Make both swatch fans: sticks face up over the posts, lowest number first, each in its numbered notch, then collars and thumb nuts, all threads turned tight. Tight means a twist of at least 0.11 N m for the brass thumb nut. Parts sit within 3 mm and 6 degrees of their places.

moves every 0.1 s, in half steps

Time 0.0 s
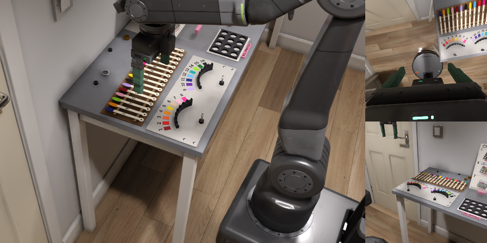C547 R501683448500600500546500589110e574588405

R500500500500500500460
R504508509500498500460
R510522520500498500460
R519540538500496500500
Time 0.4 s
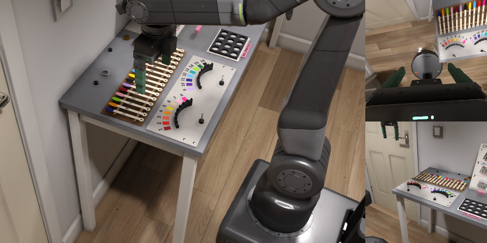C547 R502686451500600500545500589105e573588405

R524556554500496500500
R528564564500496500460
R530568567502496500460
R530568569502494500460
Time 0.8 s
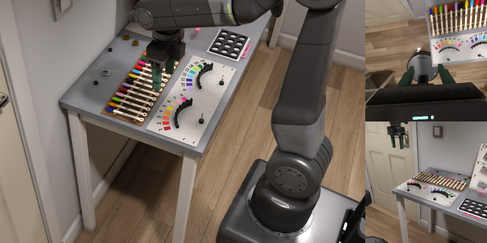C547 R508700464500600500542500591050e566590411

R530570567502494500460
R530570567502496500474
R530568567502496500500
R530568567500496500500
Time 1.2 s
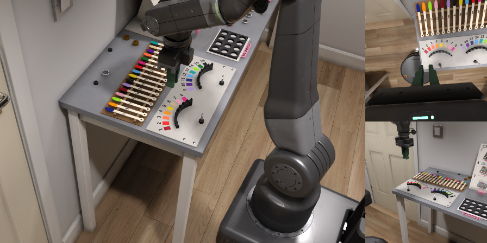C547 R515715479500600500538501592013e557593422

R530566567500496498500
R526558556502496498500
R520544543502494500500
R512524525
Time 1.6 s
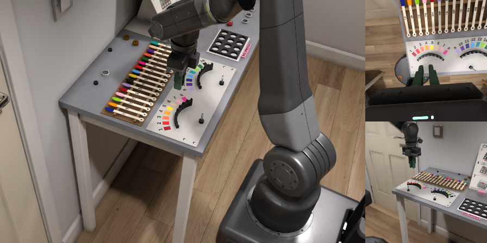C547 R520726490500600499535501594013e550598435

R506508509
hold
hold
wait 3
R501498496
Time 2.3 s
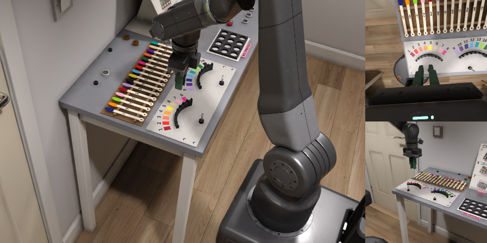C547 R520727490500600500535500594013e550599436

hold
R500498498
hold
hold
R484510507
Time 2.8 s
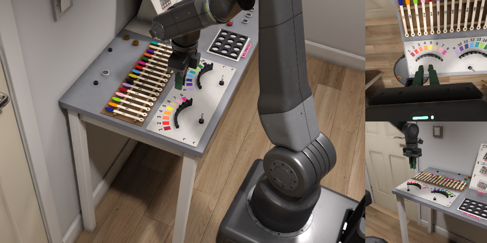C547 R520727490500600500535500594013e550599436

R466524520
R445542534
R431552544
R424558548
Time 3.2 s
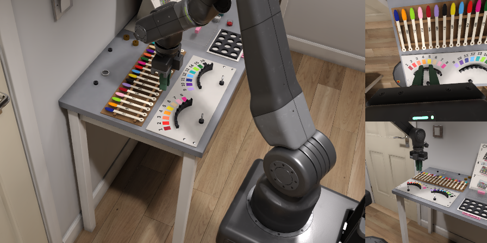C547 R507736498500600500535500594013e540607444

R424558548
R426558545
R436556539502498502500
R459550525
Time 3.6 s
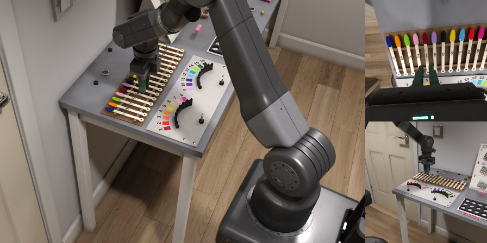C547 R493749508500600500534500594013e527620454

R481540513
R495522503
hold
hold
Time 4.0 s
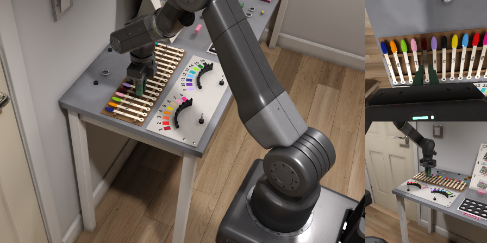C547 R491753509500600500534500594013e524625457

R500498498
R500500498
R500508500
R500514500
R500514498
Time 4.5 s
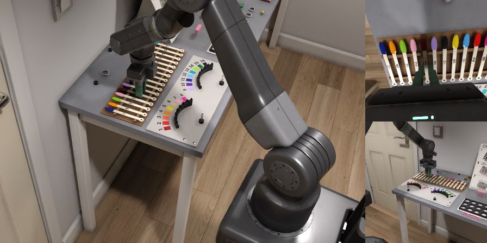C547 R491755509500600500534500594013e523626458

R500510498
hold
R502500498
hold
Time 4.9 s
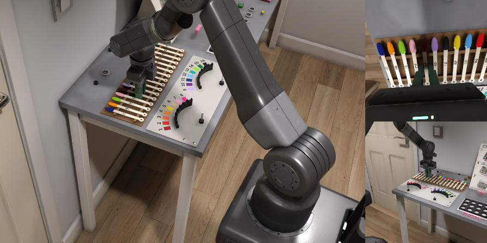C547 R491757509500600500534500594013e522627458

hold
R500500498500500498487
hold
R500498498
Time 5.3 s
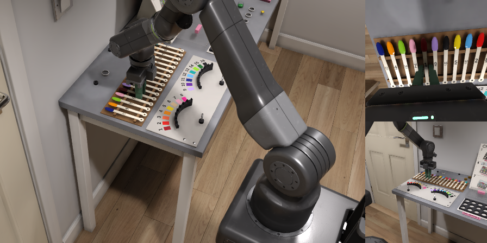C547 R491757509501600500534500594013e522627458

hold
hold
hold
R502496498
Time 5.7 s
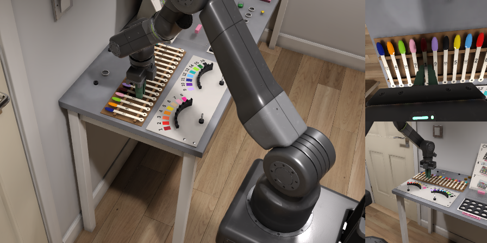C547 R491757509501600500534500594008e522627458

R503478496
R510460492500496502500
R535454474500484502500
R564462453500472500500
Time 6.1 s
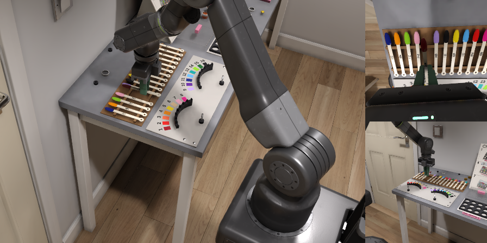C547 R496749506500600500527500596008e526621455

R583476439500466500500
R590486434500464498500
R594492433500464498500
R592492432500464500500
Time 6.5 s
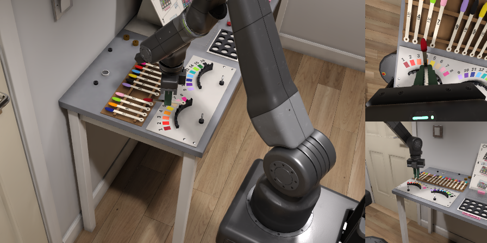C547 R515747491500600500500500600008e536610448

R585494439500464500500
R571500448500464498500
R545510468500464498500
R521514484498468500500
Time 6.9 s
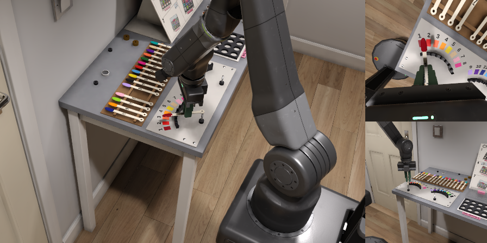C547 R527747482500600501474499597008e542605444

R507510493498480500500
R503504496
hold
hold
R500502498
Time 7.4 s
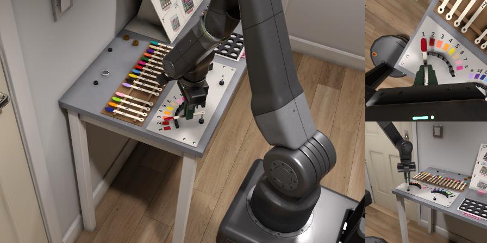C547 R528749482500600500468500595008e541606445

R500508498
R500524498
R500534498
R500532500
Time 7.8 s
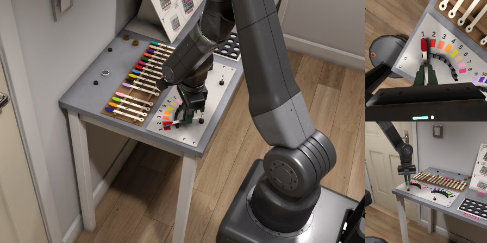C547 R528754482500600500468500595008e538609448

R502522498
R502510498
R500502498
hold
hold
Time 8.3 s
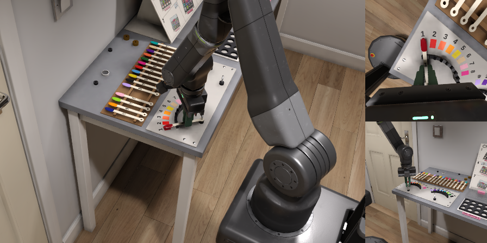C547 R528756482500600500469500595008e536611450

R500500498502500500510
R502500498502500500505
hold
hold
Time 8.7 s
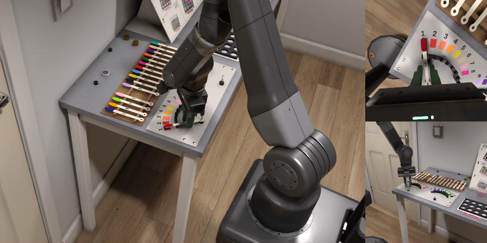C547 R528756482500600500469500595017e536611450

R498486502
R497464506
R487456526500506500500
R470466559500518500500
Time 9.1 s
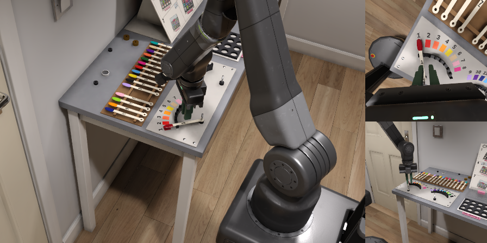C547 R526750486500600501472499596013e540608447

R457480587500526500500
R453492599500530500500
R450498600500532500500
R450500602500530500500
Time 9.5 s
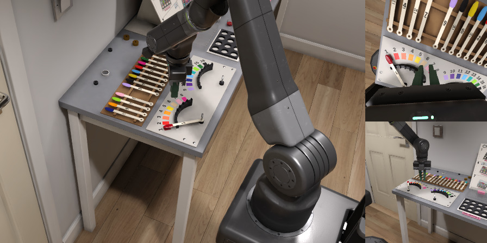C547 R516748507500600500494500600013e538614455

R450498600500530500500
R450498600502530500500
R451500597502530500500
R454504593502530500500
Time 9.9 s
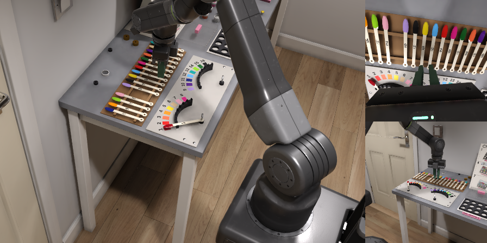C547 R505749529500600500516500599013e533625466

R466512573502530500500
R480524543502530500500
R491524517502524502500
R497512504
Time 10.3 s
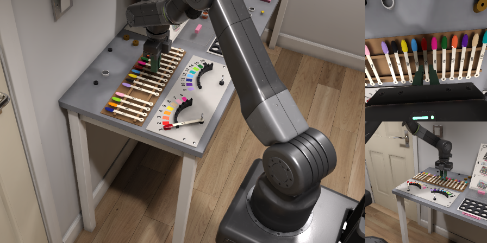C547 R501753538500600500534500594013e530634473

hold
R500498498500500500500
hold
hold
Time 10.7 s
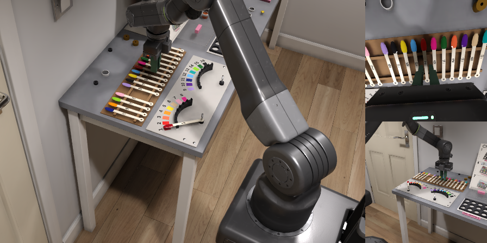C547 R501753538500600500535500594013e530635473

R503508496
R503516496500498500500
R503516496
R500510498
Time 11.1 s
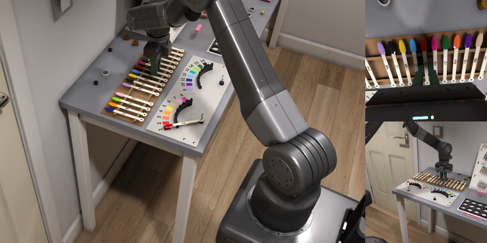C547 R502756538500600500534500594013e529636474

hold
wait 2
R501498496500500500487
hold
hold
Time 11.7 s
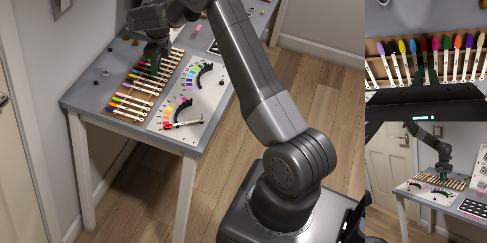C547 R502757538500600500534500594013e529636474

hold
hold
hold
R502486498
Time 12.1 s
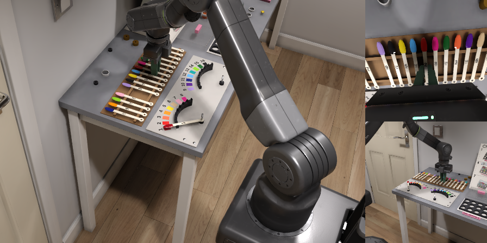C547 R502757538500600500534500594008e529636474

R503466496
R510456480502496500500
R524460452500490500500
R534470429500484500500
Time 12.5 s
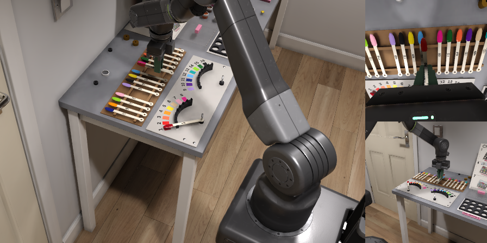C547 R505749531500600500529500596008e532629469

R540482416500482500500
R544492411500482500500
R546496409500482500500
R546494411498482498500
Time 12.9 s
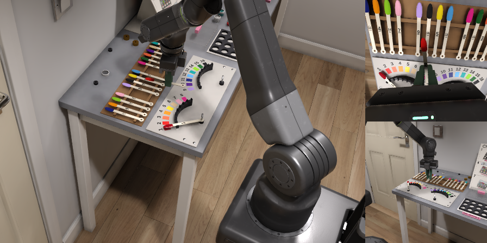C547 R514747512500600501516499599008e536618460

R546494411498482498500
R546494411500482500500
R546494409500482500500
R543496415500482500500
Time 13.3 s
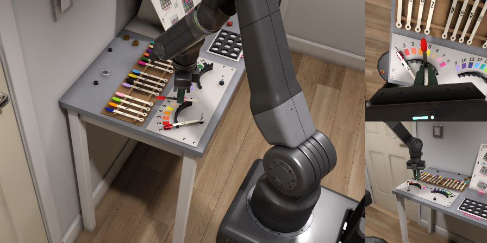C547 R523746493500600501503499600008e540609450

R537500426498482500500
R527506446498482500500
R514514470500482500500
R506514489500486500500
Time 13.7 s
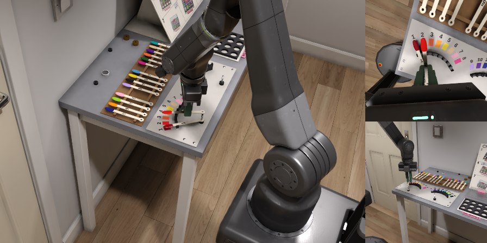C547 R527748484500600500489500599008e542606445

hold
hold
hold
R500504498
R502510498
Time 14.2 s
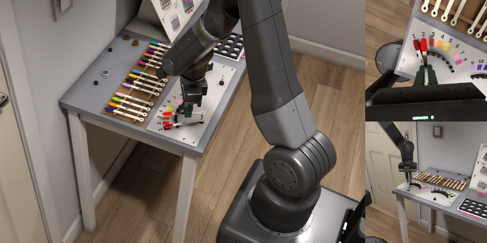C547 R527749484500600500488500599008e541607446

R502520498
R500526498
R500526498
R500520500
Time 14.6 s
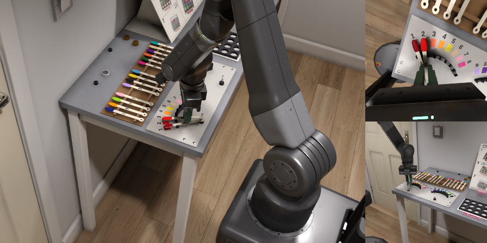C547 R527754484500600500488500599008e538610449

hold
R500502498
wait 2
R502502498500500500510
R502502498500500500505
hold
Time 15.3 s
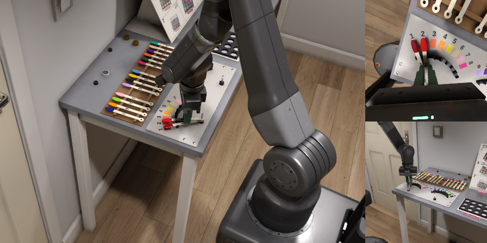C547 R527755484500600500488500599008e537611450

hold
hold
hold
R500490502
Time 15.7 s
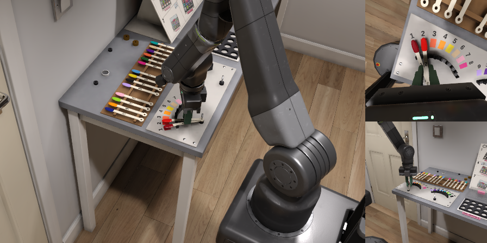C547 R528755484500600500488500599013e537611450

R498468508
R492458531500504500500
R481468566500510500500
R472484594500516500500
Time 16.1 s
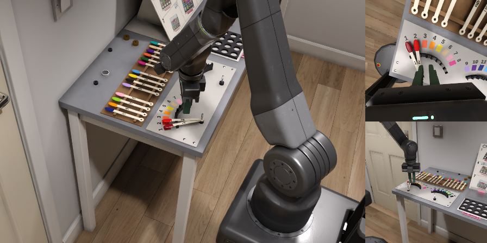C547 R526749491500600500491500600013e541609450

R468494604500518500500
R468498606500518500500
R469498606502518500500
R469498606502518500500
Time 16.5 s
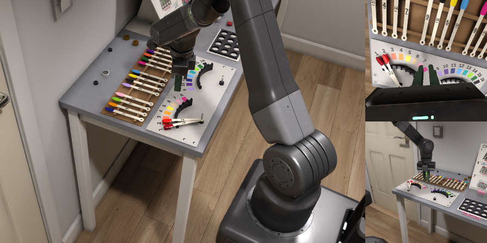C547 R519748514500600500505500600013e539617461

R468498606502518500500
R469500606502518500500
R469498606502518500500
R470500602500518500500
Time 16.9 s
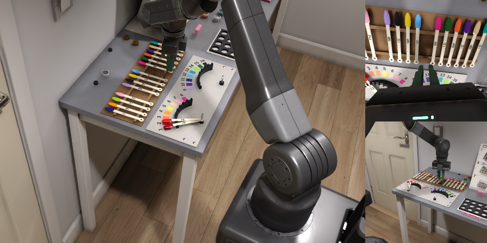C547 R513748538500600500518500598013e537628472

R469504596500518500500
R477514577502518500500
R487524544502518500500
R495524517502514500500
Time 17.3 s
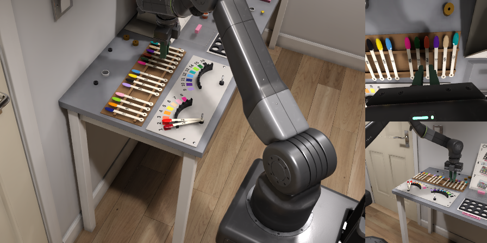C547 R508751554501600499531500595013e534642481

hold
R500502498
hold
hold
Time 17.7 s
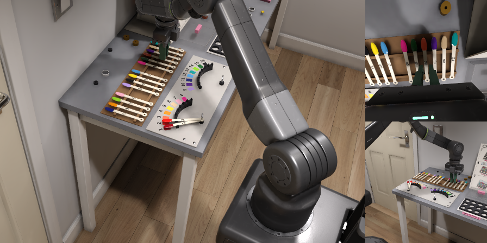C547 R508753555500600500534500594013e534643482

R501506496
R503512496
R503514496
R500508498
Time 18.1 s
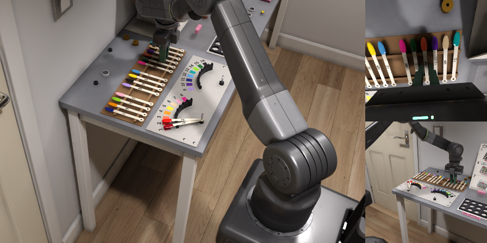C547 R508756555500600500534500594013e533644482

R500504498
hold
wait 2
R500496498500500500487
hold
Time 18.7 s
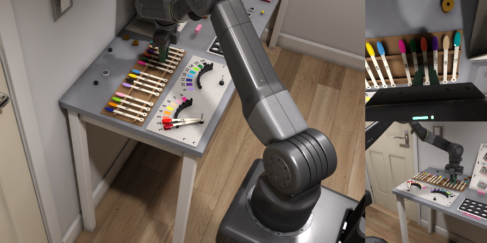C547 R508756555500600500534500594013e533645483

hold
hold
hold
hold
R501488496
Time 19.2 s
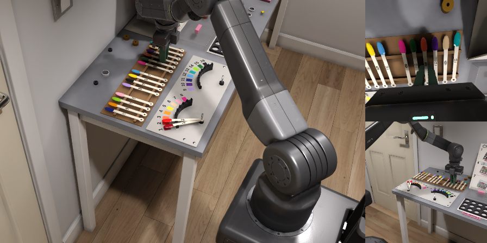C547 R508756555500600500534500594008e533645483

R501468494
R507456475500498500500
R516460446500494500500
R525472423500492500500
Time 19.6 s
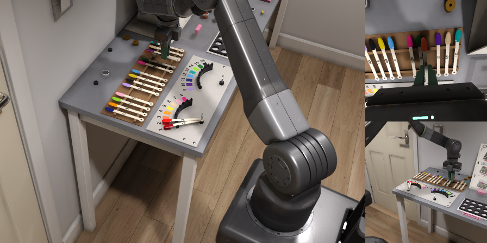C547 R509749549500600500532500595008e535637478

R527484410500492500500
R531492404500492500500
R531494402500490500500
R529494402500490500500
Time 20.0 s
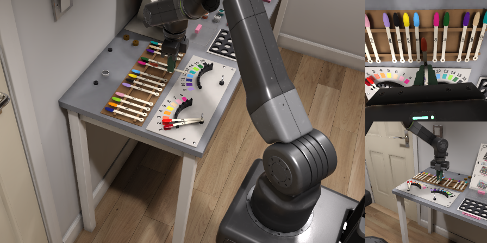C547 R515747530500600501526499597008e538623468

R529494404498492500500
R529494404498492500500
R531496404500490500500
R531496402500490500500
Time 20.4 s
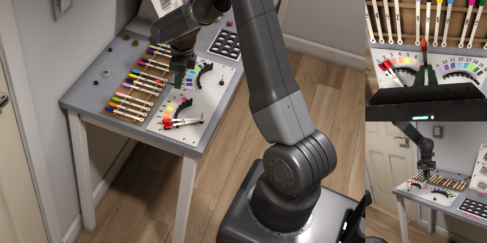C547 R521746510500600501519499598008e540614457

R529494402500492500500
R527496410498492500500
R526500419498490500500
R520506441500490500500
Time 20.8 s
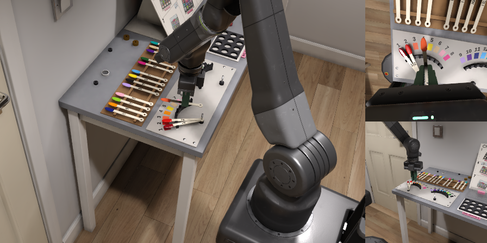C547 R526746491500600500513500599008e542607448

R510512467500492500500
R505514487498494500500
hold
hold
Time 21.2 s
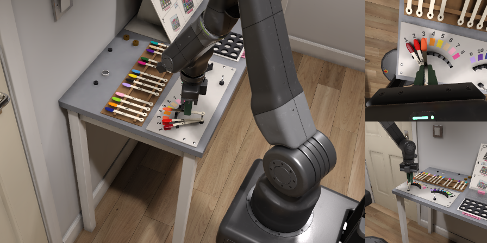C547 R528749486500600500508500600008e541607447

hold
R500502500
R500508500
R500518500
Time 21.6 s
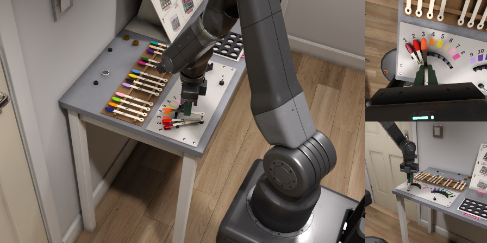C547 R527750486500600500508500600008e541608448

R500526498
R500524498
R500518498502500500500
R500510498
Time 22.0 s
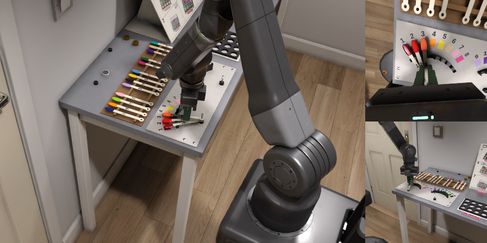C547 R527755486500600500508500600008e538611451

hold
hold
R500500498500500500510
R500500498500500500505
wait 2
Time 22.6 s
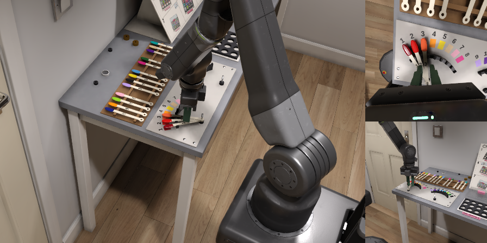C547 R527755486500600500508500600016e538611451

R498490500
R492468500
R469460502500502500500
R438472504500508500500
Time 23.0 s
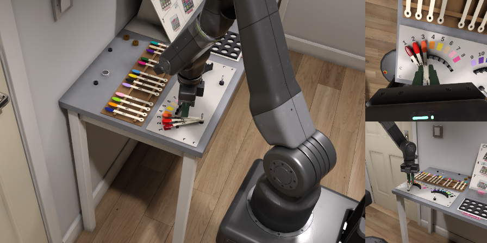C547 R524750487500600500509500600013e539609448

R413488506500514500500
R405496508500514500500
R405498508500514500500
R405498508500514502500
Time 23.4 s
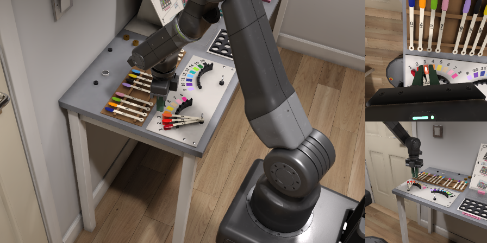C547 R505748489501600500519500598013e531612446

R407502507500514502500
R413506508500514500500
R434514506500516500500
R463524503502516502500
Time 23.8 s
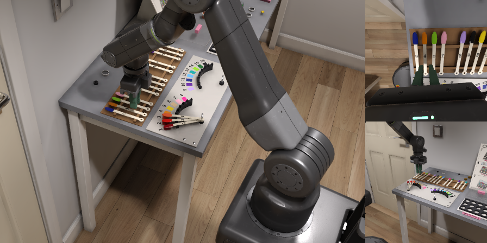C547 R487750491501600500529500596013e522619446

R485524501502512502500
hold
hold
hold
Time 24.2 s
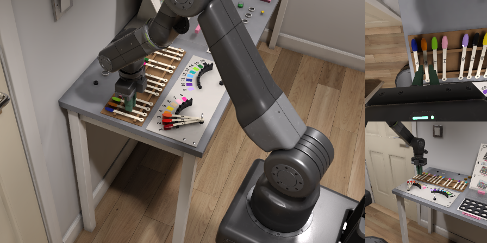C547 R485753492500600500534500594013e520621447

R502500498
hold
R502500498
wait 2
R502506500
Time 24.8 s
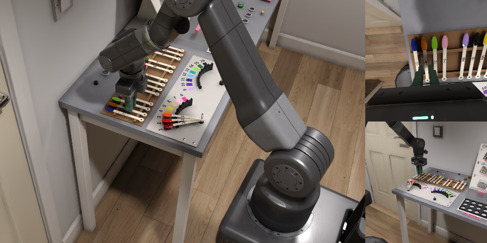C547 R485753491500600500534500594013e520621447

R502512500
R502514498
R500510498
hold
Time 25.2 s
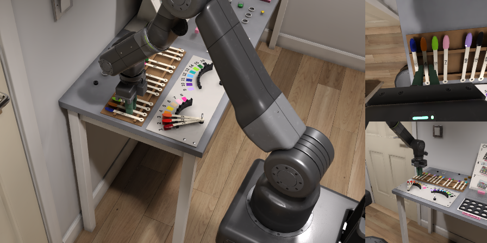C547 R485756492500600500534500594013e518623448

hold
R502498498
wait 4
R500498500
hold
hold
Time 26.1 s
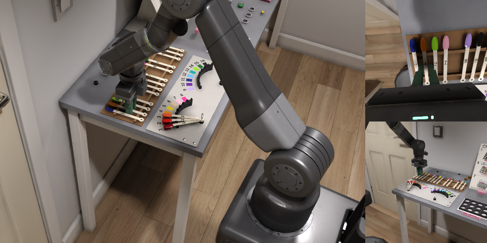C547 R485756492500600500534500594013e518623448

hold
R500498498500500500487
hold
hold
R502498498
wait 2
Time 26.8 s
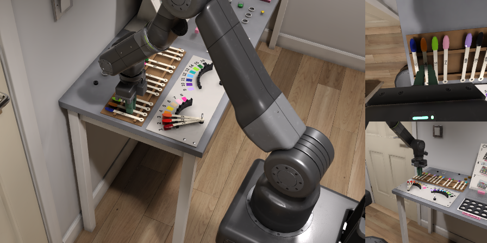C547 R485756492500600500534500594008e518623448

R502488498
R504468499
R527456497500498500500
R560460495
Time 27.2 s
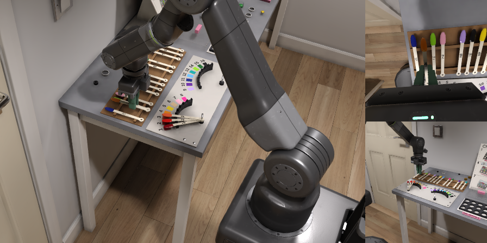C547 R489750491500600500533500594008e522619446

R587470494500496500500
R601482495
R607490494500496500500
R609492492
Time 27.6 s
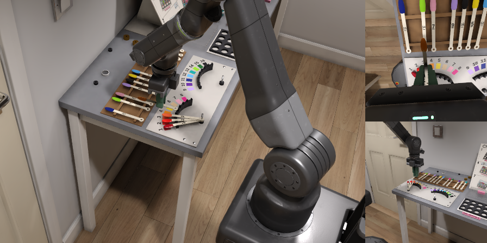C547 R510746490499600500531500595008e533611446

R603494493500496498500
R591496495500496498500
R566504496
R538512495500496500500
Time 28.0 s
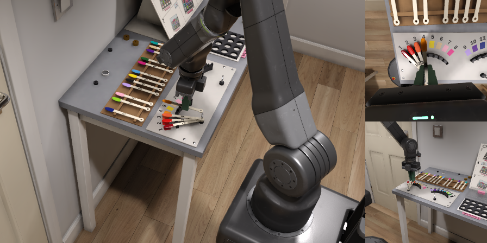C547 R527747489500600500529500596008e542607447

R515514497
hold
hold
hold
R500502498
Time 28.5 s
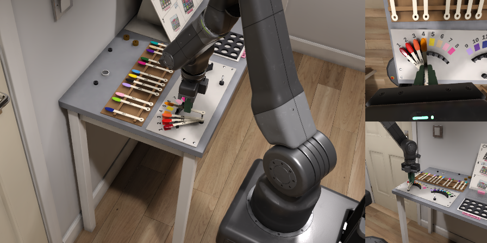C547 R528748489500600500528500596008e542607448

R500508498
R500516498
R500524498
R500524498
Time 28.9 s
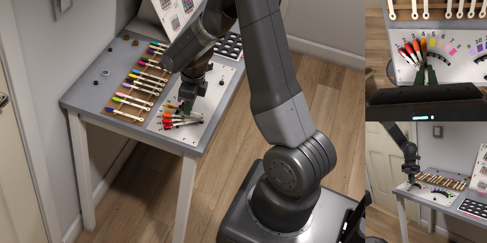C547 R528752489500600500528500596008e540610450

R500518498
R500510498
hold
hold
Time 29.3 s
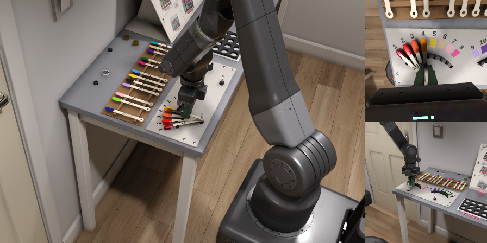C547 R528754489500600500528500596008e539611452

R500500498500500500510
R500500498500500500505
hold
hold
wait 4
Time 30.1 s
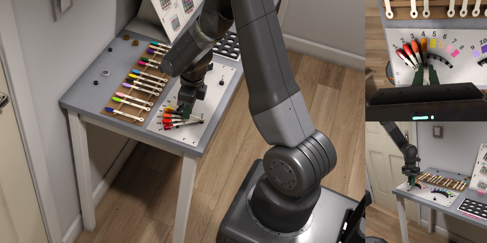C547 R528754489500600500528500596013e539611452

R500488502
R494470509
R476462528
R453474554500502500500
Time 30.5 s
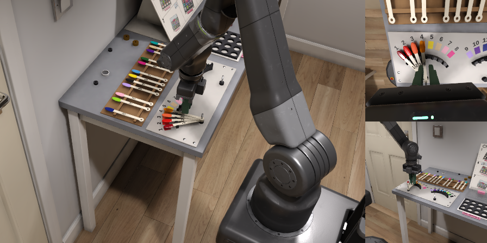C547 R526749491500600500528500596013e540609450

R439488574500504500500
R434496581500504500500
R432498581500504500500
R432500581
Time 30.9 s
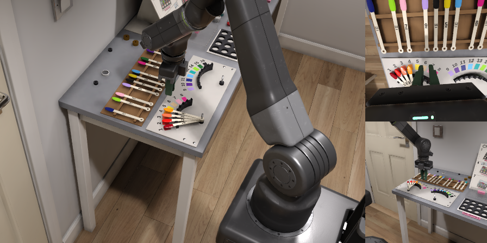C547 R512748508500600500530500595013e535616457

R434502579502504500500
R437504575502504500500
R450512558502504500500
R471524533
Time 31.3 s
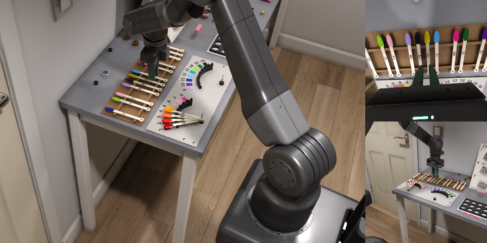C547 R499750524501600500533500594013e529627465

R490524512502502502500
R497512504
R500502500500502500500
R500498498
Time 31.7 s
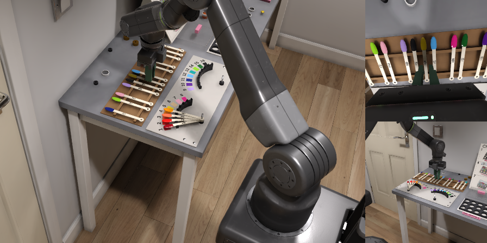C547 R498753526500600500534500594013e527630467

hold
R501502496
R501508496
R501512496
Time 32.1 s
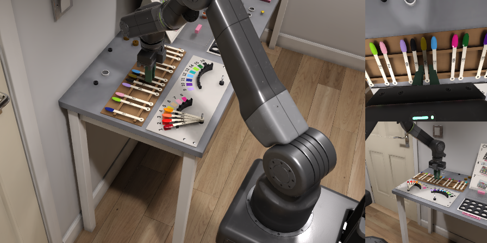C547 R498754526500600500534500594013e527631467

R500512498
R500508498
hold
hold
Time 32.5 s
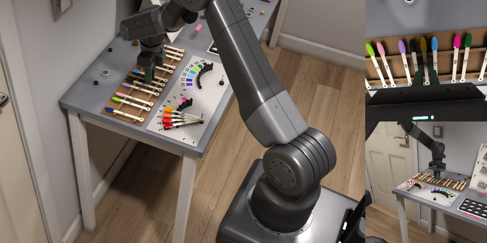C547 R498756526500600500534500594013e526632468

hold
hold
R501498496500500500487
hold
R500498498
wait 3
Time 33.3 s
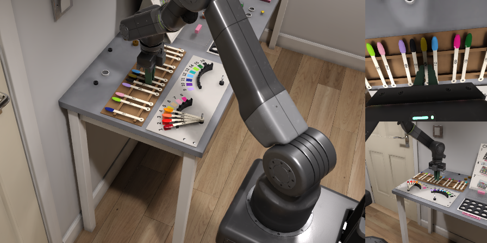C547 R497756526500600500534500594008e526632468

R500494498
R503478496
R508460489
R526456470502502500500
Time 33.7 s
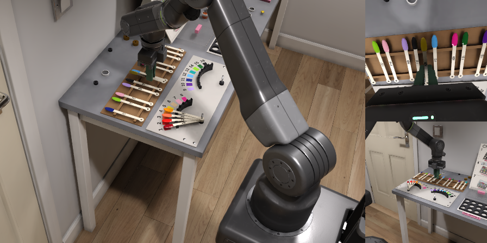C547 R499751525500600500534500594008e528629466

R544464451500504500500
R555476437500506500500
R562488432500506500500
R565494429500506500500
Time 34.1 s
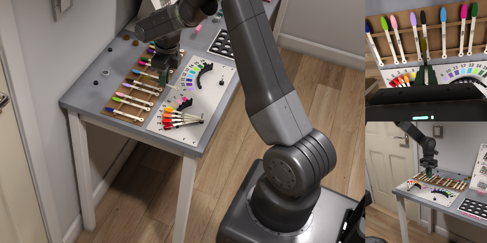C547 R510747512500600500538500592008e534618459

R565494429500506500500
R565492427500506500500
R563492428498506500500
R557496438498506500500
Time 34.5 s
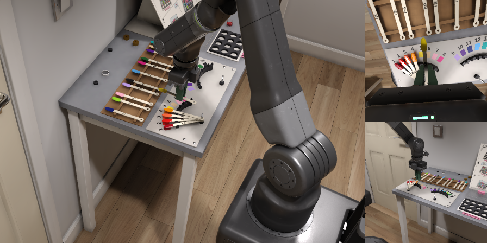C547 R523746497500600500542500591008e541610451

R547502448500506498500
R531510467500506498500
R514514482500504500500
R505510495
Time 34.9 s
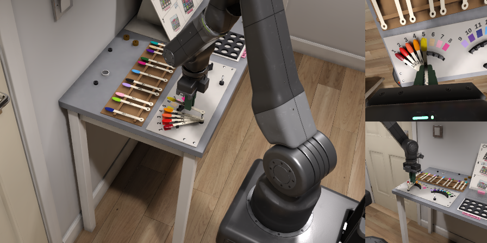C547 R529748491500600500546500589008e543608449

R502502498500502500500
hold
R500498498
R500500498
R500504498
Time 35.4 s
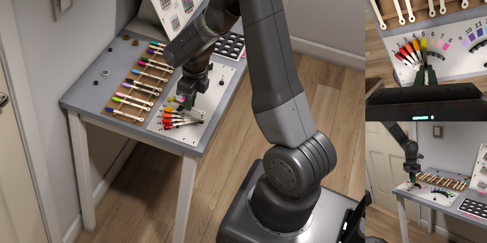C547 R529748491500600500546500589008e542608449

R500508498
R500516498
R500522498
R500522498
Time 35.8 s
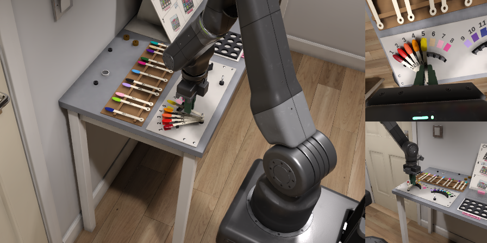C547 R529752491500600500546500589008e541610452

R500516498
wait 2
R502500498500500500510
R502500498500500500505
hold
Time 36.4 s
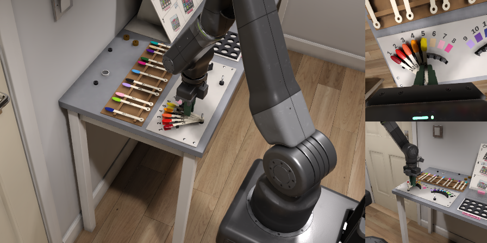C547 R529754491500600500546500589008e540611453

R500500498
hold
hold
R500496500
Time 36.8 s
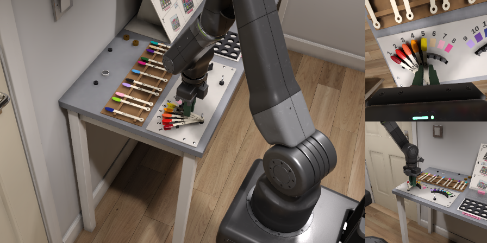C547 R529754491500600500546500589013e539611453

R498480508
R496466522
R488470551500498500500
R483484578500496500500
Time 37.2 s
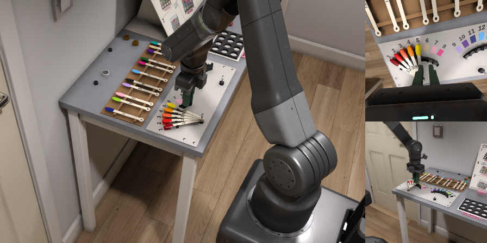C547 R527748499500600500545500589013e542610453

R478494594500496500500
R478498596500496500500
R478498596500496500500
R478498596502496500500
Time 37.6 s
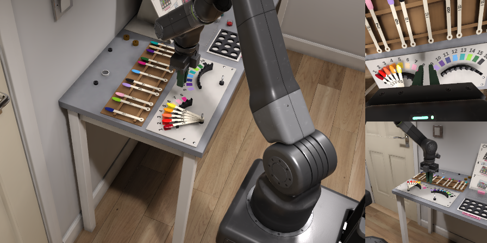C547 R522748520500600499543500590013e541617462

R478498596502496500500
R478498596502494500500
R476498595
R476498595500496500500
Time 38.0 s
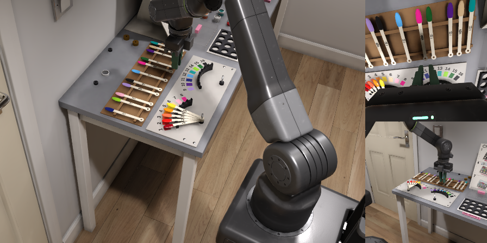C547 R518748541500600500540500592013e539627473

R478498596500496500500
R478500596502496500500
R478504592502496500500
R481508580502494500500
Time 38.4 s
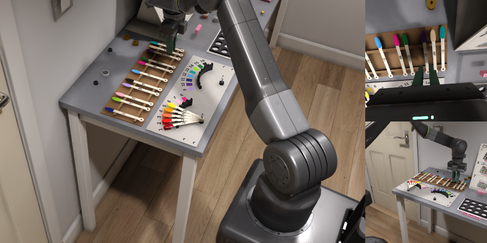C547 R513749561501600499536500593013e537642483

R488518553
R495526526502496500500
R499518506
hold
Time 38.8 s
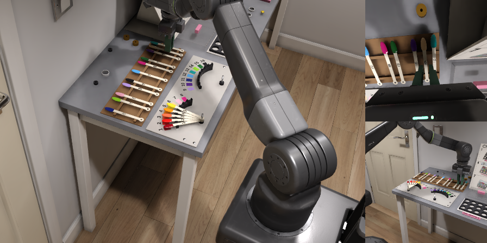C547 R512753567501600500534500594013e536651488

hold
R500498498
R500500498
R500506498
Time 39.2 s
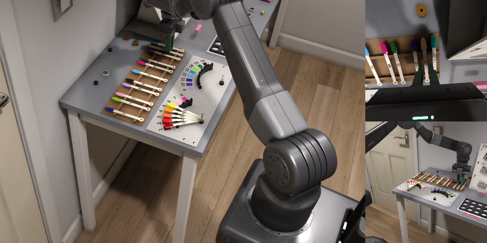C547 R512753566500600500534500594013e536651488

R501512496
R501514496
R500510498
hold
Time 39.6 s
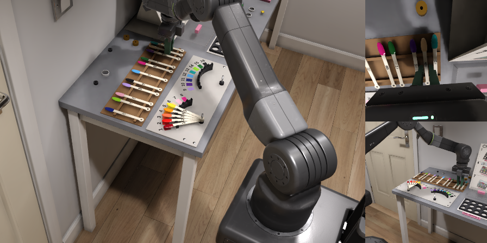C547 R512756566500600500534500594013e536652488

R502500498
hold
hold
R500498498500500502487
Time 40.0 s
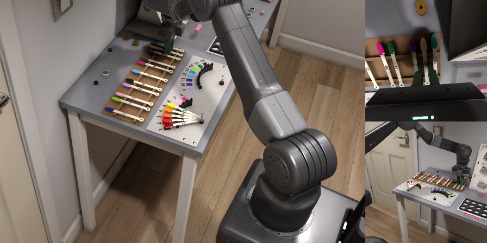C547 R512756566500600500534500594013e536653489

hold
R500496498500500500500
hold
R501498496
hold
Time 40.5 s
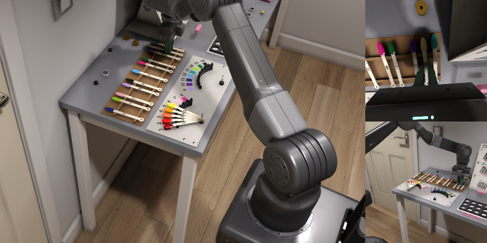C547 R512756566500600500534500594008e536653489

R501494496
R501476496
R502458488
R510456459500504500500
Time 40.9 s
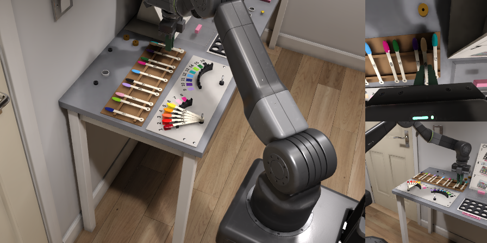C547 R512751565500600500534500594008e536649487

R520466428500508500500
R526478407500510500500
R527488399500512500500
R526494395500512500500
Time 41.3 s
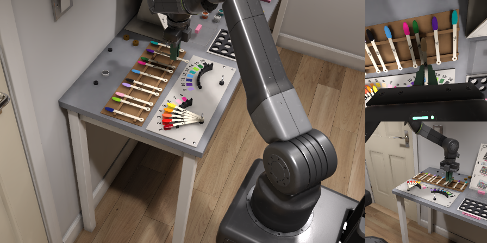C547 R517747545500600501542500591008e539632477

R526494395498512500500
R528494395498510500500
R528494395500510500500
R528494395500512500500
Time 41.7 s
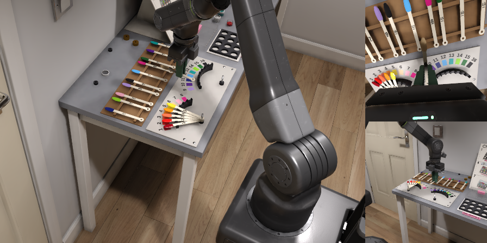C547 R522747523500600501549499587008e541620466

R528494395498512500500
R528494395498510500500
R528494397500510500500
R524498407500512500500
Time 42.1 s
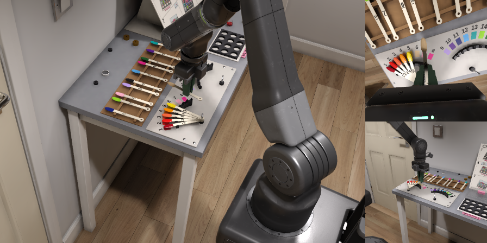C547 R528746501500600501556500583008e544610455

R521502425498512500500
R513510452498512500500
R506514477500510500500
R502510490500506500500
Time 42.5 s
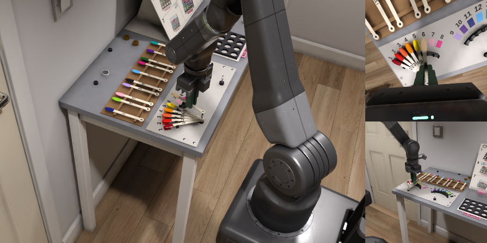C547 R530748493500600500563500578008e544608450

R501504496
hold
hold
R500502498
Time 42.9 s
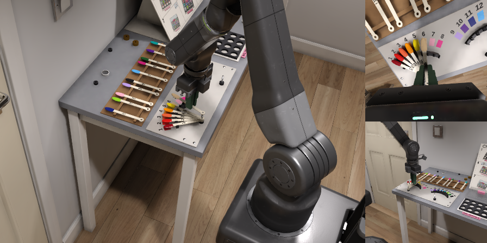C547 R530748493500600500563500578008e543608451

R500506498
R500514498
R502518498
R502518500
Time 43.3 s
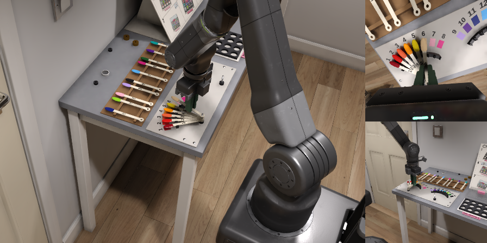C547 R530752493500600500563500578008e542610453

R500514500
R500508498
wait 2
R500500498500500500510
R500500498500500500505
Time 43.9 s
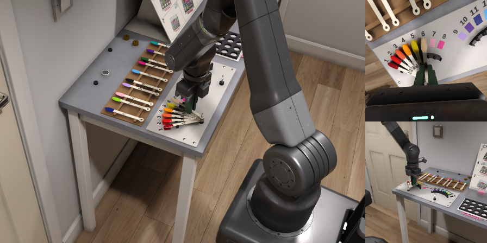C547 R530753493500600500563500578008e541611454

hold
hold
hold
hold
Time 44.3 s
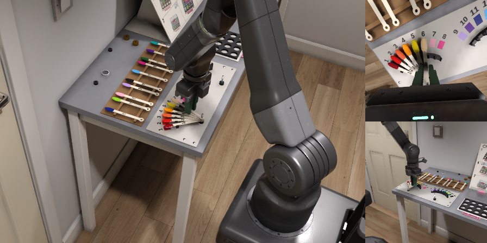C547 R530753493500600500563500578013e541611454

R496490499
R485472501
R464466507500496500500
R436478514500490500500
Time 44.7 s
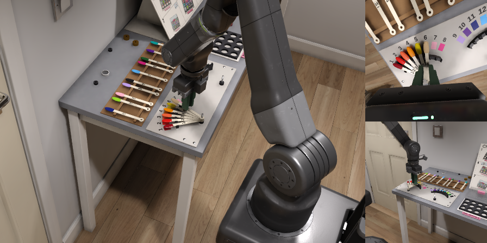C547 R526749494500600500562500578013e541609451

R417492519500484500500
R411498520500482500500
R411498520502482500500
R411498520502482500500
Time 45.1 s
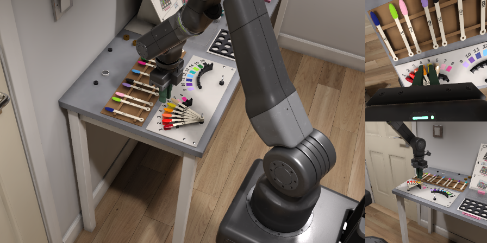C547 R508748498500600500552500585013e533614451

R413502520500482500500
R417508519500482502500
R436516514500482502500
R466524506500482500500
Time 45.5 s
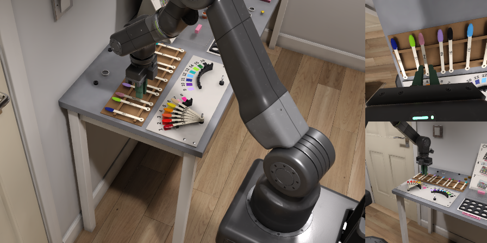C547 R491750503500600500540500592013e524621453

R487522502500486500500
hold
R500500500502498502500
hold
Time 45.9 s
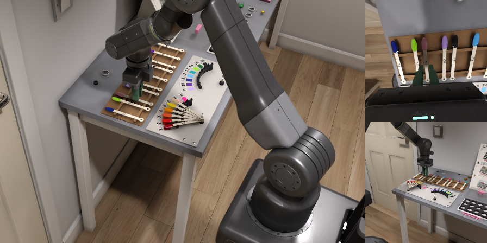C547 R489753503500600500534500594013e522623454

hold
R502506498
R502514498
R502516498
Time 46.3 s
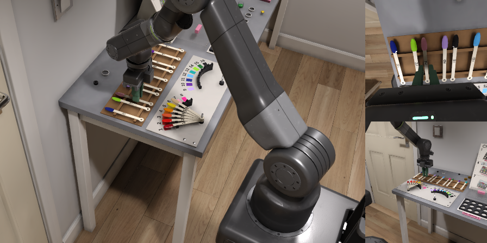C547 R489755503500600500534500594013e522624454

R500510498
R500504498
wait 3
R502498498500500500487
hold
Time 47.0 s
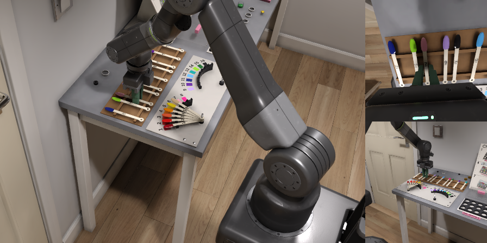C547 R489756503500600500534500594013e521625455

hold
hold
hold
hold
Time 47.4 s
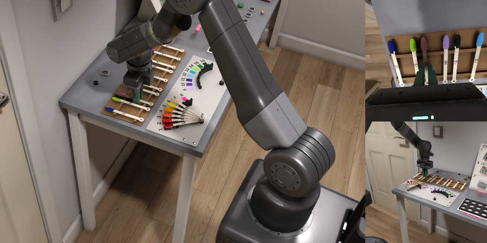C547 R489756503500600500534500594008e521625455

R502486498
R504466499
R523456494500506500500
R558460487500518500500
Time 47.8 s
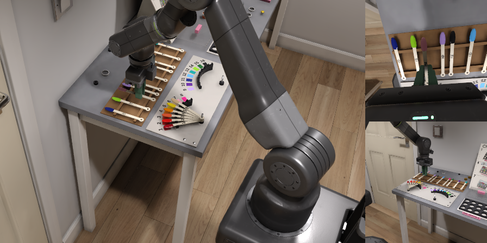C547 R493750502500600500537500593008e524621453

R587472482500526500500
R602482479500528500500
R608490478500528500500
R608492478500528498500
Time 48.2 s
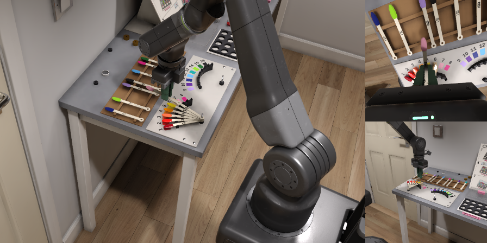C547 R514747498499600500555500583008e535612451

R602494479500530498500
R589496480500530500500
R566504484500528500500
R536512491500528498500
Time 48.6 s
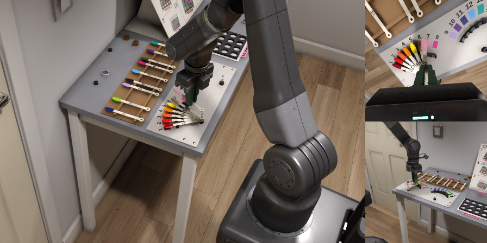C547 R531747494500600500572500569008e544607450

R515514497498522498500
hold
hold
R500498498502500500500
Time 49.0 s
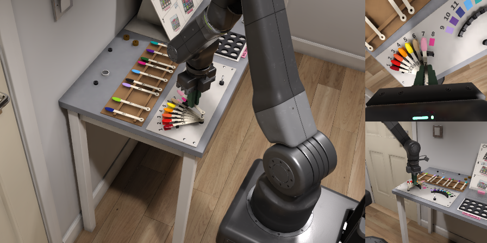C547 R532748494500600500577500564008e544608452

hold
hold
R501502496
R501508496
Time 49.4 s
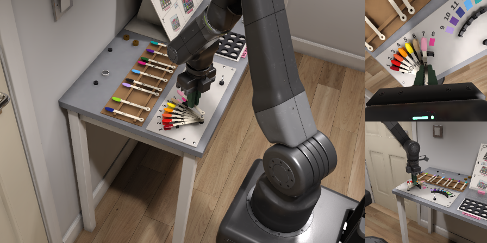C547 R532749494500600500577500564008e544608452

R501514496
R502516498
R502516498
R500512498
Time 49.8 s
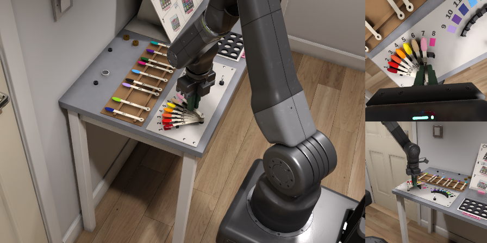C547 R532752494500600500577500564008e542611454

R500506498
hold
hold
R500500498500500500510
R500500498500500500505
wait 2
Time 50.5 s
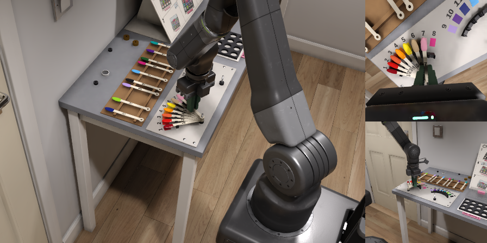C547 R532753494500600500577500564011e542611454

hold
hold
R497492504
R491476513
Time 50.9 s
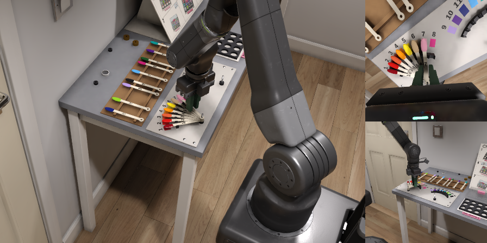C547 R531752495500600500577500564013e542611454

R479470535500496500500
R464480560500486500500
R454492579500478500500
R451498586500476500500
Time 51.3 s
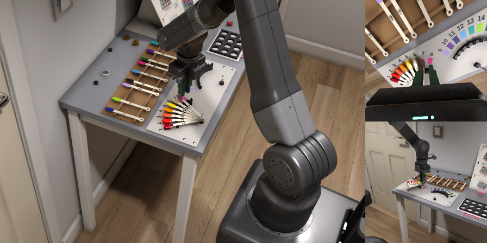C547 R523748509500600500569500572013e541613457

R449498586500476500500
R449498584500476500500
R449498584502476500500
R451500584502476502500
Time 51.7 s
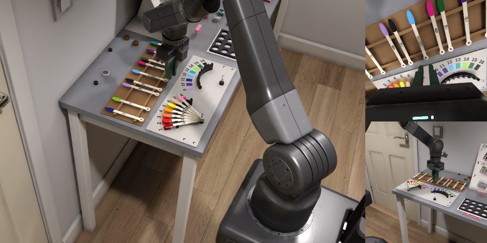C547 R513748527501600500555500583013e537622466

R452502582502476502500
R453504576502476500500
R462512560502476500500
R479524533500476500500
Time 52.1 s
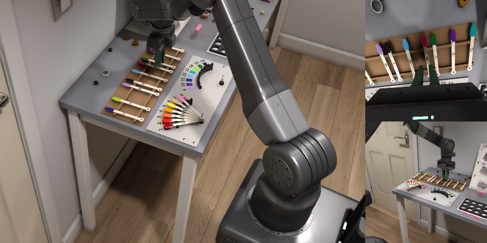C547 R504751543500600500539500592013e532634474

R493524513500482500500
R500512502502490500500
hold
hold
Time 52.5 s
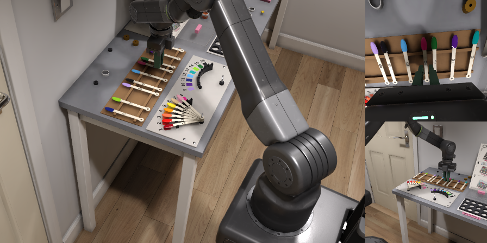C547 R504753543500600500533500594013e531637476

hold
R500506498
R501512496500502500500
R501514496
R500510498
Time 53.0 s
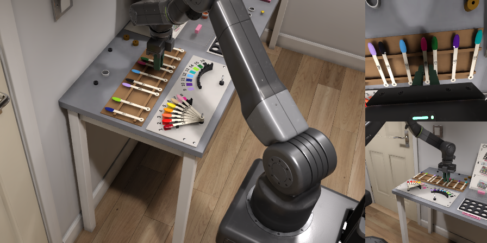C547 R504756543500600500534500594013e531638476

R500504498
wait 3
R500498498500500500487
hold
hold
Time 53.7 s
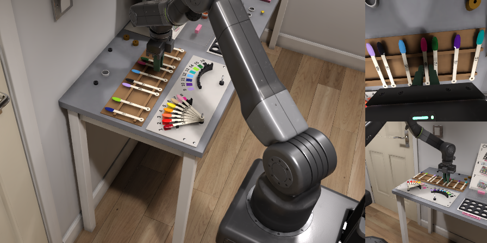C547 R504756543500600500534500594013e530639477

hold
hold
hold
R500494498
R503476496
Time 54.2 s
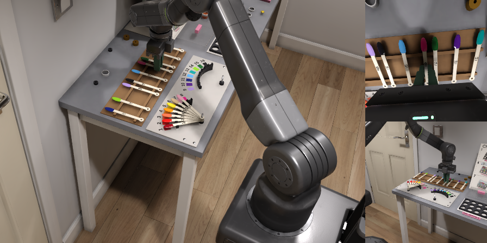C547 R504756543500600500534500594008e530639477

R506458489500502500500
R524456462500514500500
R543466433500526500500
R555478413500532500500
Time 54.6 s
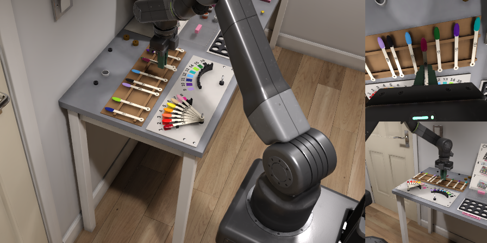C547 R508748536500600500543500590008e534629471

R559488405500532500500
R561492404500532500500
R561492406500532500500
R561492404498534500500
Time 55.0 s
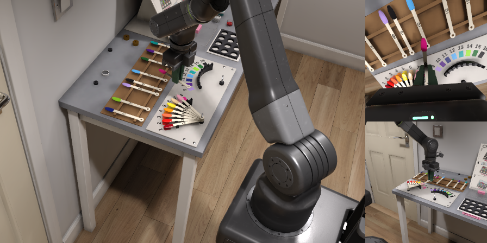C547 R521747516500600501563500577008e541616461

R561494406498534500500
R555496415500532500500
R546500429500532500500
R529508455498532500500
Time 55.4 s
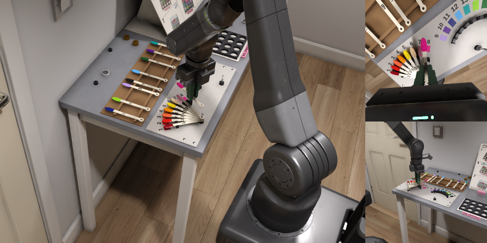C547 R532746498500600501580500560008e546608452

R515514476498530500500
R506512491500520500500
hold
hold
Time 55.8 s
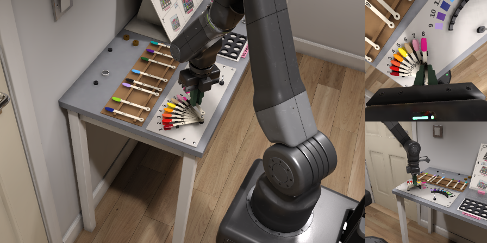C547 R534748495500600500588500547008e545608453

hold
R500502498
R500506500
R500512500
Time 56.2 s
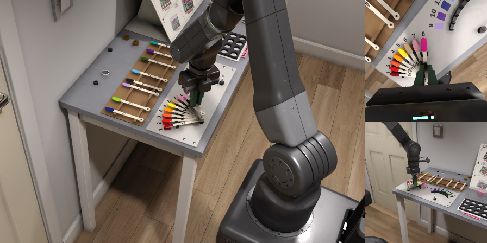C547 R534749496500600500588500547008e545609453

R500514498
R500514498
R500512498
hold
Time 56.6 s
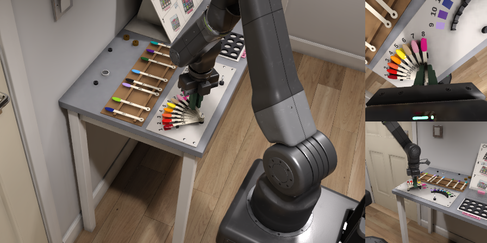C547 R533752496500600500588500547008e543611455

hold
hold
R502500498500500500510
R502500498500500500505
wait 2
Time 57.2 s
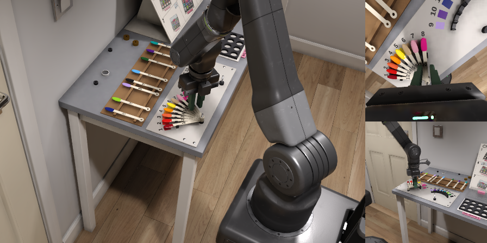C547 R534752496500600500588500547017e543611455

hold
hold
R494492501
R482476507
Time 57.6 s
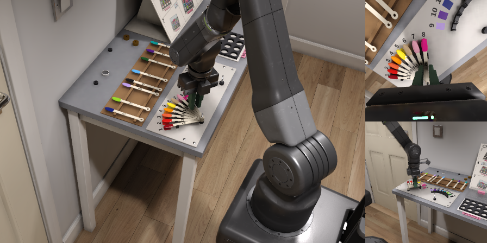C547 R533751496500600500588500547013e543611455

R460472517500492500500
R436482526500476500500
R418494533500464500500
R413498538500460500500
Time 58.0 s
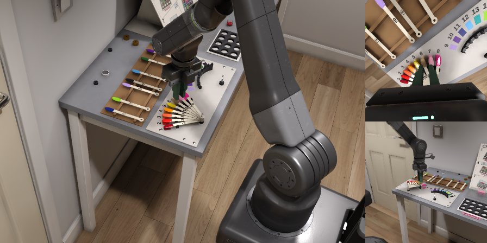C547 R518748503500600500578500563013e539612454

R413500538500460500500
R413500538500460500500
R416500537502460500500
R420504536502460500500
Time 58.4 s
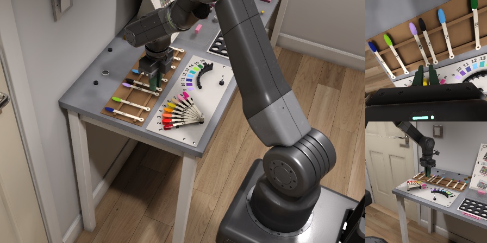C547 R500749511500600500556500583013e530619457

R438514527500460500500
R465526514500460502500
R487524504500470502500
hold
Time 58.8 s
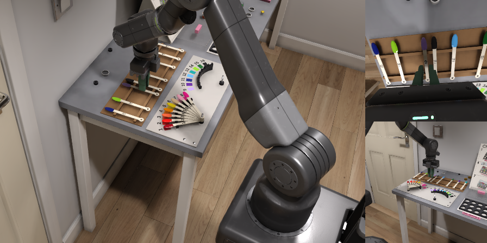C547 R493753515500600500534500594013e525626460

R500500498502496500500
R502498498
hold
R502504498
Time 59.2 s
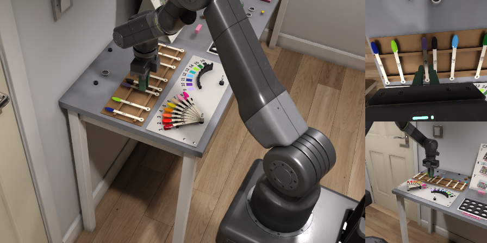C547 R493753515500600500533500594013e525626460

R500510498
R500514498
R500512498
R502508498
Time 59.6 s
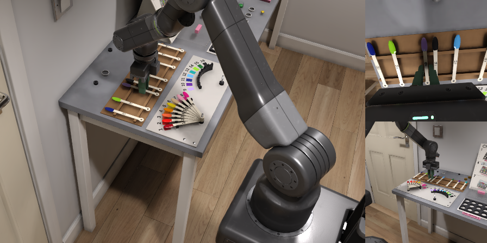C547 R493756515500600500533500594013e524628461

hold
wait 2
R500498498500500500487
hold
hold
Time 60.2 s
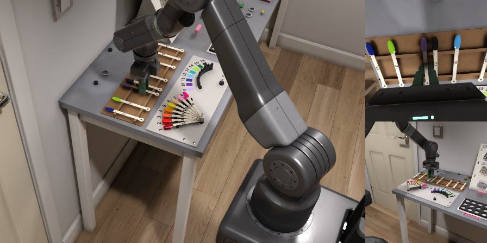C547 R493756515500600500533500594009e524628461

hold
R502486498
R504466499
R524456505500494500500
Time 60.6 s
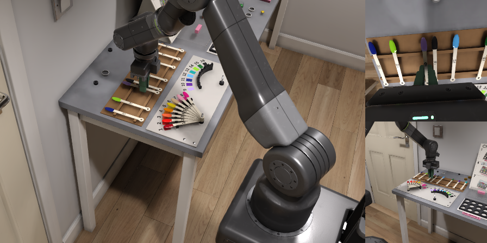C547 R494753515500600500533500594008e525626460

R557460513500482500500
R584472520500474500500
R599484523500470500500
R603492524500470500500
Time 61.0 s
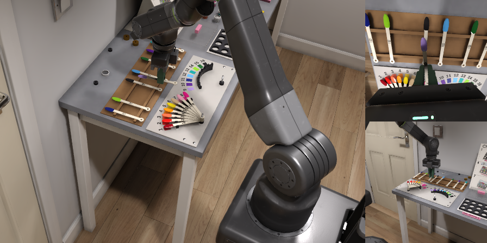C547 R509747518500600500517500599008e535620461

R605492526500470500500
R605492524500470498500
R605494524500470498500
R597494523500470500500
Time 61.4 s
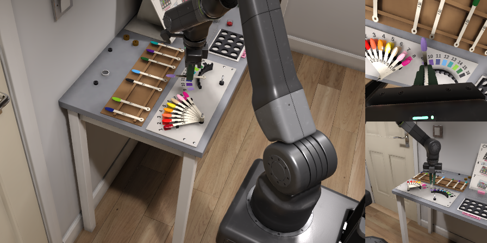C547 R532746524500600500494500600008e547617466

R588498519500472500500
R564504514500472498500
R535512507502470498500
R512514500502476498500
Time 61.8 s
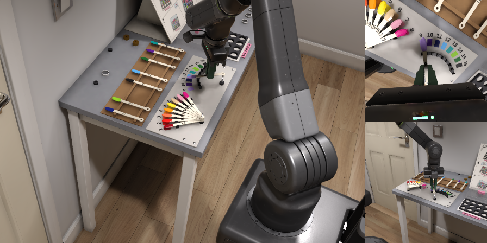C547 R546747527500600500473500596008e553617469

R504508499500488500500
hold
hold
hold
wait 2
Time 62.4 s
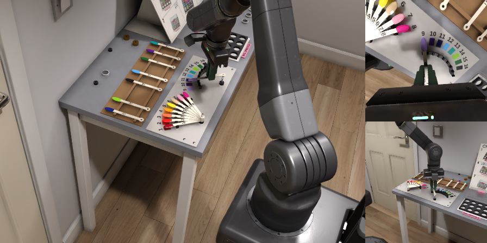C547 R546749527500600500468500595008e553617470

R499496496
hold
hold
hold
R502504498
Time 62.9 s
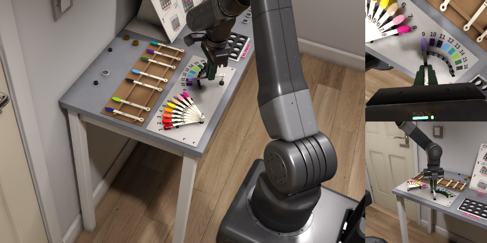C547 R546748527500600500468500595008e553617470

R502510498
R500522498
R500534498
R500532498
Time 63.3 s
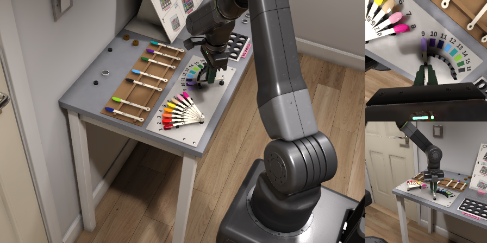C547 R546753527500600500468500595008e552620472

R500522498
hold
hold
hold
R500500498500500500510
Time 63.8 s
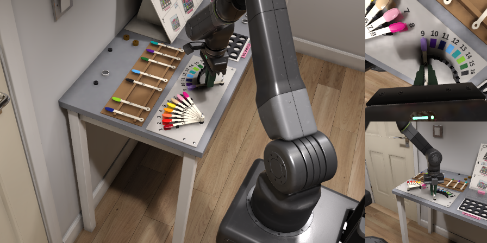C547 R546756527500600500468500595008e552622474

R500500498500500500505
hold
R500498498
hold
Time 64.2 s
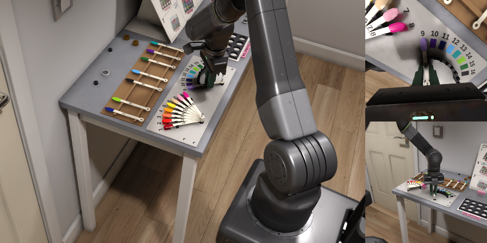C547 R546756527500600500468500595013e552622474

hold
R500494498
R498476500
R490458508502502500500
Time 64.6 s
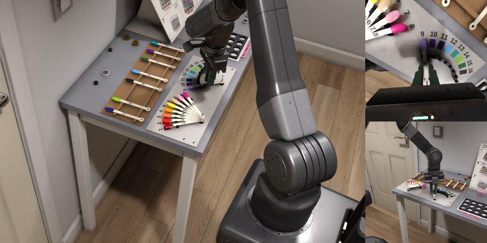C547 R545753527500600500468500595013e552621473

R464458530502516500500
R437472555500528500500
R419488570498534500500
R417494574500536500500
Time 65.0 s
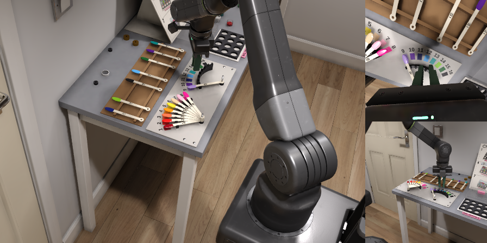C547 R532748540500600500488500599013e548624474

R415498573502536500500
R417498572502536500500
R421502570500536500500
R429508564500536502500
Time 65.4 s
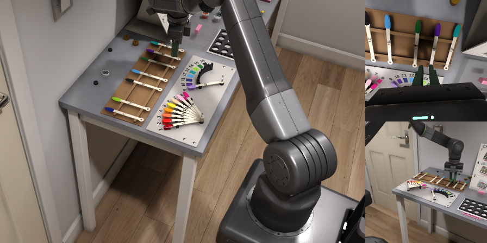C547 R515749556501600499515500599013e539637481

R451520542502536502500
R476526520502534500500
R491518504502520500500
hold
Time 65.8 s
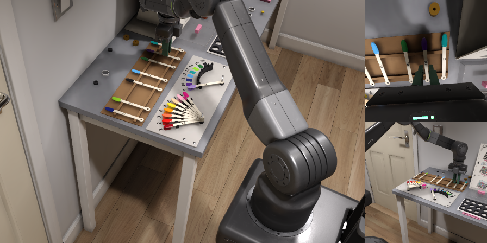C547 R510753561500600500534500594013e535647485

hold
R502498498500500500500
hold
hold
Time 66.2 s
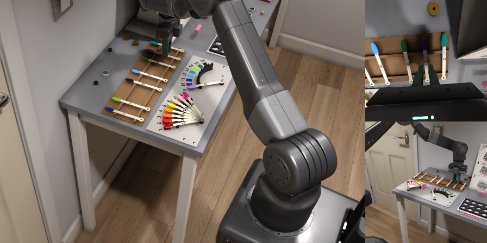C547 R510753561500600500534500594013e535647485

R500506498
R500512498
R500514498
R500508498
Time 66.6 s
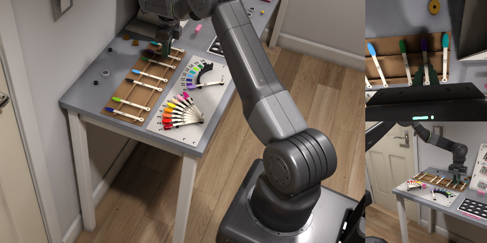C547 R510756561500600500534500594013e534648486

hold
R501500496
hold
R500498498
R500498498500500500487
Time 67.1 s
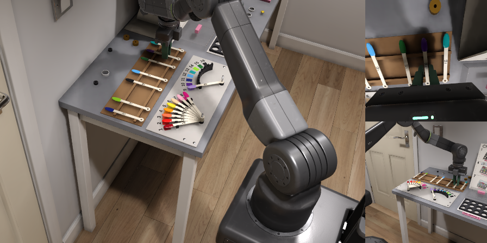C547 R510756561500600500534500594013e534648486

R502498498
hold
hold
R500494498
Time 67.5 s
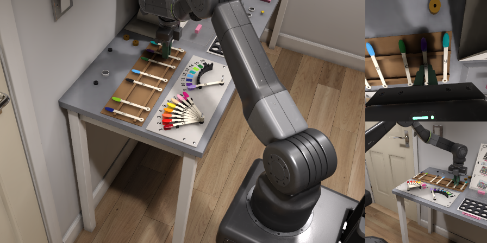C547 R510756561500600500534500594008e534649486

R501476496
R508458491
R527456475502492500500
R549466456500484500500
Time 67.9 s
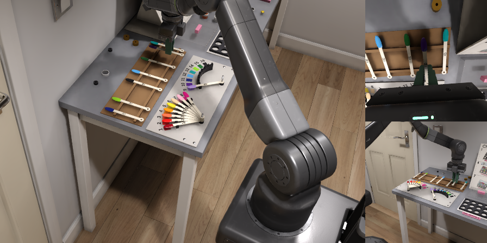C547 R513749557500600501530499595008e537642483

R564476443500478500500
R571486438500478500500
R573492437500480500500
R573494437498480500500
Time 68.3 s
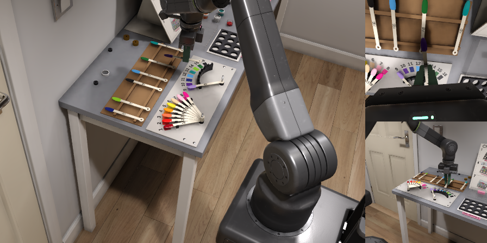C547 R528747544500600501515500599008e544629477

R573492437498478500500
R571492438500478500500
R564496443500480498500
R554502451500480498500
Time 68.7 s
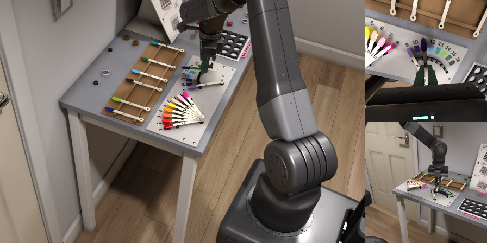C547 R542746532500600500499500600008e551619471

R532508470500480500500
R515514485500480500500
R505510495
R502502498500496500500
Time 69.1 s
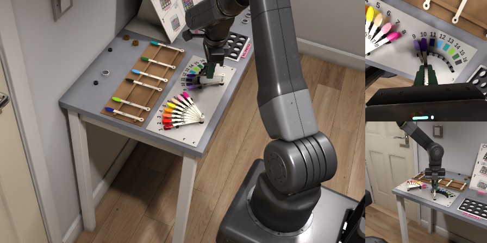C547 R545749529500600500488500599008e553618471

R500498498
hold
hold
R502502498
R502508498
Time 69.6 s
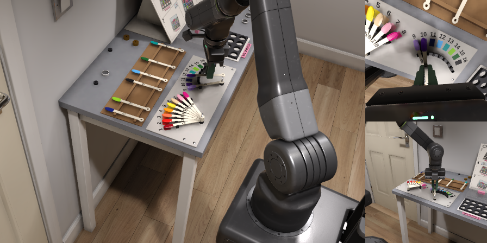C547 R545749529500600500488500599008e553618471

R502520498
R500528498
R500526498
R500518498
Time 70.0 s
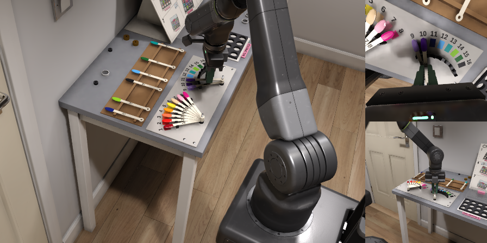C547 R545754529500600500488500599008e552621474

R501510496
hold
hold
R500500498500500500510
R500500498500500500505
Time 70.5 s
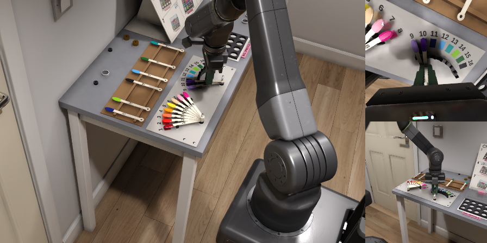C547 R545755529500600500488500599008e552622474

hold
hold
R499490496
R493468493
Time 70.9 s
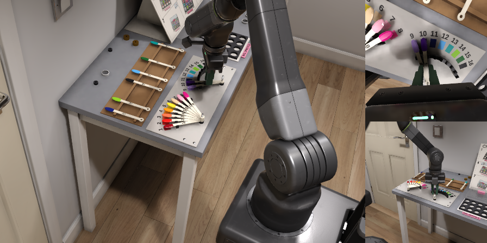C547 R545755529500600500488500599013e552622474

R476458479500504500500
R449468460500510500500
R427484447500514500500
R420492442500516500500
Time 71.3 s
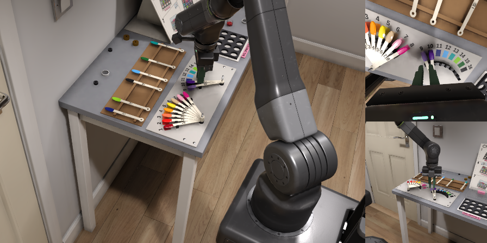C547 R535749522500600500494500600013e548617466

R420496440500516500500
R420498440500514500500
R420498440500514500500
R420498440500516502500
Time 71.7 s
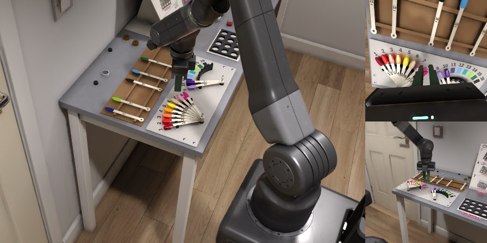C547 R518748510501600500505500600013e538616458

R420498440500516502500
R420498440500516502500
R420498440500516500500
R420498440500516500500
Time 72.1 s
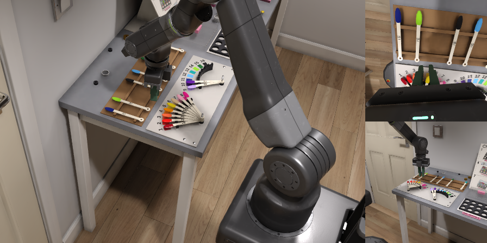C547 R500748498500600500517500598013e529616450

R422502440500516502500
R425506443500516502500
R443514457500516500500
R468526476500514500500
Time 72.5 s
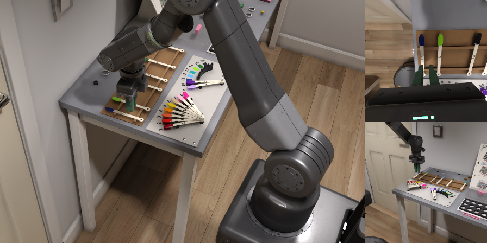C547 R485750487501600501529499596013e521618443

R488524490500512502500
R498512498
hold
R502498498
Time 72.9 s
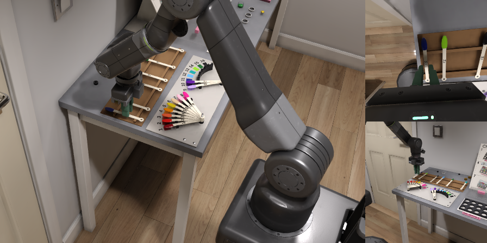C547 R483753486500600500534500594013e518620443

hold
R500504498
R502510500
R502514500
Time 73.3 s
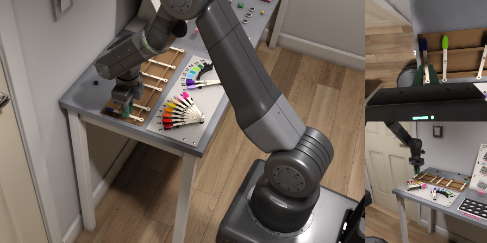C547 R483755486500600500534500594013e518621444

R502512500
R500508498
hold
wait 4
R502498500
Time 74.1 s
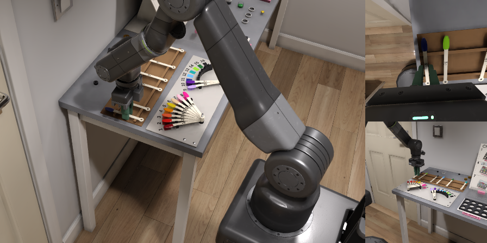C547 R483756486500600500534500594013e517622444

hold
hold
R502500498
hold
R502500498500500500487
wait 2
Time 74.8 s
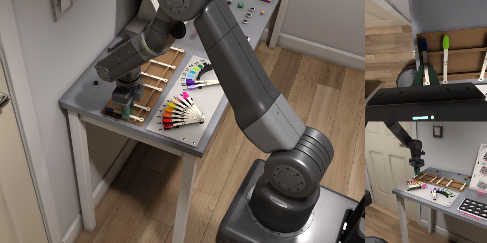C547 R483757486500600500534500594013e517622445

hold
hold
hold
R500494500
R502476500
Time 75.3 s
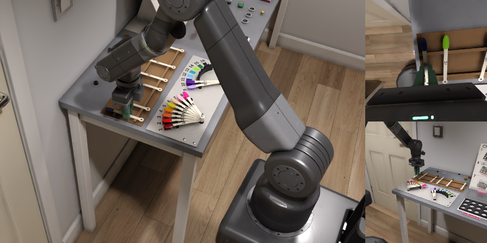C547 R483756486500600500534500594008e517622445

R509460506
R534458523500496500500
R561466544500492500500
R579480558500492500500
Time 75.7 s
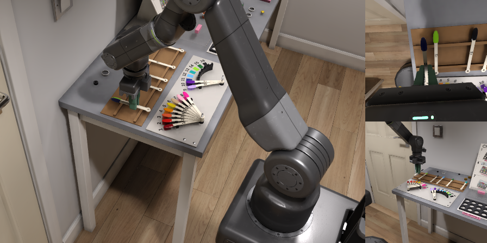C547 R490749491500600500531500595008e524617445

R584490563500492500500
R586496563500490498500
R588494564500490498500
R588494564500492500500
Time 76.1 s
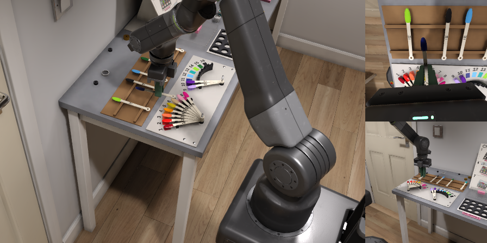C547 R508747504500600500525500597008e534615454

R588494564500492500500
R586494563502490498500
R586494561502490498500
R586494561500492500500
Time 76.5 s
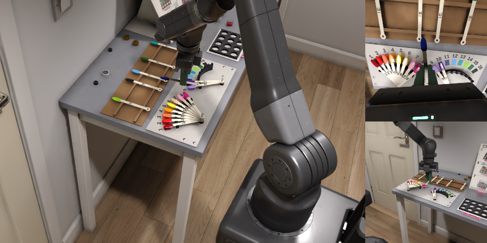C547 R527746518500600500518500598008e544615462

R584494561500492500500
R577498555500492498500
R565502545502490498500
R539510528502490500500
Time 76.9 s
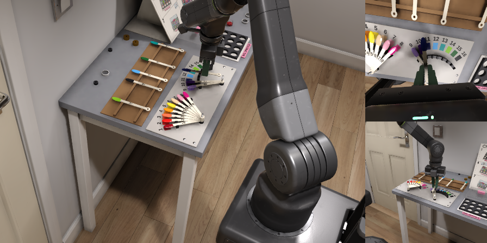C547 R543746530500600500512500599008e552618470

R518512512500492500500
R506510503
R502504498
R500498498502500500500
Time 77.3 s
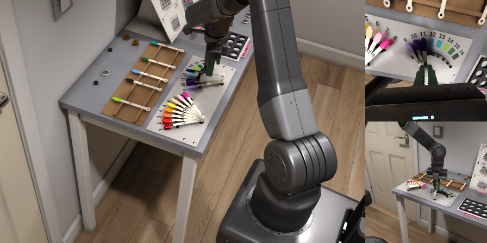C547 R545748532500600499508501600008e553619472

hold
R501498496
hold
R502500498
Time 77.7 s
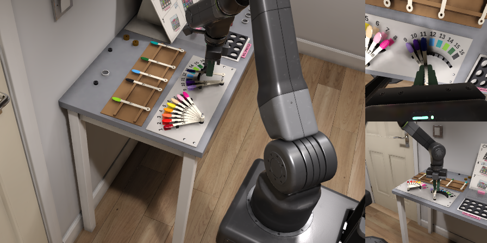C547 R545748531500600500508500600008e553619472

R502502498
R503504496
R501506496
R500514498
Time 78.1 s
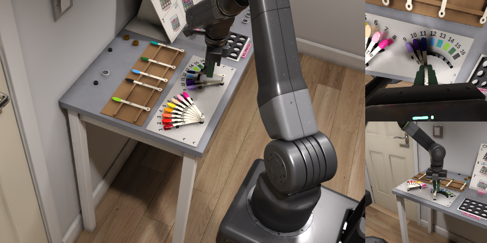C547 R546750531500600500508500600008e553620472

R500524498
R500526498
R500520498
hold
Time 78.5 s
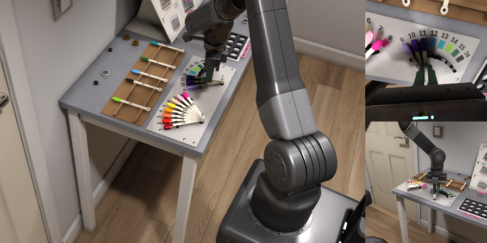C547 R546755531500600500508500600008e552623475

R500500498
hold
hold
R500500498500500500510
R500500498500500500505
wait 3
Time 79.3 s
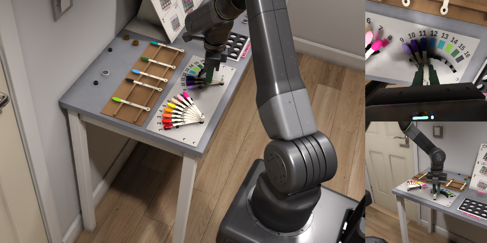C547 R546755532500600500508500600013e552623475

hold
R496490497
R491470496
R468460498500502500500
R433470497500508500500
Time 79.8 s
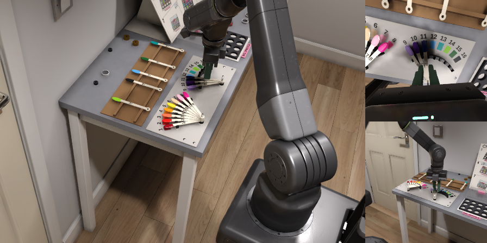C547 R543750531500600500509500600013e551620472

R407486498500514500500
R397494497500516500500
R396496499500514500500
R396498499500514500500
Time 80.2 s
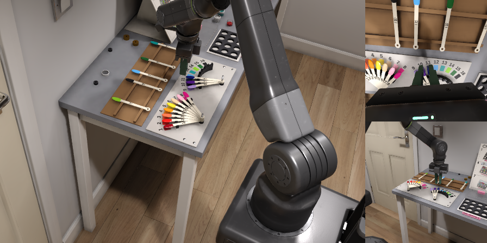C547 R521748532500600500519500598013e541623470

R401500497502514500500
R405506496502514502500
R427514498500516502500
R458524498500516502500
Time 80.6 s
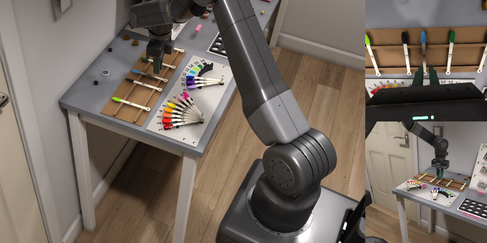C547 R502750532500600500530500596013e531630469

R484524497500512500500
R496512497
hold
hold
hold
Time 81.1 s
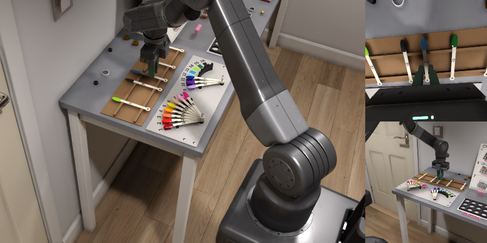C547 R500753532500600500535500594013e529632470

R500504498
R500512498500498500500
R500514498
R500508498
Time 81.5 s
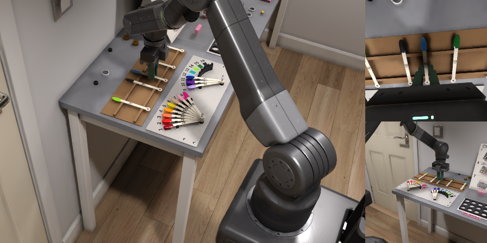C547 R500756532501600500534500594013e528634471

R500502498
hold
hold
R500498498502500500487
hold
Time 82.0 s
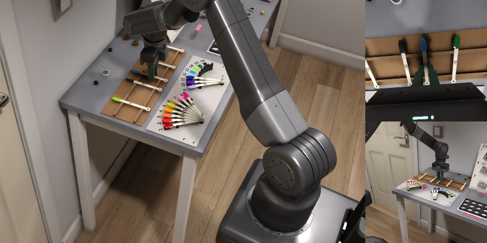C547 R500756532500600500534500594013e528634471

R501498496
hold
R500496498
R504478499
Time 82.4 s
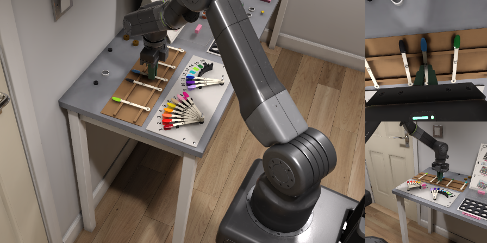C547 R500756532500600500534500594008e528634471

R511460498
R537456499
R563466502500498500500
R583476504500496500500
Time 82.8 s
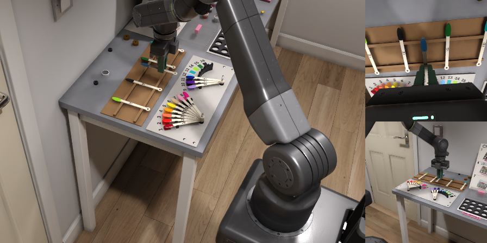C547 R509748532500600501533499594008e533627469

R589486503
R593492502498498500500
R593492504500496500500
R593492504500496500500
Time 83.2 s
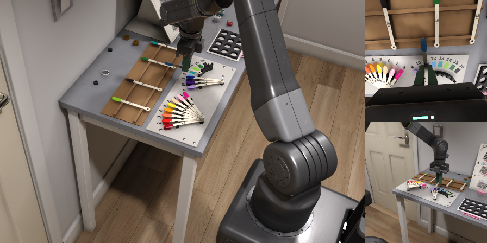C547 R529746533500600500530500595008e544622470

R591492501
R583498502500498500500
R569502503500496498500
R543508500500496498500
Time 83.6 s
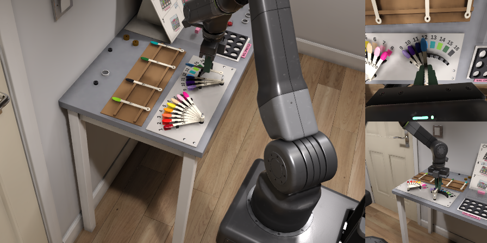C547 R545746534500600500528500596008e553619472

R519512497
R505510497
hold
hold
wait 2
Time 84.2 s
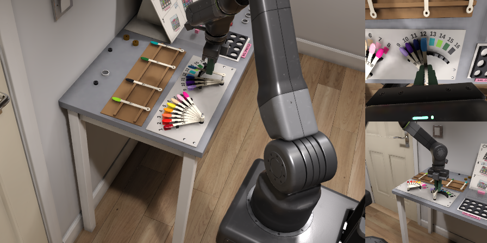C547 R546748534500600500528500596008e554620473

R500502498
R500506498
R500516498
R500524498
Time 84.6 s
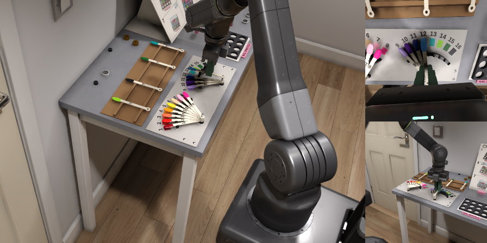C547 R546751534500600500528500596008e553621474

R500524498
R500518498
R500508498
hold
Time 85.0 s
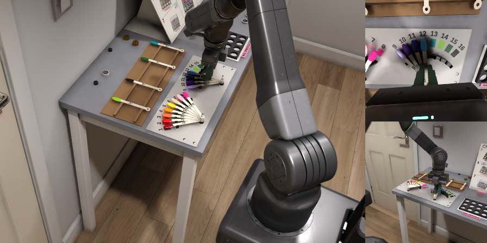C547 R546754534500600500528500596008e552623476

R500500498
hold
R500500498500500500510
R500500498500500500505
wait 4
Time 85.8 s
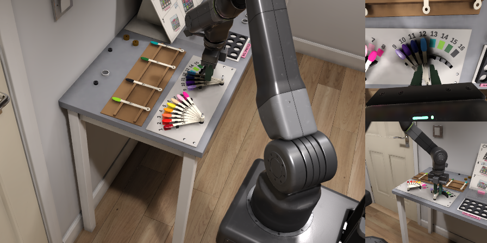C547 R546754534500600500528500596018e552624476

hold
hold
R500496498
R495480503
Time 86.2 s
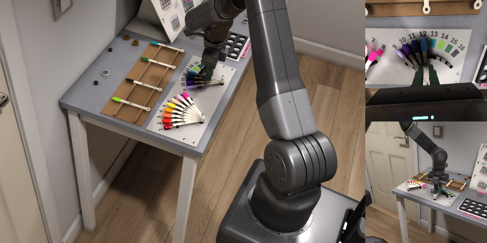C547 R546754534500600500528500596013e552623476

R487462514
R464466540
R440480568500502500500
R427494582500504500500
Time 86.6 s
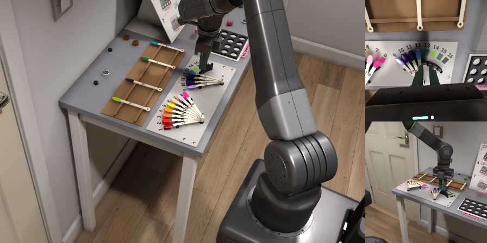C547 R538748542500600500528500596013e550626477

R425496583
R425498581502502500500
R427498582502504500500
R430502578
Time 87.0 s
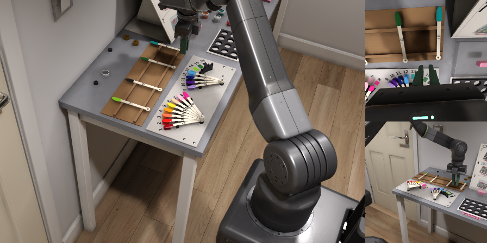C547 R523748561501600500531500595013e542640485

R435508571502504502500
R456520547
R479526524502504500500
R495518507
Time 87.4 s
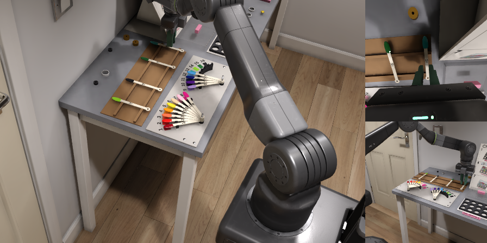C547 R513752572500600500533500594013e537655491

hold
hold
hold
R500506500
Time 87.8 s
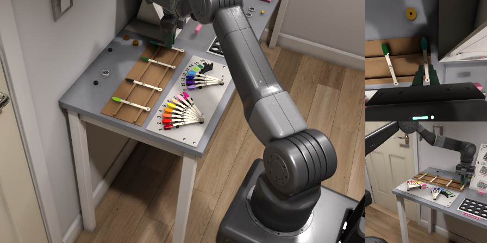C547 R513753572500600500534500594013e537656491

R500512500
R500514498
R500508498
R501504496
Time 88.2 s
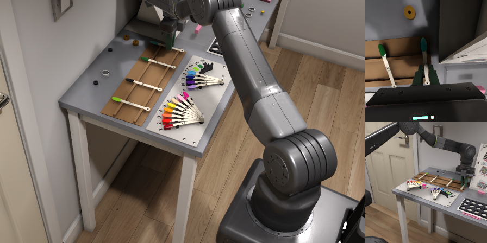C547 R513756573500600500534500594013e536658491

hold
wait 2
R502498498
R502498498500500500487
hold
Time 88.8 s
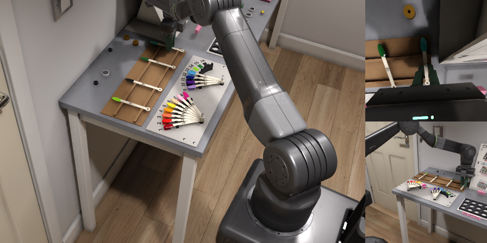C547 R513756572500600500534500594012e537658492

hold
hold
R500494498
R503476496
R508458491
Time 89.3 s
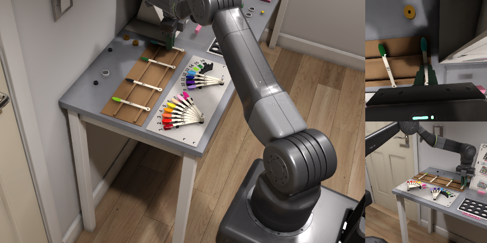C547 R513755572500600500534500594008e537657491

R526456470500502500500
R547466448500506500500
R561476434500506500500
R567486427498506500500
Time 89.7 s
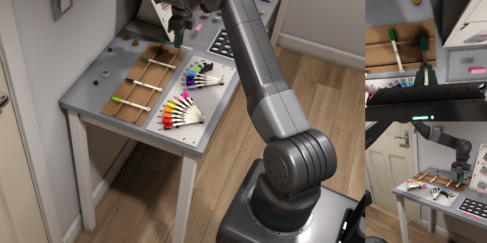C547 R521748563500600501536499593008e542642485

R569492426498506500500
R569492426500506500500
R569492426500506500500
R567492427498506500500
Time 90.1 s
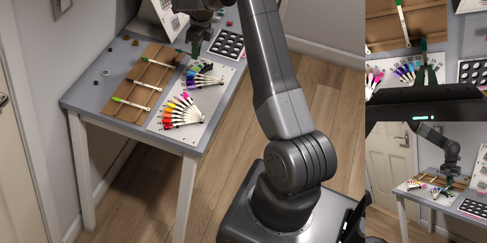C547 R536746548500600501541500591008e549627478

R561496434498506500500
R551500445500506500500
R533508466500506500500
R516514483500506498500
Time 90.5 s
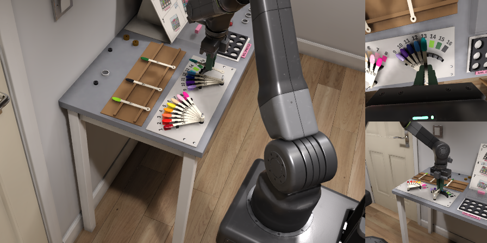C547 R546747536499600500545500590008e554620473

R505512493
hold
hold
R500500498
R500506498
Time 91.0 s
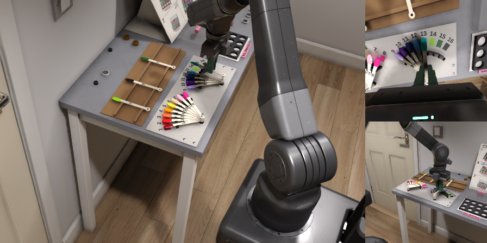C547 R547749536500600500546500589008e554621474

R500516498
R502522498
R502520498
R500514498
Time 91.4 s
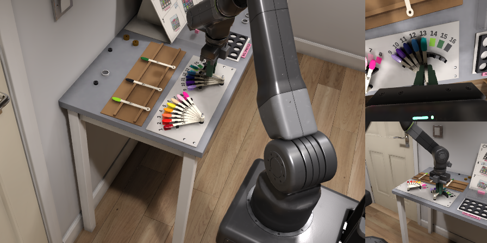C547 R547753536501600500546500589008e553623476

R500508498
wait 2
R500500498500500500510
R500500498500500500505
hold
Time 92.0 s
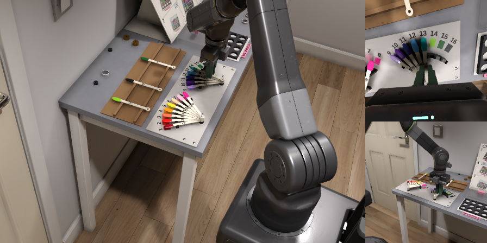C547 R547754536500600500546500589008e553624477

hold
hold
hold
R497490495
R490472490
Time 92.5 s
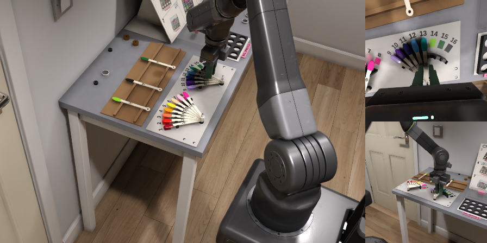C547 R547753536500600500546500589013e553624476

R468464476
R439474458500498500500
R419488444500496500500
R414496441500494500500
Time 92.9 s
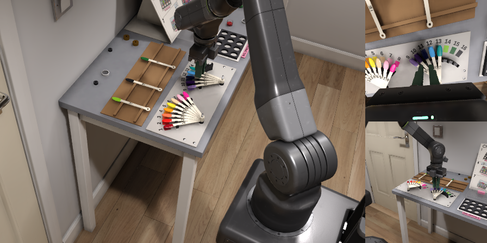C547 R535748528500600500545500589013e548619469

R412498438500494502500
R412500438500494502500
R412498438500494500500
R412498438500496500500
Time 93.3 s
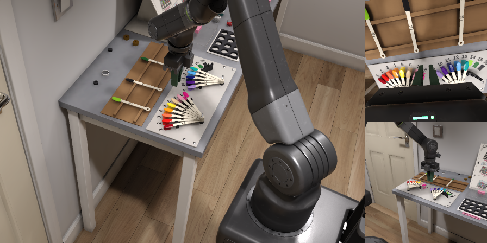C547 R516748516500600500541500591013e537618461

R412498438500496502500
R412498438500494502500
R416500441500494500500
R419504444500494500500
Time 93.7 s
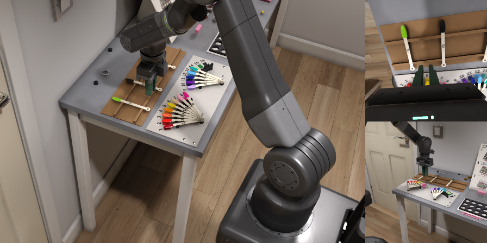C547 R497748504500600500537500593013e528619453

R437514455
R464526473500496502500
R486524489500496502500
R497512495
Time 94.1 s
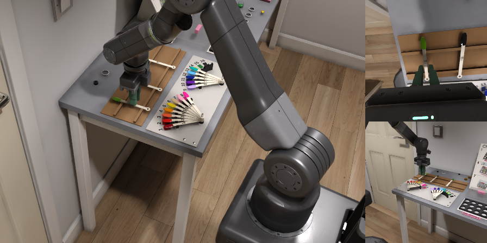C547 R487753498500600500535500594013e521622450

R500502498
hold
hold
R500506498
R500512498
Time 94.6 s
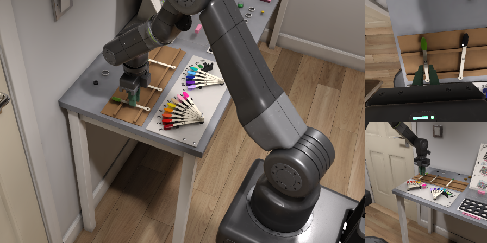C547 R487754497500600500534500594013e521622451

R500514500
R502510500
hold
hold
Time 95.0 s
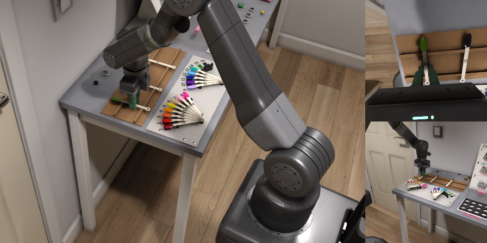C547 R487756498500600500534500594013e520624451

hold
R500500498500500500487
hold
R500498498
hold
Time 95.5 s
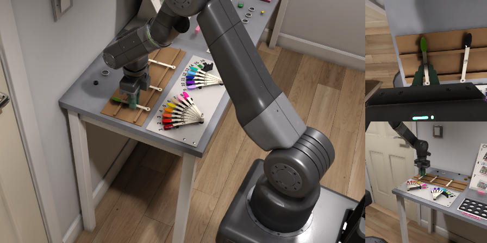C547 R487756498500600500534500594013e520624451

hold
hold
hold
hold
R502488498
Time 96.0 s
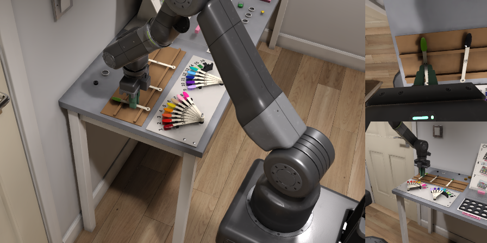C547 R487756497500600500534500594008e520624451

R504468501
R520456512500502500500
R547460529500506500500
R569474546500510500500
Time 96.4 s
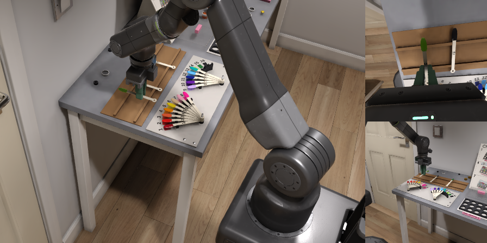C547 R494748502500600500537500593008e525619451

R581486554500512500500
R585492555500512498500
R585494555500510498500
R585494555500510500500
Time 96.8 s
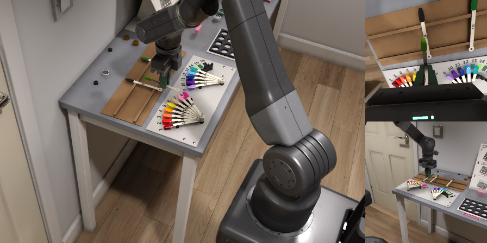C547 R512747514500600500544500590008e535617458

R585494555500512500500
R585494555502512500500
R583494557502512498500
R583494557500510498500
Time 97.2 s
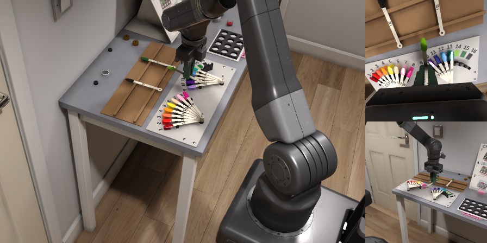C547 R530746526500600500552500585008e544618465

R583494555500510500500
R580496550500512500500
R571500544502512498500
R551506532502512498500
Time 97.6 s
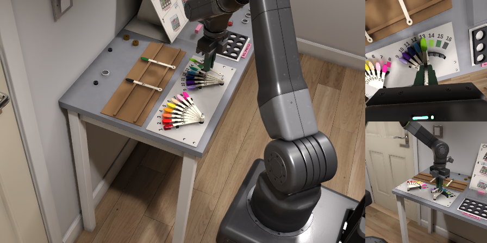C547 R546746536500600500559500581008e553620472

R527512517500512500500
R511512504500508500500
R504506499
hold
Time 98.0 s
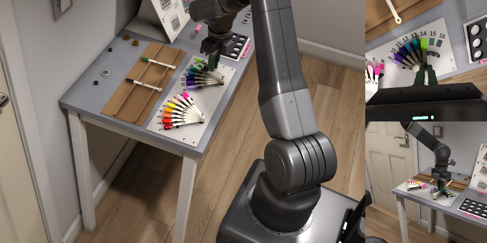C547 R548748538500600500563500578008e555621475

hold
R498502498
R498508498
R498516498
R500520498
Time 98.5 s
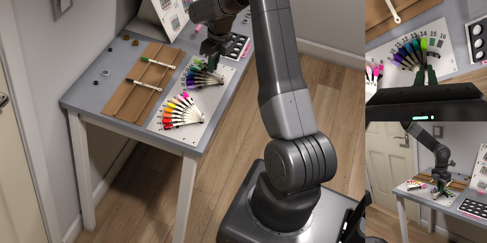C547 R548750538500600500563500578008e554623476

R500518498
R502512498
R500506498
hold
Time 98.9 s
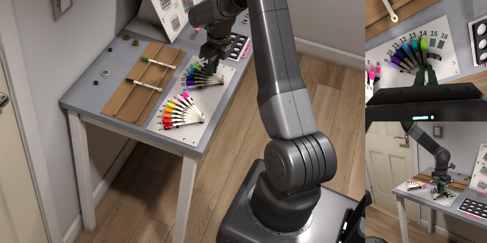C547 R548753538500600500563500578008e554624477

R500500498
hold
R500500498500500500510
R500500498500500500505
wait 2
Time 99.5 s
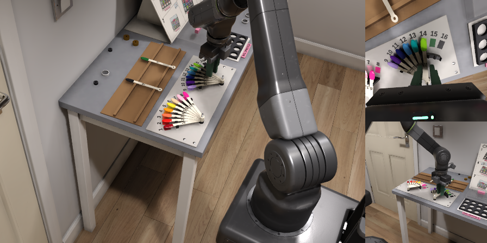C547 R548753538500600500563500578018e554624477

hold
hold
R500496498
R490482500
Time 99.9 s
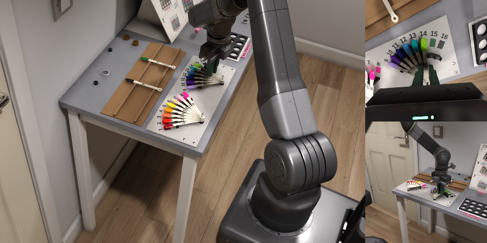C547 R548753538500600500563500578013e554624477

R475466503
R449470511500494500500
R425484518500486500500
R410496522500482500500
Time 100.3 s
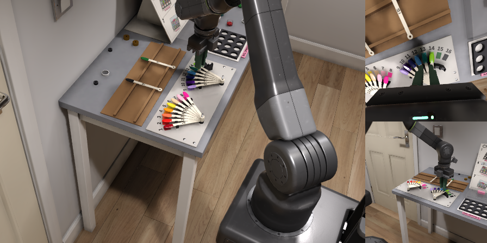C547 R535748541500600500557500582013e549625476

R406498521500482500500
R406498521502482500500
R408498521502482500500
R413502520500482500500
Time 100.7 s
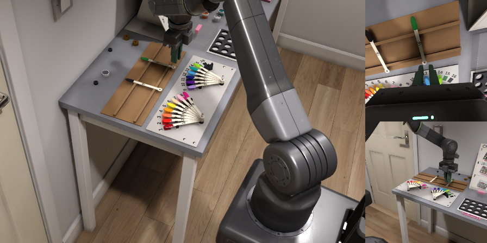C547 R515748546501600500546500589013e539631477

R421508518500482502500
R449520513500482502500
R477526506502482500500
R494518501502488500500
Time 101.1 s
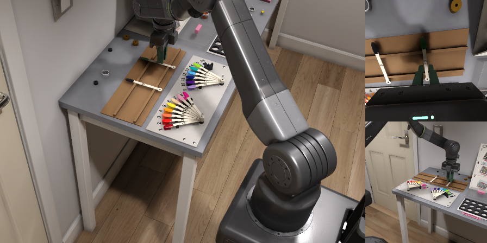C547 R506753549501600500534500594013e533639479

R498504498
hold
hold
R500506498
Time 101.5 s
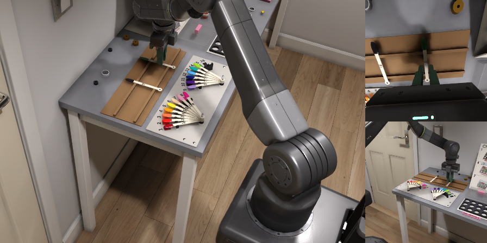C547 R506753549500600500533500594013e532640479

R500512498500502500500
R500514498
R500510498
hold
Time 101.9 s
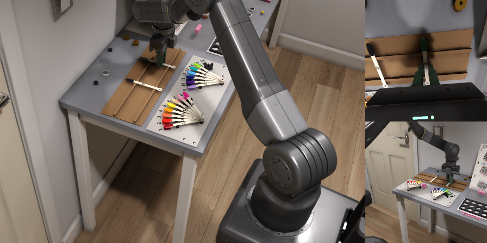C547 R506756549500600500534500594013e532641480

hold
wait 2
R502498498500500500487
hold
hold
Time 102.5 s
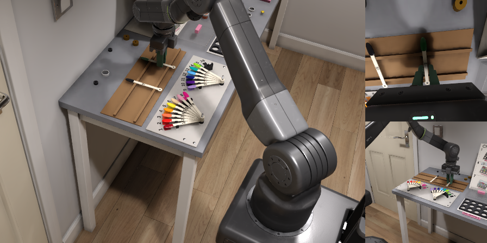C547 R506756549500600500534500594013e532642480

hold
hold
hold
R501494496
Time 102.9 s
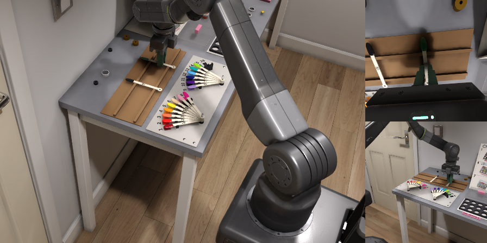C547 R506756549500600500534500594008e532642480

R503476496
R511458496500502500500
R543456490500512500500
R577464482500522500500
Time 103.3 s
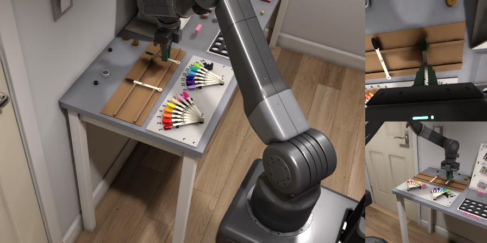C547 R512749548500600500540500592008e535636478

R600476476500528500500
R606486476500528500500
R611492474500528500500
R608492476500530500500
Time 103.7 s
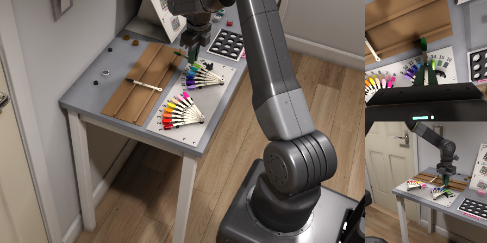C547 R535746543500600500558500582008e547626476

R598494476500530500500
R581498481498528498500
R553508488500528498500
R526514493500526500500
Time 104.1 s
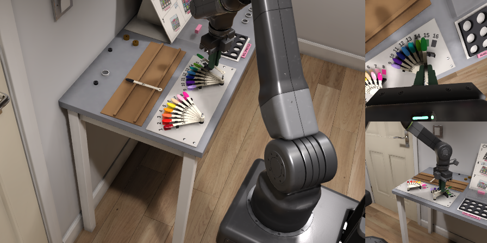C547 R549747539500600500574500567008e555622475

R509510496500516500500
hold
hold
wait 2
R500502498
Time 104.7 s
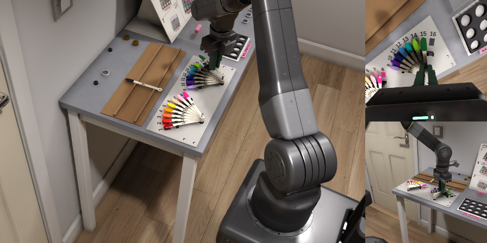C547 R550748539500600500577500564008e556622476

R501508496
R501514496
R500516498
R500514498
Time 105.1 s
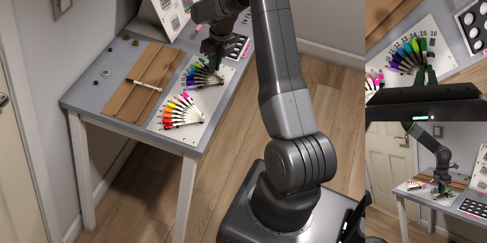C547 R550752539500600500577500564008e555624477

R500512498
hold
R500502498
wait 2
R500500498500500500510
R500500498500500500505
hold
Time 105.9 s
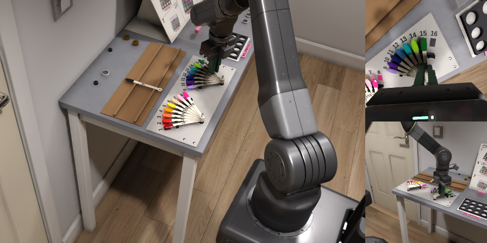C547 R550753539500600500577500564008e555625478

hold
hold
hold
R495490495
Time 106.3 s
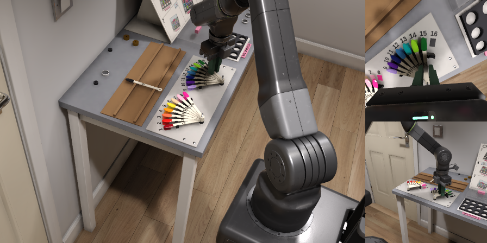C547 R550753539500600500577500564013e555625478

R483474491
R461470482500496500500
R432480473500486500500
R413492467500478500500
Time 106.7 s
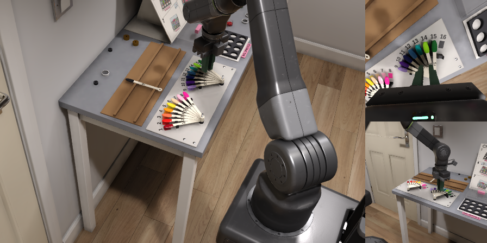C547 R541748536500600500574500567013e551622474

R405496464502476500500
R405498464500476500500
R405498464500476500500
R405498464500476502500
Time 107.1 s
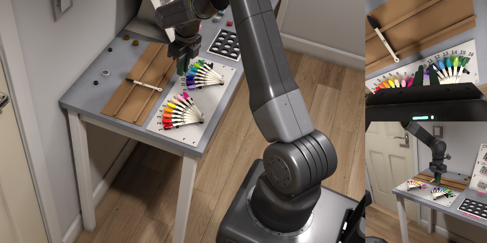C547 R521748529501600500561500579013e540622468

R406498462500474502500
R409500464500474500500
R413506467500476500500
R432514473500476502500
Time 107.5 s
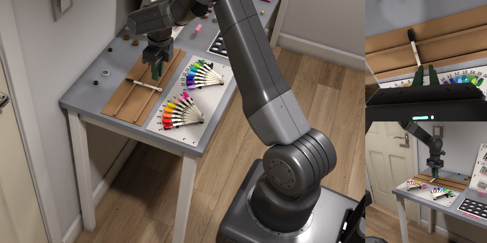C547 R501749522501600500545500589013e530625463

R461524482500476502500
R485524493500482500500
R496512497500492500500
R500500498
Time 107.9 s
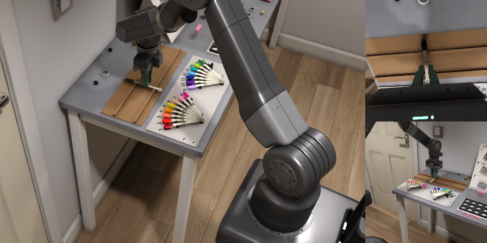C547 R495753520501600500533500594013e526628463

hold
hold
R500506498
R502514498
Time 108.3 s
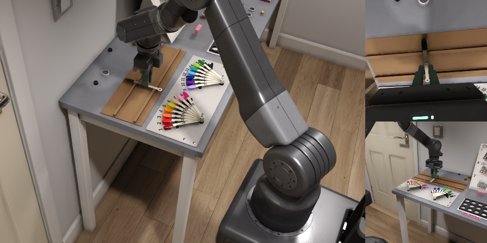C547 R495754520500600500534500594013e526628464

R502514498
R502510498
hold
R501500496
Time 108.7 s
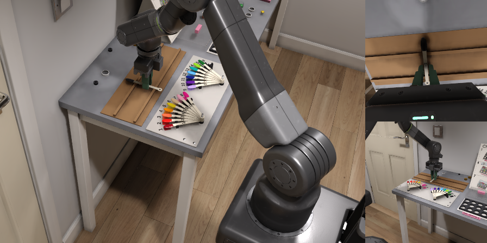C547 R496756520500600500534500594013e525630465

hold
R500498498
R500498498502500500487
hold
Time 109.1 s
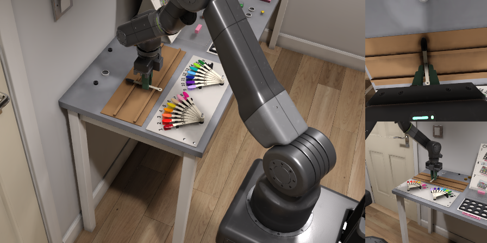C547 R496756520500600500534500594013e525630464

R500498498
hold
hold
hold
R502494498
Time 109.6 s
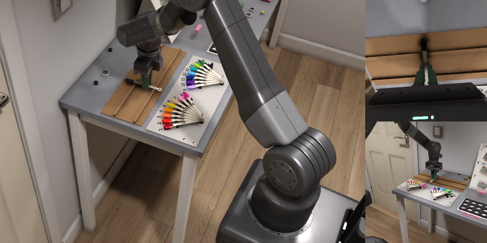C547 R496756520500600500534500594008e525630464

R504478499
R510460502500502500500
R535456511500512500500
R563464522500522500500
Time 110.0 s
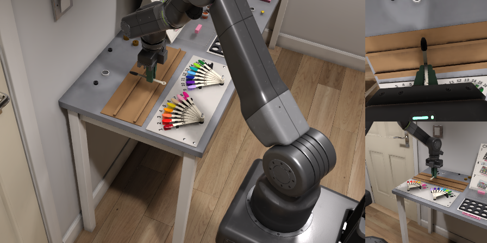C547 R500749522500600501539499592008e529625463

R582480528498528500500
R590490531500530500500
R592494532500528500500
R594492532500528500500
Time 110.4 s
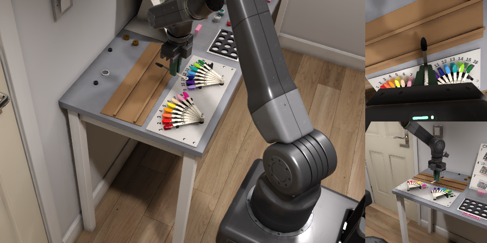C547 R519747529500600500557500582008e539622467

R591494534500528500500
R592494532500528498500
R592494532500528498500
R590494531500528500500
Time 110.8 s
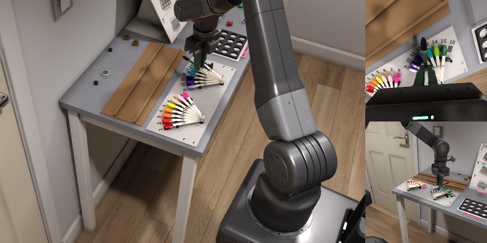C547 R539746536500600500573500568008e549621472

R582498528502528500500
R569502523502528498500
R542508512500528498500
R519514506500526500500
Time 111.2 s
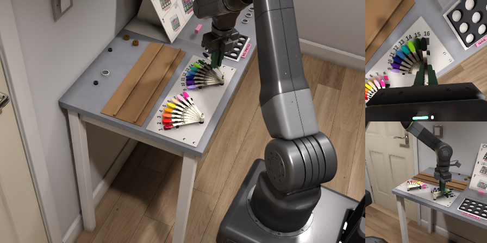C547 R551747540500600500586500551008e557622476

R506510499500516500500
R502502498500506500500
hold
hold
R498502498
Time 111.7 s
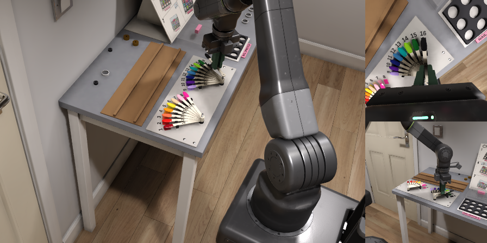C547 R552748540500600500588500547008e557623477

R498506498
R500510498
R500512498
R500512498
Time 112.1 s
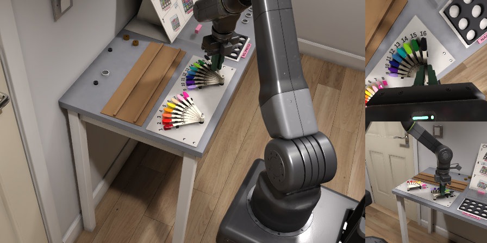C547 R552751540500600500588500547008e556624478

R500512498
hold
hold
hold
R500500498500500500518
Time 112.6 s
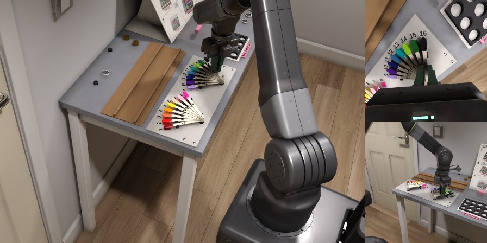C547 R551752540500600500588500547008e556625479

hold
hold
hold
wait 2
R497488495
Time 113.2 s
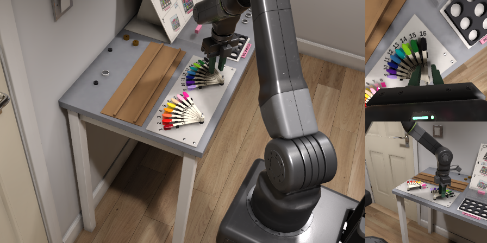C547 R552752541500600500588500547026e556625479

R491468494
R467460492502500500500
R434470485504498503500
R408484480504494503500
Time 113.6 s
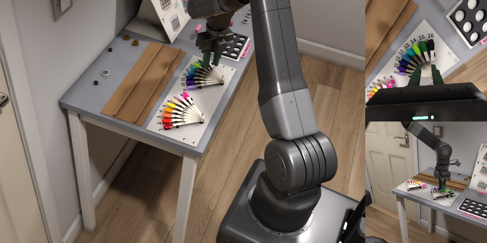C547 R544746539499600501588500548026e553621474

R400494479504494503500
R398498478506494503500
R399498477505494505500
R399498477503494505500
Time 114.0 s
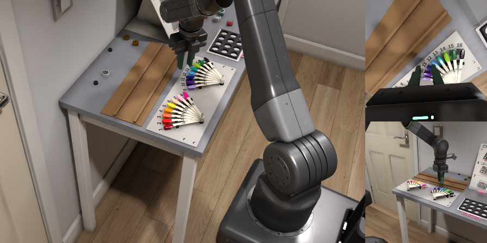C547 R522746535497600504586500552026e543622469

R398498478504496503500
R398498478506496503500
R399498477505494505500
R398498478505494505500
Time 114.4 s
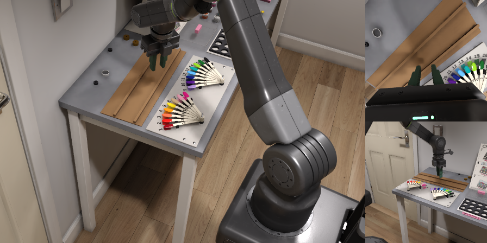C547 R500746531495600507584500555026e532625465

R398498478504494503500
R398498478504494503500
R399498477505496505500
R398498478505496505500
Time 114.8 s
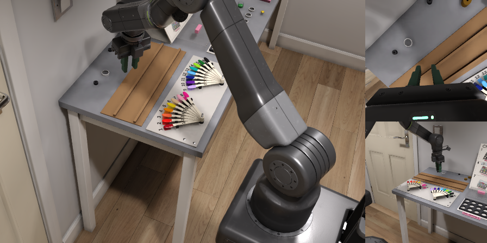C547 R478746527493599510582500558026e522629461

R398498478506494503500
R406508480506494503500
R418524480506494503500
R441536487504496503500
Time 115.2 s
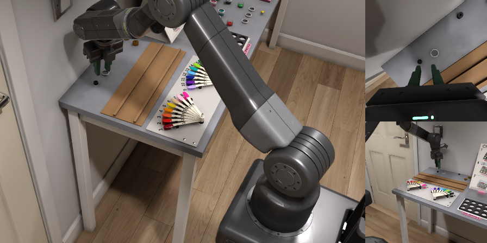C547 R458748524491599513579499561026e512637458

R471538494
R494530499
R502514498
hold
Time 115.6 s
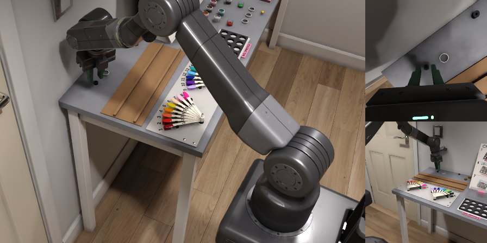C547 R454755523490599514579500562026e508642458

hold
hold
R500510500
R500522500
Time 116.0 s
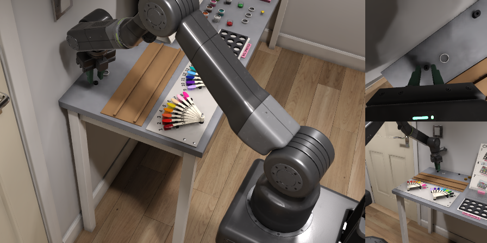C547 R454756523490599514579500562026e508642458

R502522498
R502514498
hold
hold
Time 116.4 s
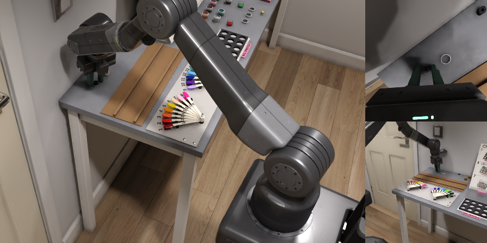C547 R454759523490599514579500562026e507644459

R500500498500500502481
hold
hold
hold
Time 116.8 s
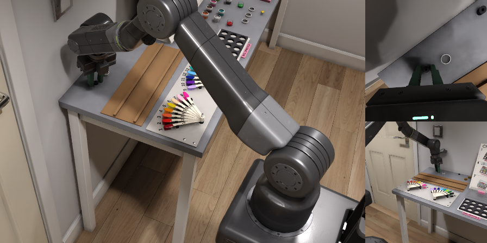C547 R454759523489599513579500562014e508644459

hold
R500500498
R500496498
R500480498
R502456498502498500500
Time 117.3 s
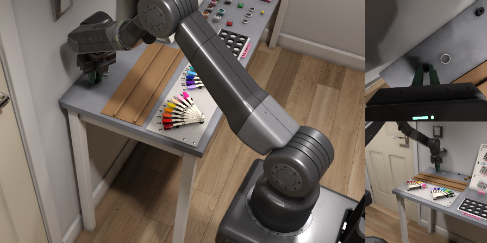C547 R454756523489598513579500562014e508643459

R518436491500486498500
R538434483498474498500
R566456474498470498500
R586482466498470498500
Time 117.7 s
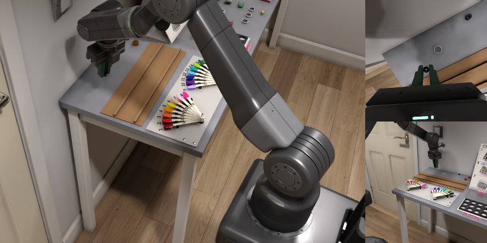C547 R464746519488599511566500575014e515632456

R595496459498470498500
R598498458498468498500
R598498458498468498500
R596498457500468500500
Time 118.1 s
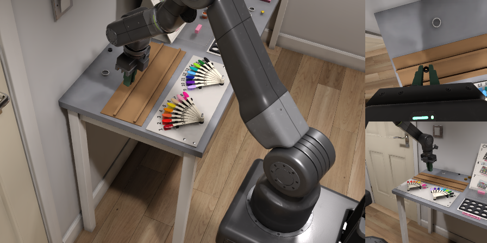C547 R484746510486599507547500588013e525620453

R596498457500470500500
R596498455498470498500
R596500457498468498500
R596500457500468500500
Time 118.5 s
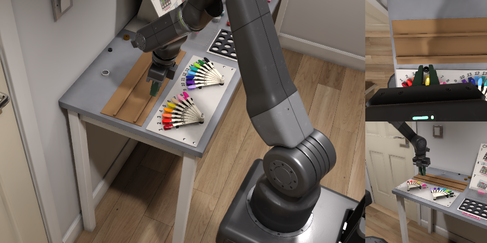C547 R504746501485599504525500597013e535612451

R596498457500470502500
R598498458500470500500
R598498458500468500500
R594498457500468500500
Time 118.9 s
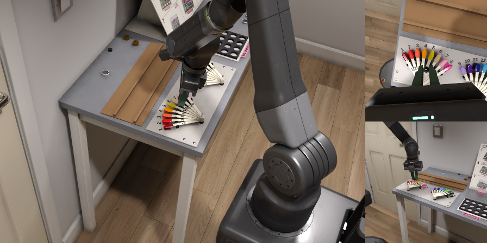C547 R525745492483599501503500600013e546606449

R585500461500468502500
R572502467500470502500
R547506478500482500500
R525510488
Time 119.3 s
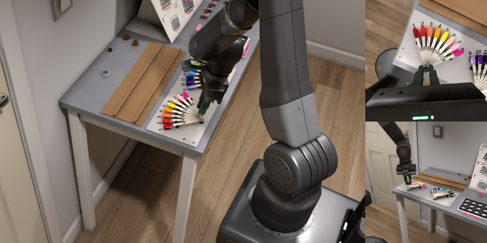C547 R538746486482598498486500599013e553603449

R509508494
hold
hold
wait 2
R498502498
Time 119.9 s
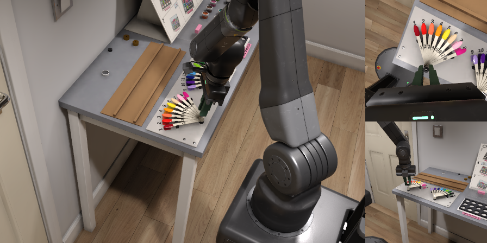C547 R538747485483598498486500599013e553604450

R498504498
R498506498
R500508500
R500510500
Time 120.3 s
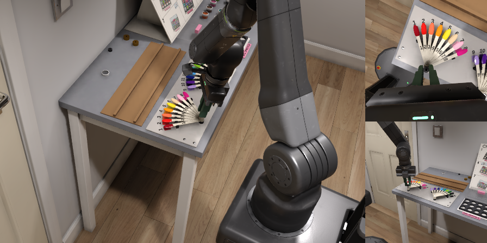C547 R538749485483599498486500599013e552605451

R500514498
R500514498
R500510498
hold
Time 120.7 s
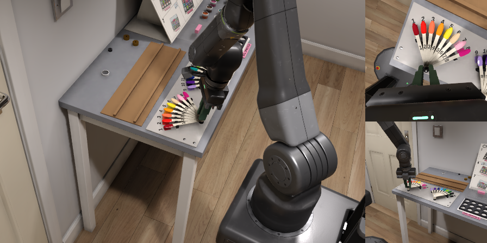C547 R538751485483599498486500599013e551607453

R500500498
hold
hold
R500500498500500500513
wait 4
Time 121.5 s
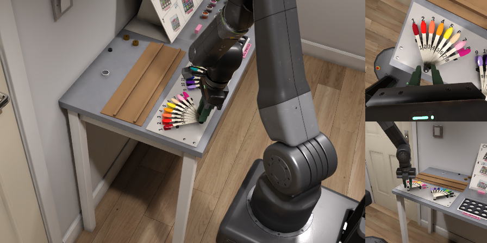C547 R538752485483599498486500599026e551607454

hold
R498488502
R490470508
R472464527502502502500
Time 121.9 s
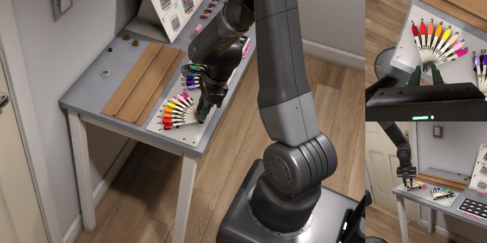C547 R537749486483598498486500599026e552605452

R445476553501510504500
R425488573503514507500
R419496582503516507500
R419498582503516507500
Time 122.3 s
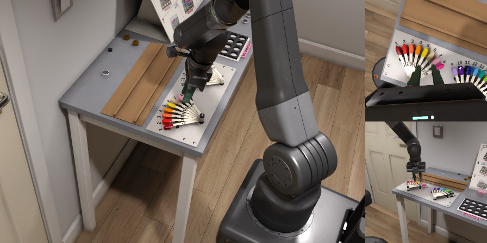C547 R523746501479598501495498600026e548608454

R419498582502516509500
R419498582502516509500
R419498582502516509500
R418498580502516509500
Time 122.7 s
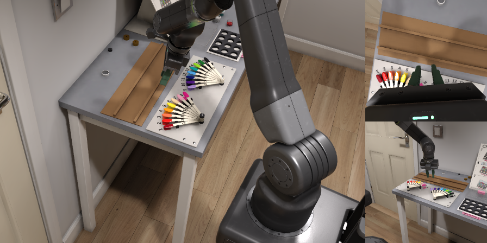C547 R506746519474597504507497600026e541616461

R418496580502516509500
R419496580502514509500
R419496580502514511500
R419498582502516511500
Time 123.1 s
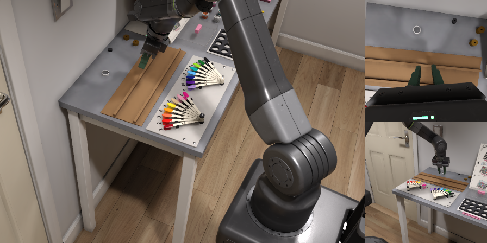C547 R489745537469595508518497598026e534627469

R419498582502516511500
R419496580500516510500
R419496580500516510500
R422504577502516511500
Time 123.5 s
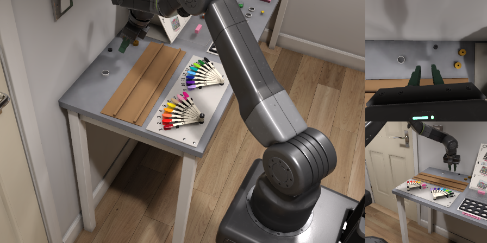C547 R471745555464593512530499596026e527642476

R430520568502514511500
R450532549500510508500
R475540524501506504500
R495532505
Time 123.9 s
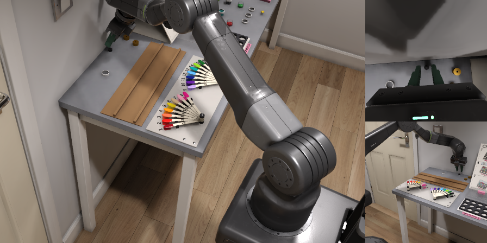C547 R461752566461591515537500593026e522658482

R500514498
hold
hold
R494512501
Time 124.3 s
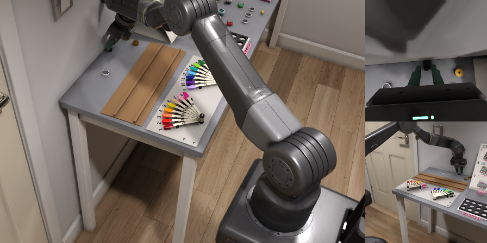C547 R461754567461591516537500593026e521659482

R489524502
R492524500
R498512500
hold
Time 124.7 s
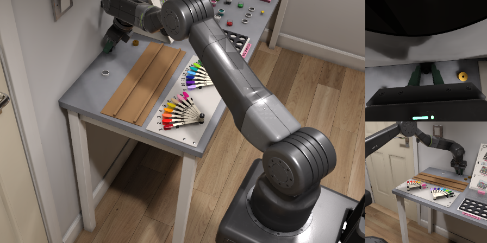C547 R459758567461591516537500593026e520663483

hold
R500502498500500500481
hold
hold
hold
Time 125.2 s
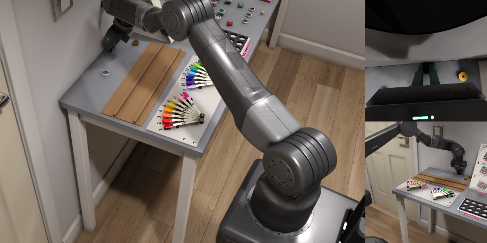C547 R459758567461591516537500593014e520664483

hold
hold
R502490498
R502470498
R511444494
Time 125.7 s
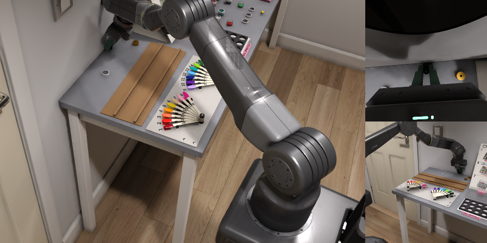C547 R459754567461590516537500593014e521662483

R531430486500502500500
R560440475500506500500
R588468466
R606490459500504498500
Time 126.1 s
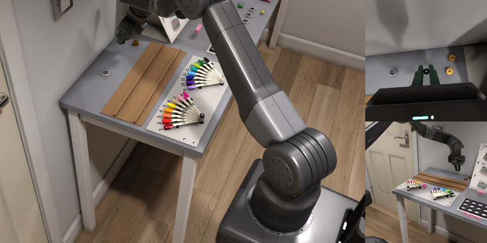C547 R474745562461590517540500592014e527645479

R609498460498506498500
R608498459498506500500
R609498460500506500500
R609498460
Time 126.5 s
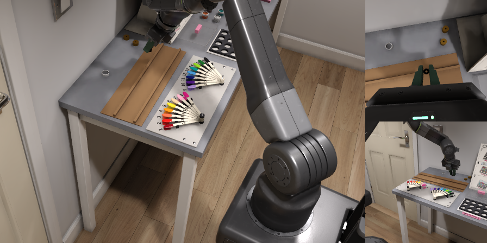C547 R497745553462590519544500590014e539631476

R609498460500504498500
R609498460498506500500
R609498460498506500500
R609498462
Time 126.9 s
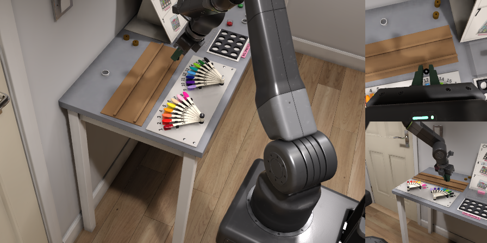C547 R520745545462590520547500588014e551621473

R607498461500504498500
R608498459500506500500
R608498459500506500500
R603498463500506500500
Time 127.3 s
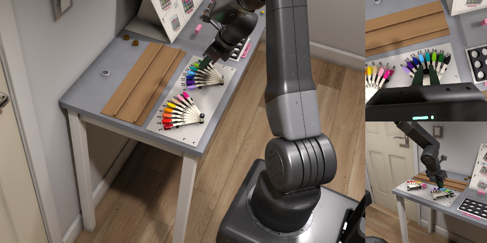C547 R543745536463590522551500586014e563615471

R592500467498506498500
R568504474
R539510485
R518512491500500500500
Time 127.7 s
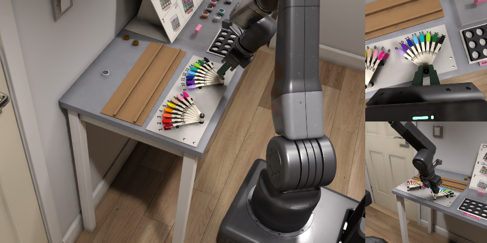C547 R555746532464591522552500585014e571613470

hold
hold
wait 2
R500500500
R498502500
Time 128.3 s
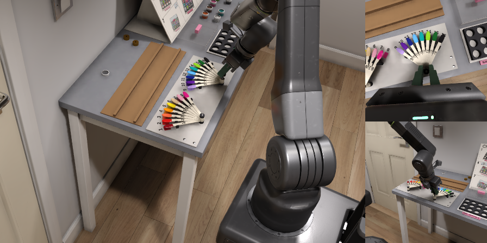C547 R555747532464591522553500585014e571613470

R498504500
R500506498
R500510498
R500512498
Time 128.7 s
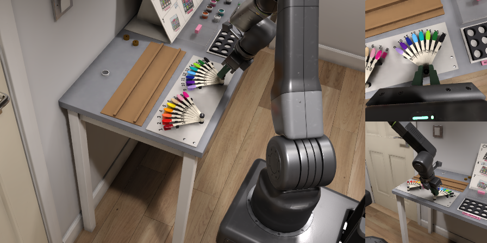C547 R555749532464591522553500585014e571614472

R500512498
R500510498
hold
hold
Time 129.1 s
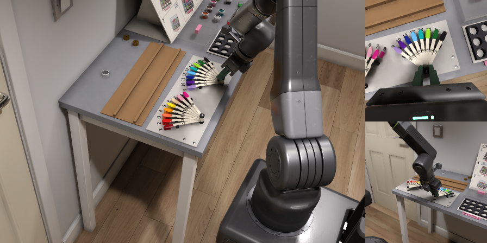C547 R555751532464591522553500585014e571616473

hold
hold
R500500498500500500519
hold
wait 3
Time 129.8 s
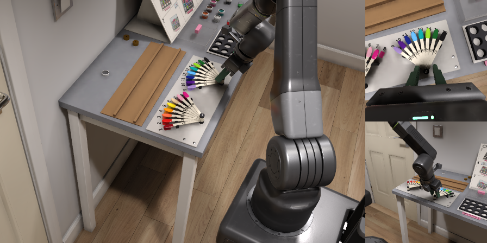C547 R555751532464591522553500585033e571616473

hold
R498494500
R491478502
R480464510500502500500
R454468526500508498500
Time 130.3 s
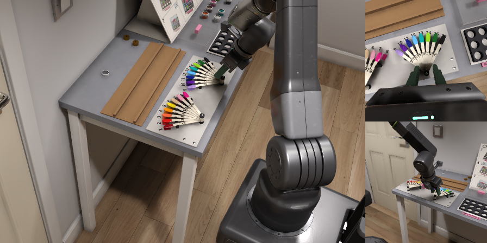C547 R553747533464591522553500585033e570614471

R429484541498516498500
R415494551496520497500
R415498553496520497500
R415498553498520498500
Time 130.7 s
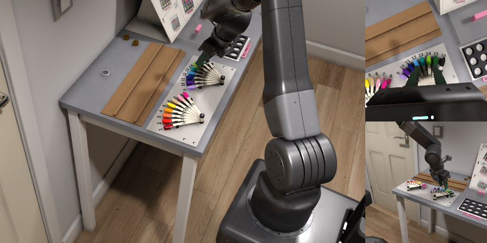C547 R537745544469592524563501577033e559617472

R413500551498522498500
R413498551498522498500
R415498551498520500500
R415498553498520500500
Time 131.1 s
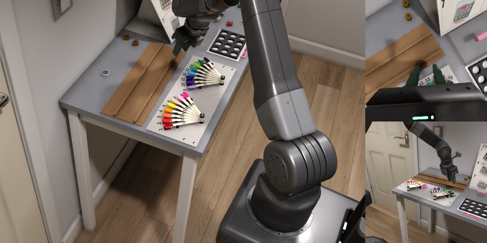C547 R518745555475593526574501567033e547625475

R415498553498522498500
R413498551500522498500
R415498551500520500500
R415498551500520500500
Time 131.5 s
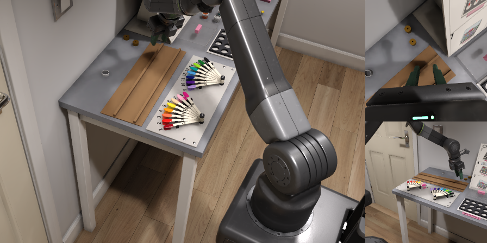C547 R500745567480594529584501554033e536636479

R417500551500520498500
R422510546502520498500
R436524539502520500500
R461534523
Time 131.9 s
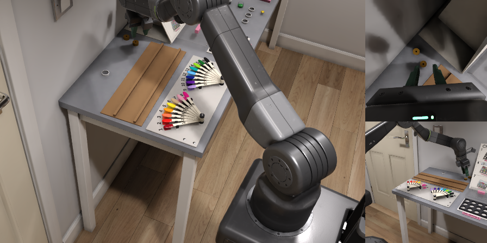C547 R484748578486594531591500541033e526653483

R484534507500504500500
R498520500
hold
hold
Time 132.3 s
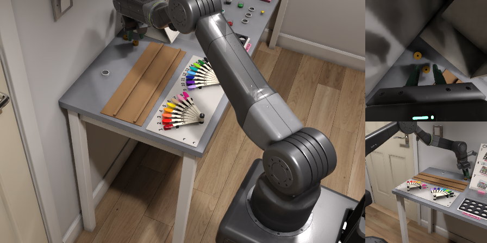C547 R482753579487594531592500539033e524659484

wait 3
R501498496
hold
R501496496
hold
hold
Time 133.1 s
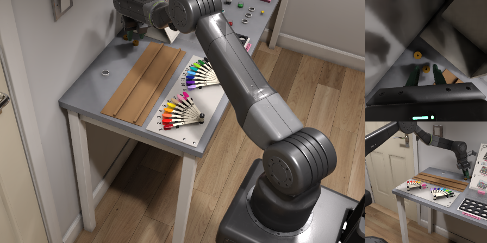C547 R482753579487594531592500539033e524658484

hold
R500514498
R498528500
R498528500
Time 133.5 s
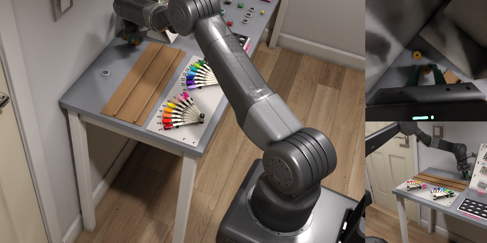C547 R481757579487594531592500539033e524661485

R500514500
hold
R503500496
hold
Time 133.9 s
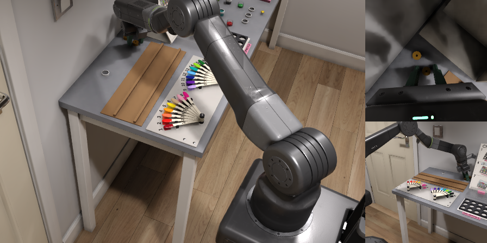C547 R481758579487594531592500539033e524662485

hold
R500500498500500500478
hold
hold
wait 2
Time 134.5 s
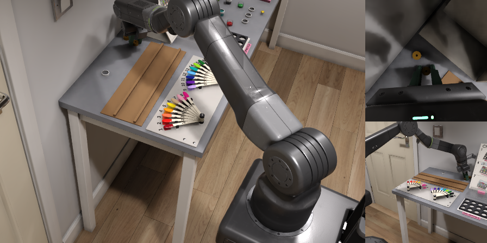C547 R481758579487594531592500539021e524662485

hold
R500488498
R500468498
R510444492502496500500
R528430479500490500500
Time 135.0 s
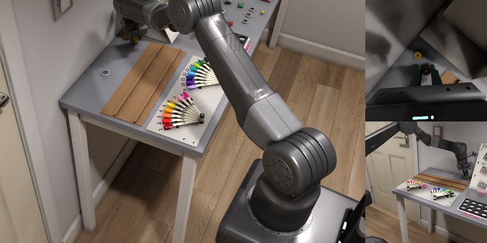C547 R482753579486594531591500540021e525658484

R554440463498484500500
R578468452498482500500
R592492442498482500500
R595498439500482498500
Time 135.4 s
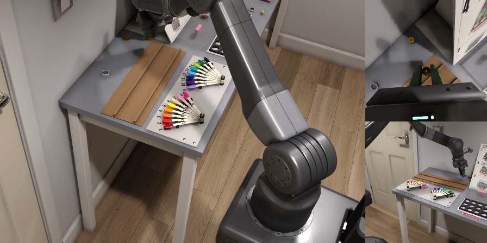C547 R497745569482594529586500551021e534639480

R596496437500482498500
R596496437498484500500
R597498439498484500500
R597498439498482500500
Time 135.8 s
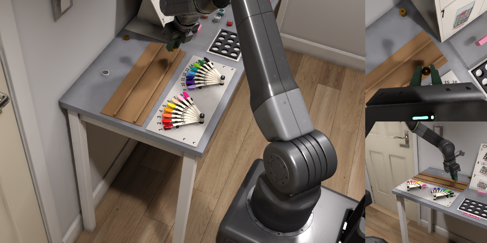C547 R517745556479594526579500562021e545626475

R595498439500482500500
R595498439500482500500
R595498439500482500500
R595496439500482500500
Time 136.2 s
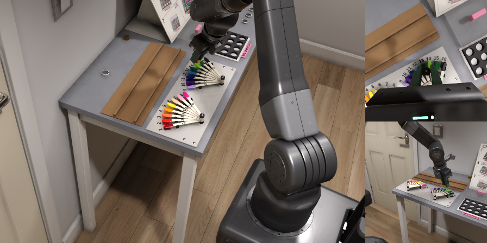C547 R537745543475594524569500572021e557617471

R590498444500482500500
R579500450500482500500
R560504461500486500500
R535508476
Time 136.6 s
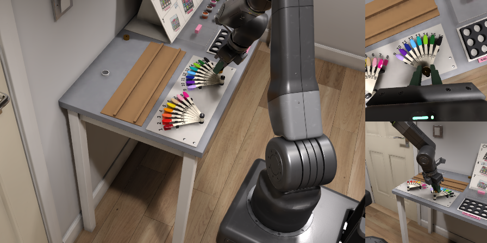C547 R553745533472594521560500580021e567612469

R516510489
R505506495
hold
hold
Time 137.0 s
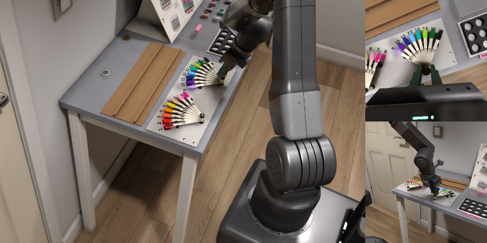C547 R555747531472594521560500580021e568613469

hold
hold
hold
R500500500
hold
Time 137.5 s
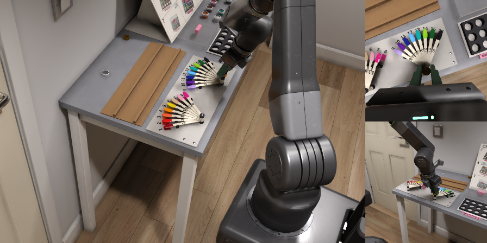C547 R555747531472594521560500580021e568613469

hold
hold
R500502498
R500504498
R500506498
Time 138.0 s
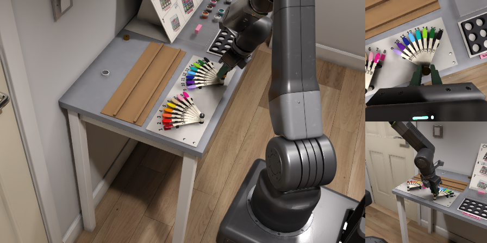C547 R555748532472594521560500580021e568613470

R500504498
R500502498
hold
hold
R500500498500500500510
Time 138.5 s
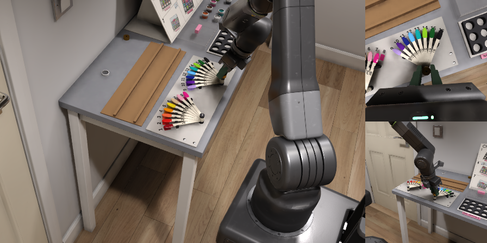C547 R555748532472594521560500580021e568614470

R500500498500500500508
hold
hold
R501502496494500491500
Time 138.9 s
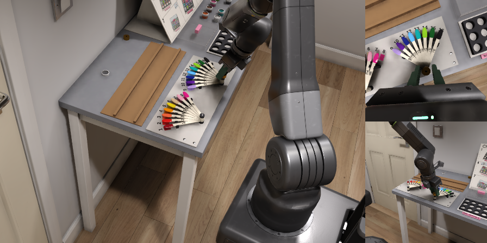C547 R556749531473594520560500580029e568614470

R503504494484500477500
R503506494476500465500
R503506494473500460500
R505504495480480468500
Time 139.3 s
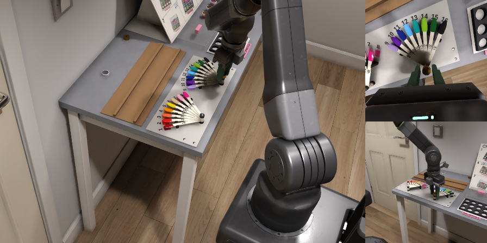C547 R556750531497600502558500581029e561617472

R505500497493442484500
R503498496499414496500
R501498496500406500500
R500498498500404500500
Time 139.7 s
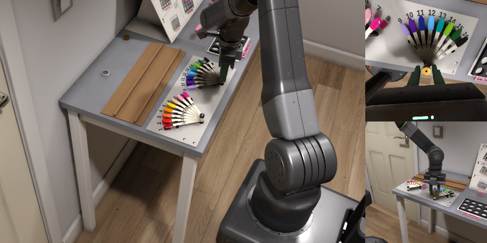C547 R557750530500600500501500600029e559619473

R500498498500404500500
R500498498500404500500
R500498498500406500500
R500498498502406500500
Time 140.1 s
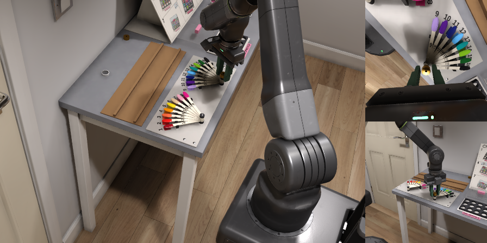C547 R557750530500600500436500577029e559619473

R500498498502404500500
R500498498500404500500
R500498498500404500500
R500500498500426500500
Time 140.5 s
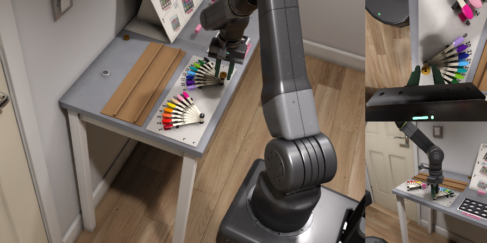C547 R557750531500600500402500518029e559618473

R500498498500464500500
R500498498500490500500
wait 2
R500498498500500500482
hold
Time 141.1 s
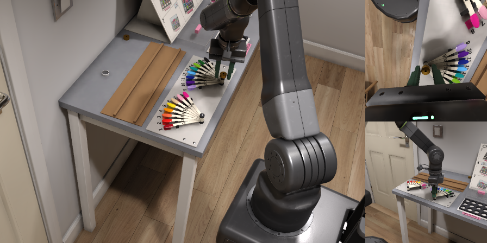C547 R556750531500600500400500509029e559619473

hold
hold
hold
hold
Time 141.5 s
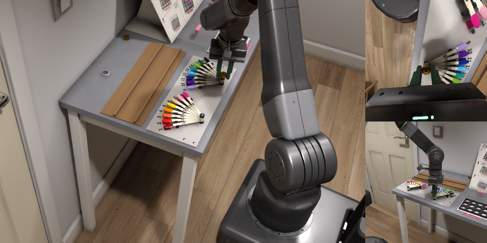C547 R557750531500600500400500509021e559619473

R498500498500524500500
R498500498500566500500
R498500498502596500500
R498498498502606500500
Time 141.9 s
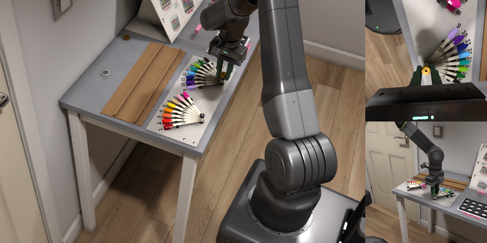C547 R557750531500600500417500556021e559619473

R498498498500606500500
R498498498500606502500
R498498498502608502500
R498498498500608500500
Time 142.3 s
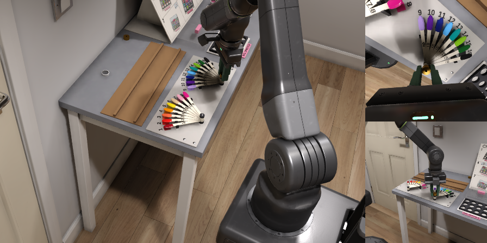C547 R557750531500600500480500598021e559618473

R498498498500608500500
R498498498500608500500
R498498498500608500500
R498498498502606500500
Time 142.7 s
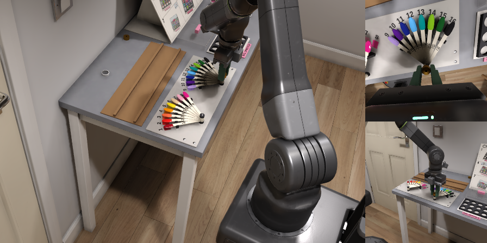C547 R557750531501600500555500583021e559619473

R498498498502606500500
R498498498502608502500
R498498498500608502500
R498498498500608500500
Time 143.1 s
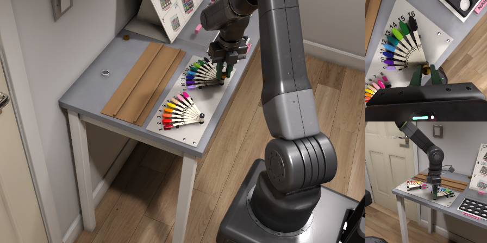C547 R557750531500600500598500521021e559619473

R498498498500608500500
R498498498502606500500
R498498498502606500500
R498498498500608502500
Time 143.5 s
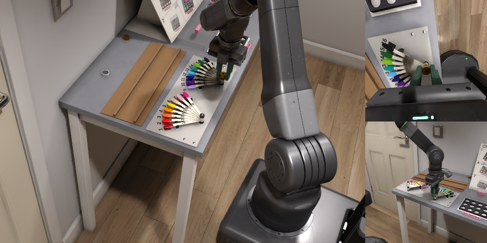C547 R557750531501600500584500446021e559619473

R498498498500608502500
R498498498502608500500
R498498498502608500500
R498498498500608500500
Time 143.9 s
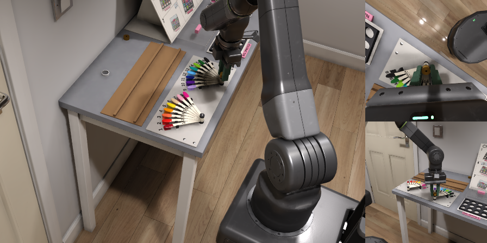C547 R557750531501600500521500402021e559619473

R498498498500606502500
R498498498502606502500
R498498498502608500500
R498498498500608500500
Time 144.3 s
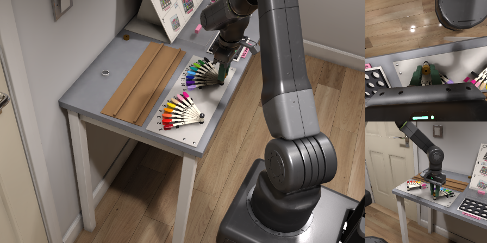C547 R557750531500600500446500416021e559619473

R498498498500584500500
R498498498500542500500
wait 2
R498498498500500500510
R498498498500500500508
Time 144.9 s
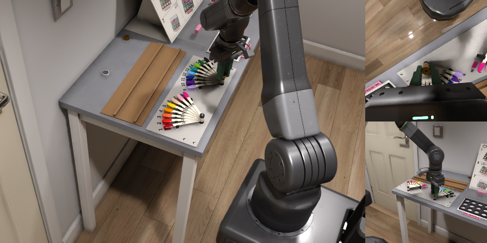C547 R557750531500600500425500434021e559619473

hold
hold
hold
hold
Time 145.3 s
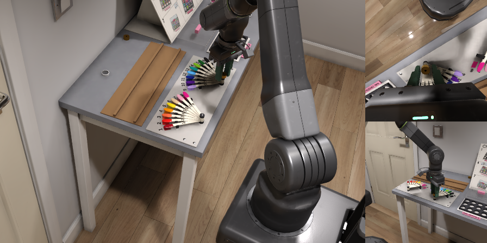C547 R556750531500600500425500434029e559619473

R502498498500494500500
R502498498500458500500
R500498498500418500500
R500498498500398500500
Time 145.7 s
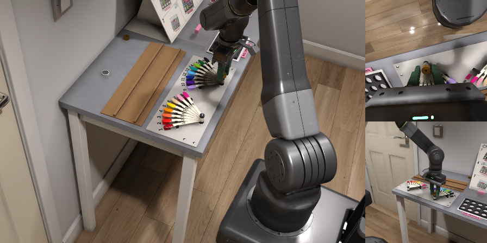C547 R556750531501600500456500410029e559619473

R501498496500394500500
R501498496500394500500
R500498498500394502500
R500498498500394502500
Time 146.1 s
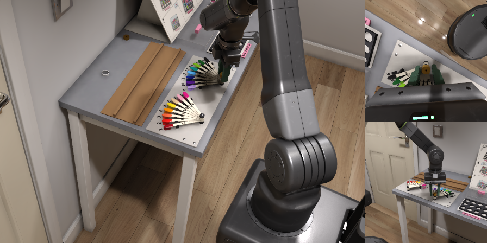C547 R556750531500600500533500405029e559619473

R502498498500394500500
R500498498500394500500
R500498498500394500500
R500498498500394500500
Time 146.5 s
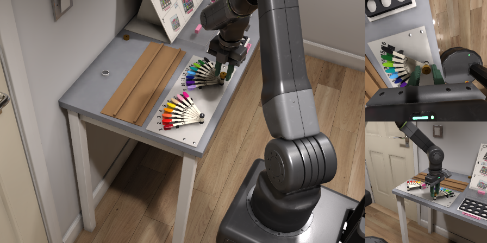C547 R557750531500600500590500456029e559619473

R500498498500394500500
R500498498500394500500
R500500498500394500500
R500500498500394500500
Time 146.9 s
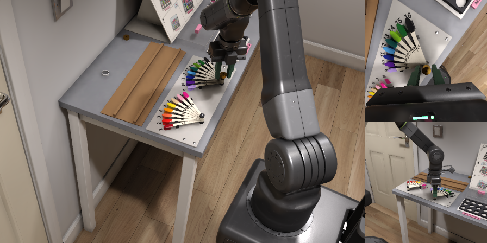C547 R556750531500600500595500532029e559619473

R500498498500394500500
R500498498500394500500
R500498498500394500500
R500498498500394500500
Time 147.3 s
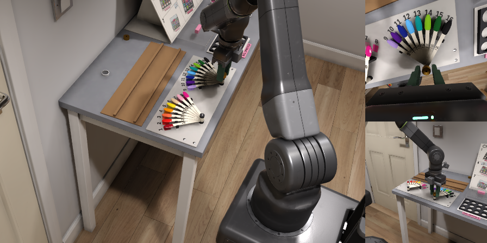C547 R556750531500600500545500590029e559619473

R500498498502394500500
R500498498502394500500
R501498496500394500500
R501498496500394500500
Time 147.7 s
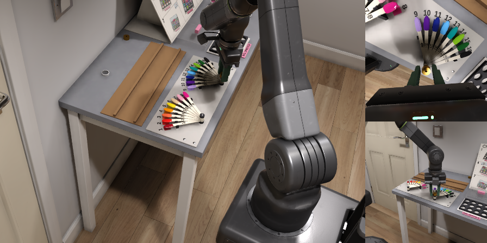C547 R556750530500600500468500595029e559619473

R502498498500394500500
R502498498500396500500
R500498498500396500500
R500498498500394500500
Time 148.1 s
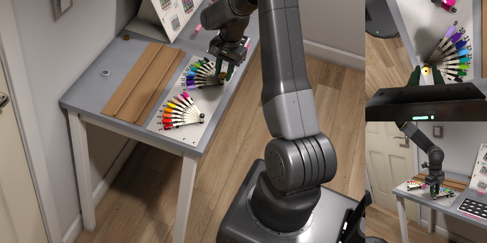C547 R557750530500600500411500546029e559619473

R500498498502400500500
R500500498502438500500
R500498498500476500500
R500498498
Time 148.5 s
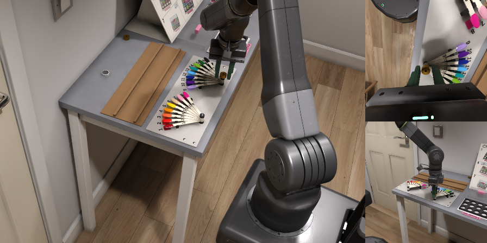C547 R557750531500600500400500509029e559619473

hold
R500498498500502500483
hold
hold
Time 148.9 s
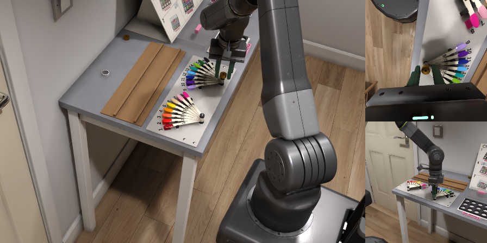C547 R557750531500600500400500509028e559619473

hold
hold
hold
R498500498502506500500
R498500498502542500500
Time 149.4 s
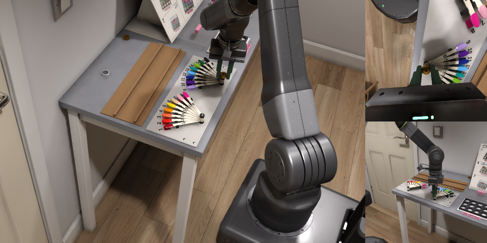C547 R557750531500600500401500511021e559619473

R498500498500582500500
R498498498500604502500
R498498498500608502500
R498498498500606500500
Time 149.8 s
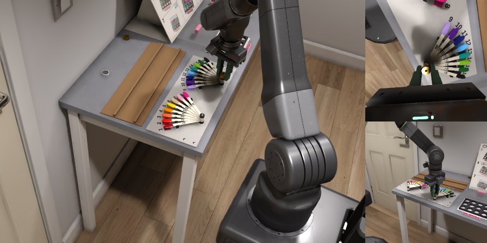C547 R557750531500600500429500571021e559619473

R498498498500606500500
R498498498500608500500
R498498498502608500500
R498498498502606500500
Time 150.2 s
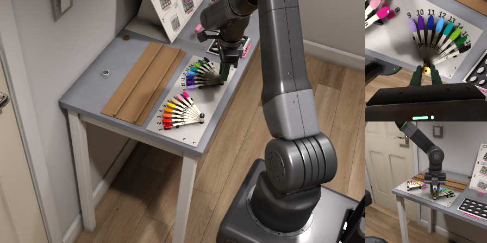C547 R557750531500600500500500600021e559619473

R498498498500606500500
R498498498500608500500
R498498498500608500500
R498498498502608502500
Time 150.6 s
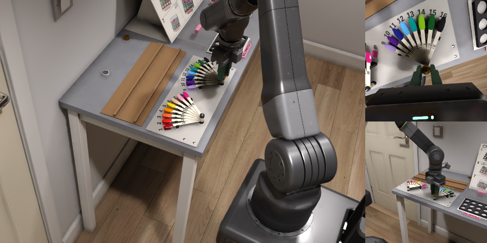C547 R557750531501600500570500571021e559619473

R498498498502606500500
R498498498500606500500
R498498498500608500500
R498498498500608500500
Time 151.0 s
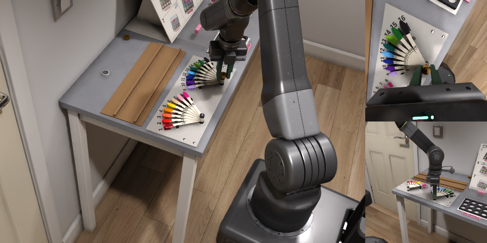C547 R557750531501600500600499501021e559619473

R498498498502606500500
R498498498502606500500
R498498498502608502500
R498498498500608502500
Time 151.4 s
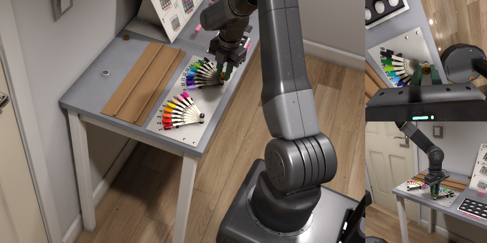C547 R557750531500600500572500431021e559619473

R498498498500606502500
R498498498500606500500
R498498498500608500500
R498498498502608500500
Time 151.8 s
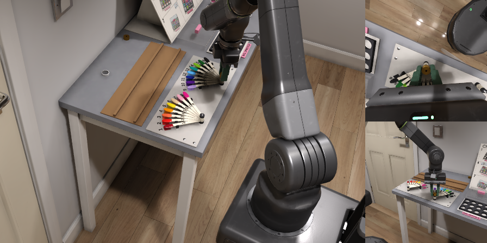C547 R557750531500600500502500400021e559619473

R498498498502606500500
R498498498502606500500
R498498498500600500500
R498498498500564500500
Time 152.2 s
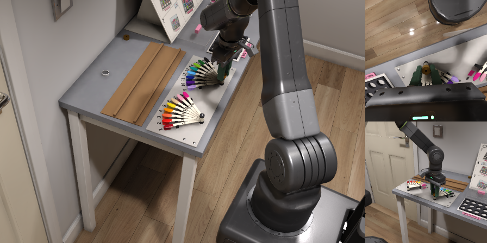C547 R557750531500600500433500426021e559619473

hold
R498498498502506500500
hold
hold
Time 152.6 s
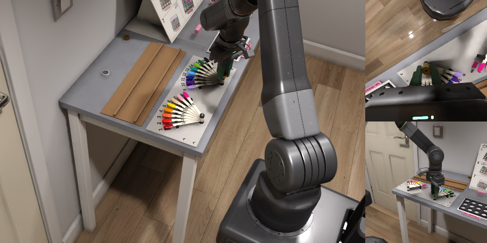C547 R557750531500600500425500434021e559619473

R498498498500500500510
R498498498500500500508
hold
hold
R500498498500492500500
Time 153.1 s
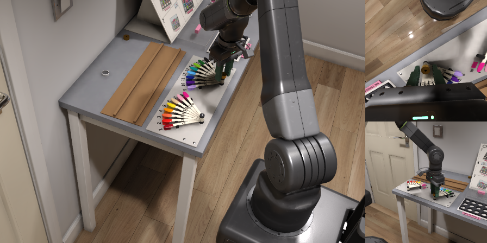C547 R556750530500600500425500433029e559619473

R502498498500456500500
R502498498500418500500
R500498498500398500500
R500498498500394500500
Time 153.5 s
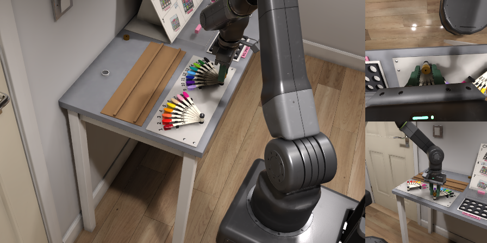C547 R556750531500600500476500403029e559619473

R501498496500394500500
R501498496500394500500
R500498498500394500500
R500498498500394500500
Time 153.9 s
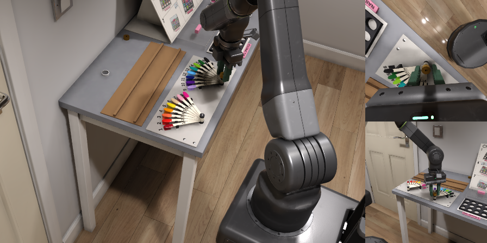C547 R557750530500600500551500414029e559618473

R500498498500394500500
R500498498500394500500
R500500498500394500500
R500500498500396500500
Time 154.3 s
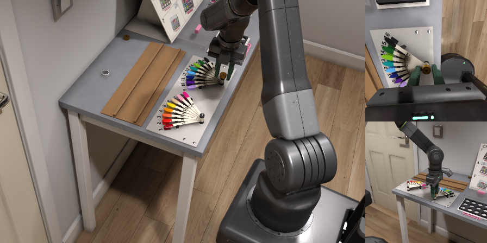C547 R556750530500600500597500475029e559618473

R500498498500396500500
R500498498500394500500
R500498498500394498500
R500498498500394498500
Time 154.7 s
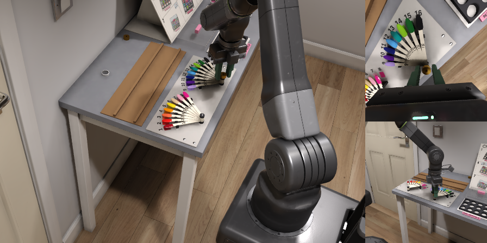C547 R556750531500600500587500550029e559619473

R500498498500394500500
R502498498500394500500
R502498498500394500500
R500498498500394500500
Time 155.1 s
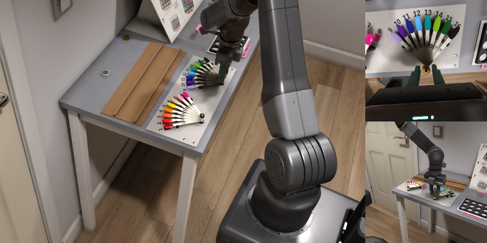C547 R557750531500600500526500597029e559619473

R500498498500394500500
R501498496500394500500
R500498498500394500500
R500498498500396500500
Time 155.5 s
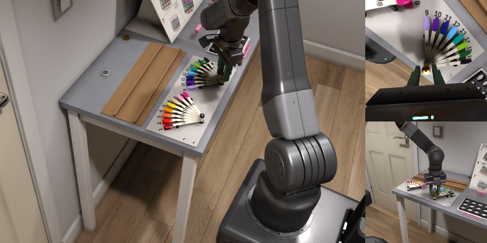C547 R557750531500600500450500587029e559619473

R500500498500396500500
R500498498502394500500
R500498498502394500500
R500498498500402500500
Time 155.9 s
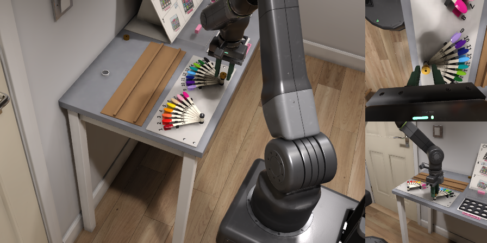C547 R557750531500600500404500528029e559618473

R500498498500438500500
R500498498500476500500
hold
hold
R500498498500500500482
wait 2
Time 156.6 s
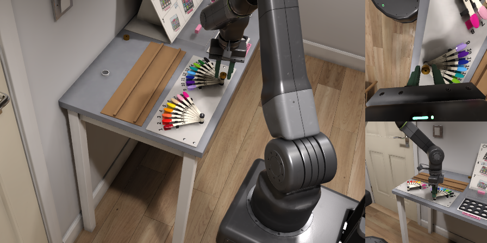C547 R556750531500600500400500509029e559619473

hold
hold
hold
R498498498502508500500
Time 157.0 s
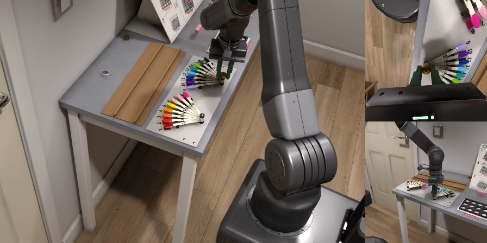C547 R557750531500600500400500509021e559619473

R498498498502544500500
R498498498500582500500
R498498498500602500500
R498498498500606500500
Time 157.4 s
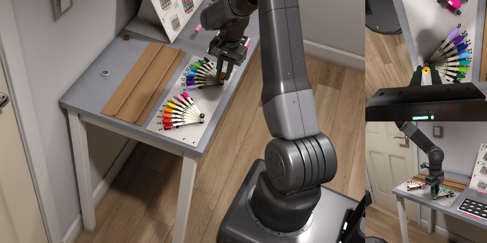C547 R557750531500600500417500555021e559619473

R498498498500608500500
R498498498502608500500
R498498498502606500500
R498498498500606500500
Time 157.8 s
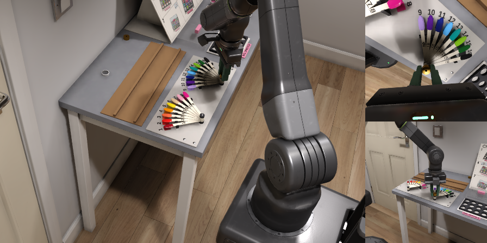C547 R557750531501600500479500598021e559618473

R498498498500608502500
R498498498500608502500
R498498498500606500500
R498498498500606500500
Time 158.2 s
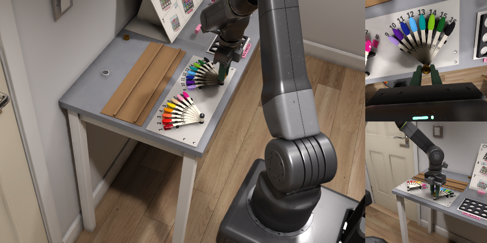C547 R557750531500600500554500584021e559619473

R498498498502608500500
R498498498502608500500
R498498498502606500500
R498498498500606500500
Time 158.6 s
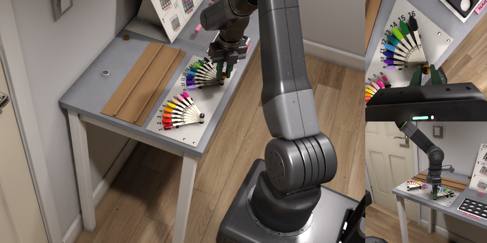C547 R557750531500600500598500522021e559619473

R498498498500608500500
R498498498502608500500
R498498498502606500500
R498498498502606500500
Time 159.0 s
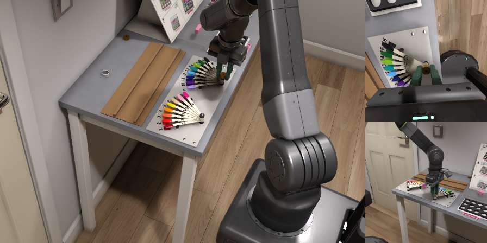C547 R557750531501600500585500447021e559619473

R498498498500608502500
R498498498500608502500
R498498498502606500500
R498498498502606500500
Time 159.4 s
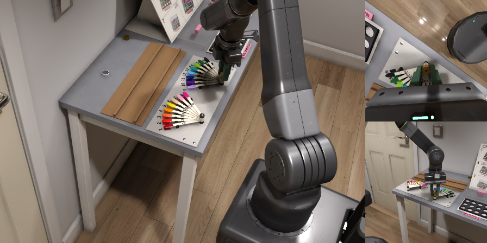C547 R557750531500600500523500403021e559619473

R498498498502606500500
R498498498502608502500
R498498498502608502500
R498498498500600500500
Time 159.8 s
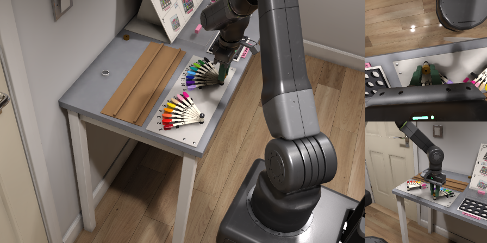C547 R557750531500600500448500415021e559619473

R498498498500564500500
hold
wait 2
R498498498500500500510
R498498498500500500508
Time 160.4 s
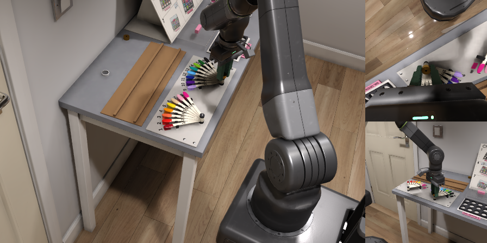C547 R557750531500600500426500433021e559619473

hold
hold
hold
hold
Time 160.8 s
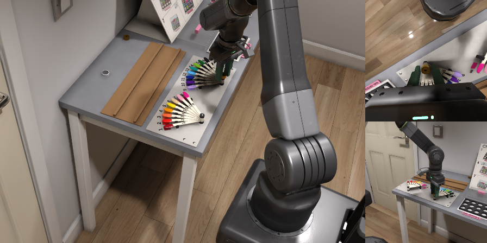C547 R556750530500600500426500432029e559619473

R502498498502476500500
R502498498500432500500
R500498498500400500500
R500498498500388500500
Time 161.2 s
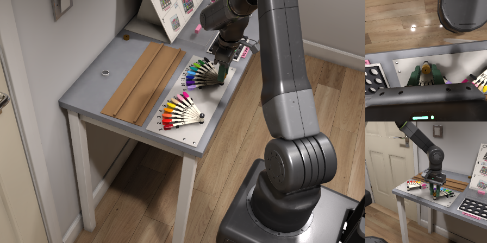C547 R556750531500600500470500404029e559619473

R501498496500386500500
R501498496500386500500
R500498498500386500500
R500498498500386500500
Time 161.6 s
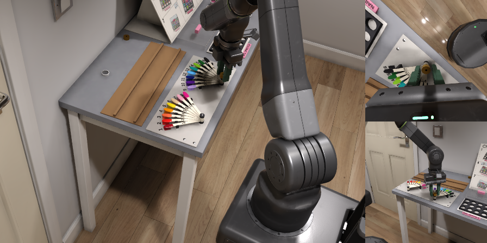C547 R557750530500600500552500414029e559618473

R500498498500386500500
R500498498500388500500
R500498498500388500500
R500498498500386500500
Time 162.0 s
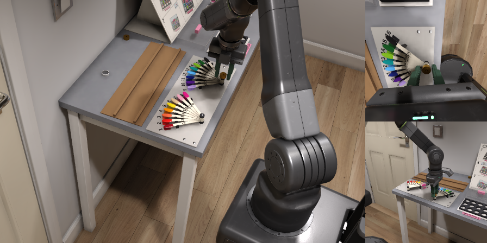C547 R556750530500600500598500481029e559618473

R500498498500386500500
R500498498500388500500
R500500498500388498500
R502500498500386498500
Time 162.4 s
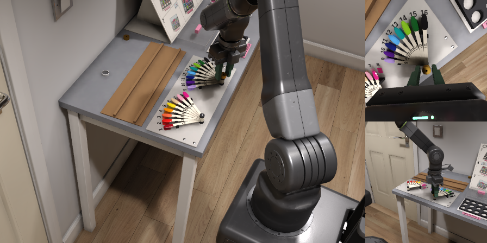C547 R556750531500600500580500560029e559618473

R500498498500386500500
R500498498500386500500
R500498498500386500500
R501498496500388500500
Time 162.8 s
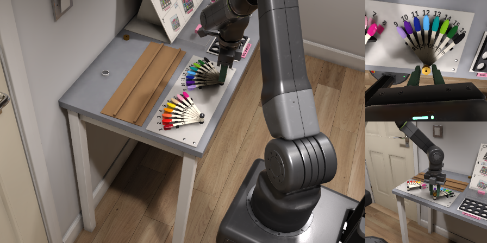C547 R556750531500600500509500600029e559619473

R500498498500388500500
R500498498500386500500
R500498498500386500500
R500498498500386500500
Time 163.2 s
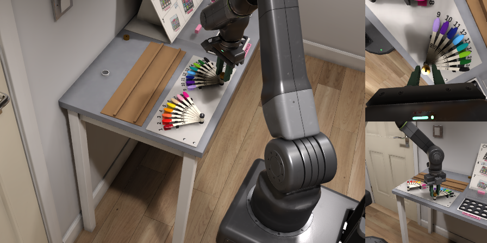C547 R556750530500600500432500574029e559619473

R500498498502386500500
R500498498502388500500
R502498498500412500500
R500498498500456500500
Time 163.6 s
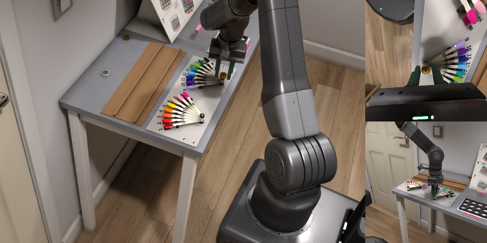C547 R557750531500600500401500512029e559619473

hold
hold
hold
R502500498500500500483
hold
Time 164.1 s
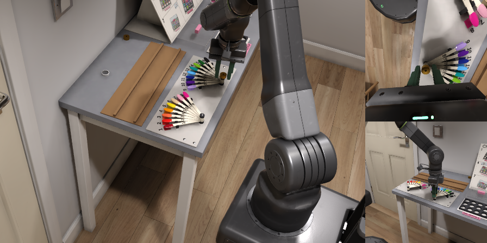C547 R557750531500600500401500511028e559619473

R500498498
hold
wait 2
R498498498500524500500
R498498498500564500500
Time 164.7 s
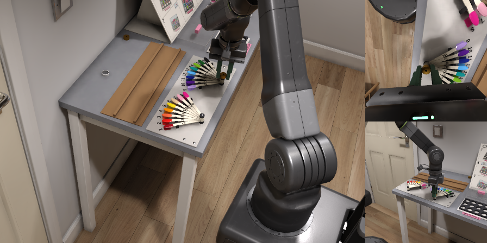C547 R557750531500600500401500517021e559619473

R498498498500594500500
R498498498500606500500
R498498498500606500500
R498498498500606500500
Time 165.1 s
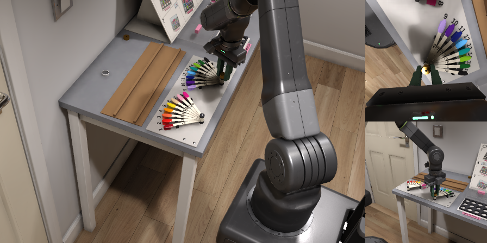C547 R557750531500600500437500578021e559619473

R498496498500608500500
R498496498500608500500
R498496498500606500500
R498496498500606500500
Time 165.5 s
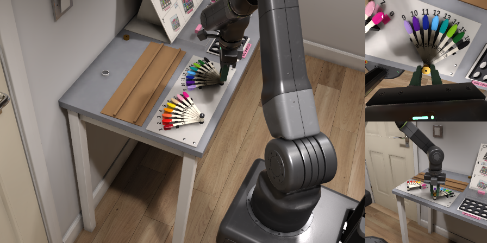C547 R557750531500600500510500599021e559619473

R498496498502606500500
R498496498502606500500
R498496498500608500500
R498496498500608500500
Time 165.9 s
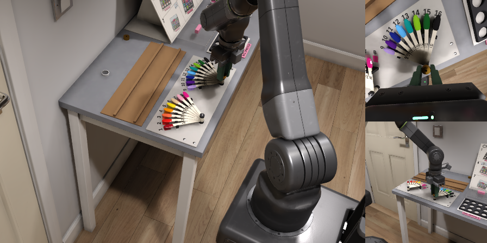C547 R557750530500600500577500564021e559619473

R498496498500606500500
R498496498502606500500
R498496498502606500500
R498496498502606500500
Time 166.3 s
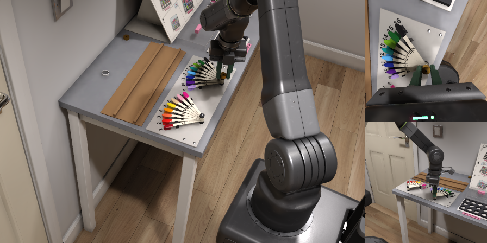C547 R557750530501600500600499492021e559619473

R498496498500606502500
R498496498500608502500
R498496498502608500500
R498496498502606500500
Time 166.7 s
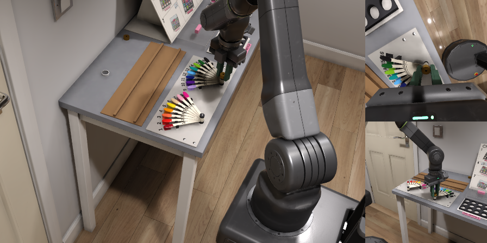C547 R557750530500600500565500424021e559619473

R498496498500606500500
R498496498500606502500
R498496498502606502500
R500496498502606500500
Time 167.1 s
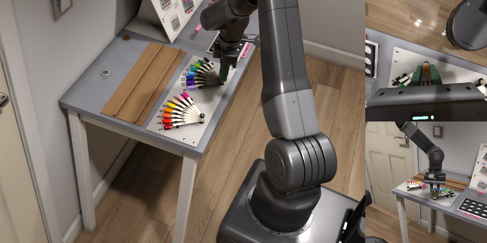C547 R557750531500600500493500400021e559619473

R500496498500606500500
R498496498500606500500
R498496498500582500500
R498496498502540500500
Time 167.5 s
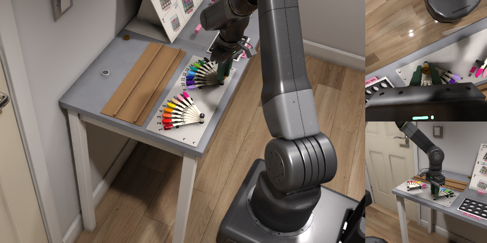C547 R557750531500600500429500430021e559619473

hold
hold
R498496498500500500510
R498496498500500500508
hold
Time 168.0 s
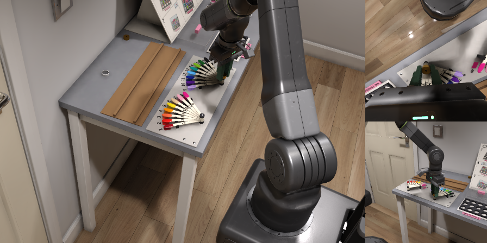C547 R557750531500600500425500434026e559619473

hold
R502498498500490500500
R502500498500452500500
R500500498500412500500
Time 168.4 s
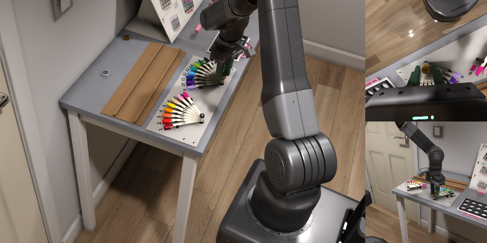C547 R557750531500600500436500423029e559619473

R501498496500392500500
R501498496500388500500
R500498498500386500500
R500498498500386500500
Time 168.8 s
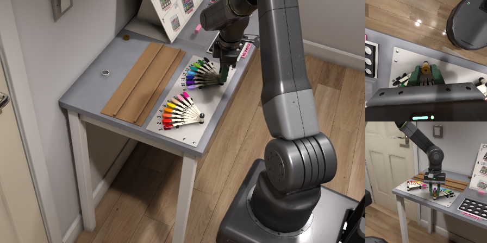C547 R556750530500600500512500401029e559619473

R500498498500386500500
R500498498500388500500
R500498498500388500500
R500498498500386500500
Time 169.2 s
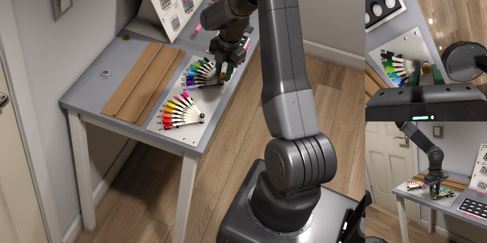C547 R556750530500600500581500442029e559618473

R502498498500386500500
R502498498500388500500
R500498498500388498500
R500498498500386498500
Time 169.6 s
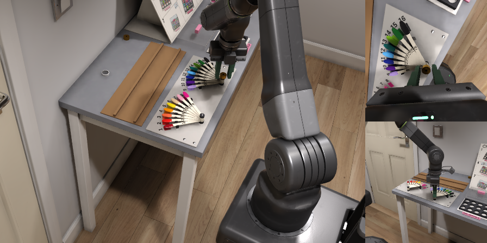C547 R557750531500600500598500521029e559618473

R500498498500386500500
R500498498500386500500
R500498498500388500500
R501498496500388500500
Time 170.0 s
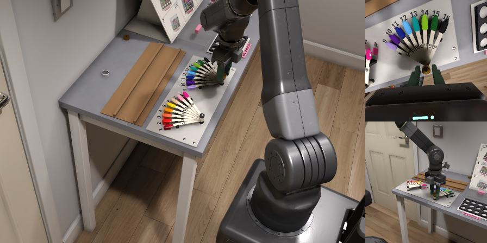C547 R556750531500600500550500587029e559618473

R500498498500386500500
R500498498500386500500
R500500498500388500500
R500500498500388500500
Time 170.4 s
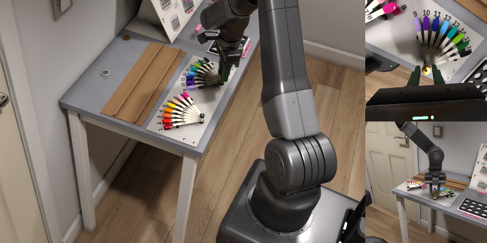C547 R557750530500600500469500595029e559619473

R500498498500386500500
R500498498502386500500
R500498498502386500500
R500498498500394500500
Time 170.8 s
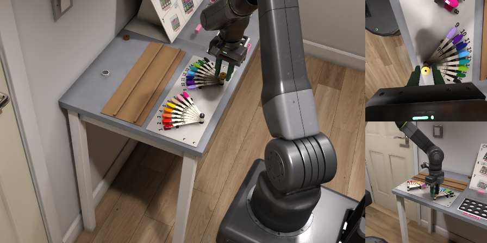C547 R556750531500600500409500540029e559619473

R500498498500434500500
R500498498500476500500
hold
hold
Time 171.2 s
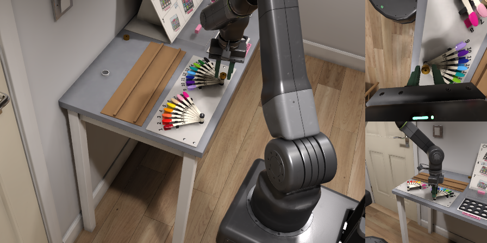C547 R556750531500600500401500512029e559619473

R500498498500500500482
hold
hold
hold
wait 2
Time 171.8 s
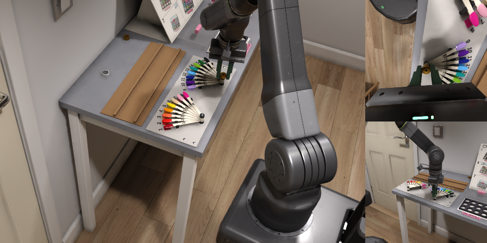C547 R557750530500600500401500512021e559619473

R498498498502508500500
R498498498502544500500
R498498498500582500500
R498498498500602500500
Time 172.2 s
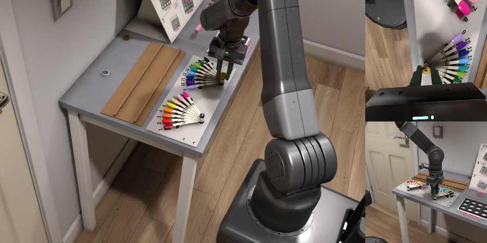C547 R557750531500600500409500541021e559619473

R498498498500608500500
R498498498502608500500
R498498498502608500500
R498498498500608502500
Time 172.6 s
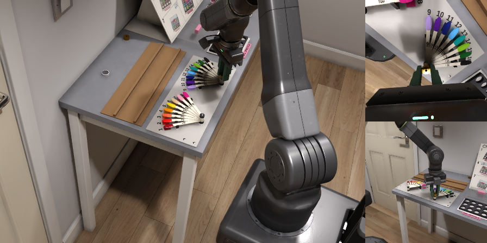C547 R557750531501600500464500593021e559618473

R498498498500608502500
R498498498500608500500
R498498498500608500500
R498498498500608500500
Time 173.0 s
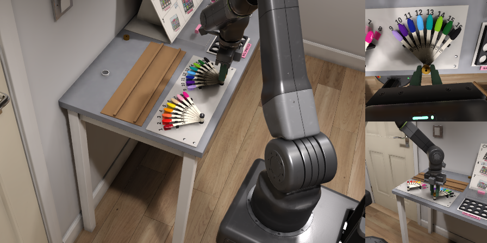C547 R557750531500600500541500591021e559619473

R498498498502608500500
R498498498502608500500
R498498498500608500500
R498498498500608502500
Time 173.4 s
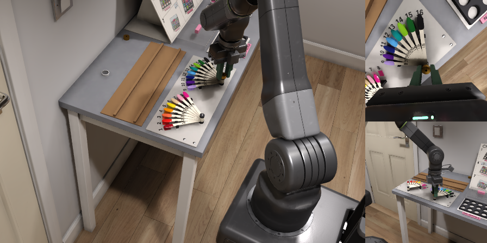C547 R557750531501600500594500535021e559619473

R498498498502608500500
R498498498502608500500
R498498498500606502500
R498498498500606502500
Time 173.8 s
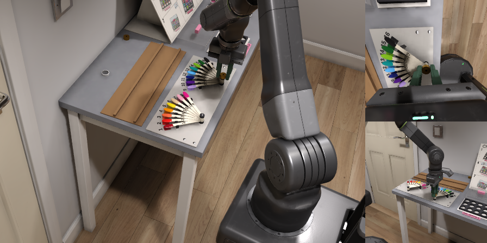C547 R557750531500600500591500459021e559619473

R498498498500608500500
R498498498502608500500
R498498498502608500500
R498498498502608500500
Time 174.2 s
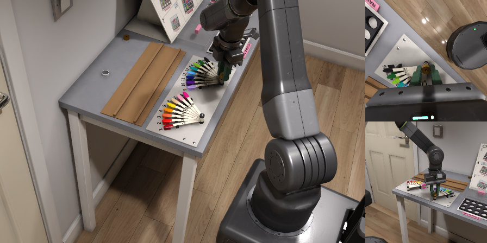C547 R557750530500600500536500407022e559619473

R500498498500608500500
R500498498500608502500
R502498498502602500500
R503498496500564500500
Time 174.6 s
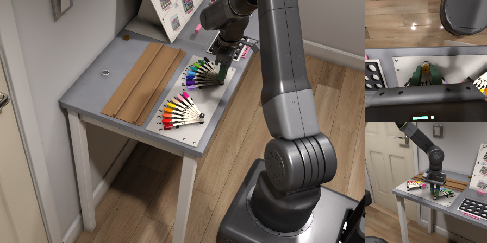C547 R557750531500600500461500408022e559619473

R501498496500524500500
hold
hold
R501498496500530500500
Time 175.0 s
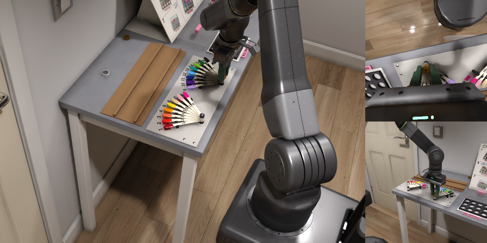C547 R557750531500600500451500413021e559619473

R501498496500554500500
R501498496500542500500
hold
hold
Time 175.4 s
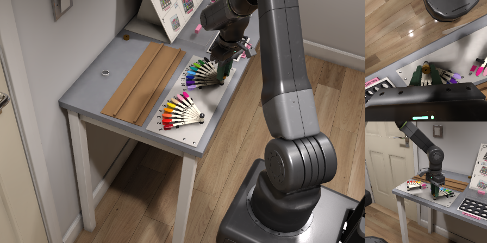C547 R557750531500600500431500428021e559619473

hold
R500498498500502500512
hold
hold
hold
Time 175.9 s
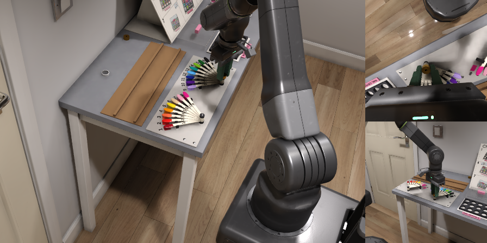C547 R557750531500600500430500429031e559619473

hold
hold
R494490501
R482476507
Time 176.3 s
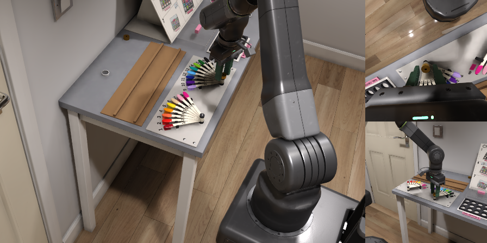C547 R556749531500600500430500429033e559618473

R464472520504482501500
R442482536509454504500
R428492545516434503500
R422496548518426501500
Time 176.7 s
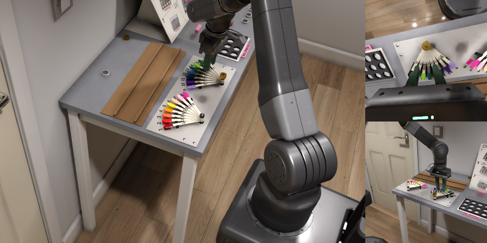C547 R543746539498600508459506409033e554619472

R422498548518426501500
R421498550518426499500
R422498548519426496500
R422496548522428494500
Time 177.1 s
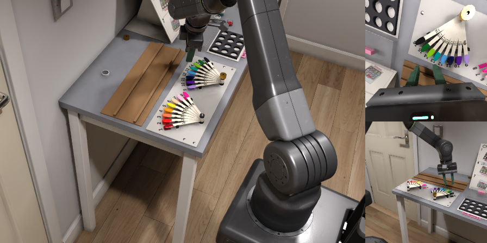C547 R526746551493598518513519403033e547624474

R422496548522428494500
R424496548524428492500
R422498548525428488500
R422496548525430486500
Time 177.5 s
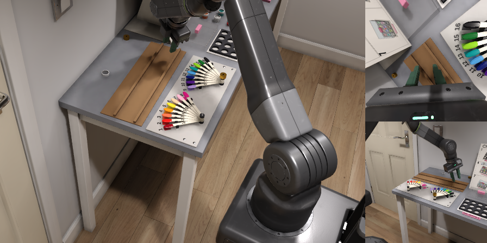C547 R509746562488595529562530427033e540630476

R422496548525432484500
R424496548528432483500
R422496548528432481500
R422496548528432479500
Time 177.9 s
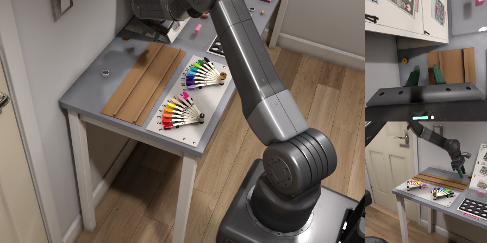C547 R493745573483590540592529473033e532639478

R422496548529434477500
R424494548529434475500
R428504545532436473500
R436520539532438471500
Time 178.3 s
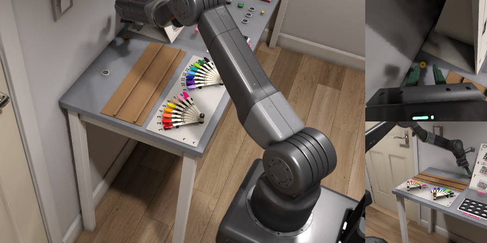C547 R477746583479585549597510524033e525651481

R456532526525452476500
R480534510514476489500
R496524501
hold
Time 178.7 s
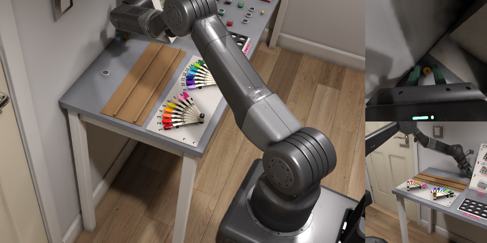C547 R472753586478582553592499540033e521660483

R500500498500500502500
hold
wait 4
R503496496
hold
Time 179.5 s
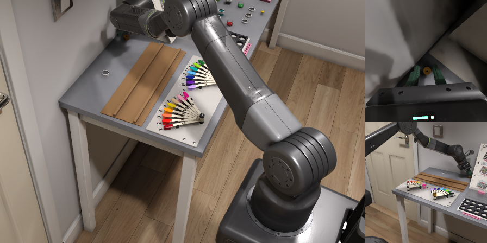C547 R472753586477582553592500540033e522660483

hold
hold
R500514500
R500528502
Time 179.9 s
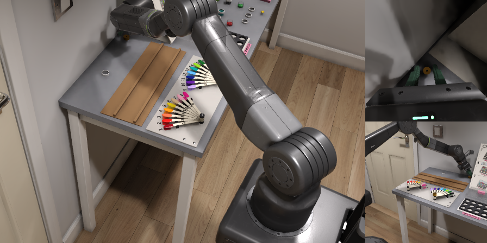C547 R473753586477582553592500540033e521660483

R502528502
R502516500
hold
hold
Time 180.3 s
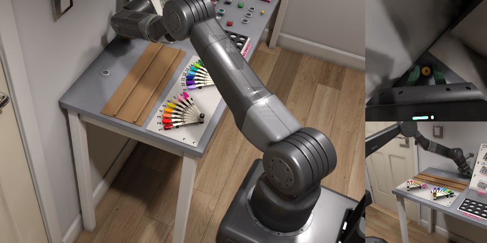C547 R473758587477582553592500540033e521664484

R501500496500500500478
hold
hold
hold
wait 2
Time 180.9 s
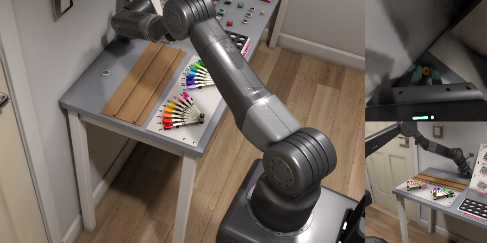C547 R473758587477582553592500540021e521663484

R498488498
R498468498
R506444489500494500500
R517430473498486498500
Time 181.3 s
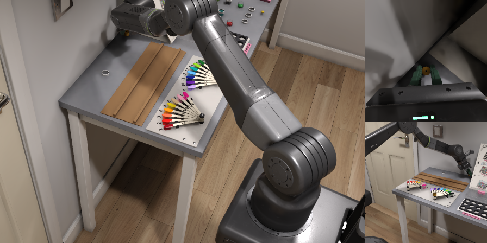C547 R473750585476582552590500543021e522659483

R532438451497478495500
R546468427495474495500
R558492411494474497500
R563498406496476497500
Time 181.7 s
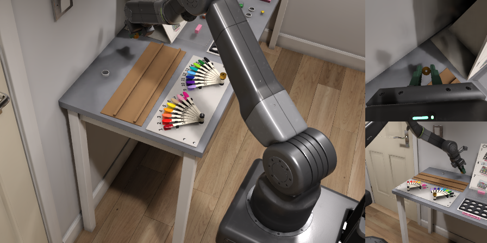C547 R483744570469584545581499558021e529640477

R561498406496474497500
R560500408496474497500
R560500408496474499500
R560500408496474499500
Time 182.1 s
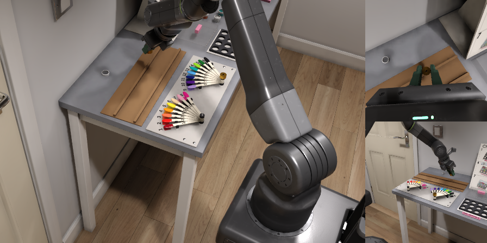C547 R496745550462585537569499573021e537626471

R561498406498474500500
R561498406498474500500
R562498408498474500500
R560500408498472502500
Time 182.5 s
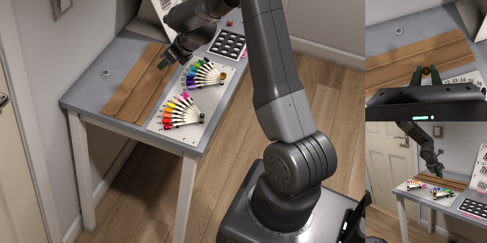C547 R508744531456585529554499584021e546616465

R561500406498472502500
R560498408500474502500
R561498406500474502500
R563500406500474502500
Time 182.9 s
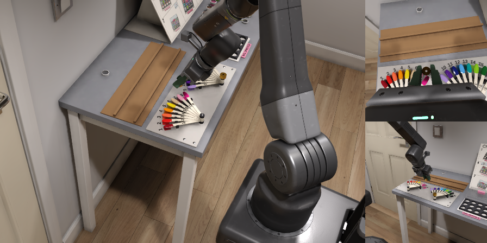C547 R521744511450585520537500593021e556610461

R563500406499474504500
R560498408501472504500
R557498413501472504500
R550500420501474504500
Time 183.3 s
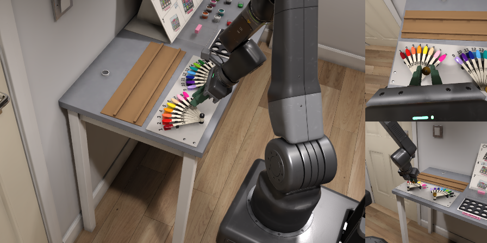C547 R533744492445583511518500598021e565605458

R538506440499480504500
R523510466
R511512484
hold
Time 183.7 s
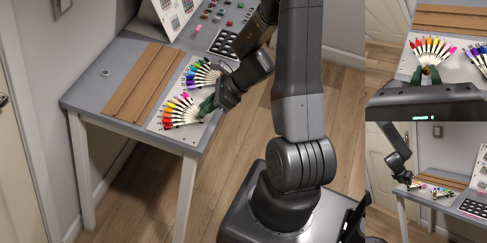C547 R537746485443582507512500599021e569606460

hold
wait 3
R498500498
R498502498
hold
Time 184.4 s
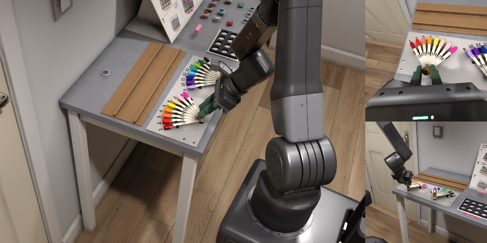C547 R537747485443582507512500599021e569606460

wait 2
R500500500
hold
R498502500
R498504500
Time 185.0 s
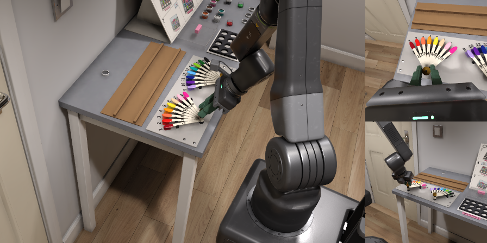C547 R537747486443582507512500599021e569607461

R500506498
R500504498
hold
hold
R500502498502500500510
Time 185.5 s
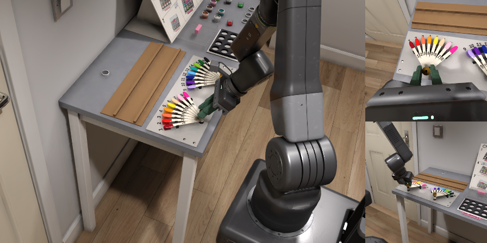C547 R537748486443582507512500599021e569607462

R500502498502500500508
hold
hold
hold
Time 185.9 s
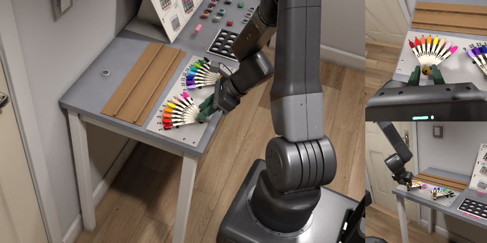C547 R537748486443582507512500599029e569608462

hold
R501502496498500487500
R505506495494498466500
R505506495495498452500
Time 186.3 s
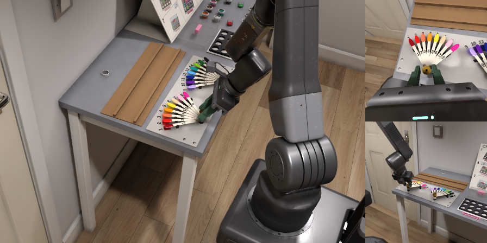C547 R538749485452588505511501599029e564606459

R502506498498500449500
R500506500498502449500
R502504500496500448500
R504500499499488453500
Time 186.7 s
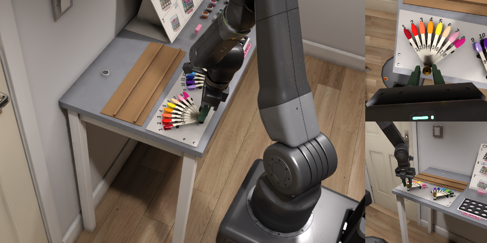C547 R538750485487599500511501599029e550606451

R504500501504450470500
R502500500504414489500
R502500498500398498500
R502498498500396500500
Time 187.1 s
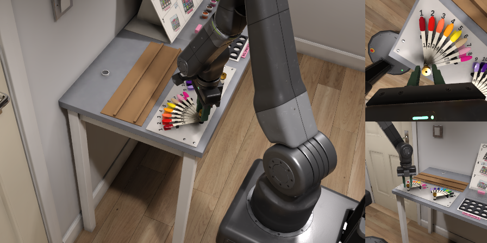C547 R539750485500600500459500591029e546607450

R502498498500396500500
R502498498500394500500
R500498498500394500500
R500498498500396500500
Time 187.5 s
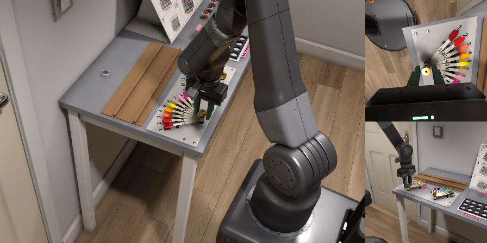C547 R539750485500600500407500536029e546606450

R500500498500396500500
R500500498500408500500
R500500498500446500500
hold
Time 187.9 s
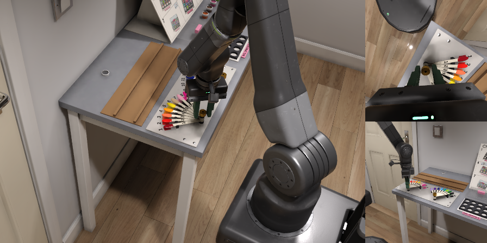C547 R539750485501600500403501476029e546607450

hold
R502498500500500502482
hold
R500498498
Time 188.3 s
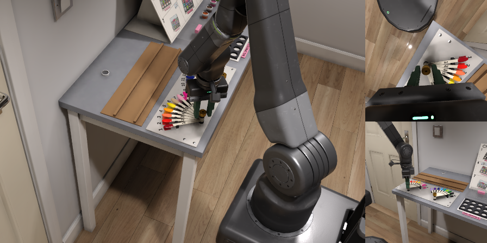C547 R539750485500600500403500475029e546607450

hold
hold
hold
R500500498500502500500
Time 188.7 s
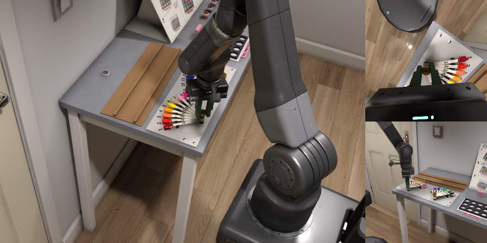C547 R539750485500600500403500475021e546606450

R498500498500532500500
R498500498500574500500
R498500498500598500500
R500498498500606500500
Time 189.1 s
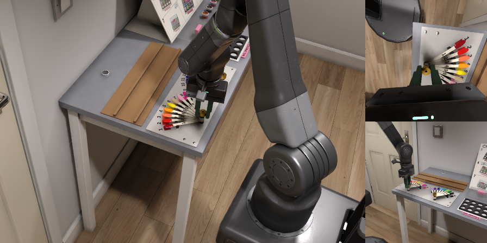C547 R539750485500600500404500528021e546606450

R500498498500608500500
R500498498500606500500
R500498498500606500500
R500498498500606500500
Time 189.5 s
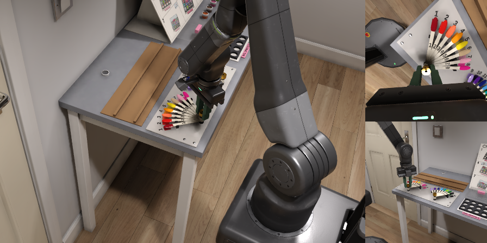C547 R539750485500600500453500588021e546606450

R500498498500606500500
R501498496500606500500
R501498496500606500500
R501498496500606500500
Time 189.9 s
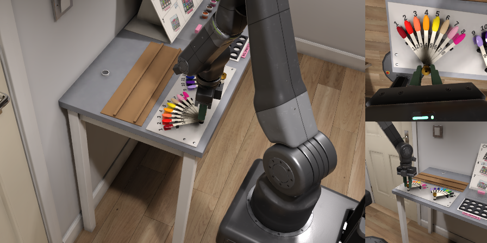C547 R539750486500600500528500596021e546606450

R501498496500606500500
R501498496500606500500
R501498496500606500500
R501498496500606500500
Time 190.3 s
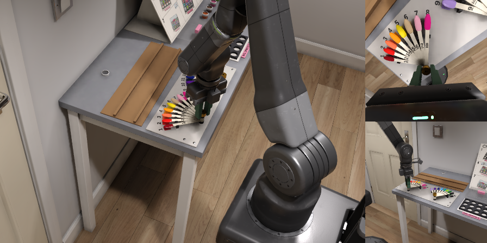C547 R539750486500600500588500548021e546607450

R501498496500606500500
R501498496500606500500
R501498496500606500500
R499498496500606500500
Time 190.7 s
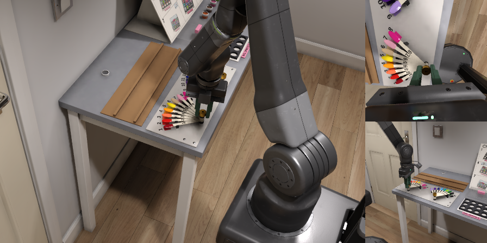C547 R539750486500600500596500473021e546607450

R499498496500606500500
R499498496502606500500
R499498496502606500500
R499498496500606502500
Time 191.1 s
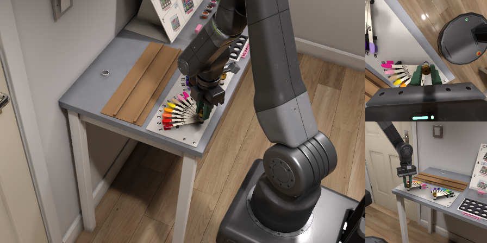C547 R539750486501600500549500413021e546607450

R499498496500606502500
R499498496500606500500
R499498496502606500500
R499498496502604500500
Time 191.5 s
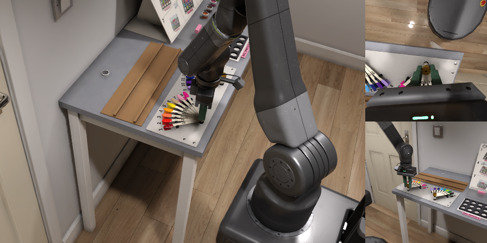C547 R539750485501600500473500404021e546607450

R499498496500574502500
R499498496500534502500
hold
R499498496500500500500
hold
R499498496500498500510
R499498496500498500508
hold
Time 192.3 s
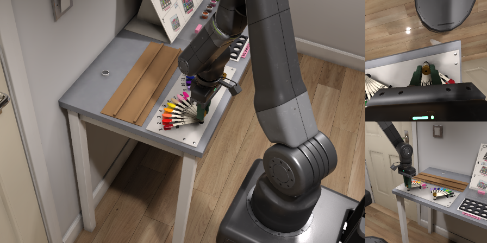C547 R539750485500600500451500413021e546607450

hold
hold
R500498498
hold
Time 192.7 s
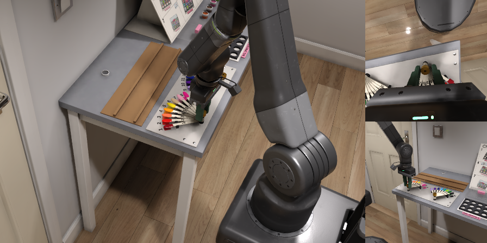C547 R539750485500600500451500413029e546607450

R502498500500470500500
R500498498500426500500
R500498498500400500500
R500500498500394500500
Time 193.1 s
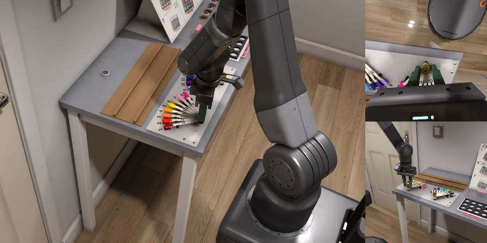C547 R539750485500600500493500400029e546606450

R500500498500394500500
R500500498500394500500
R500498498500394500500
R502498498500396500500
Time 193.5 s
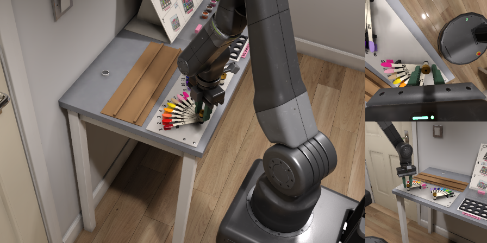C547 R539750485500600500566500425029e546607450

R502498498500396500500
R500500498500394500500
R500500498500394500500
R500498498500394500500
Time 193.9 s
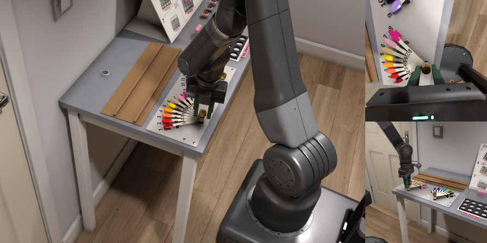C547 R539750485500600500600500492029e546607450

R500498500500394500500
R500498500500394500500
R500500498500394498500
R502498498500394498500
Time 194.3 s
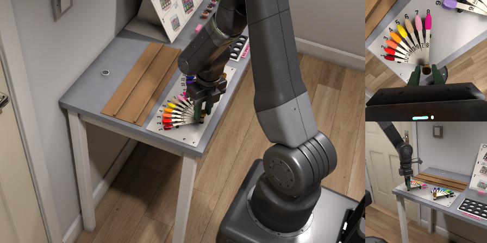C547 R539750485500600500576500565029e546606450

R500498498500394500500
R500498498500394500500
R500500498500394500500
R500500498500394500500
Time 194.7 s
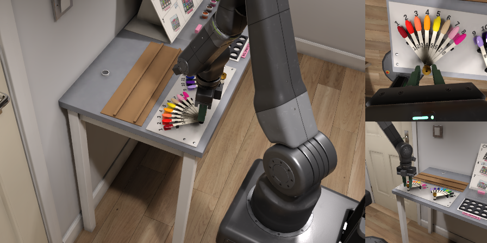C547 R539750485500600500508500600029e546606450

R502500498500394500500
R502498498500394500500
R500498498500394500500
R500498498500394500500
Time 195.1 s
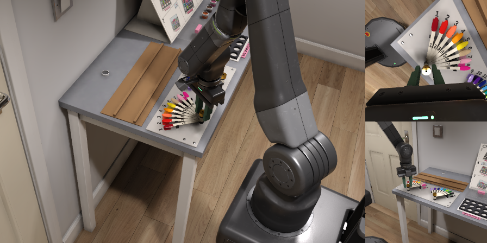C547 R539750485500600500436500576029e546606450

R500500498500394500500
R500500498500396500500
R500498500500396500500
R500498498500396500500
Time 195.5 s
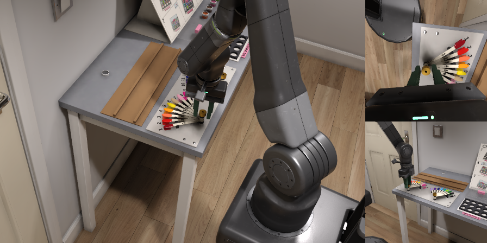C547 R539750485500600500400500510029e546607450

R500498498500424500500
R500500498500466500500
hold
hold
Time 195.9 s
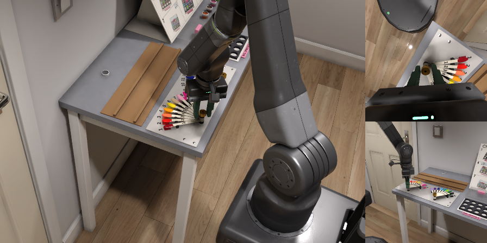C547 R539750485500600500403500475029e546607450

R502498498502500500483
hold
hold
hold
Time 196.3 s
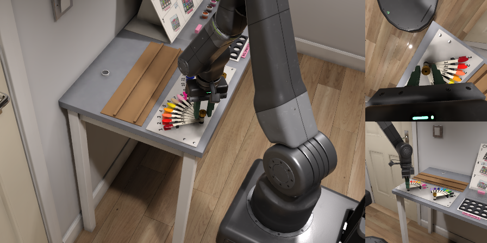C547 R539750485500600500403500475024e546606450

hold
hold
R498498500500502500500
R498498500500532500500
R498498500500574500500
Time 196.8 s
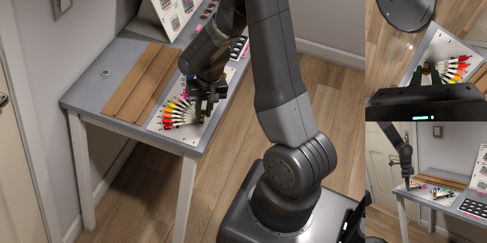C547 R539750485500600500401500484021e546607450

R498498500500598500500
R500498500500606500500
R500498500502606500500
R500498498502606500500
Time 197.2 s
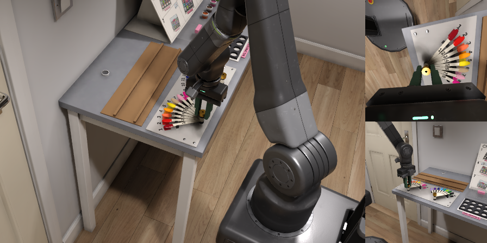C547 R539750485500600500416500555021e546607450

R500498498502608500500
R500498498500606502500
R500498498500606502500
R502498498500606500500
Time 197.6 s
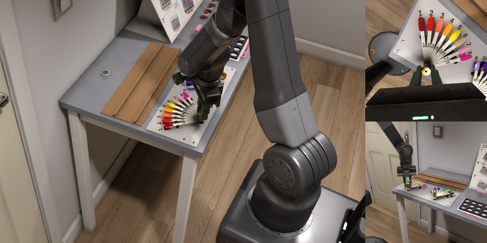C547 R539750485500600500480500598021e546607450

R503498496500606500500
R503498496500606500500
R503498496500606500500
R501498496500606500500
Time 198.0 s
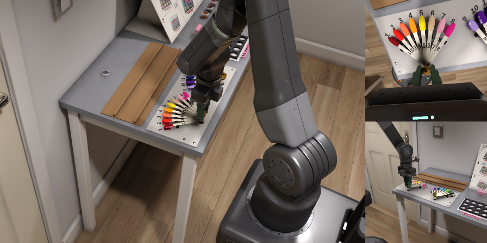C547 R539750486500600500555500584021e546607450

R501498496500606500500
R501498494500606500500
R501498494500606500500
R501498494500606500500
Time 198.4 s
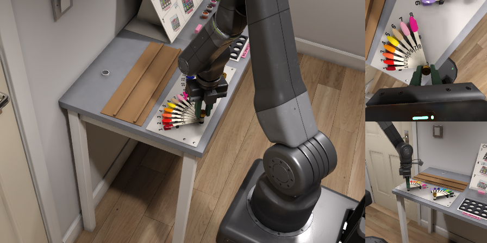C547 R539750486500600500598500521021e546607450

R501498494500606500500
R499498494500606500500
R499498494500604502500
R499498494500604502500
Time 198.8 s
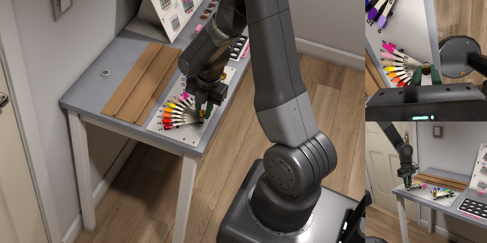C547 R539750486500600501584500446021e546607450

R499498494500606502500
R499498496500606500500
R497498495500606500500
R497498495500606502500
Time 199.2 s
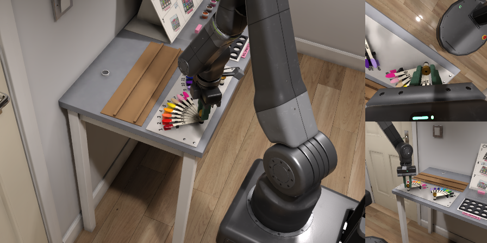C547 R539750486501600500522500402021e546607450

R497498495500606502500
R497498495500604502500
R496498497500574500500
R496498497500534500500
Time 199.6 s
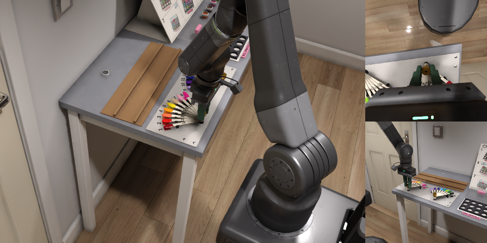C547 R539750485501600500454500411021e546607450

hold
hold
R496498497502498502510
R496498497502498502508
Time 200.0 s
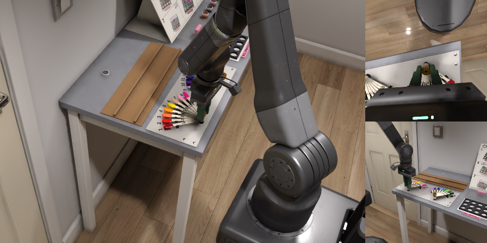C547 R539750485500600500451500413021e546607450

hold
hold
R498498498
hold
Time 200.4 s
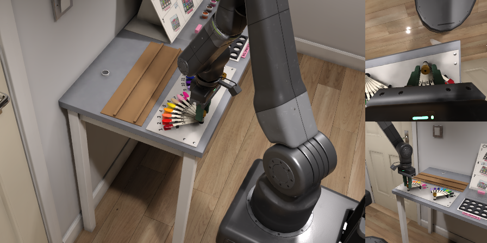C547 R539750485500600500451500413029e546606450

R502498498500498500500
R500498498500468500500
R500498498500426500500
R500500498500402500500
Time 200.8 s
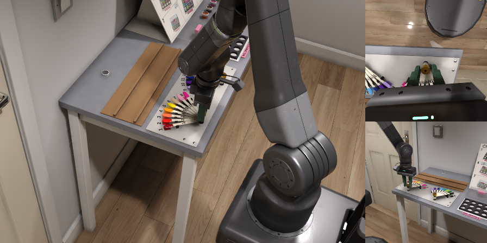C547 R539750485500600500484500401029e546606450

R500500498500396500500
R500500498500394500500
R500498498500394500500
R500498498500394500500
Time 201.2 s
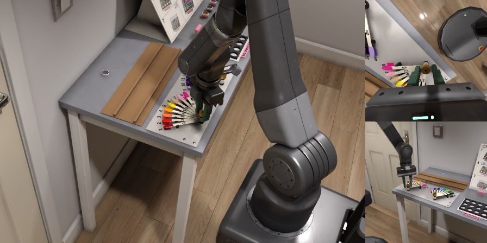C547 R539750485500600500558500419029e546606450

R502498498500394500500
R502498498500394500500
R500498498500394498500
R500500498500394498500
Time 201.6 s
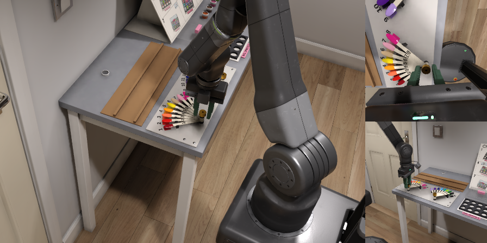C547 R539750485500600500599500484029e546606449

R500500498500394500500
R500500500500394500500
R500498500500394500500
R500498498500394500500
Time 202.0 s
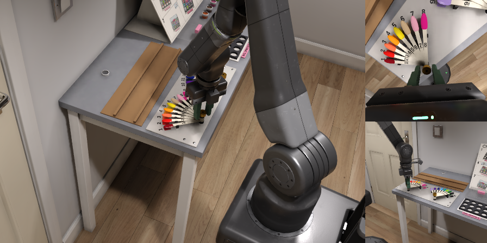C547 R539750485500600500582500558029e546607450

R502498498500396500500
R502500498500396500500
R500500498500394500500
R500498498500394500500
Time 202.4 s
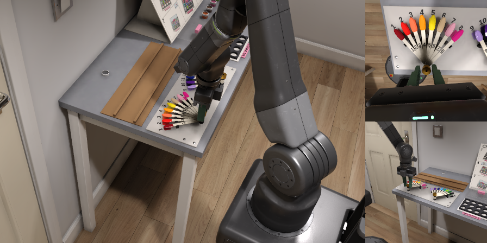C547 R539750485500600500518500598029e546607450

R500498498500394500500
R500498498500394500500
R500500498500394500500
R500498498500394500500
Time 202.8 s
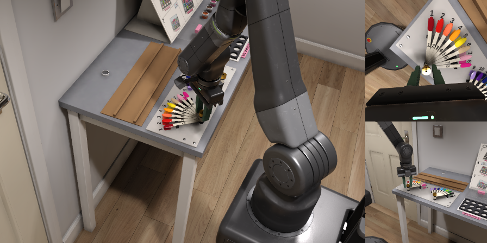C547 R539750485500600500443500582029e546607450

R500498498502394500500
R500498498502394500500
R502500498500394500500
R502500500500394500500
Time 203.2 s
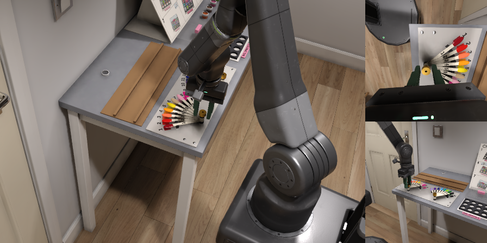C547 R539750485500600500402500518029e546606450

R500500498500396500500
R500498498500426500500
R500498498500468500500
hold
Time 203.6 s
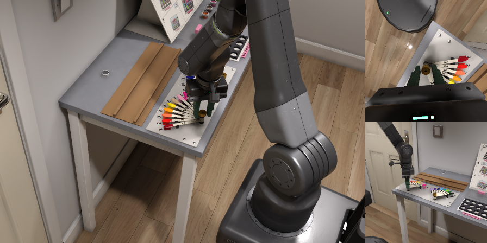C547 R539750485500600500403500475029e546607450

hold
R500498498500500500482
hold
hold
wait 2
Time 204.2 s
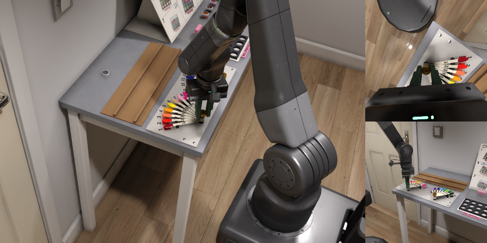C547 R539750485500600500403500475021e546606450

hold
R500500498502512500500
R500500498502552500500
R498500498500588500500
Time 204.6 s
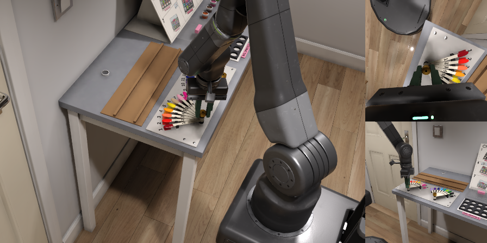C547 R539750485500600500400500500021e546606450

R498500498500604500500
R500500498500606500500
R500500498500606500500
R500500498500606500500
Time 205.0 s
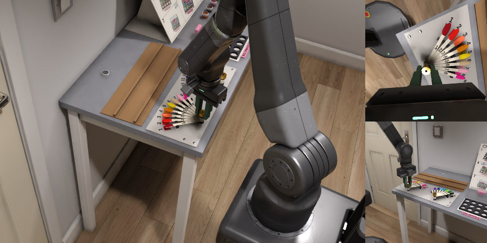C547 R539750485500600500429500570021e546606450

R500500498500606500500
R500500498500604500500
R500500498500604500500
R501500496500606500500
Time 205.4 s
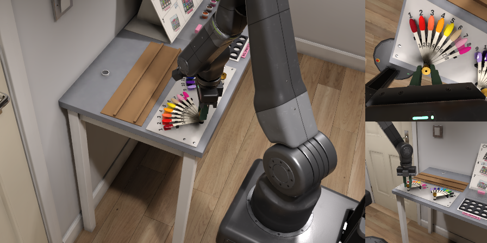C547 R539750485500600500498500600021e546607450

R501500496500606500500
R501500496502606500500
R501500496502606500500
R501500496500606500500
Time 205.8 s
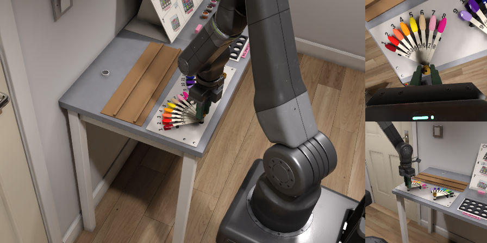C547 R539750486500600500569499572021e546606450

R501500496500606500500
R501500496500606500500
R501498496500606502500
R501498496500604502500
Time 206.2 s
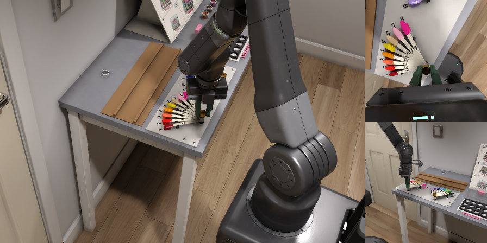C547 R539750486500600500600500503021e546607450

R499498496500604500500
R499498496500606500500
R499498496500606500500
R499498496500606500500
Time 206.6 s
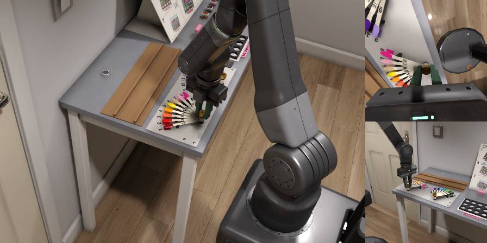C547 R539750486501600500573500432021e546607450

R499498496502606500500
R499498496502606500500
R499498496500604502500
R499498496500606502500
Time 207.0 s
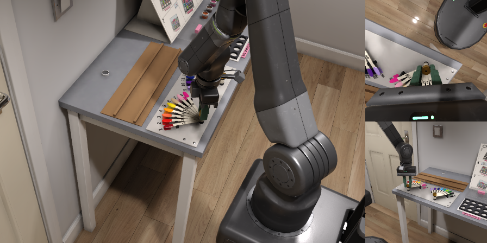C547 R539750485500600500504500400021e546607450

R499498496502606502500
R499498496502592500500
R498498498500554500500
hold
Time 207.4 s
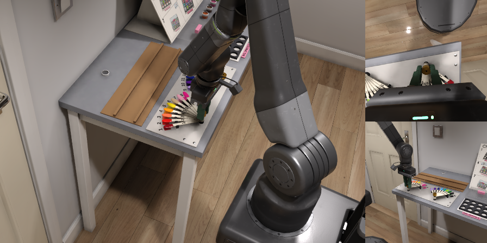C547 R539750485500600500453500412021e546607450

hold
R498498498500500500510
R498498498500498500508
hold
hold
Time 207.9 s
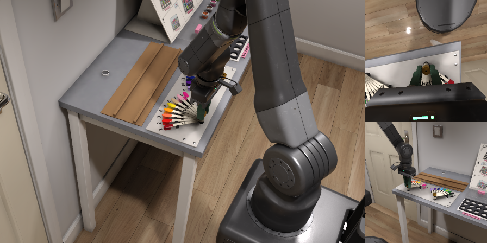C547 R539750485500600500453500412028e546607450

hold
hold
hold
R500500498500470500500
R500500498500428500500
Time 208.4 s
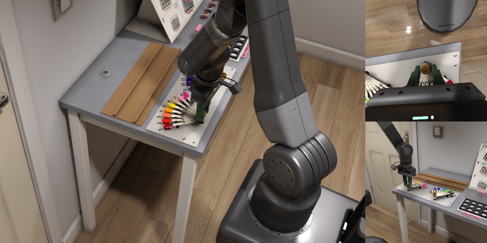C547 R539750485500600500460500408029e546607450

R500498498500402500500
R500498498500394500500
R500498498500394500500
R502500498500396500500
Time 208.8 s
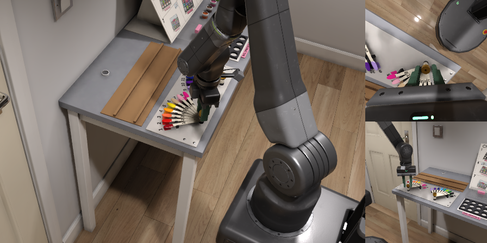C547 R539750485500600500533500406029e546607450

R502498498500396500500
R500498498500394500500
R500498498500394500500
R500500498500394500500
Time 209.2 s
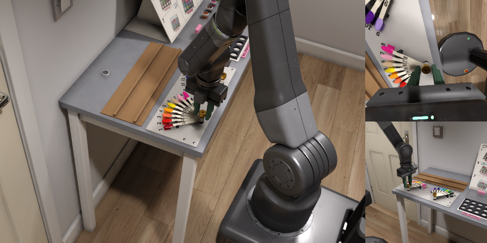C547 R539750485500600501590500456029e546606449

R500500498500396500500
R500500498500396500500
R500498500500394500500
R500498500500394498500
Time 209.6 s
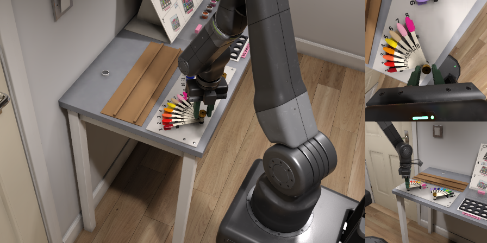C547 R539750485500600500595500532029e546606450

R500498498500396498500
R501500496500396500500
R502500498500394500500
R502498498500394500500
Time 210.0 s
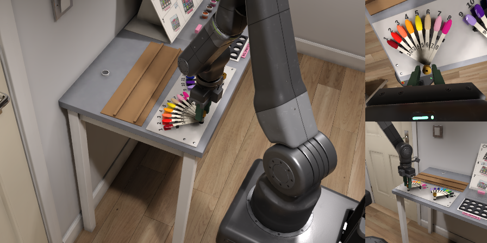C547 R539750485500600500546500589029e546607450

R500498498500394500500
R500498498500396500500
R500500498500396498500
R500500498500394498500
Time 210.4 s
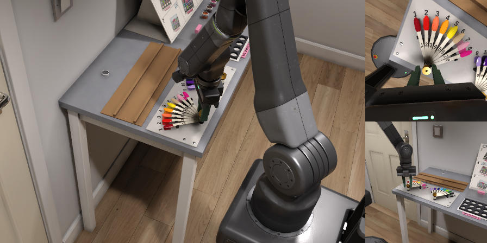C547 R539750485500600500470500596029e546606450

R500498498500394500500
R502498500500396500500
R502498500500396500500
R500500498500394500500
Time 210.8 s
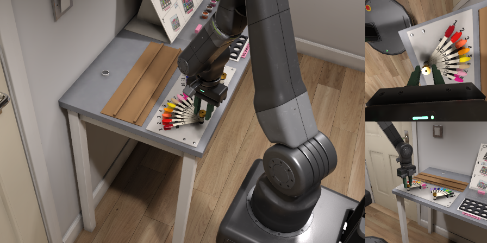C547 R539750485500600500412500547029e546607450

R500498498500394500500
R500498498500396500500
R500498498500426500500
R500500498500468500500
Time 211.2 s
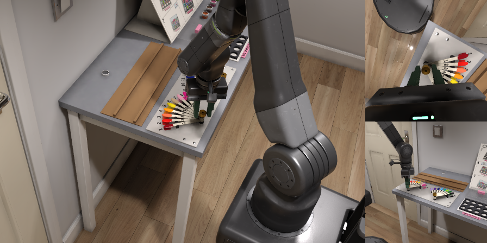C547 R539750485500600500402500480029e546606450

hold
hold
R500498498500500500483
hold
hold
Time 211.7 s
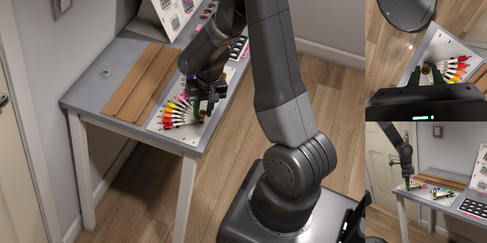C547 R539750485500600500403500477029e546607450

hold
hold
hold
hold
R498500498502530502500
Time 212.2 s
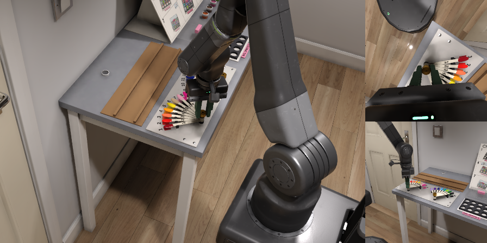C547 R539750485501600500402501479021e546607450

R498500498502574502500
R500500498500600500500
R500500498500606500500
R500500498500606500500
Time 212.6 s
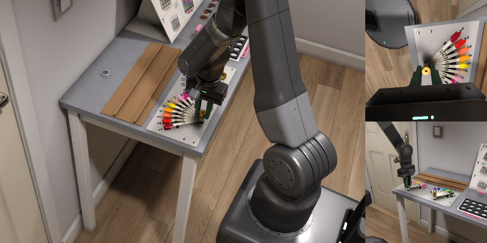C547 R539750485500600500412500548021e546606450

R500498498500604500500
R500498498500604500500
R500498498500606500500
R500498498500606500500
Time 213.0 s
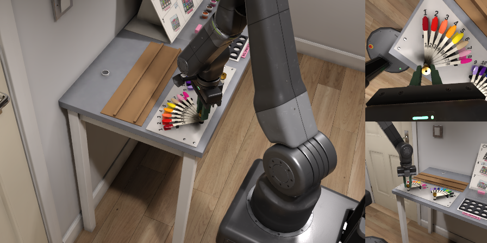C547 R539750485500600500471500596021e546607450

R500498498502606500500
R501498496502606500500
R501498496500604500500
R501498496500604502500
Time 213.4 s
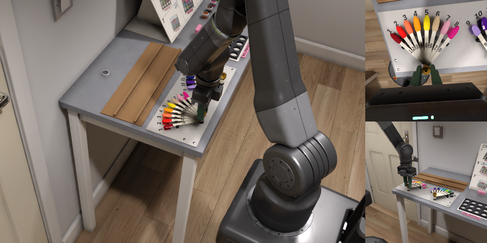C547 R539750486500600500546500589021e546607450

R501498496500606502500
R501498496500606500500
R501498496500604500500
R501498494500604500500
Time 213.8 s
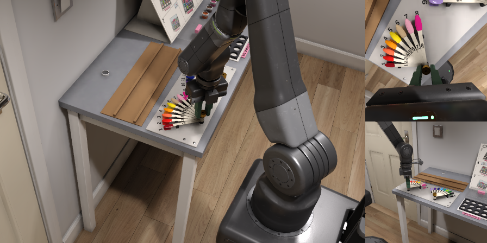C547 R539750486500600500595500531021e546607450

R501498494500606500500
R501498494500606500500
R499498494500606500500
R499498494500604502500
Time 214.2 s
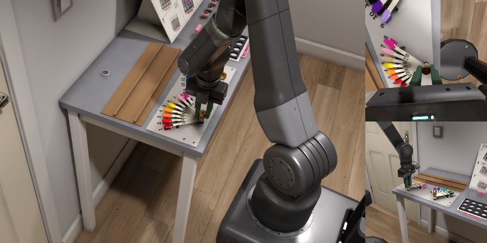C547 R539750486501600500589500455021e546607450

R499498496500604502500
R499498496500606502500
R499498496500606500500
R499498496500606500500
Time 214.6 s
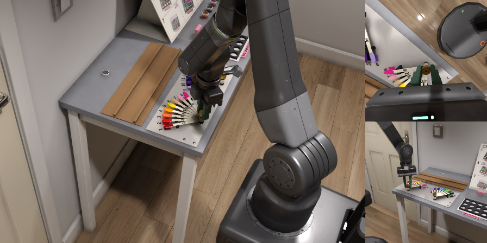C547 R539750486501600500532500405021e546607450

R499498496500604502500
R497498495502604502500
R499498496502604500500
R498498498500574500500
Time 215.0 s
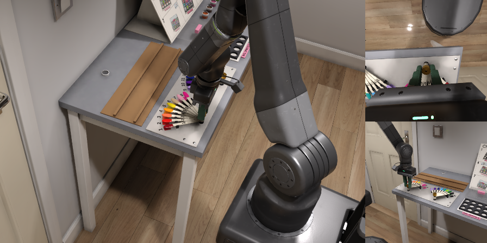C547 R539750485500600500459500409021e546607450

R498498498500534500500
hold
hold
R498498498500498502510
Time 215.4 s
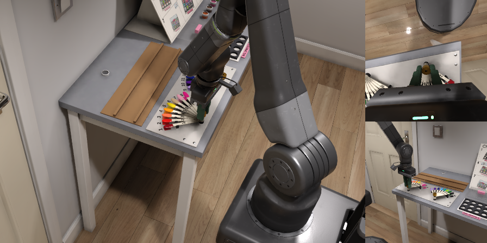C547 R539750485500600500452500412021e546607450

R498498498500498502508
hold
hold
hold
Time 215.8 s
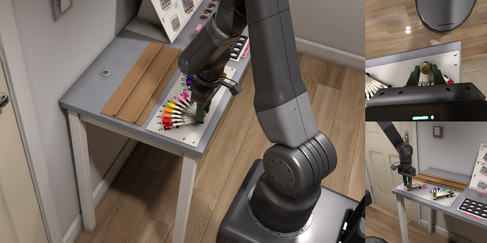C547 R539750485500600500453500412029e546607450

hold
R500498498500498500500
R500498498500466500500
R500498498500422500500
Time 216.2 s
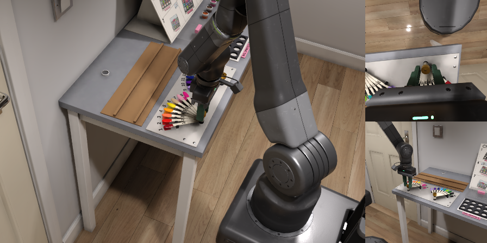C547 R539750485500600500469500405029e546606450

R500500498500396500500
R500500498500388500500
R500500498500386500500
R500498498500386500500
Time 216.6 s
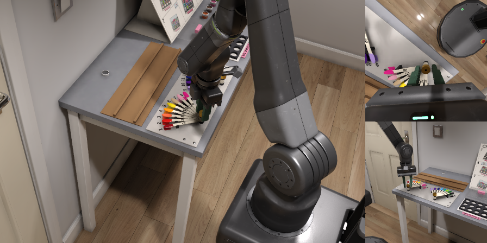C547 R539750485500600500548500413029e546607450

R502498498500386500500
R502498498500388500500
R500500498500388500500
R500500498500386500500
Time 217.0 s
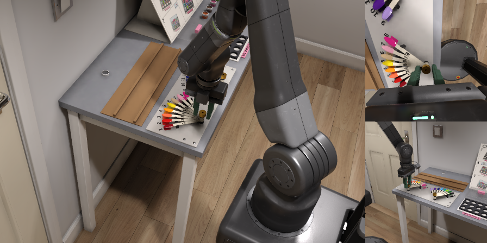C547 R539750485500600500597500477029e546607450

R500498498500386500500
R500498498500388500500
R500498498500388500500
R500500498500386500500
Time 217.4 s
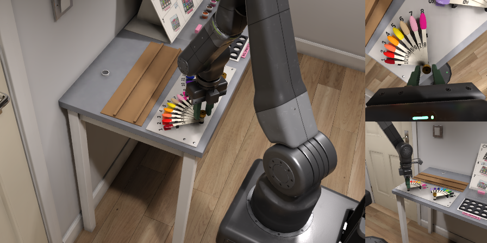C547 R539750485500600500582500557029e546606450

R502498500500386500500
R502498498500386500500
R500498498500388500500
R500500498500388500500
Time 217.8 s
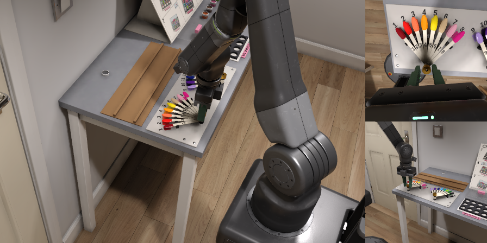C547 R539750485500600500513500599029e546606450

R500500498500386500500
R500500498500386500500
R500498498502388500500
R500498498502388500500
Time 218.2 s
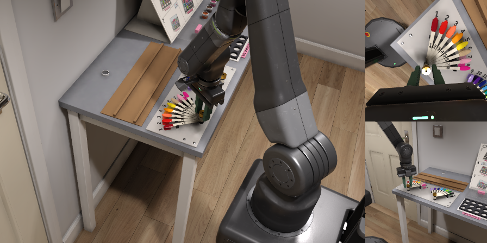C547 R539750485500600500436500576029e546607450

R500498498500386500500
R500500500500386500500
R502500500500388500500
R502498498500388500500
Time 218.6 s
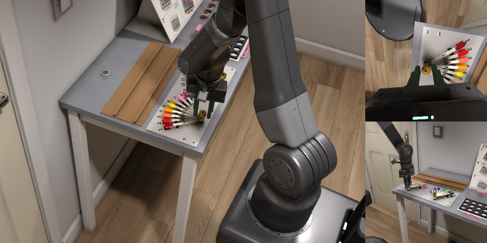C547 R539750485500600500400500504029e546607450

R500498498500420500500
R500498498500464500500
hold
hold
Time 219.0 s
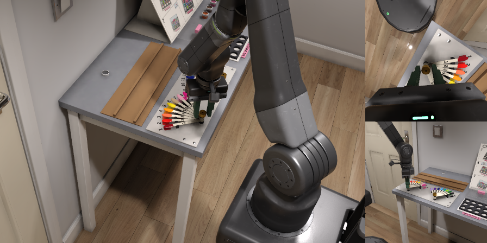C547 R539750485500600500403500477029e546607450

R500500498502502500482
hold
R500498498500500500500
hold
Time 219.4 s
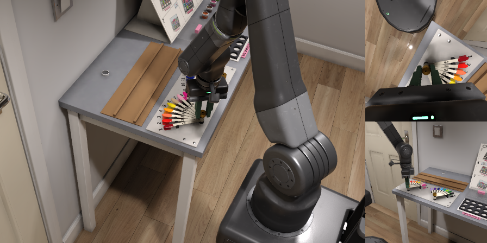C547 R539750485500600500403500478021e546607450

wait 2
R498498500500502500500
R498498500500532500500
R498498500500572500500
R500498500502598500500
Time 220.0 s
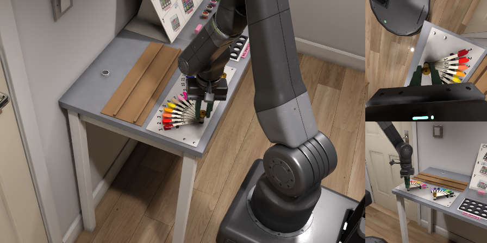C547 R539750485500600500400500502021e546607450

R500498500502606500500
R500498500500608500500
R500498500500608500500
R500498498500606500500
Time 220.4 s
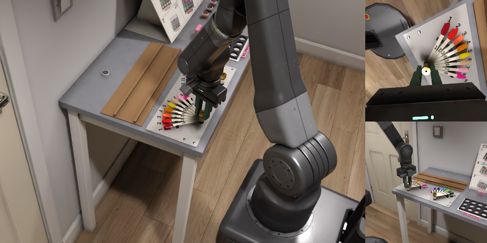C547 R539750485500600500431500572021e546607450

R500498498500606500500
R502498498500606500500
R502498498502606500500
R503498496502606500500
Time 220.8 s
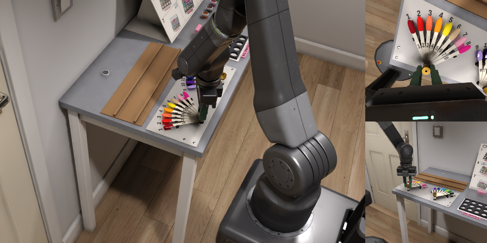C547 R538750485500600500502500600021e546607450

R503498496500608500500
R503498496500608500500
R503498496500606500500
R503498494500606500500
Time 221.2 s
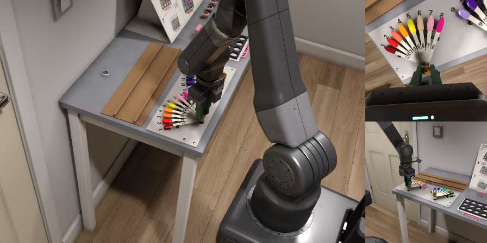C547 R539750486500600500572500569021e546607450

R501498494500606500500
R501498494500606500500
R501498494500606500500
R501498494500606502500
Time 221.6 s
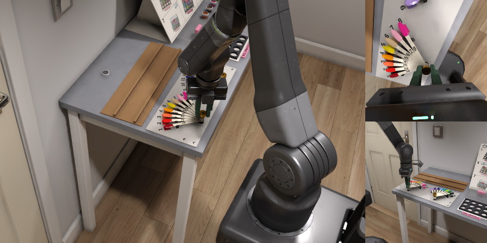C547 R539750486500600500600500498021e546607450

R499498494500606502500
R499498494500608500500
R499498494500608500500
R499498496500608502500
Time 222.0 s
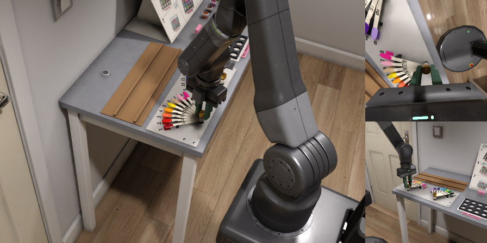C547 R539750485500600500569500428022e546607450

R500498498500606502500
R502498498500606500500
R503498496500606500500
R501498496500578500500
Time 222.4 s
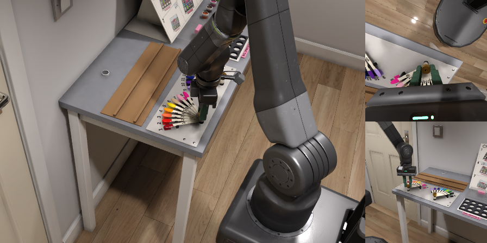C547 R538750485500600500499500400022e546607450

hold
R501498496500508500500
hold
R503498496
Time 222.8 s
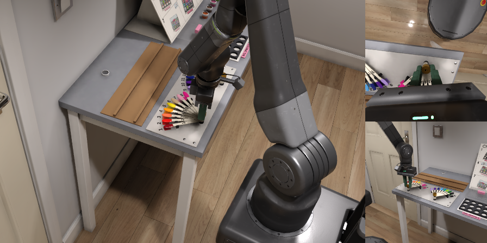C547 R538750486500600500483500401021e546607450

hold
R503498496500520500500
R503498496500548500500
R501498496500546500500
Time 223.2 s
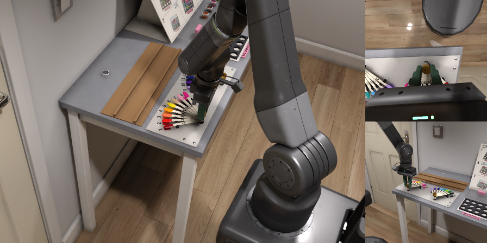C547 R539750486500600500463500407022e546607450

R501498496
hold
hold
R501498496500500500529
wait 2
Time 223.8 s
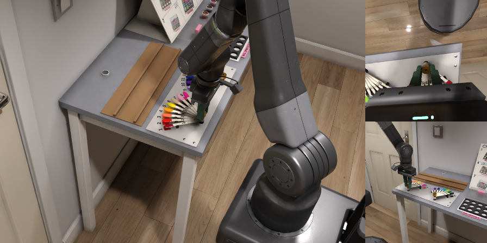C547 R539750486500600500459500409021e546607450

hold
hold
hold
R500492498
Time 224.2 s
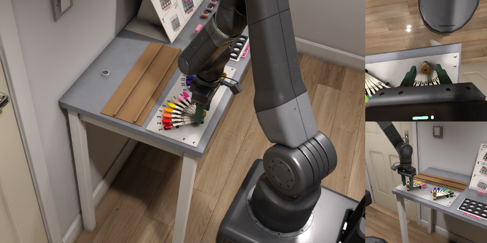C547 R539750485500600500459500409050e546606450

R502472498
R505448495500496500500
R511430484500486500500
R521424467500474500500
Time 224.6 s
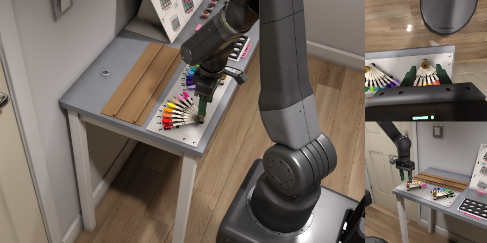C547 R540739483500600500465500406050e552600442

R529430453500468500500
R538440442500468498500
R540448440500468498500
R537454446500468500500
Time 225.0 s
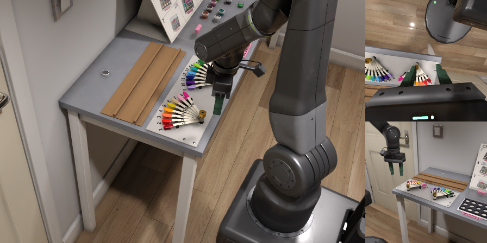C547 R548726471500600501489501401050e565592424

R528464459498468500500
R518476471498472500500
R507490487500484500500
hold
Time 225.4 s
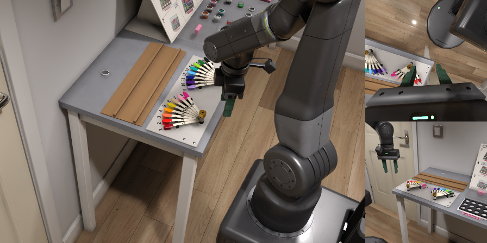C547 R551722466500600501505501400050e572589415

R500500500
hold
hold
hold
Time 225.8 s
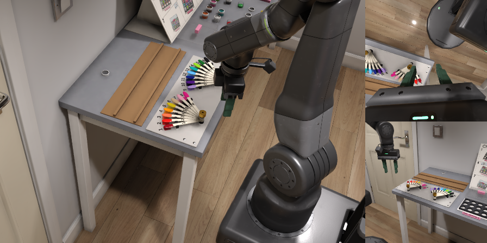C547 R551722466500600501505501400050e572589415

hold
hold
hold
hold
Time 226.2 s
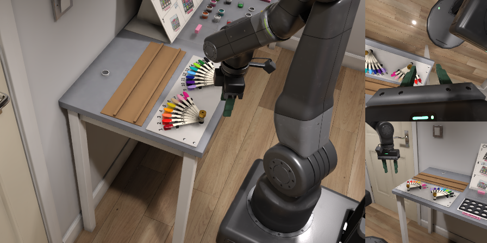C547 R551722466500600501505501400050e572589415

done
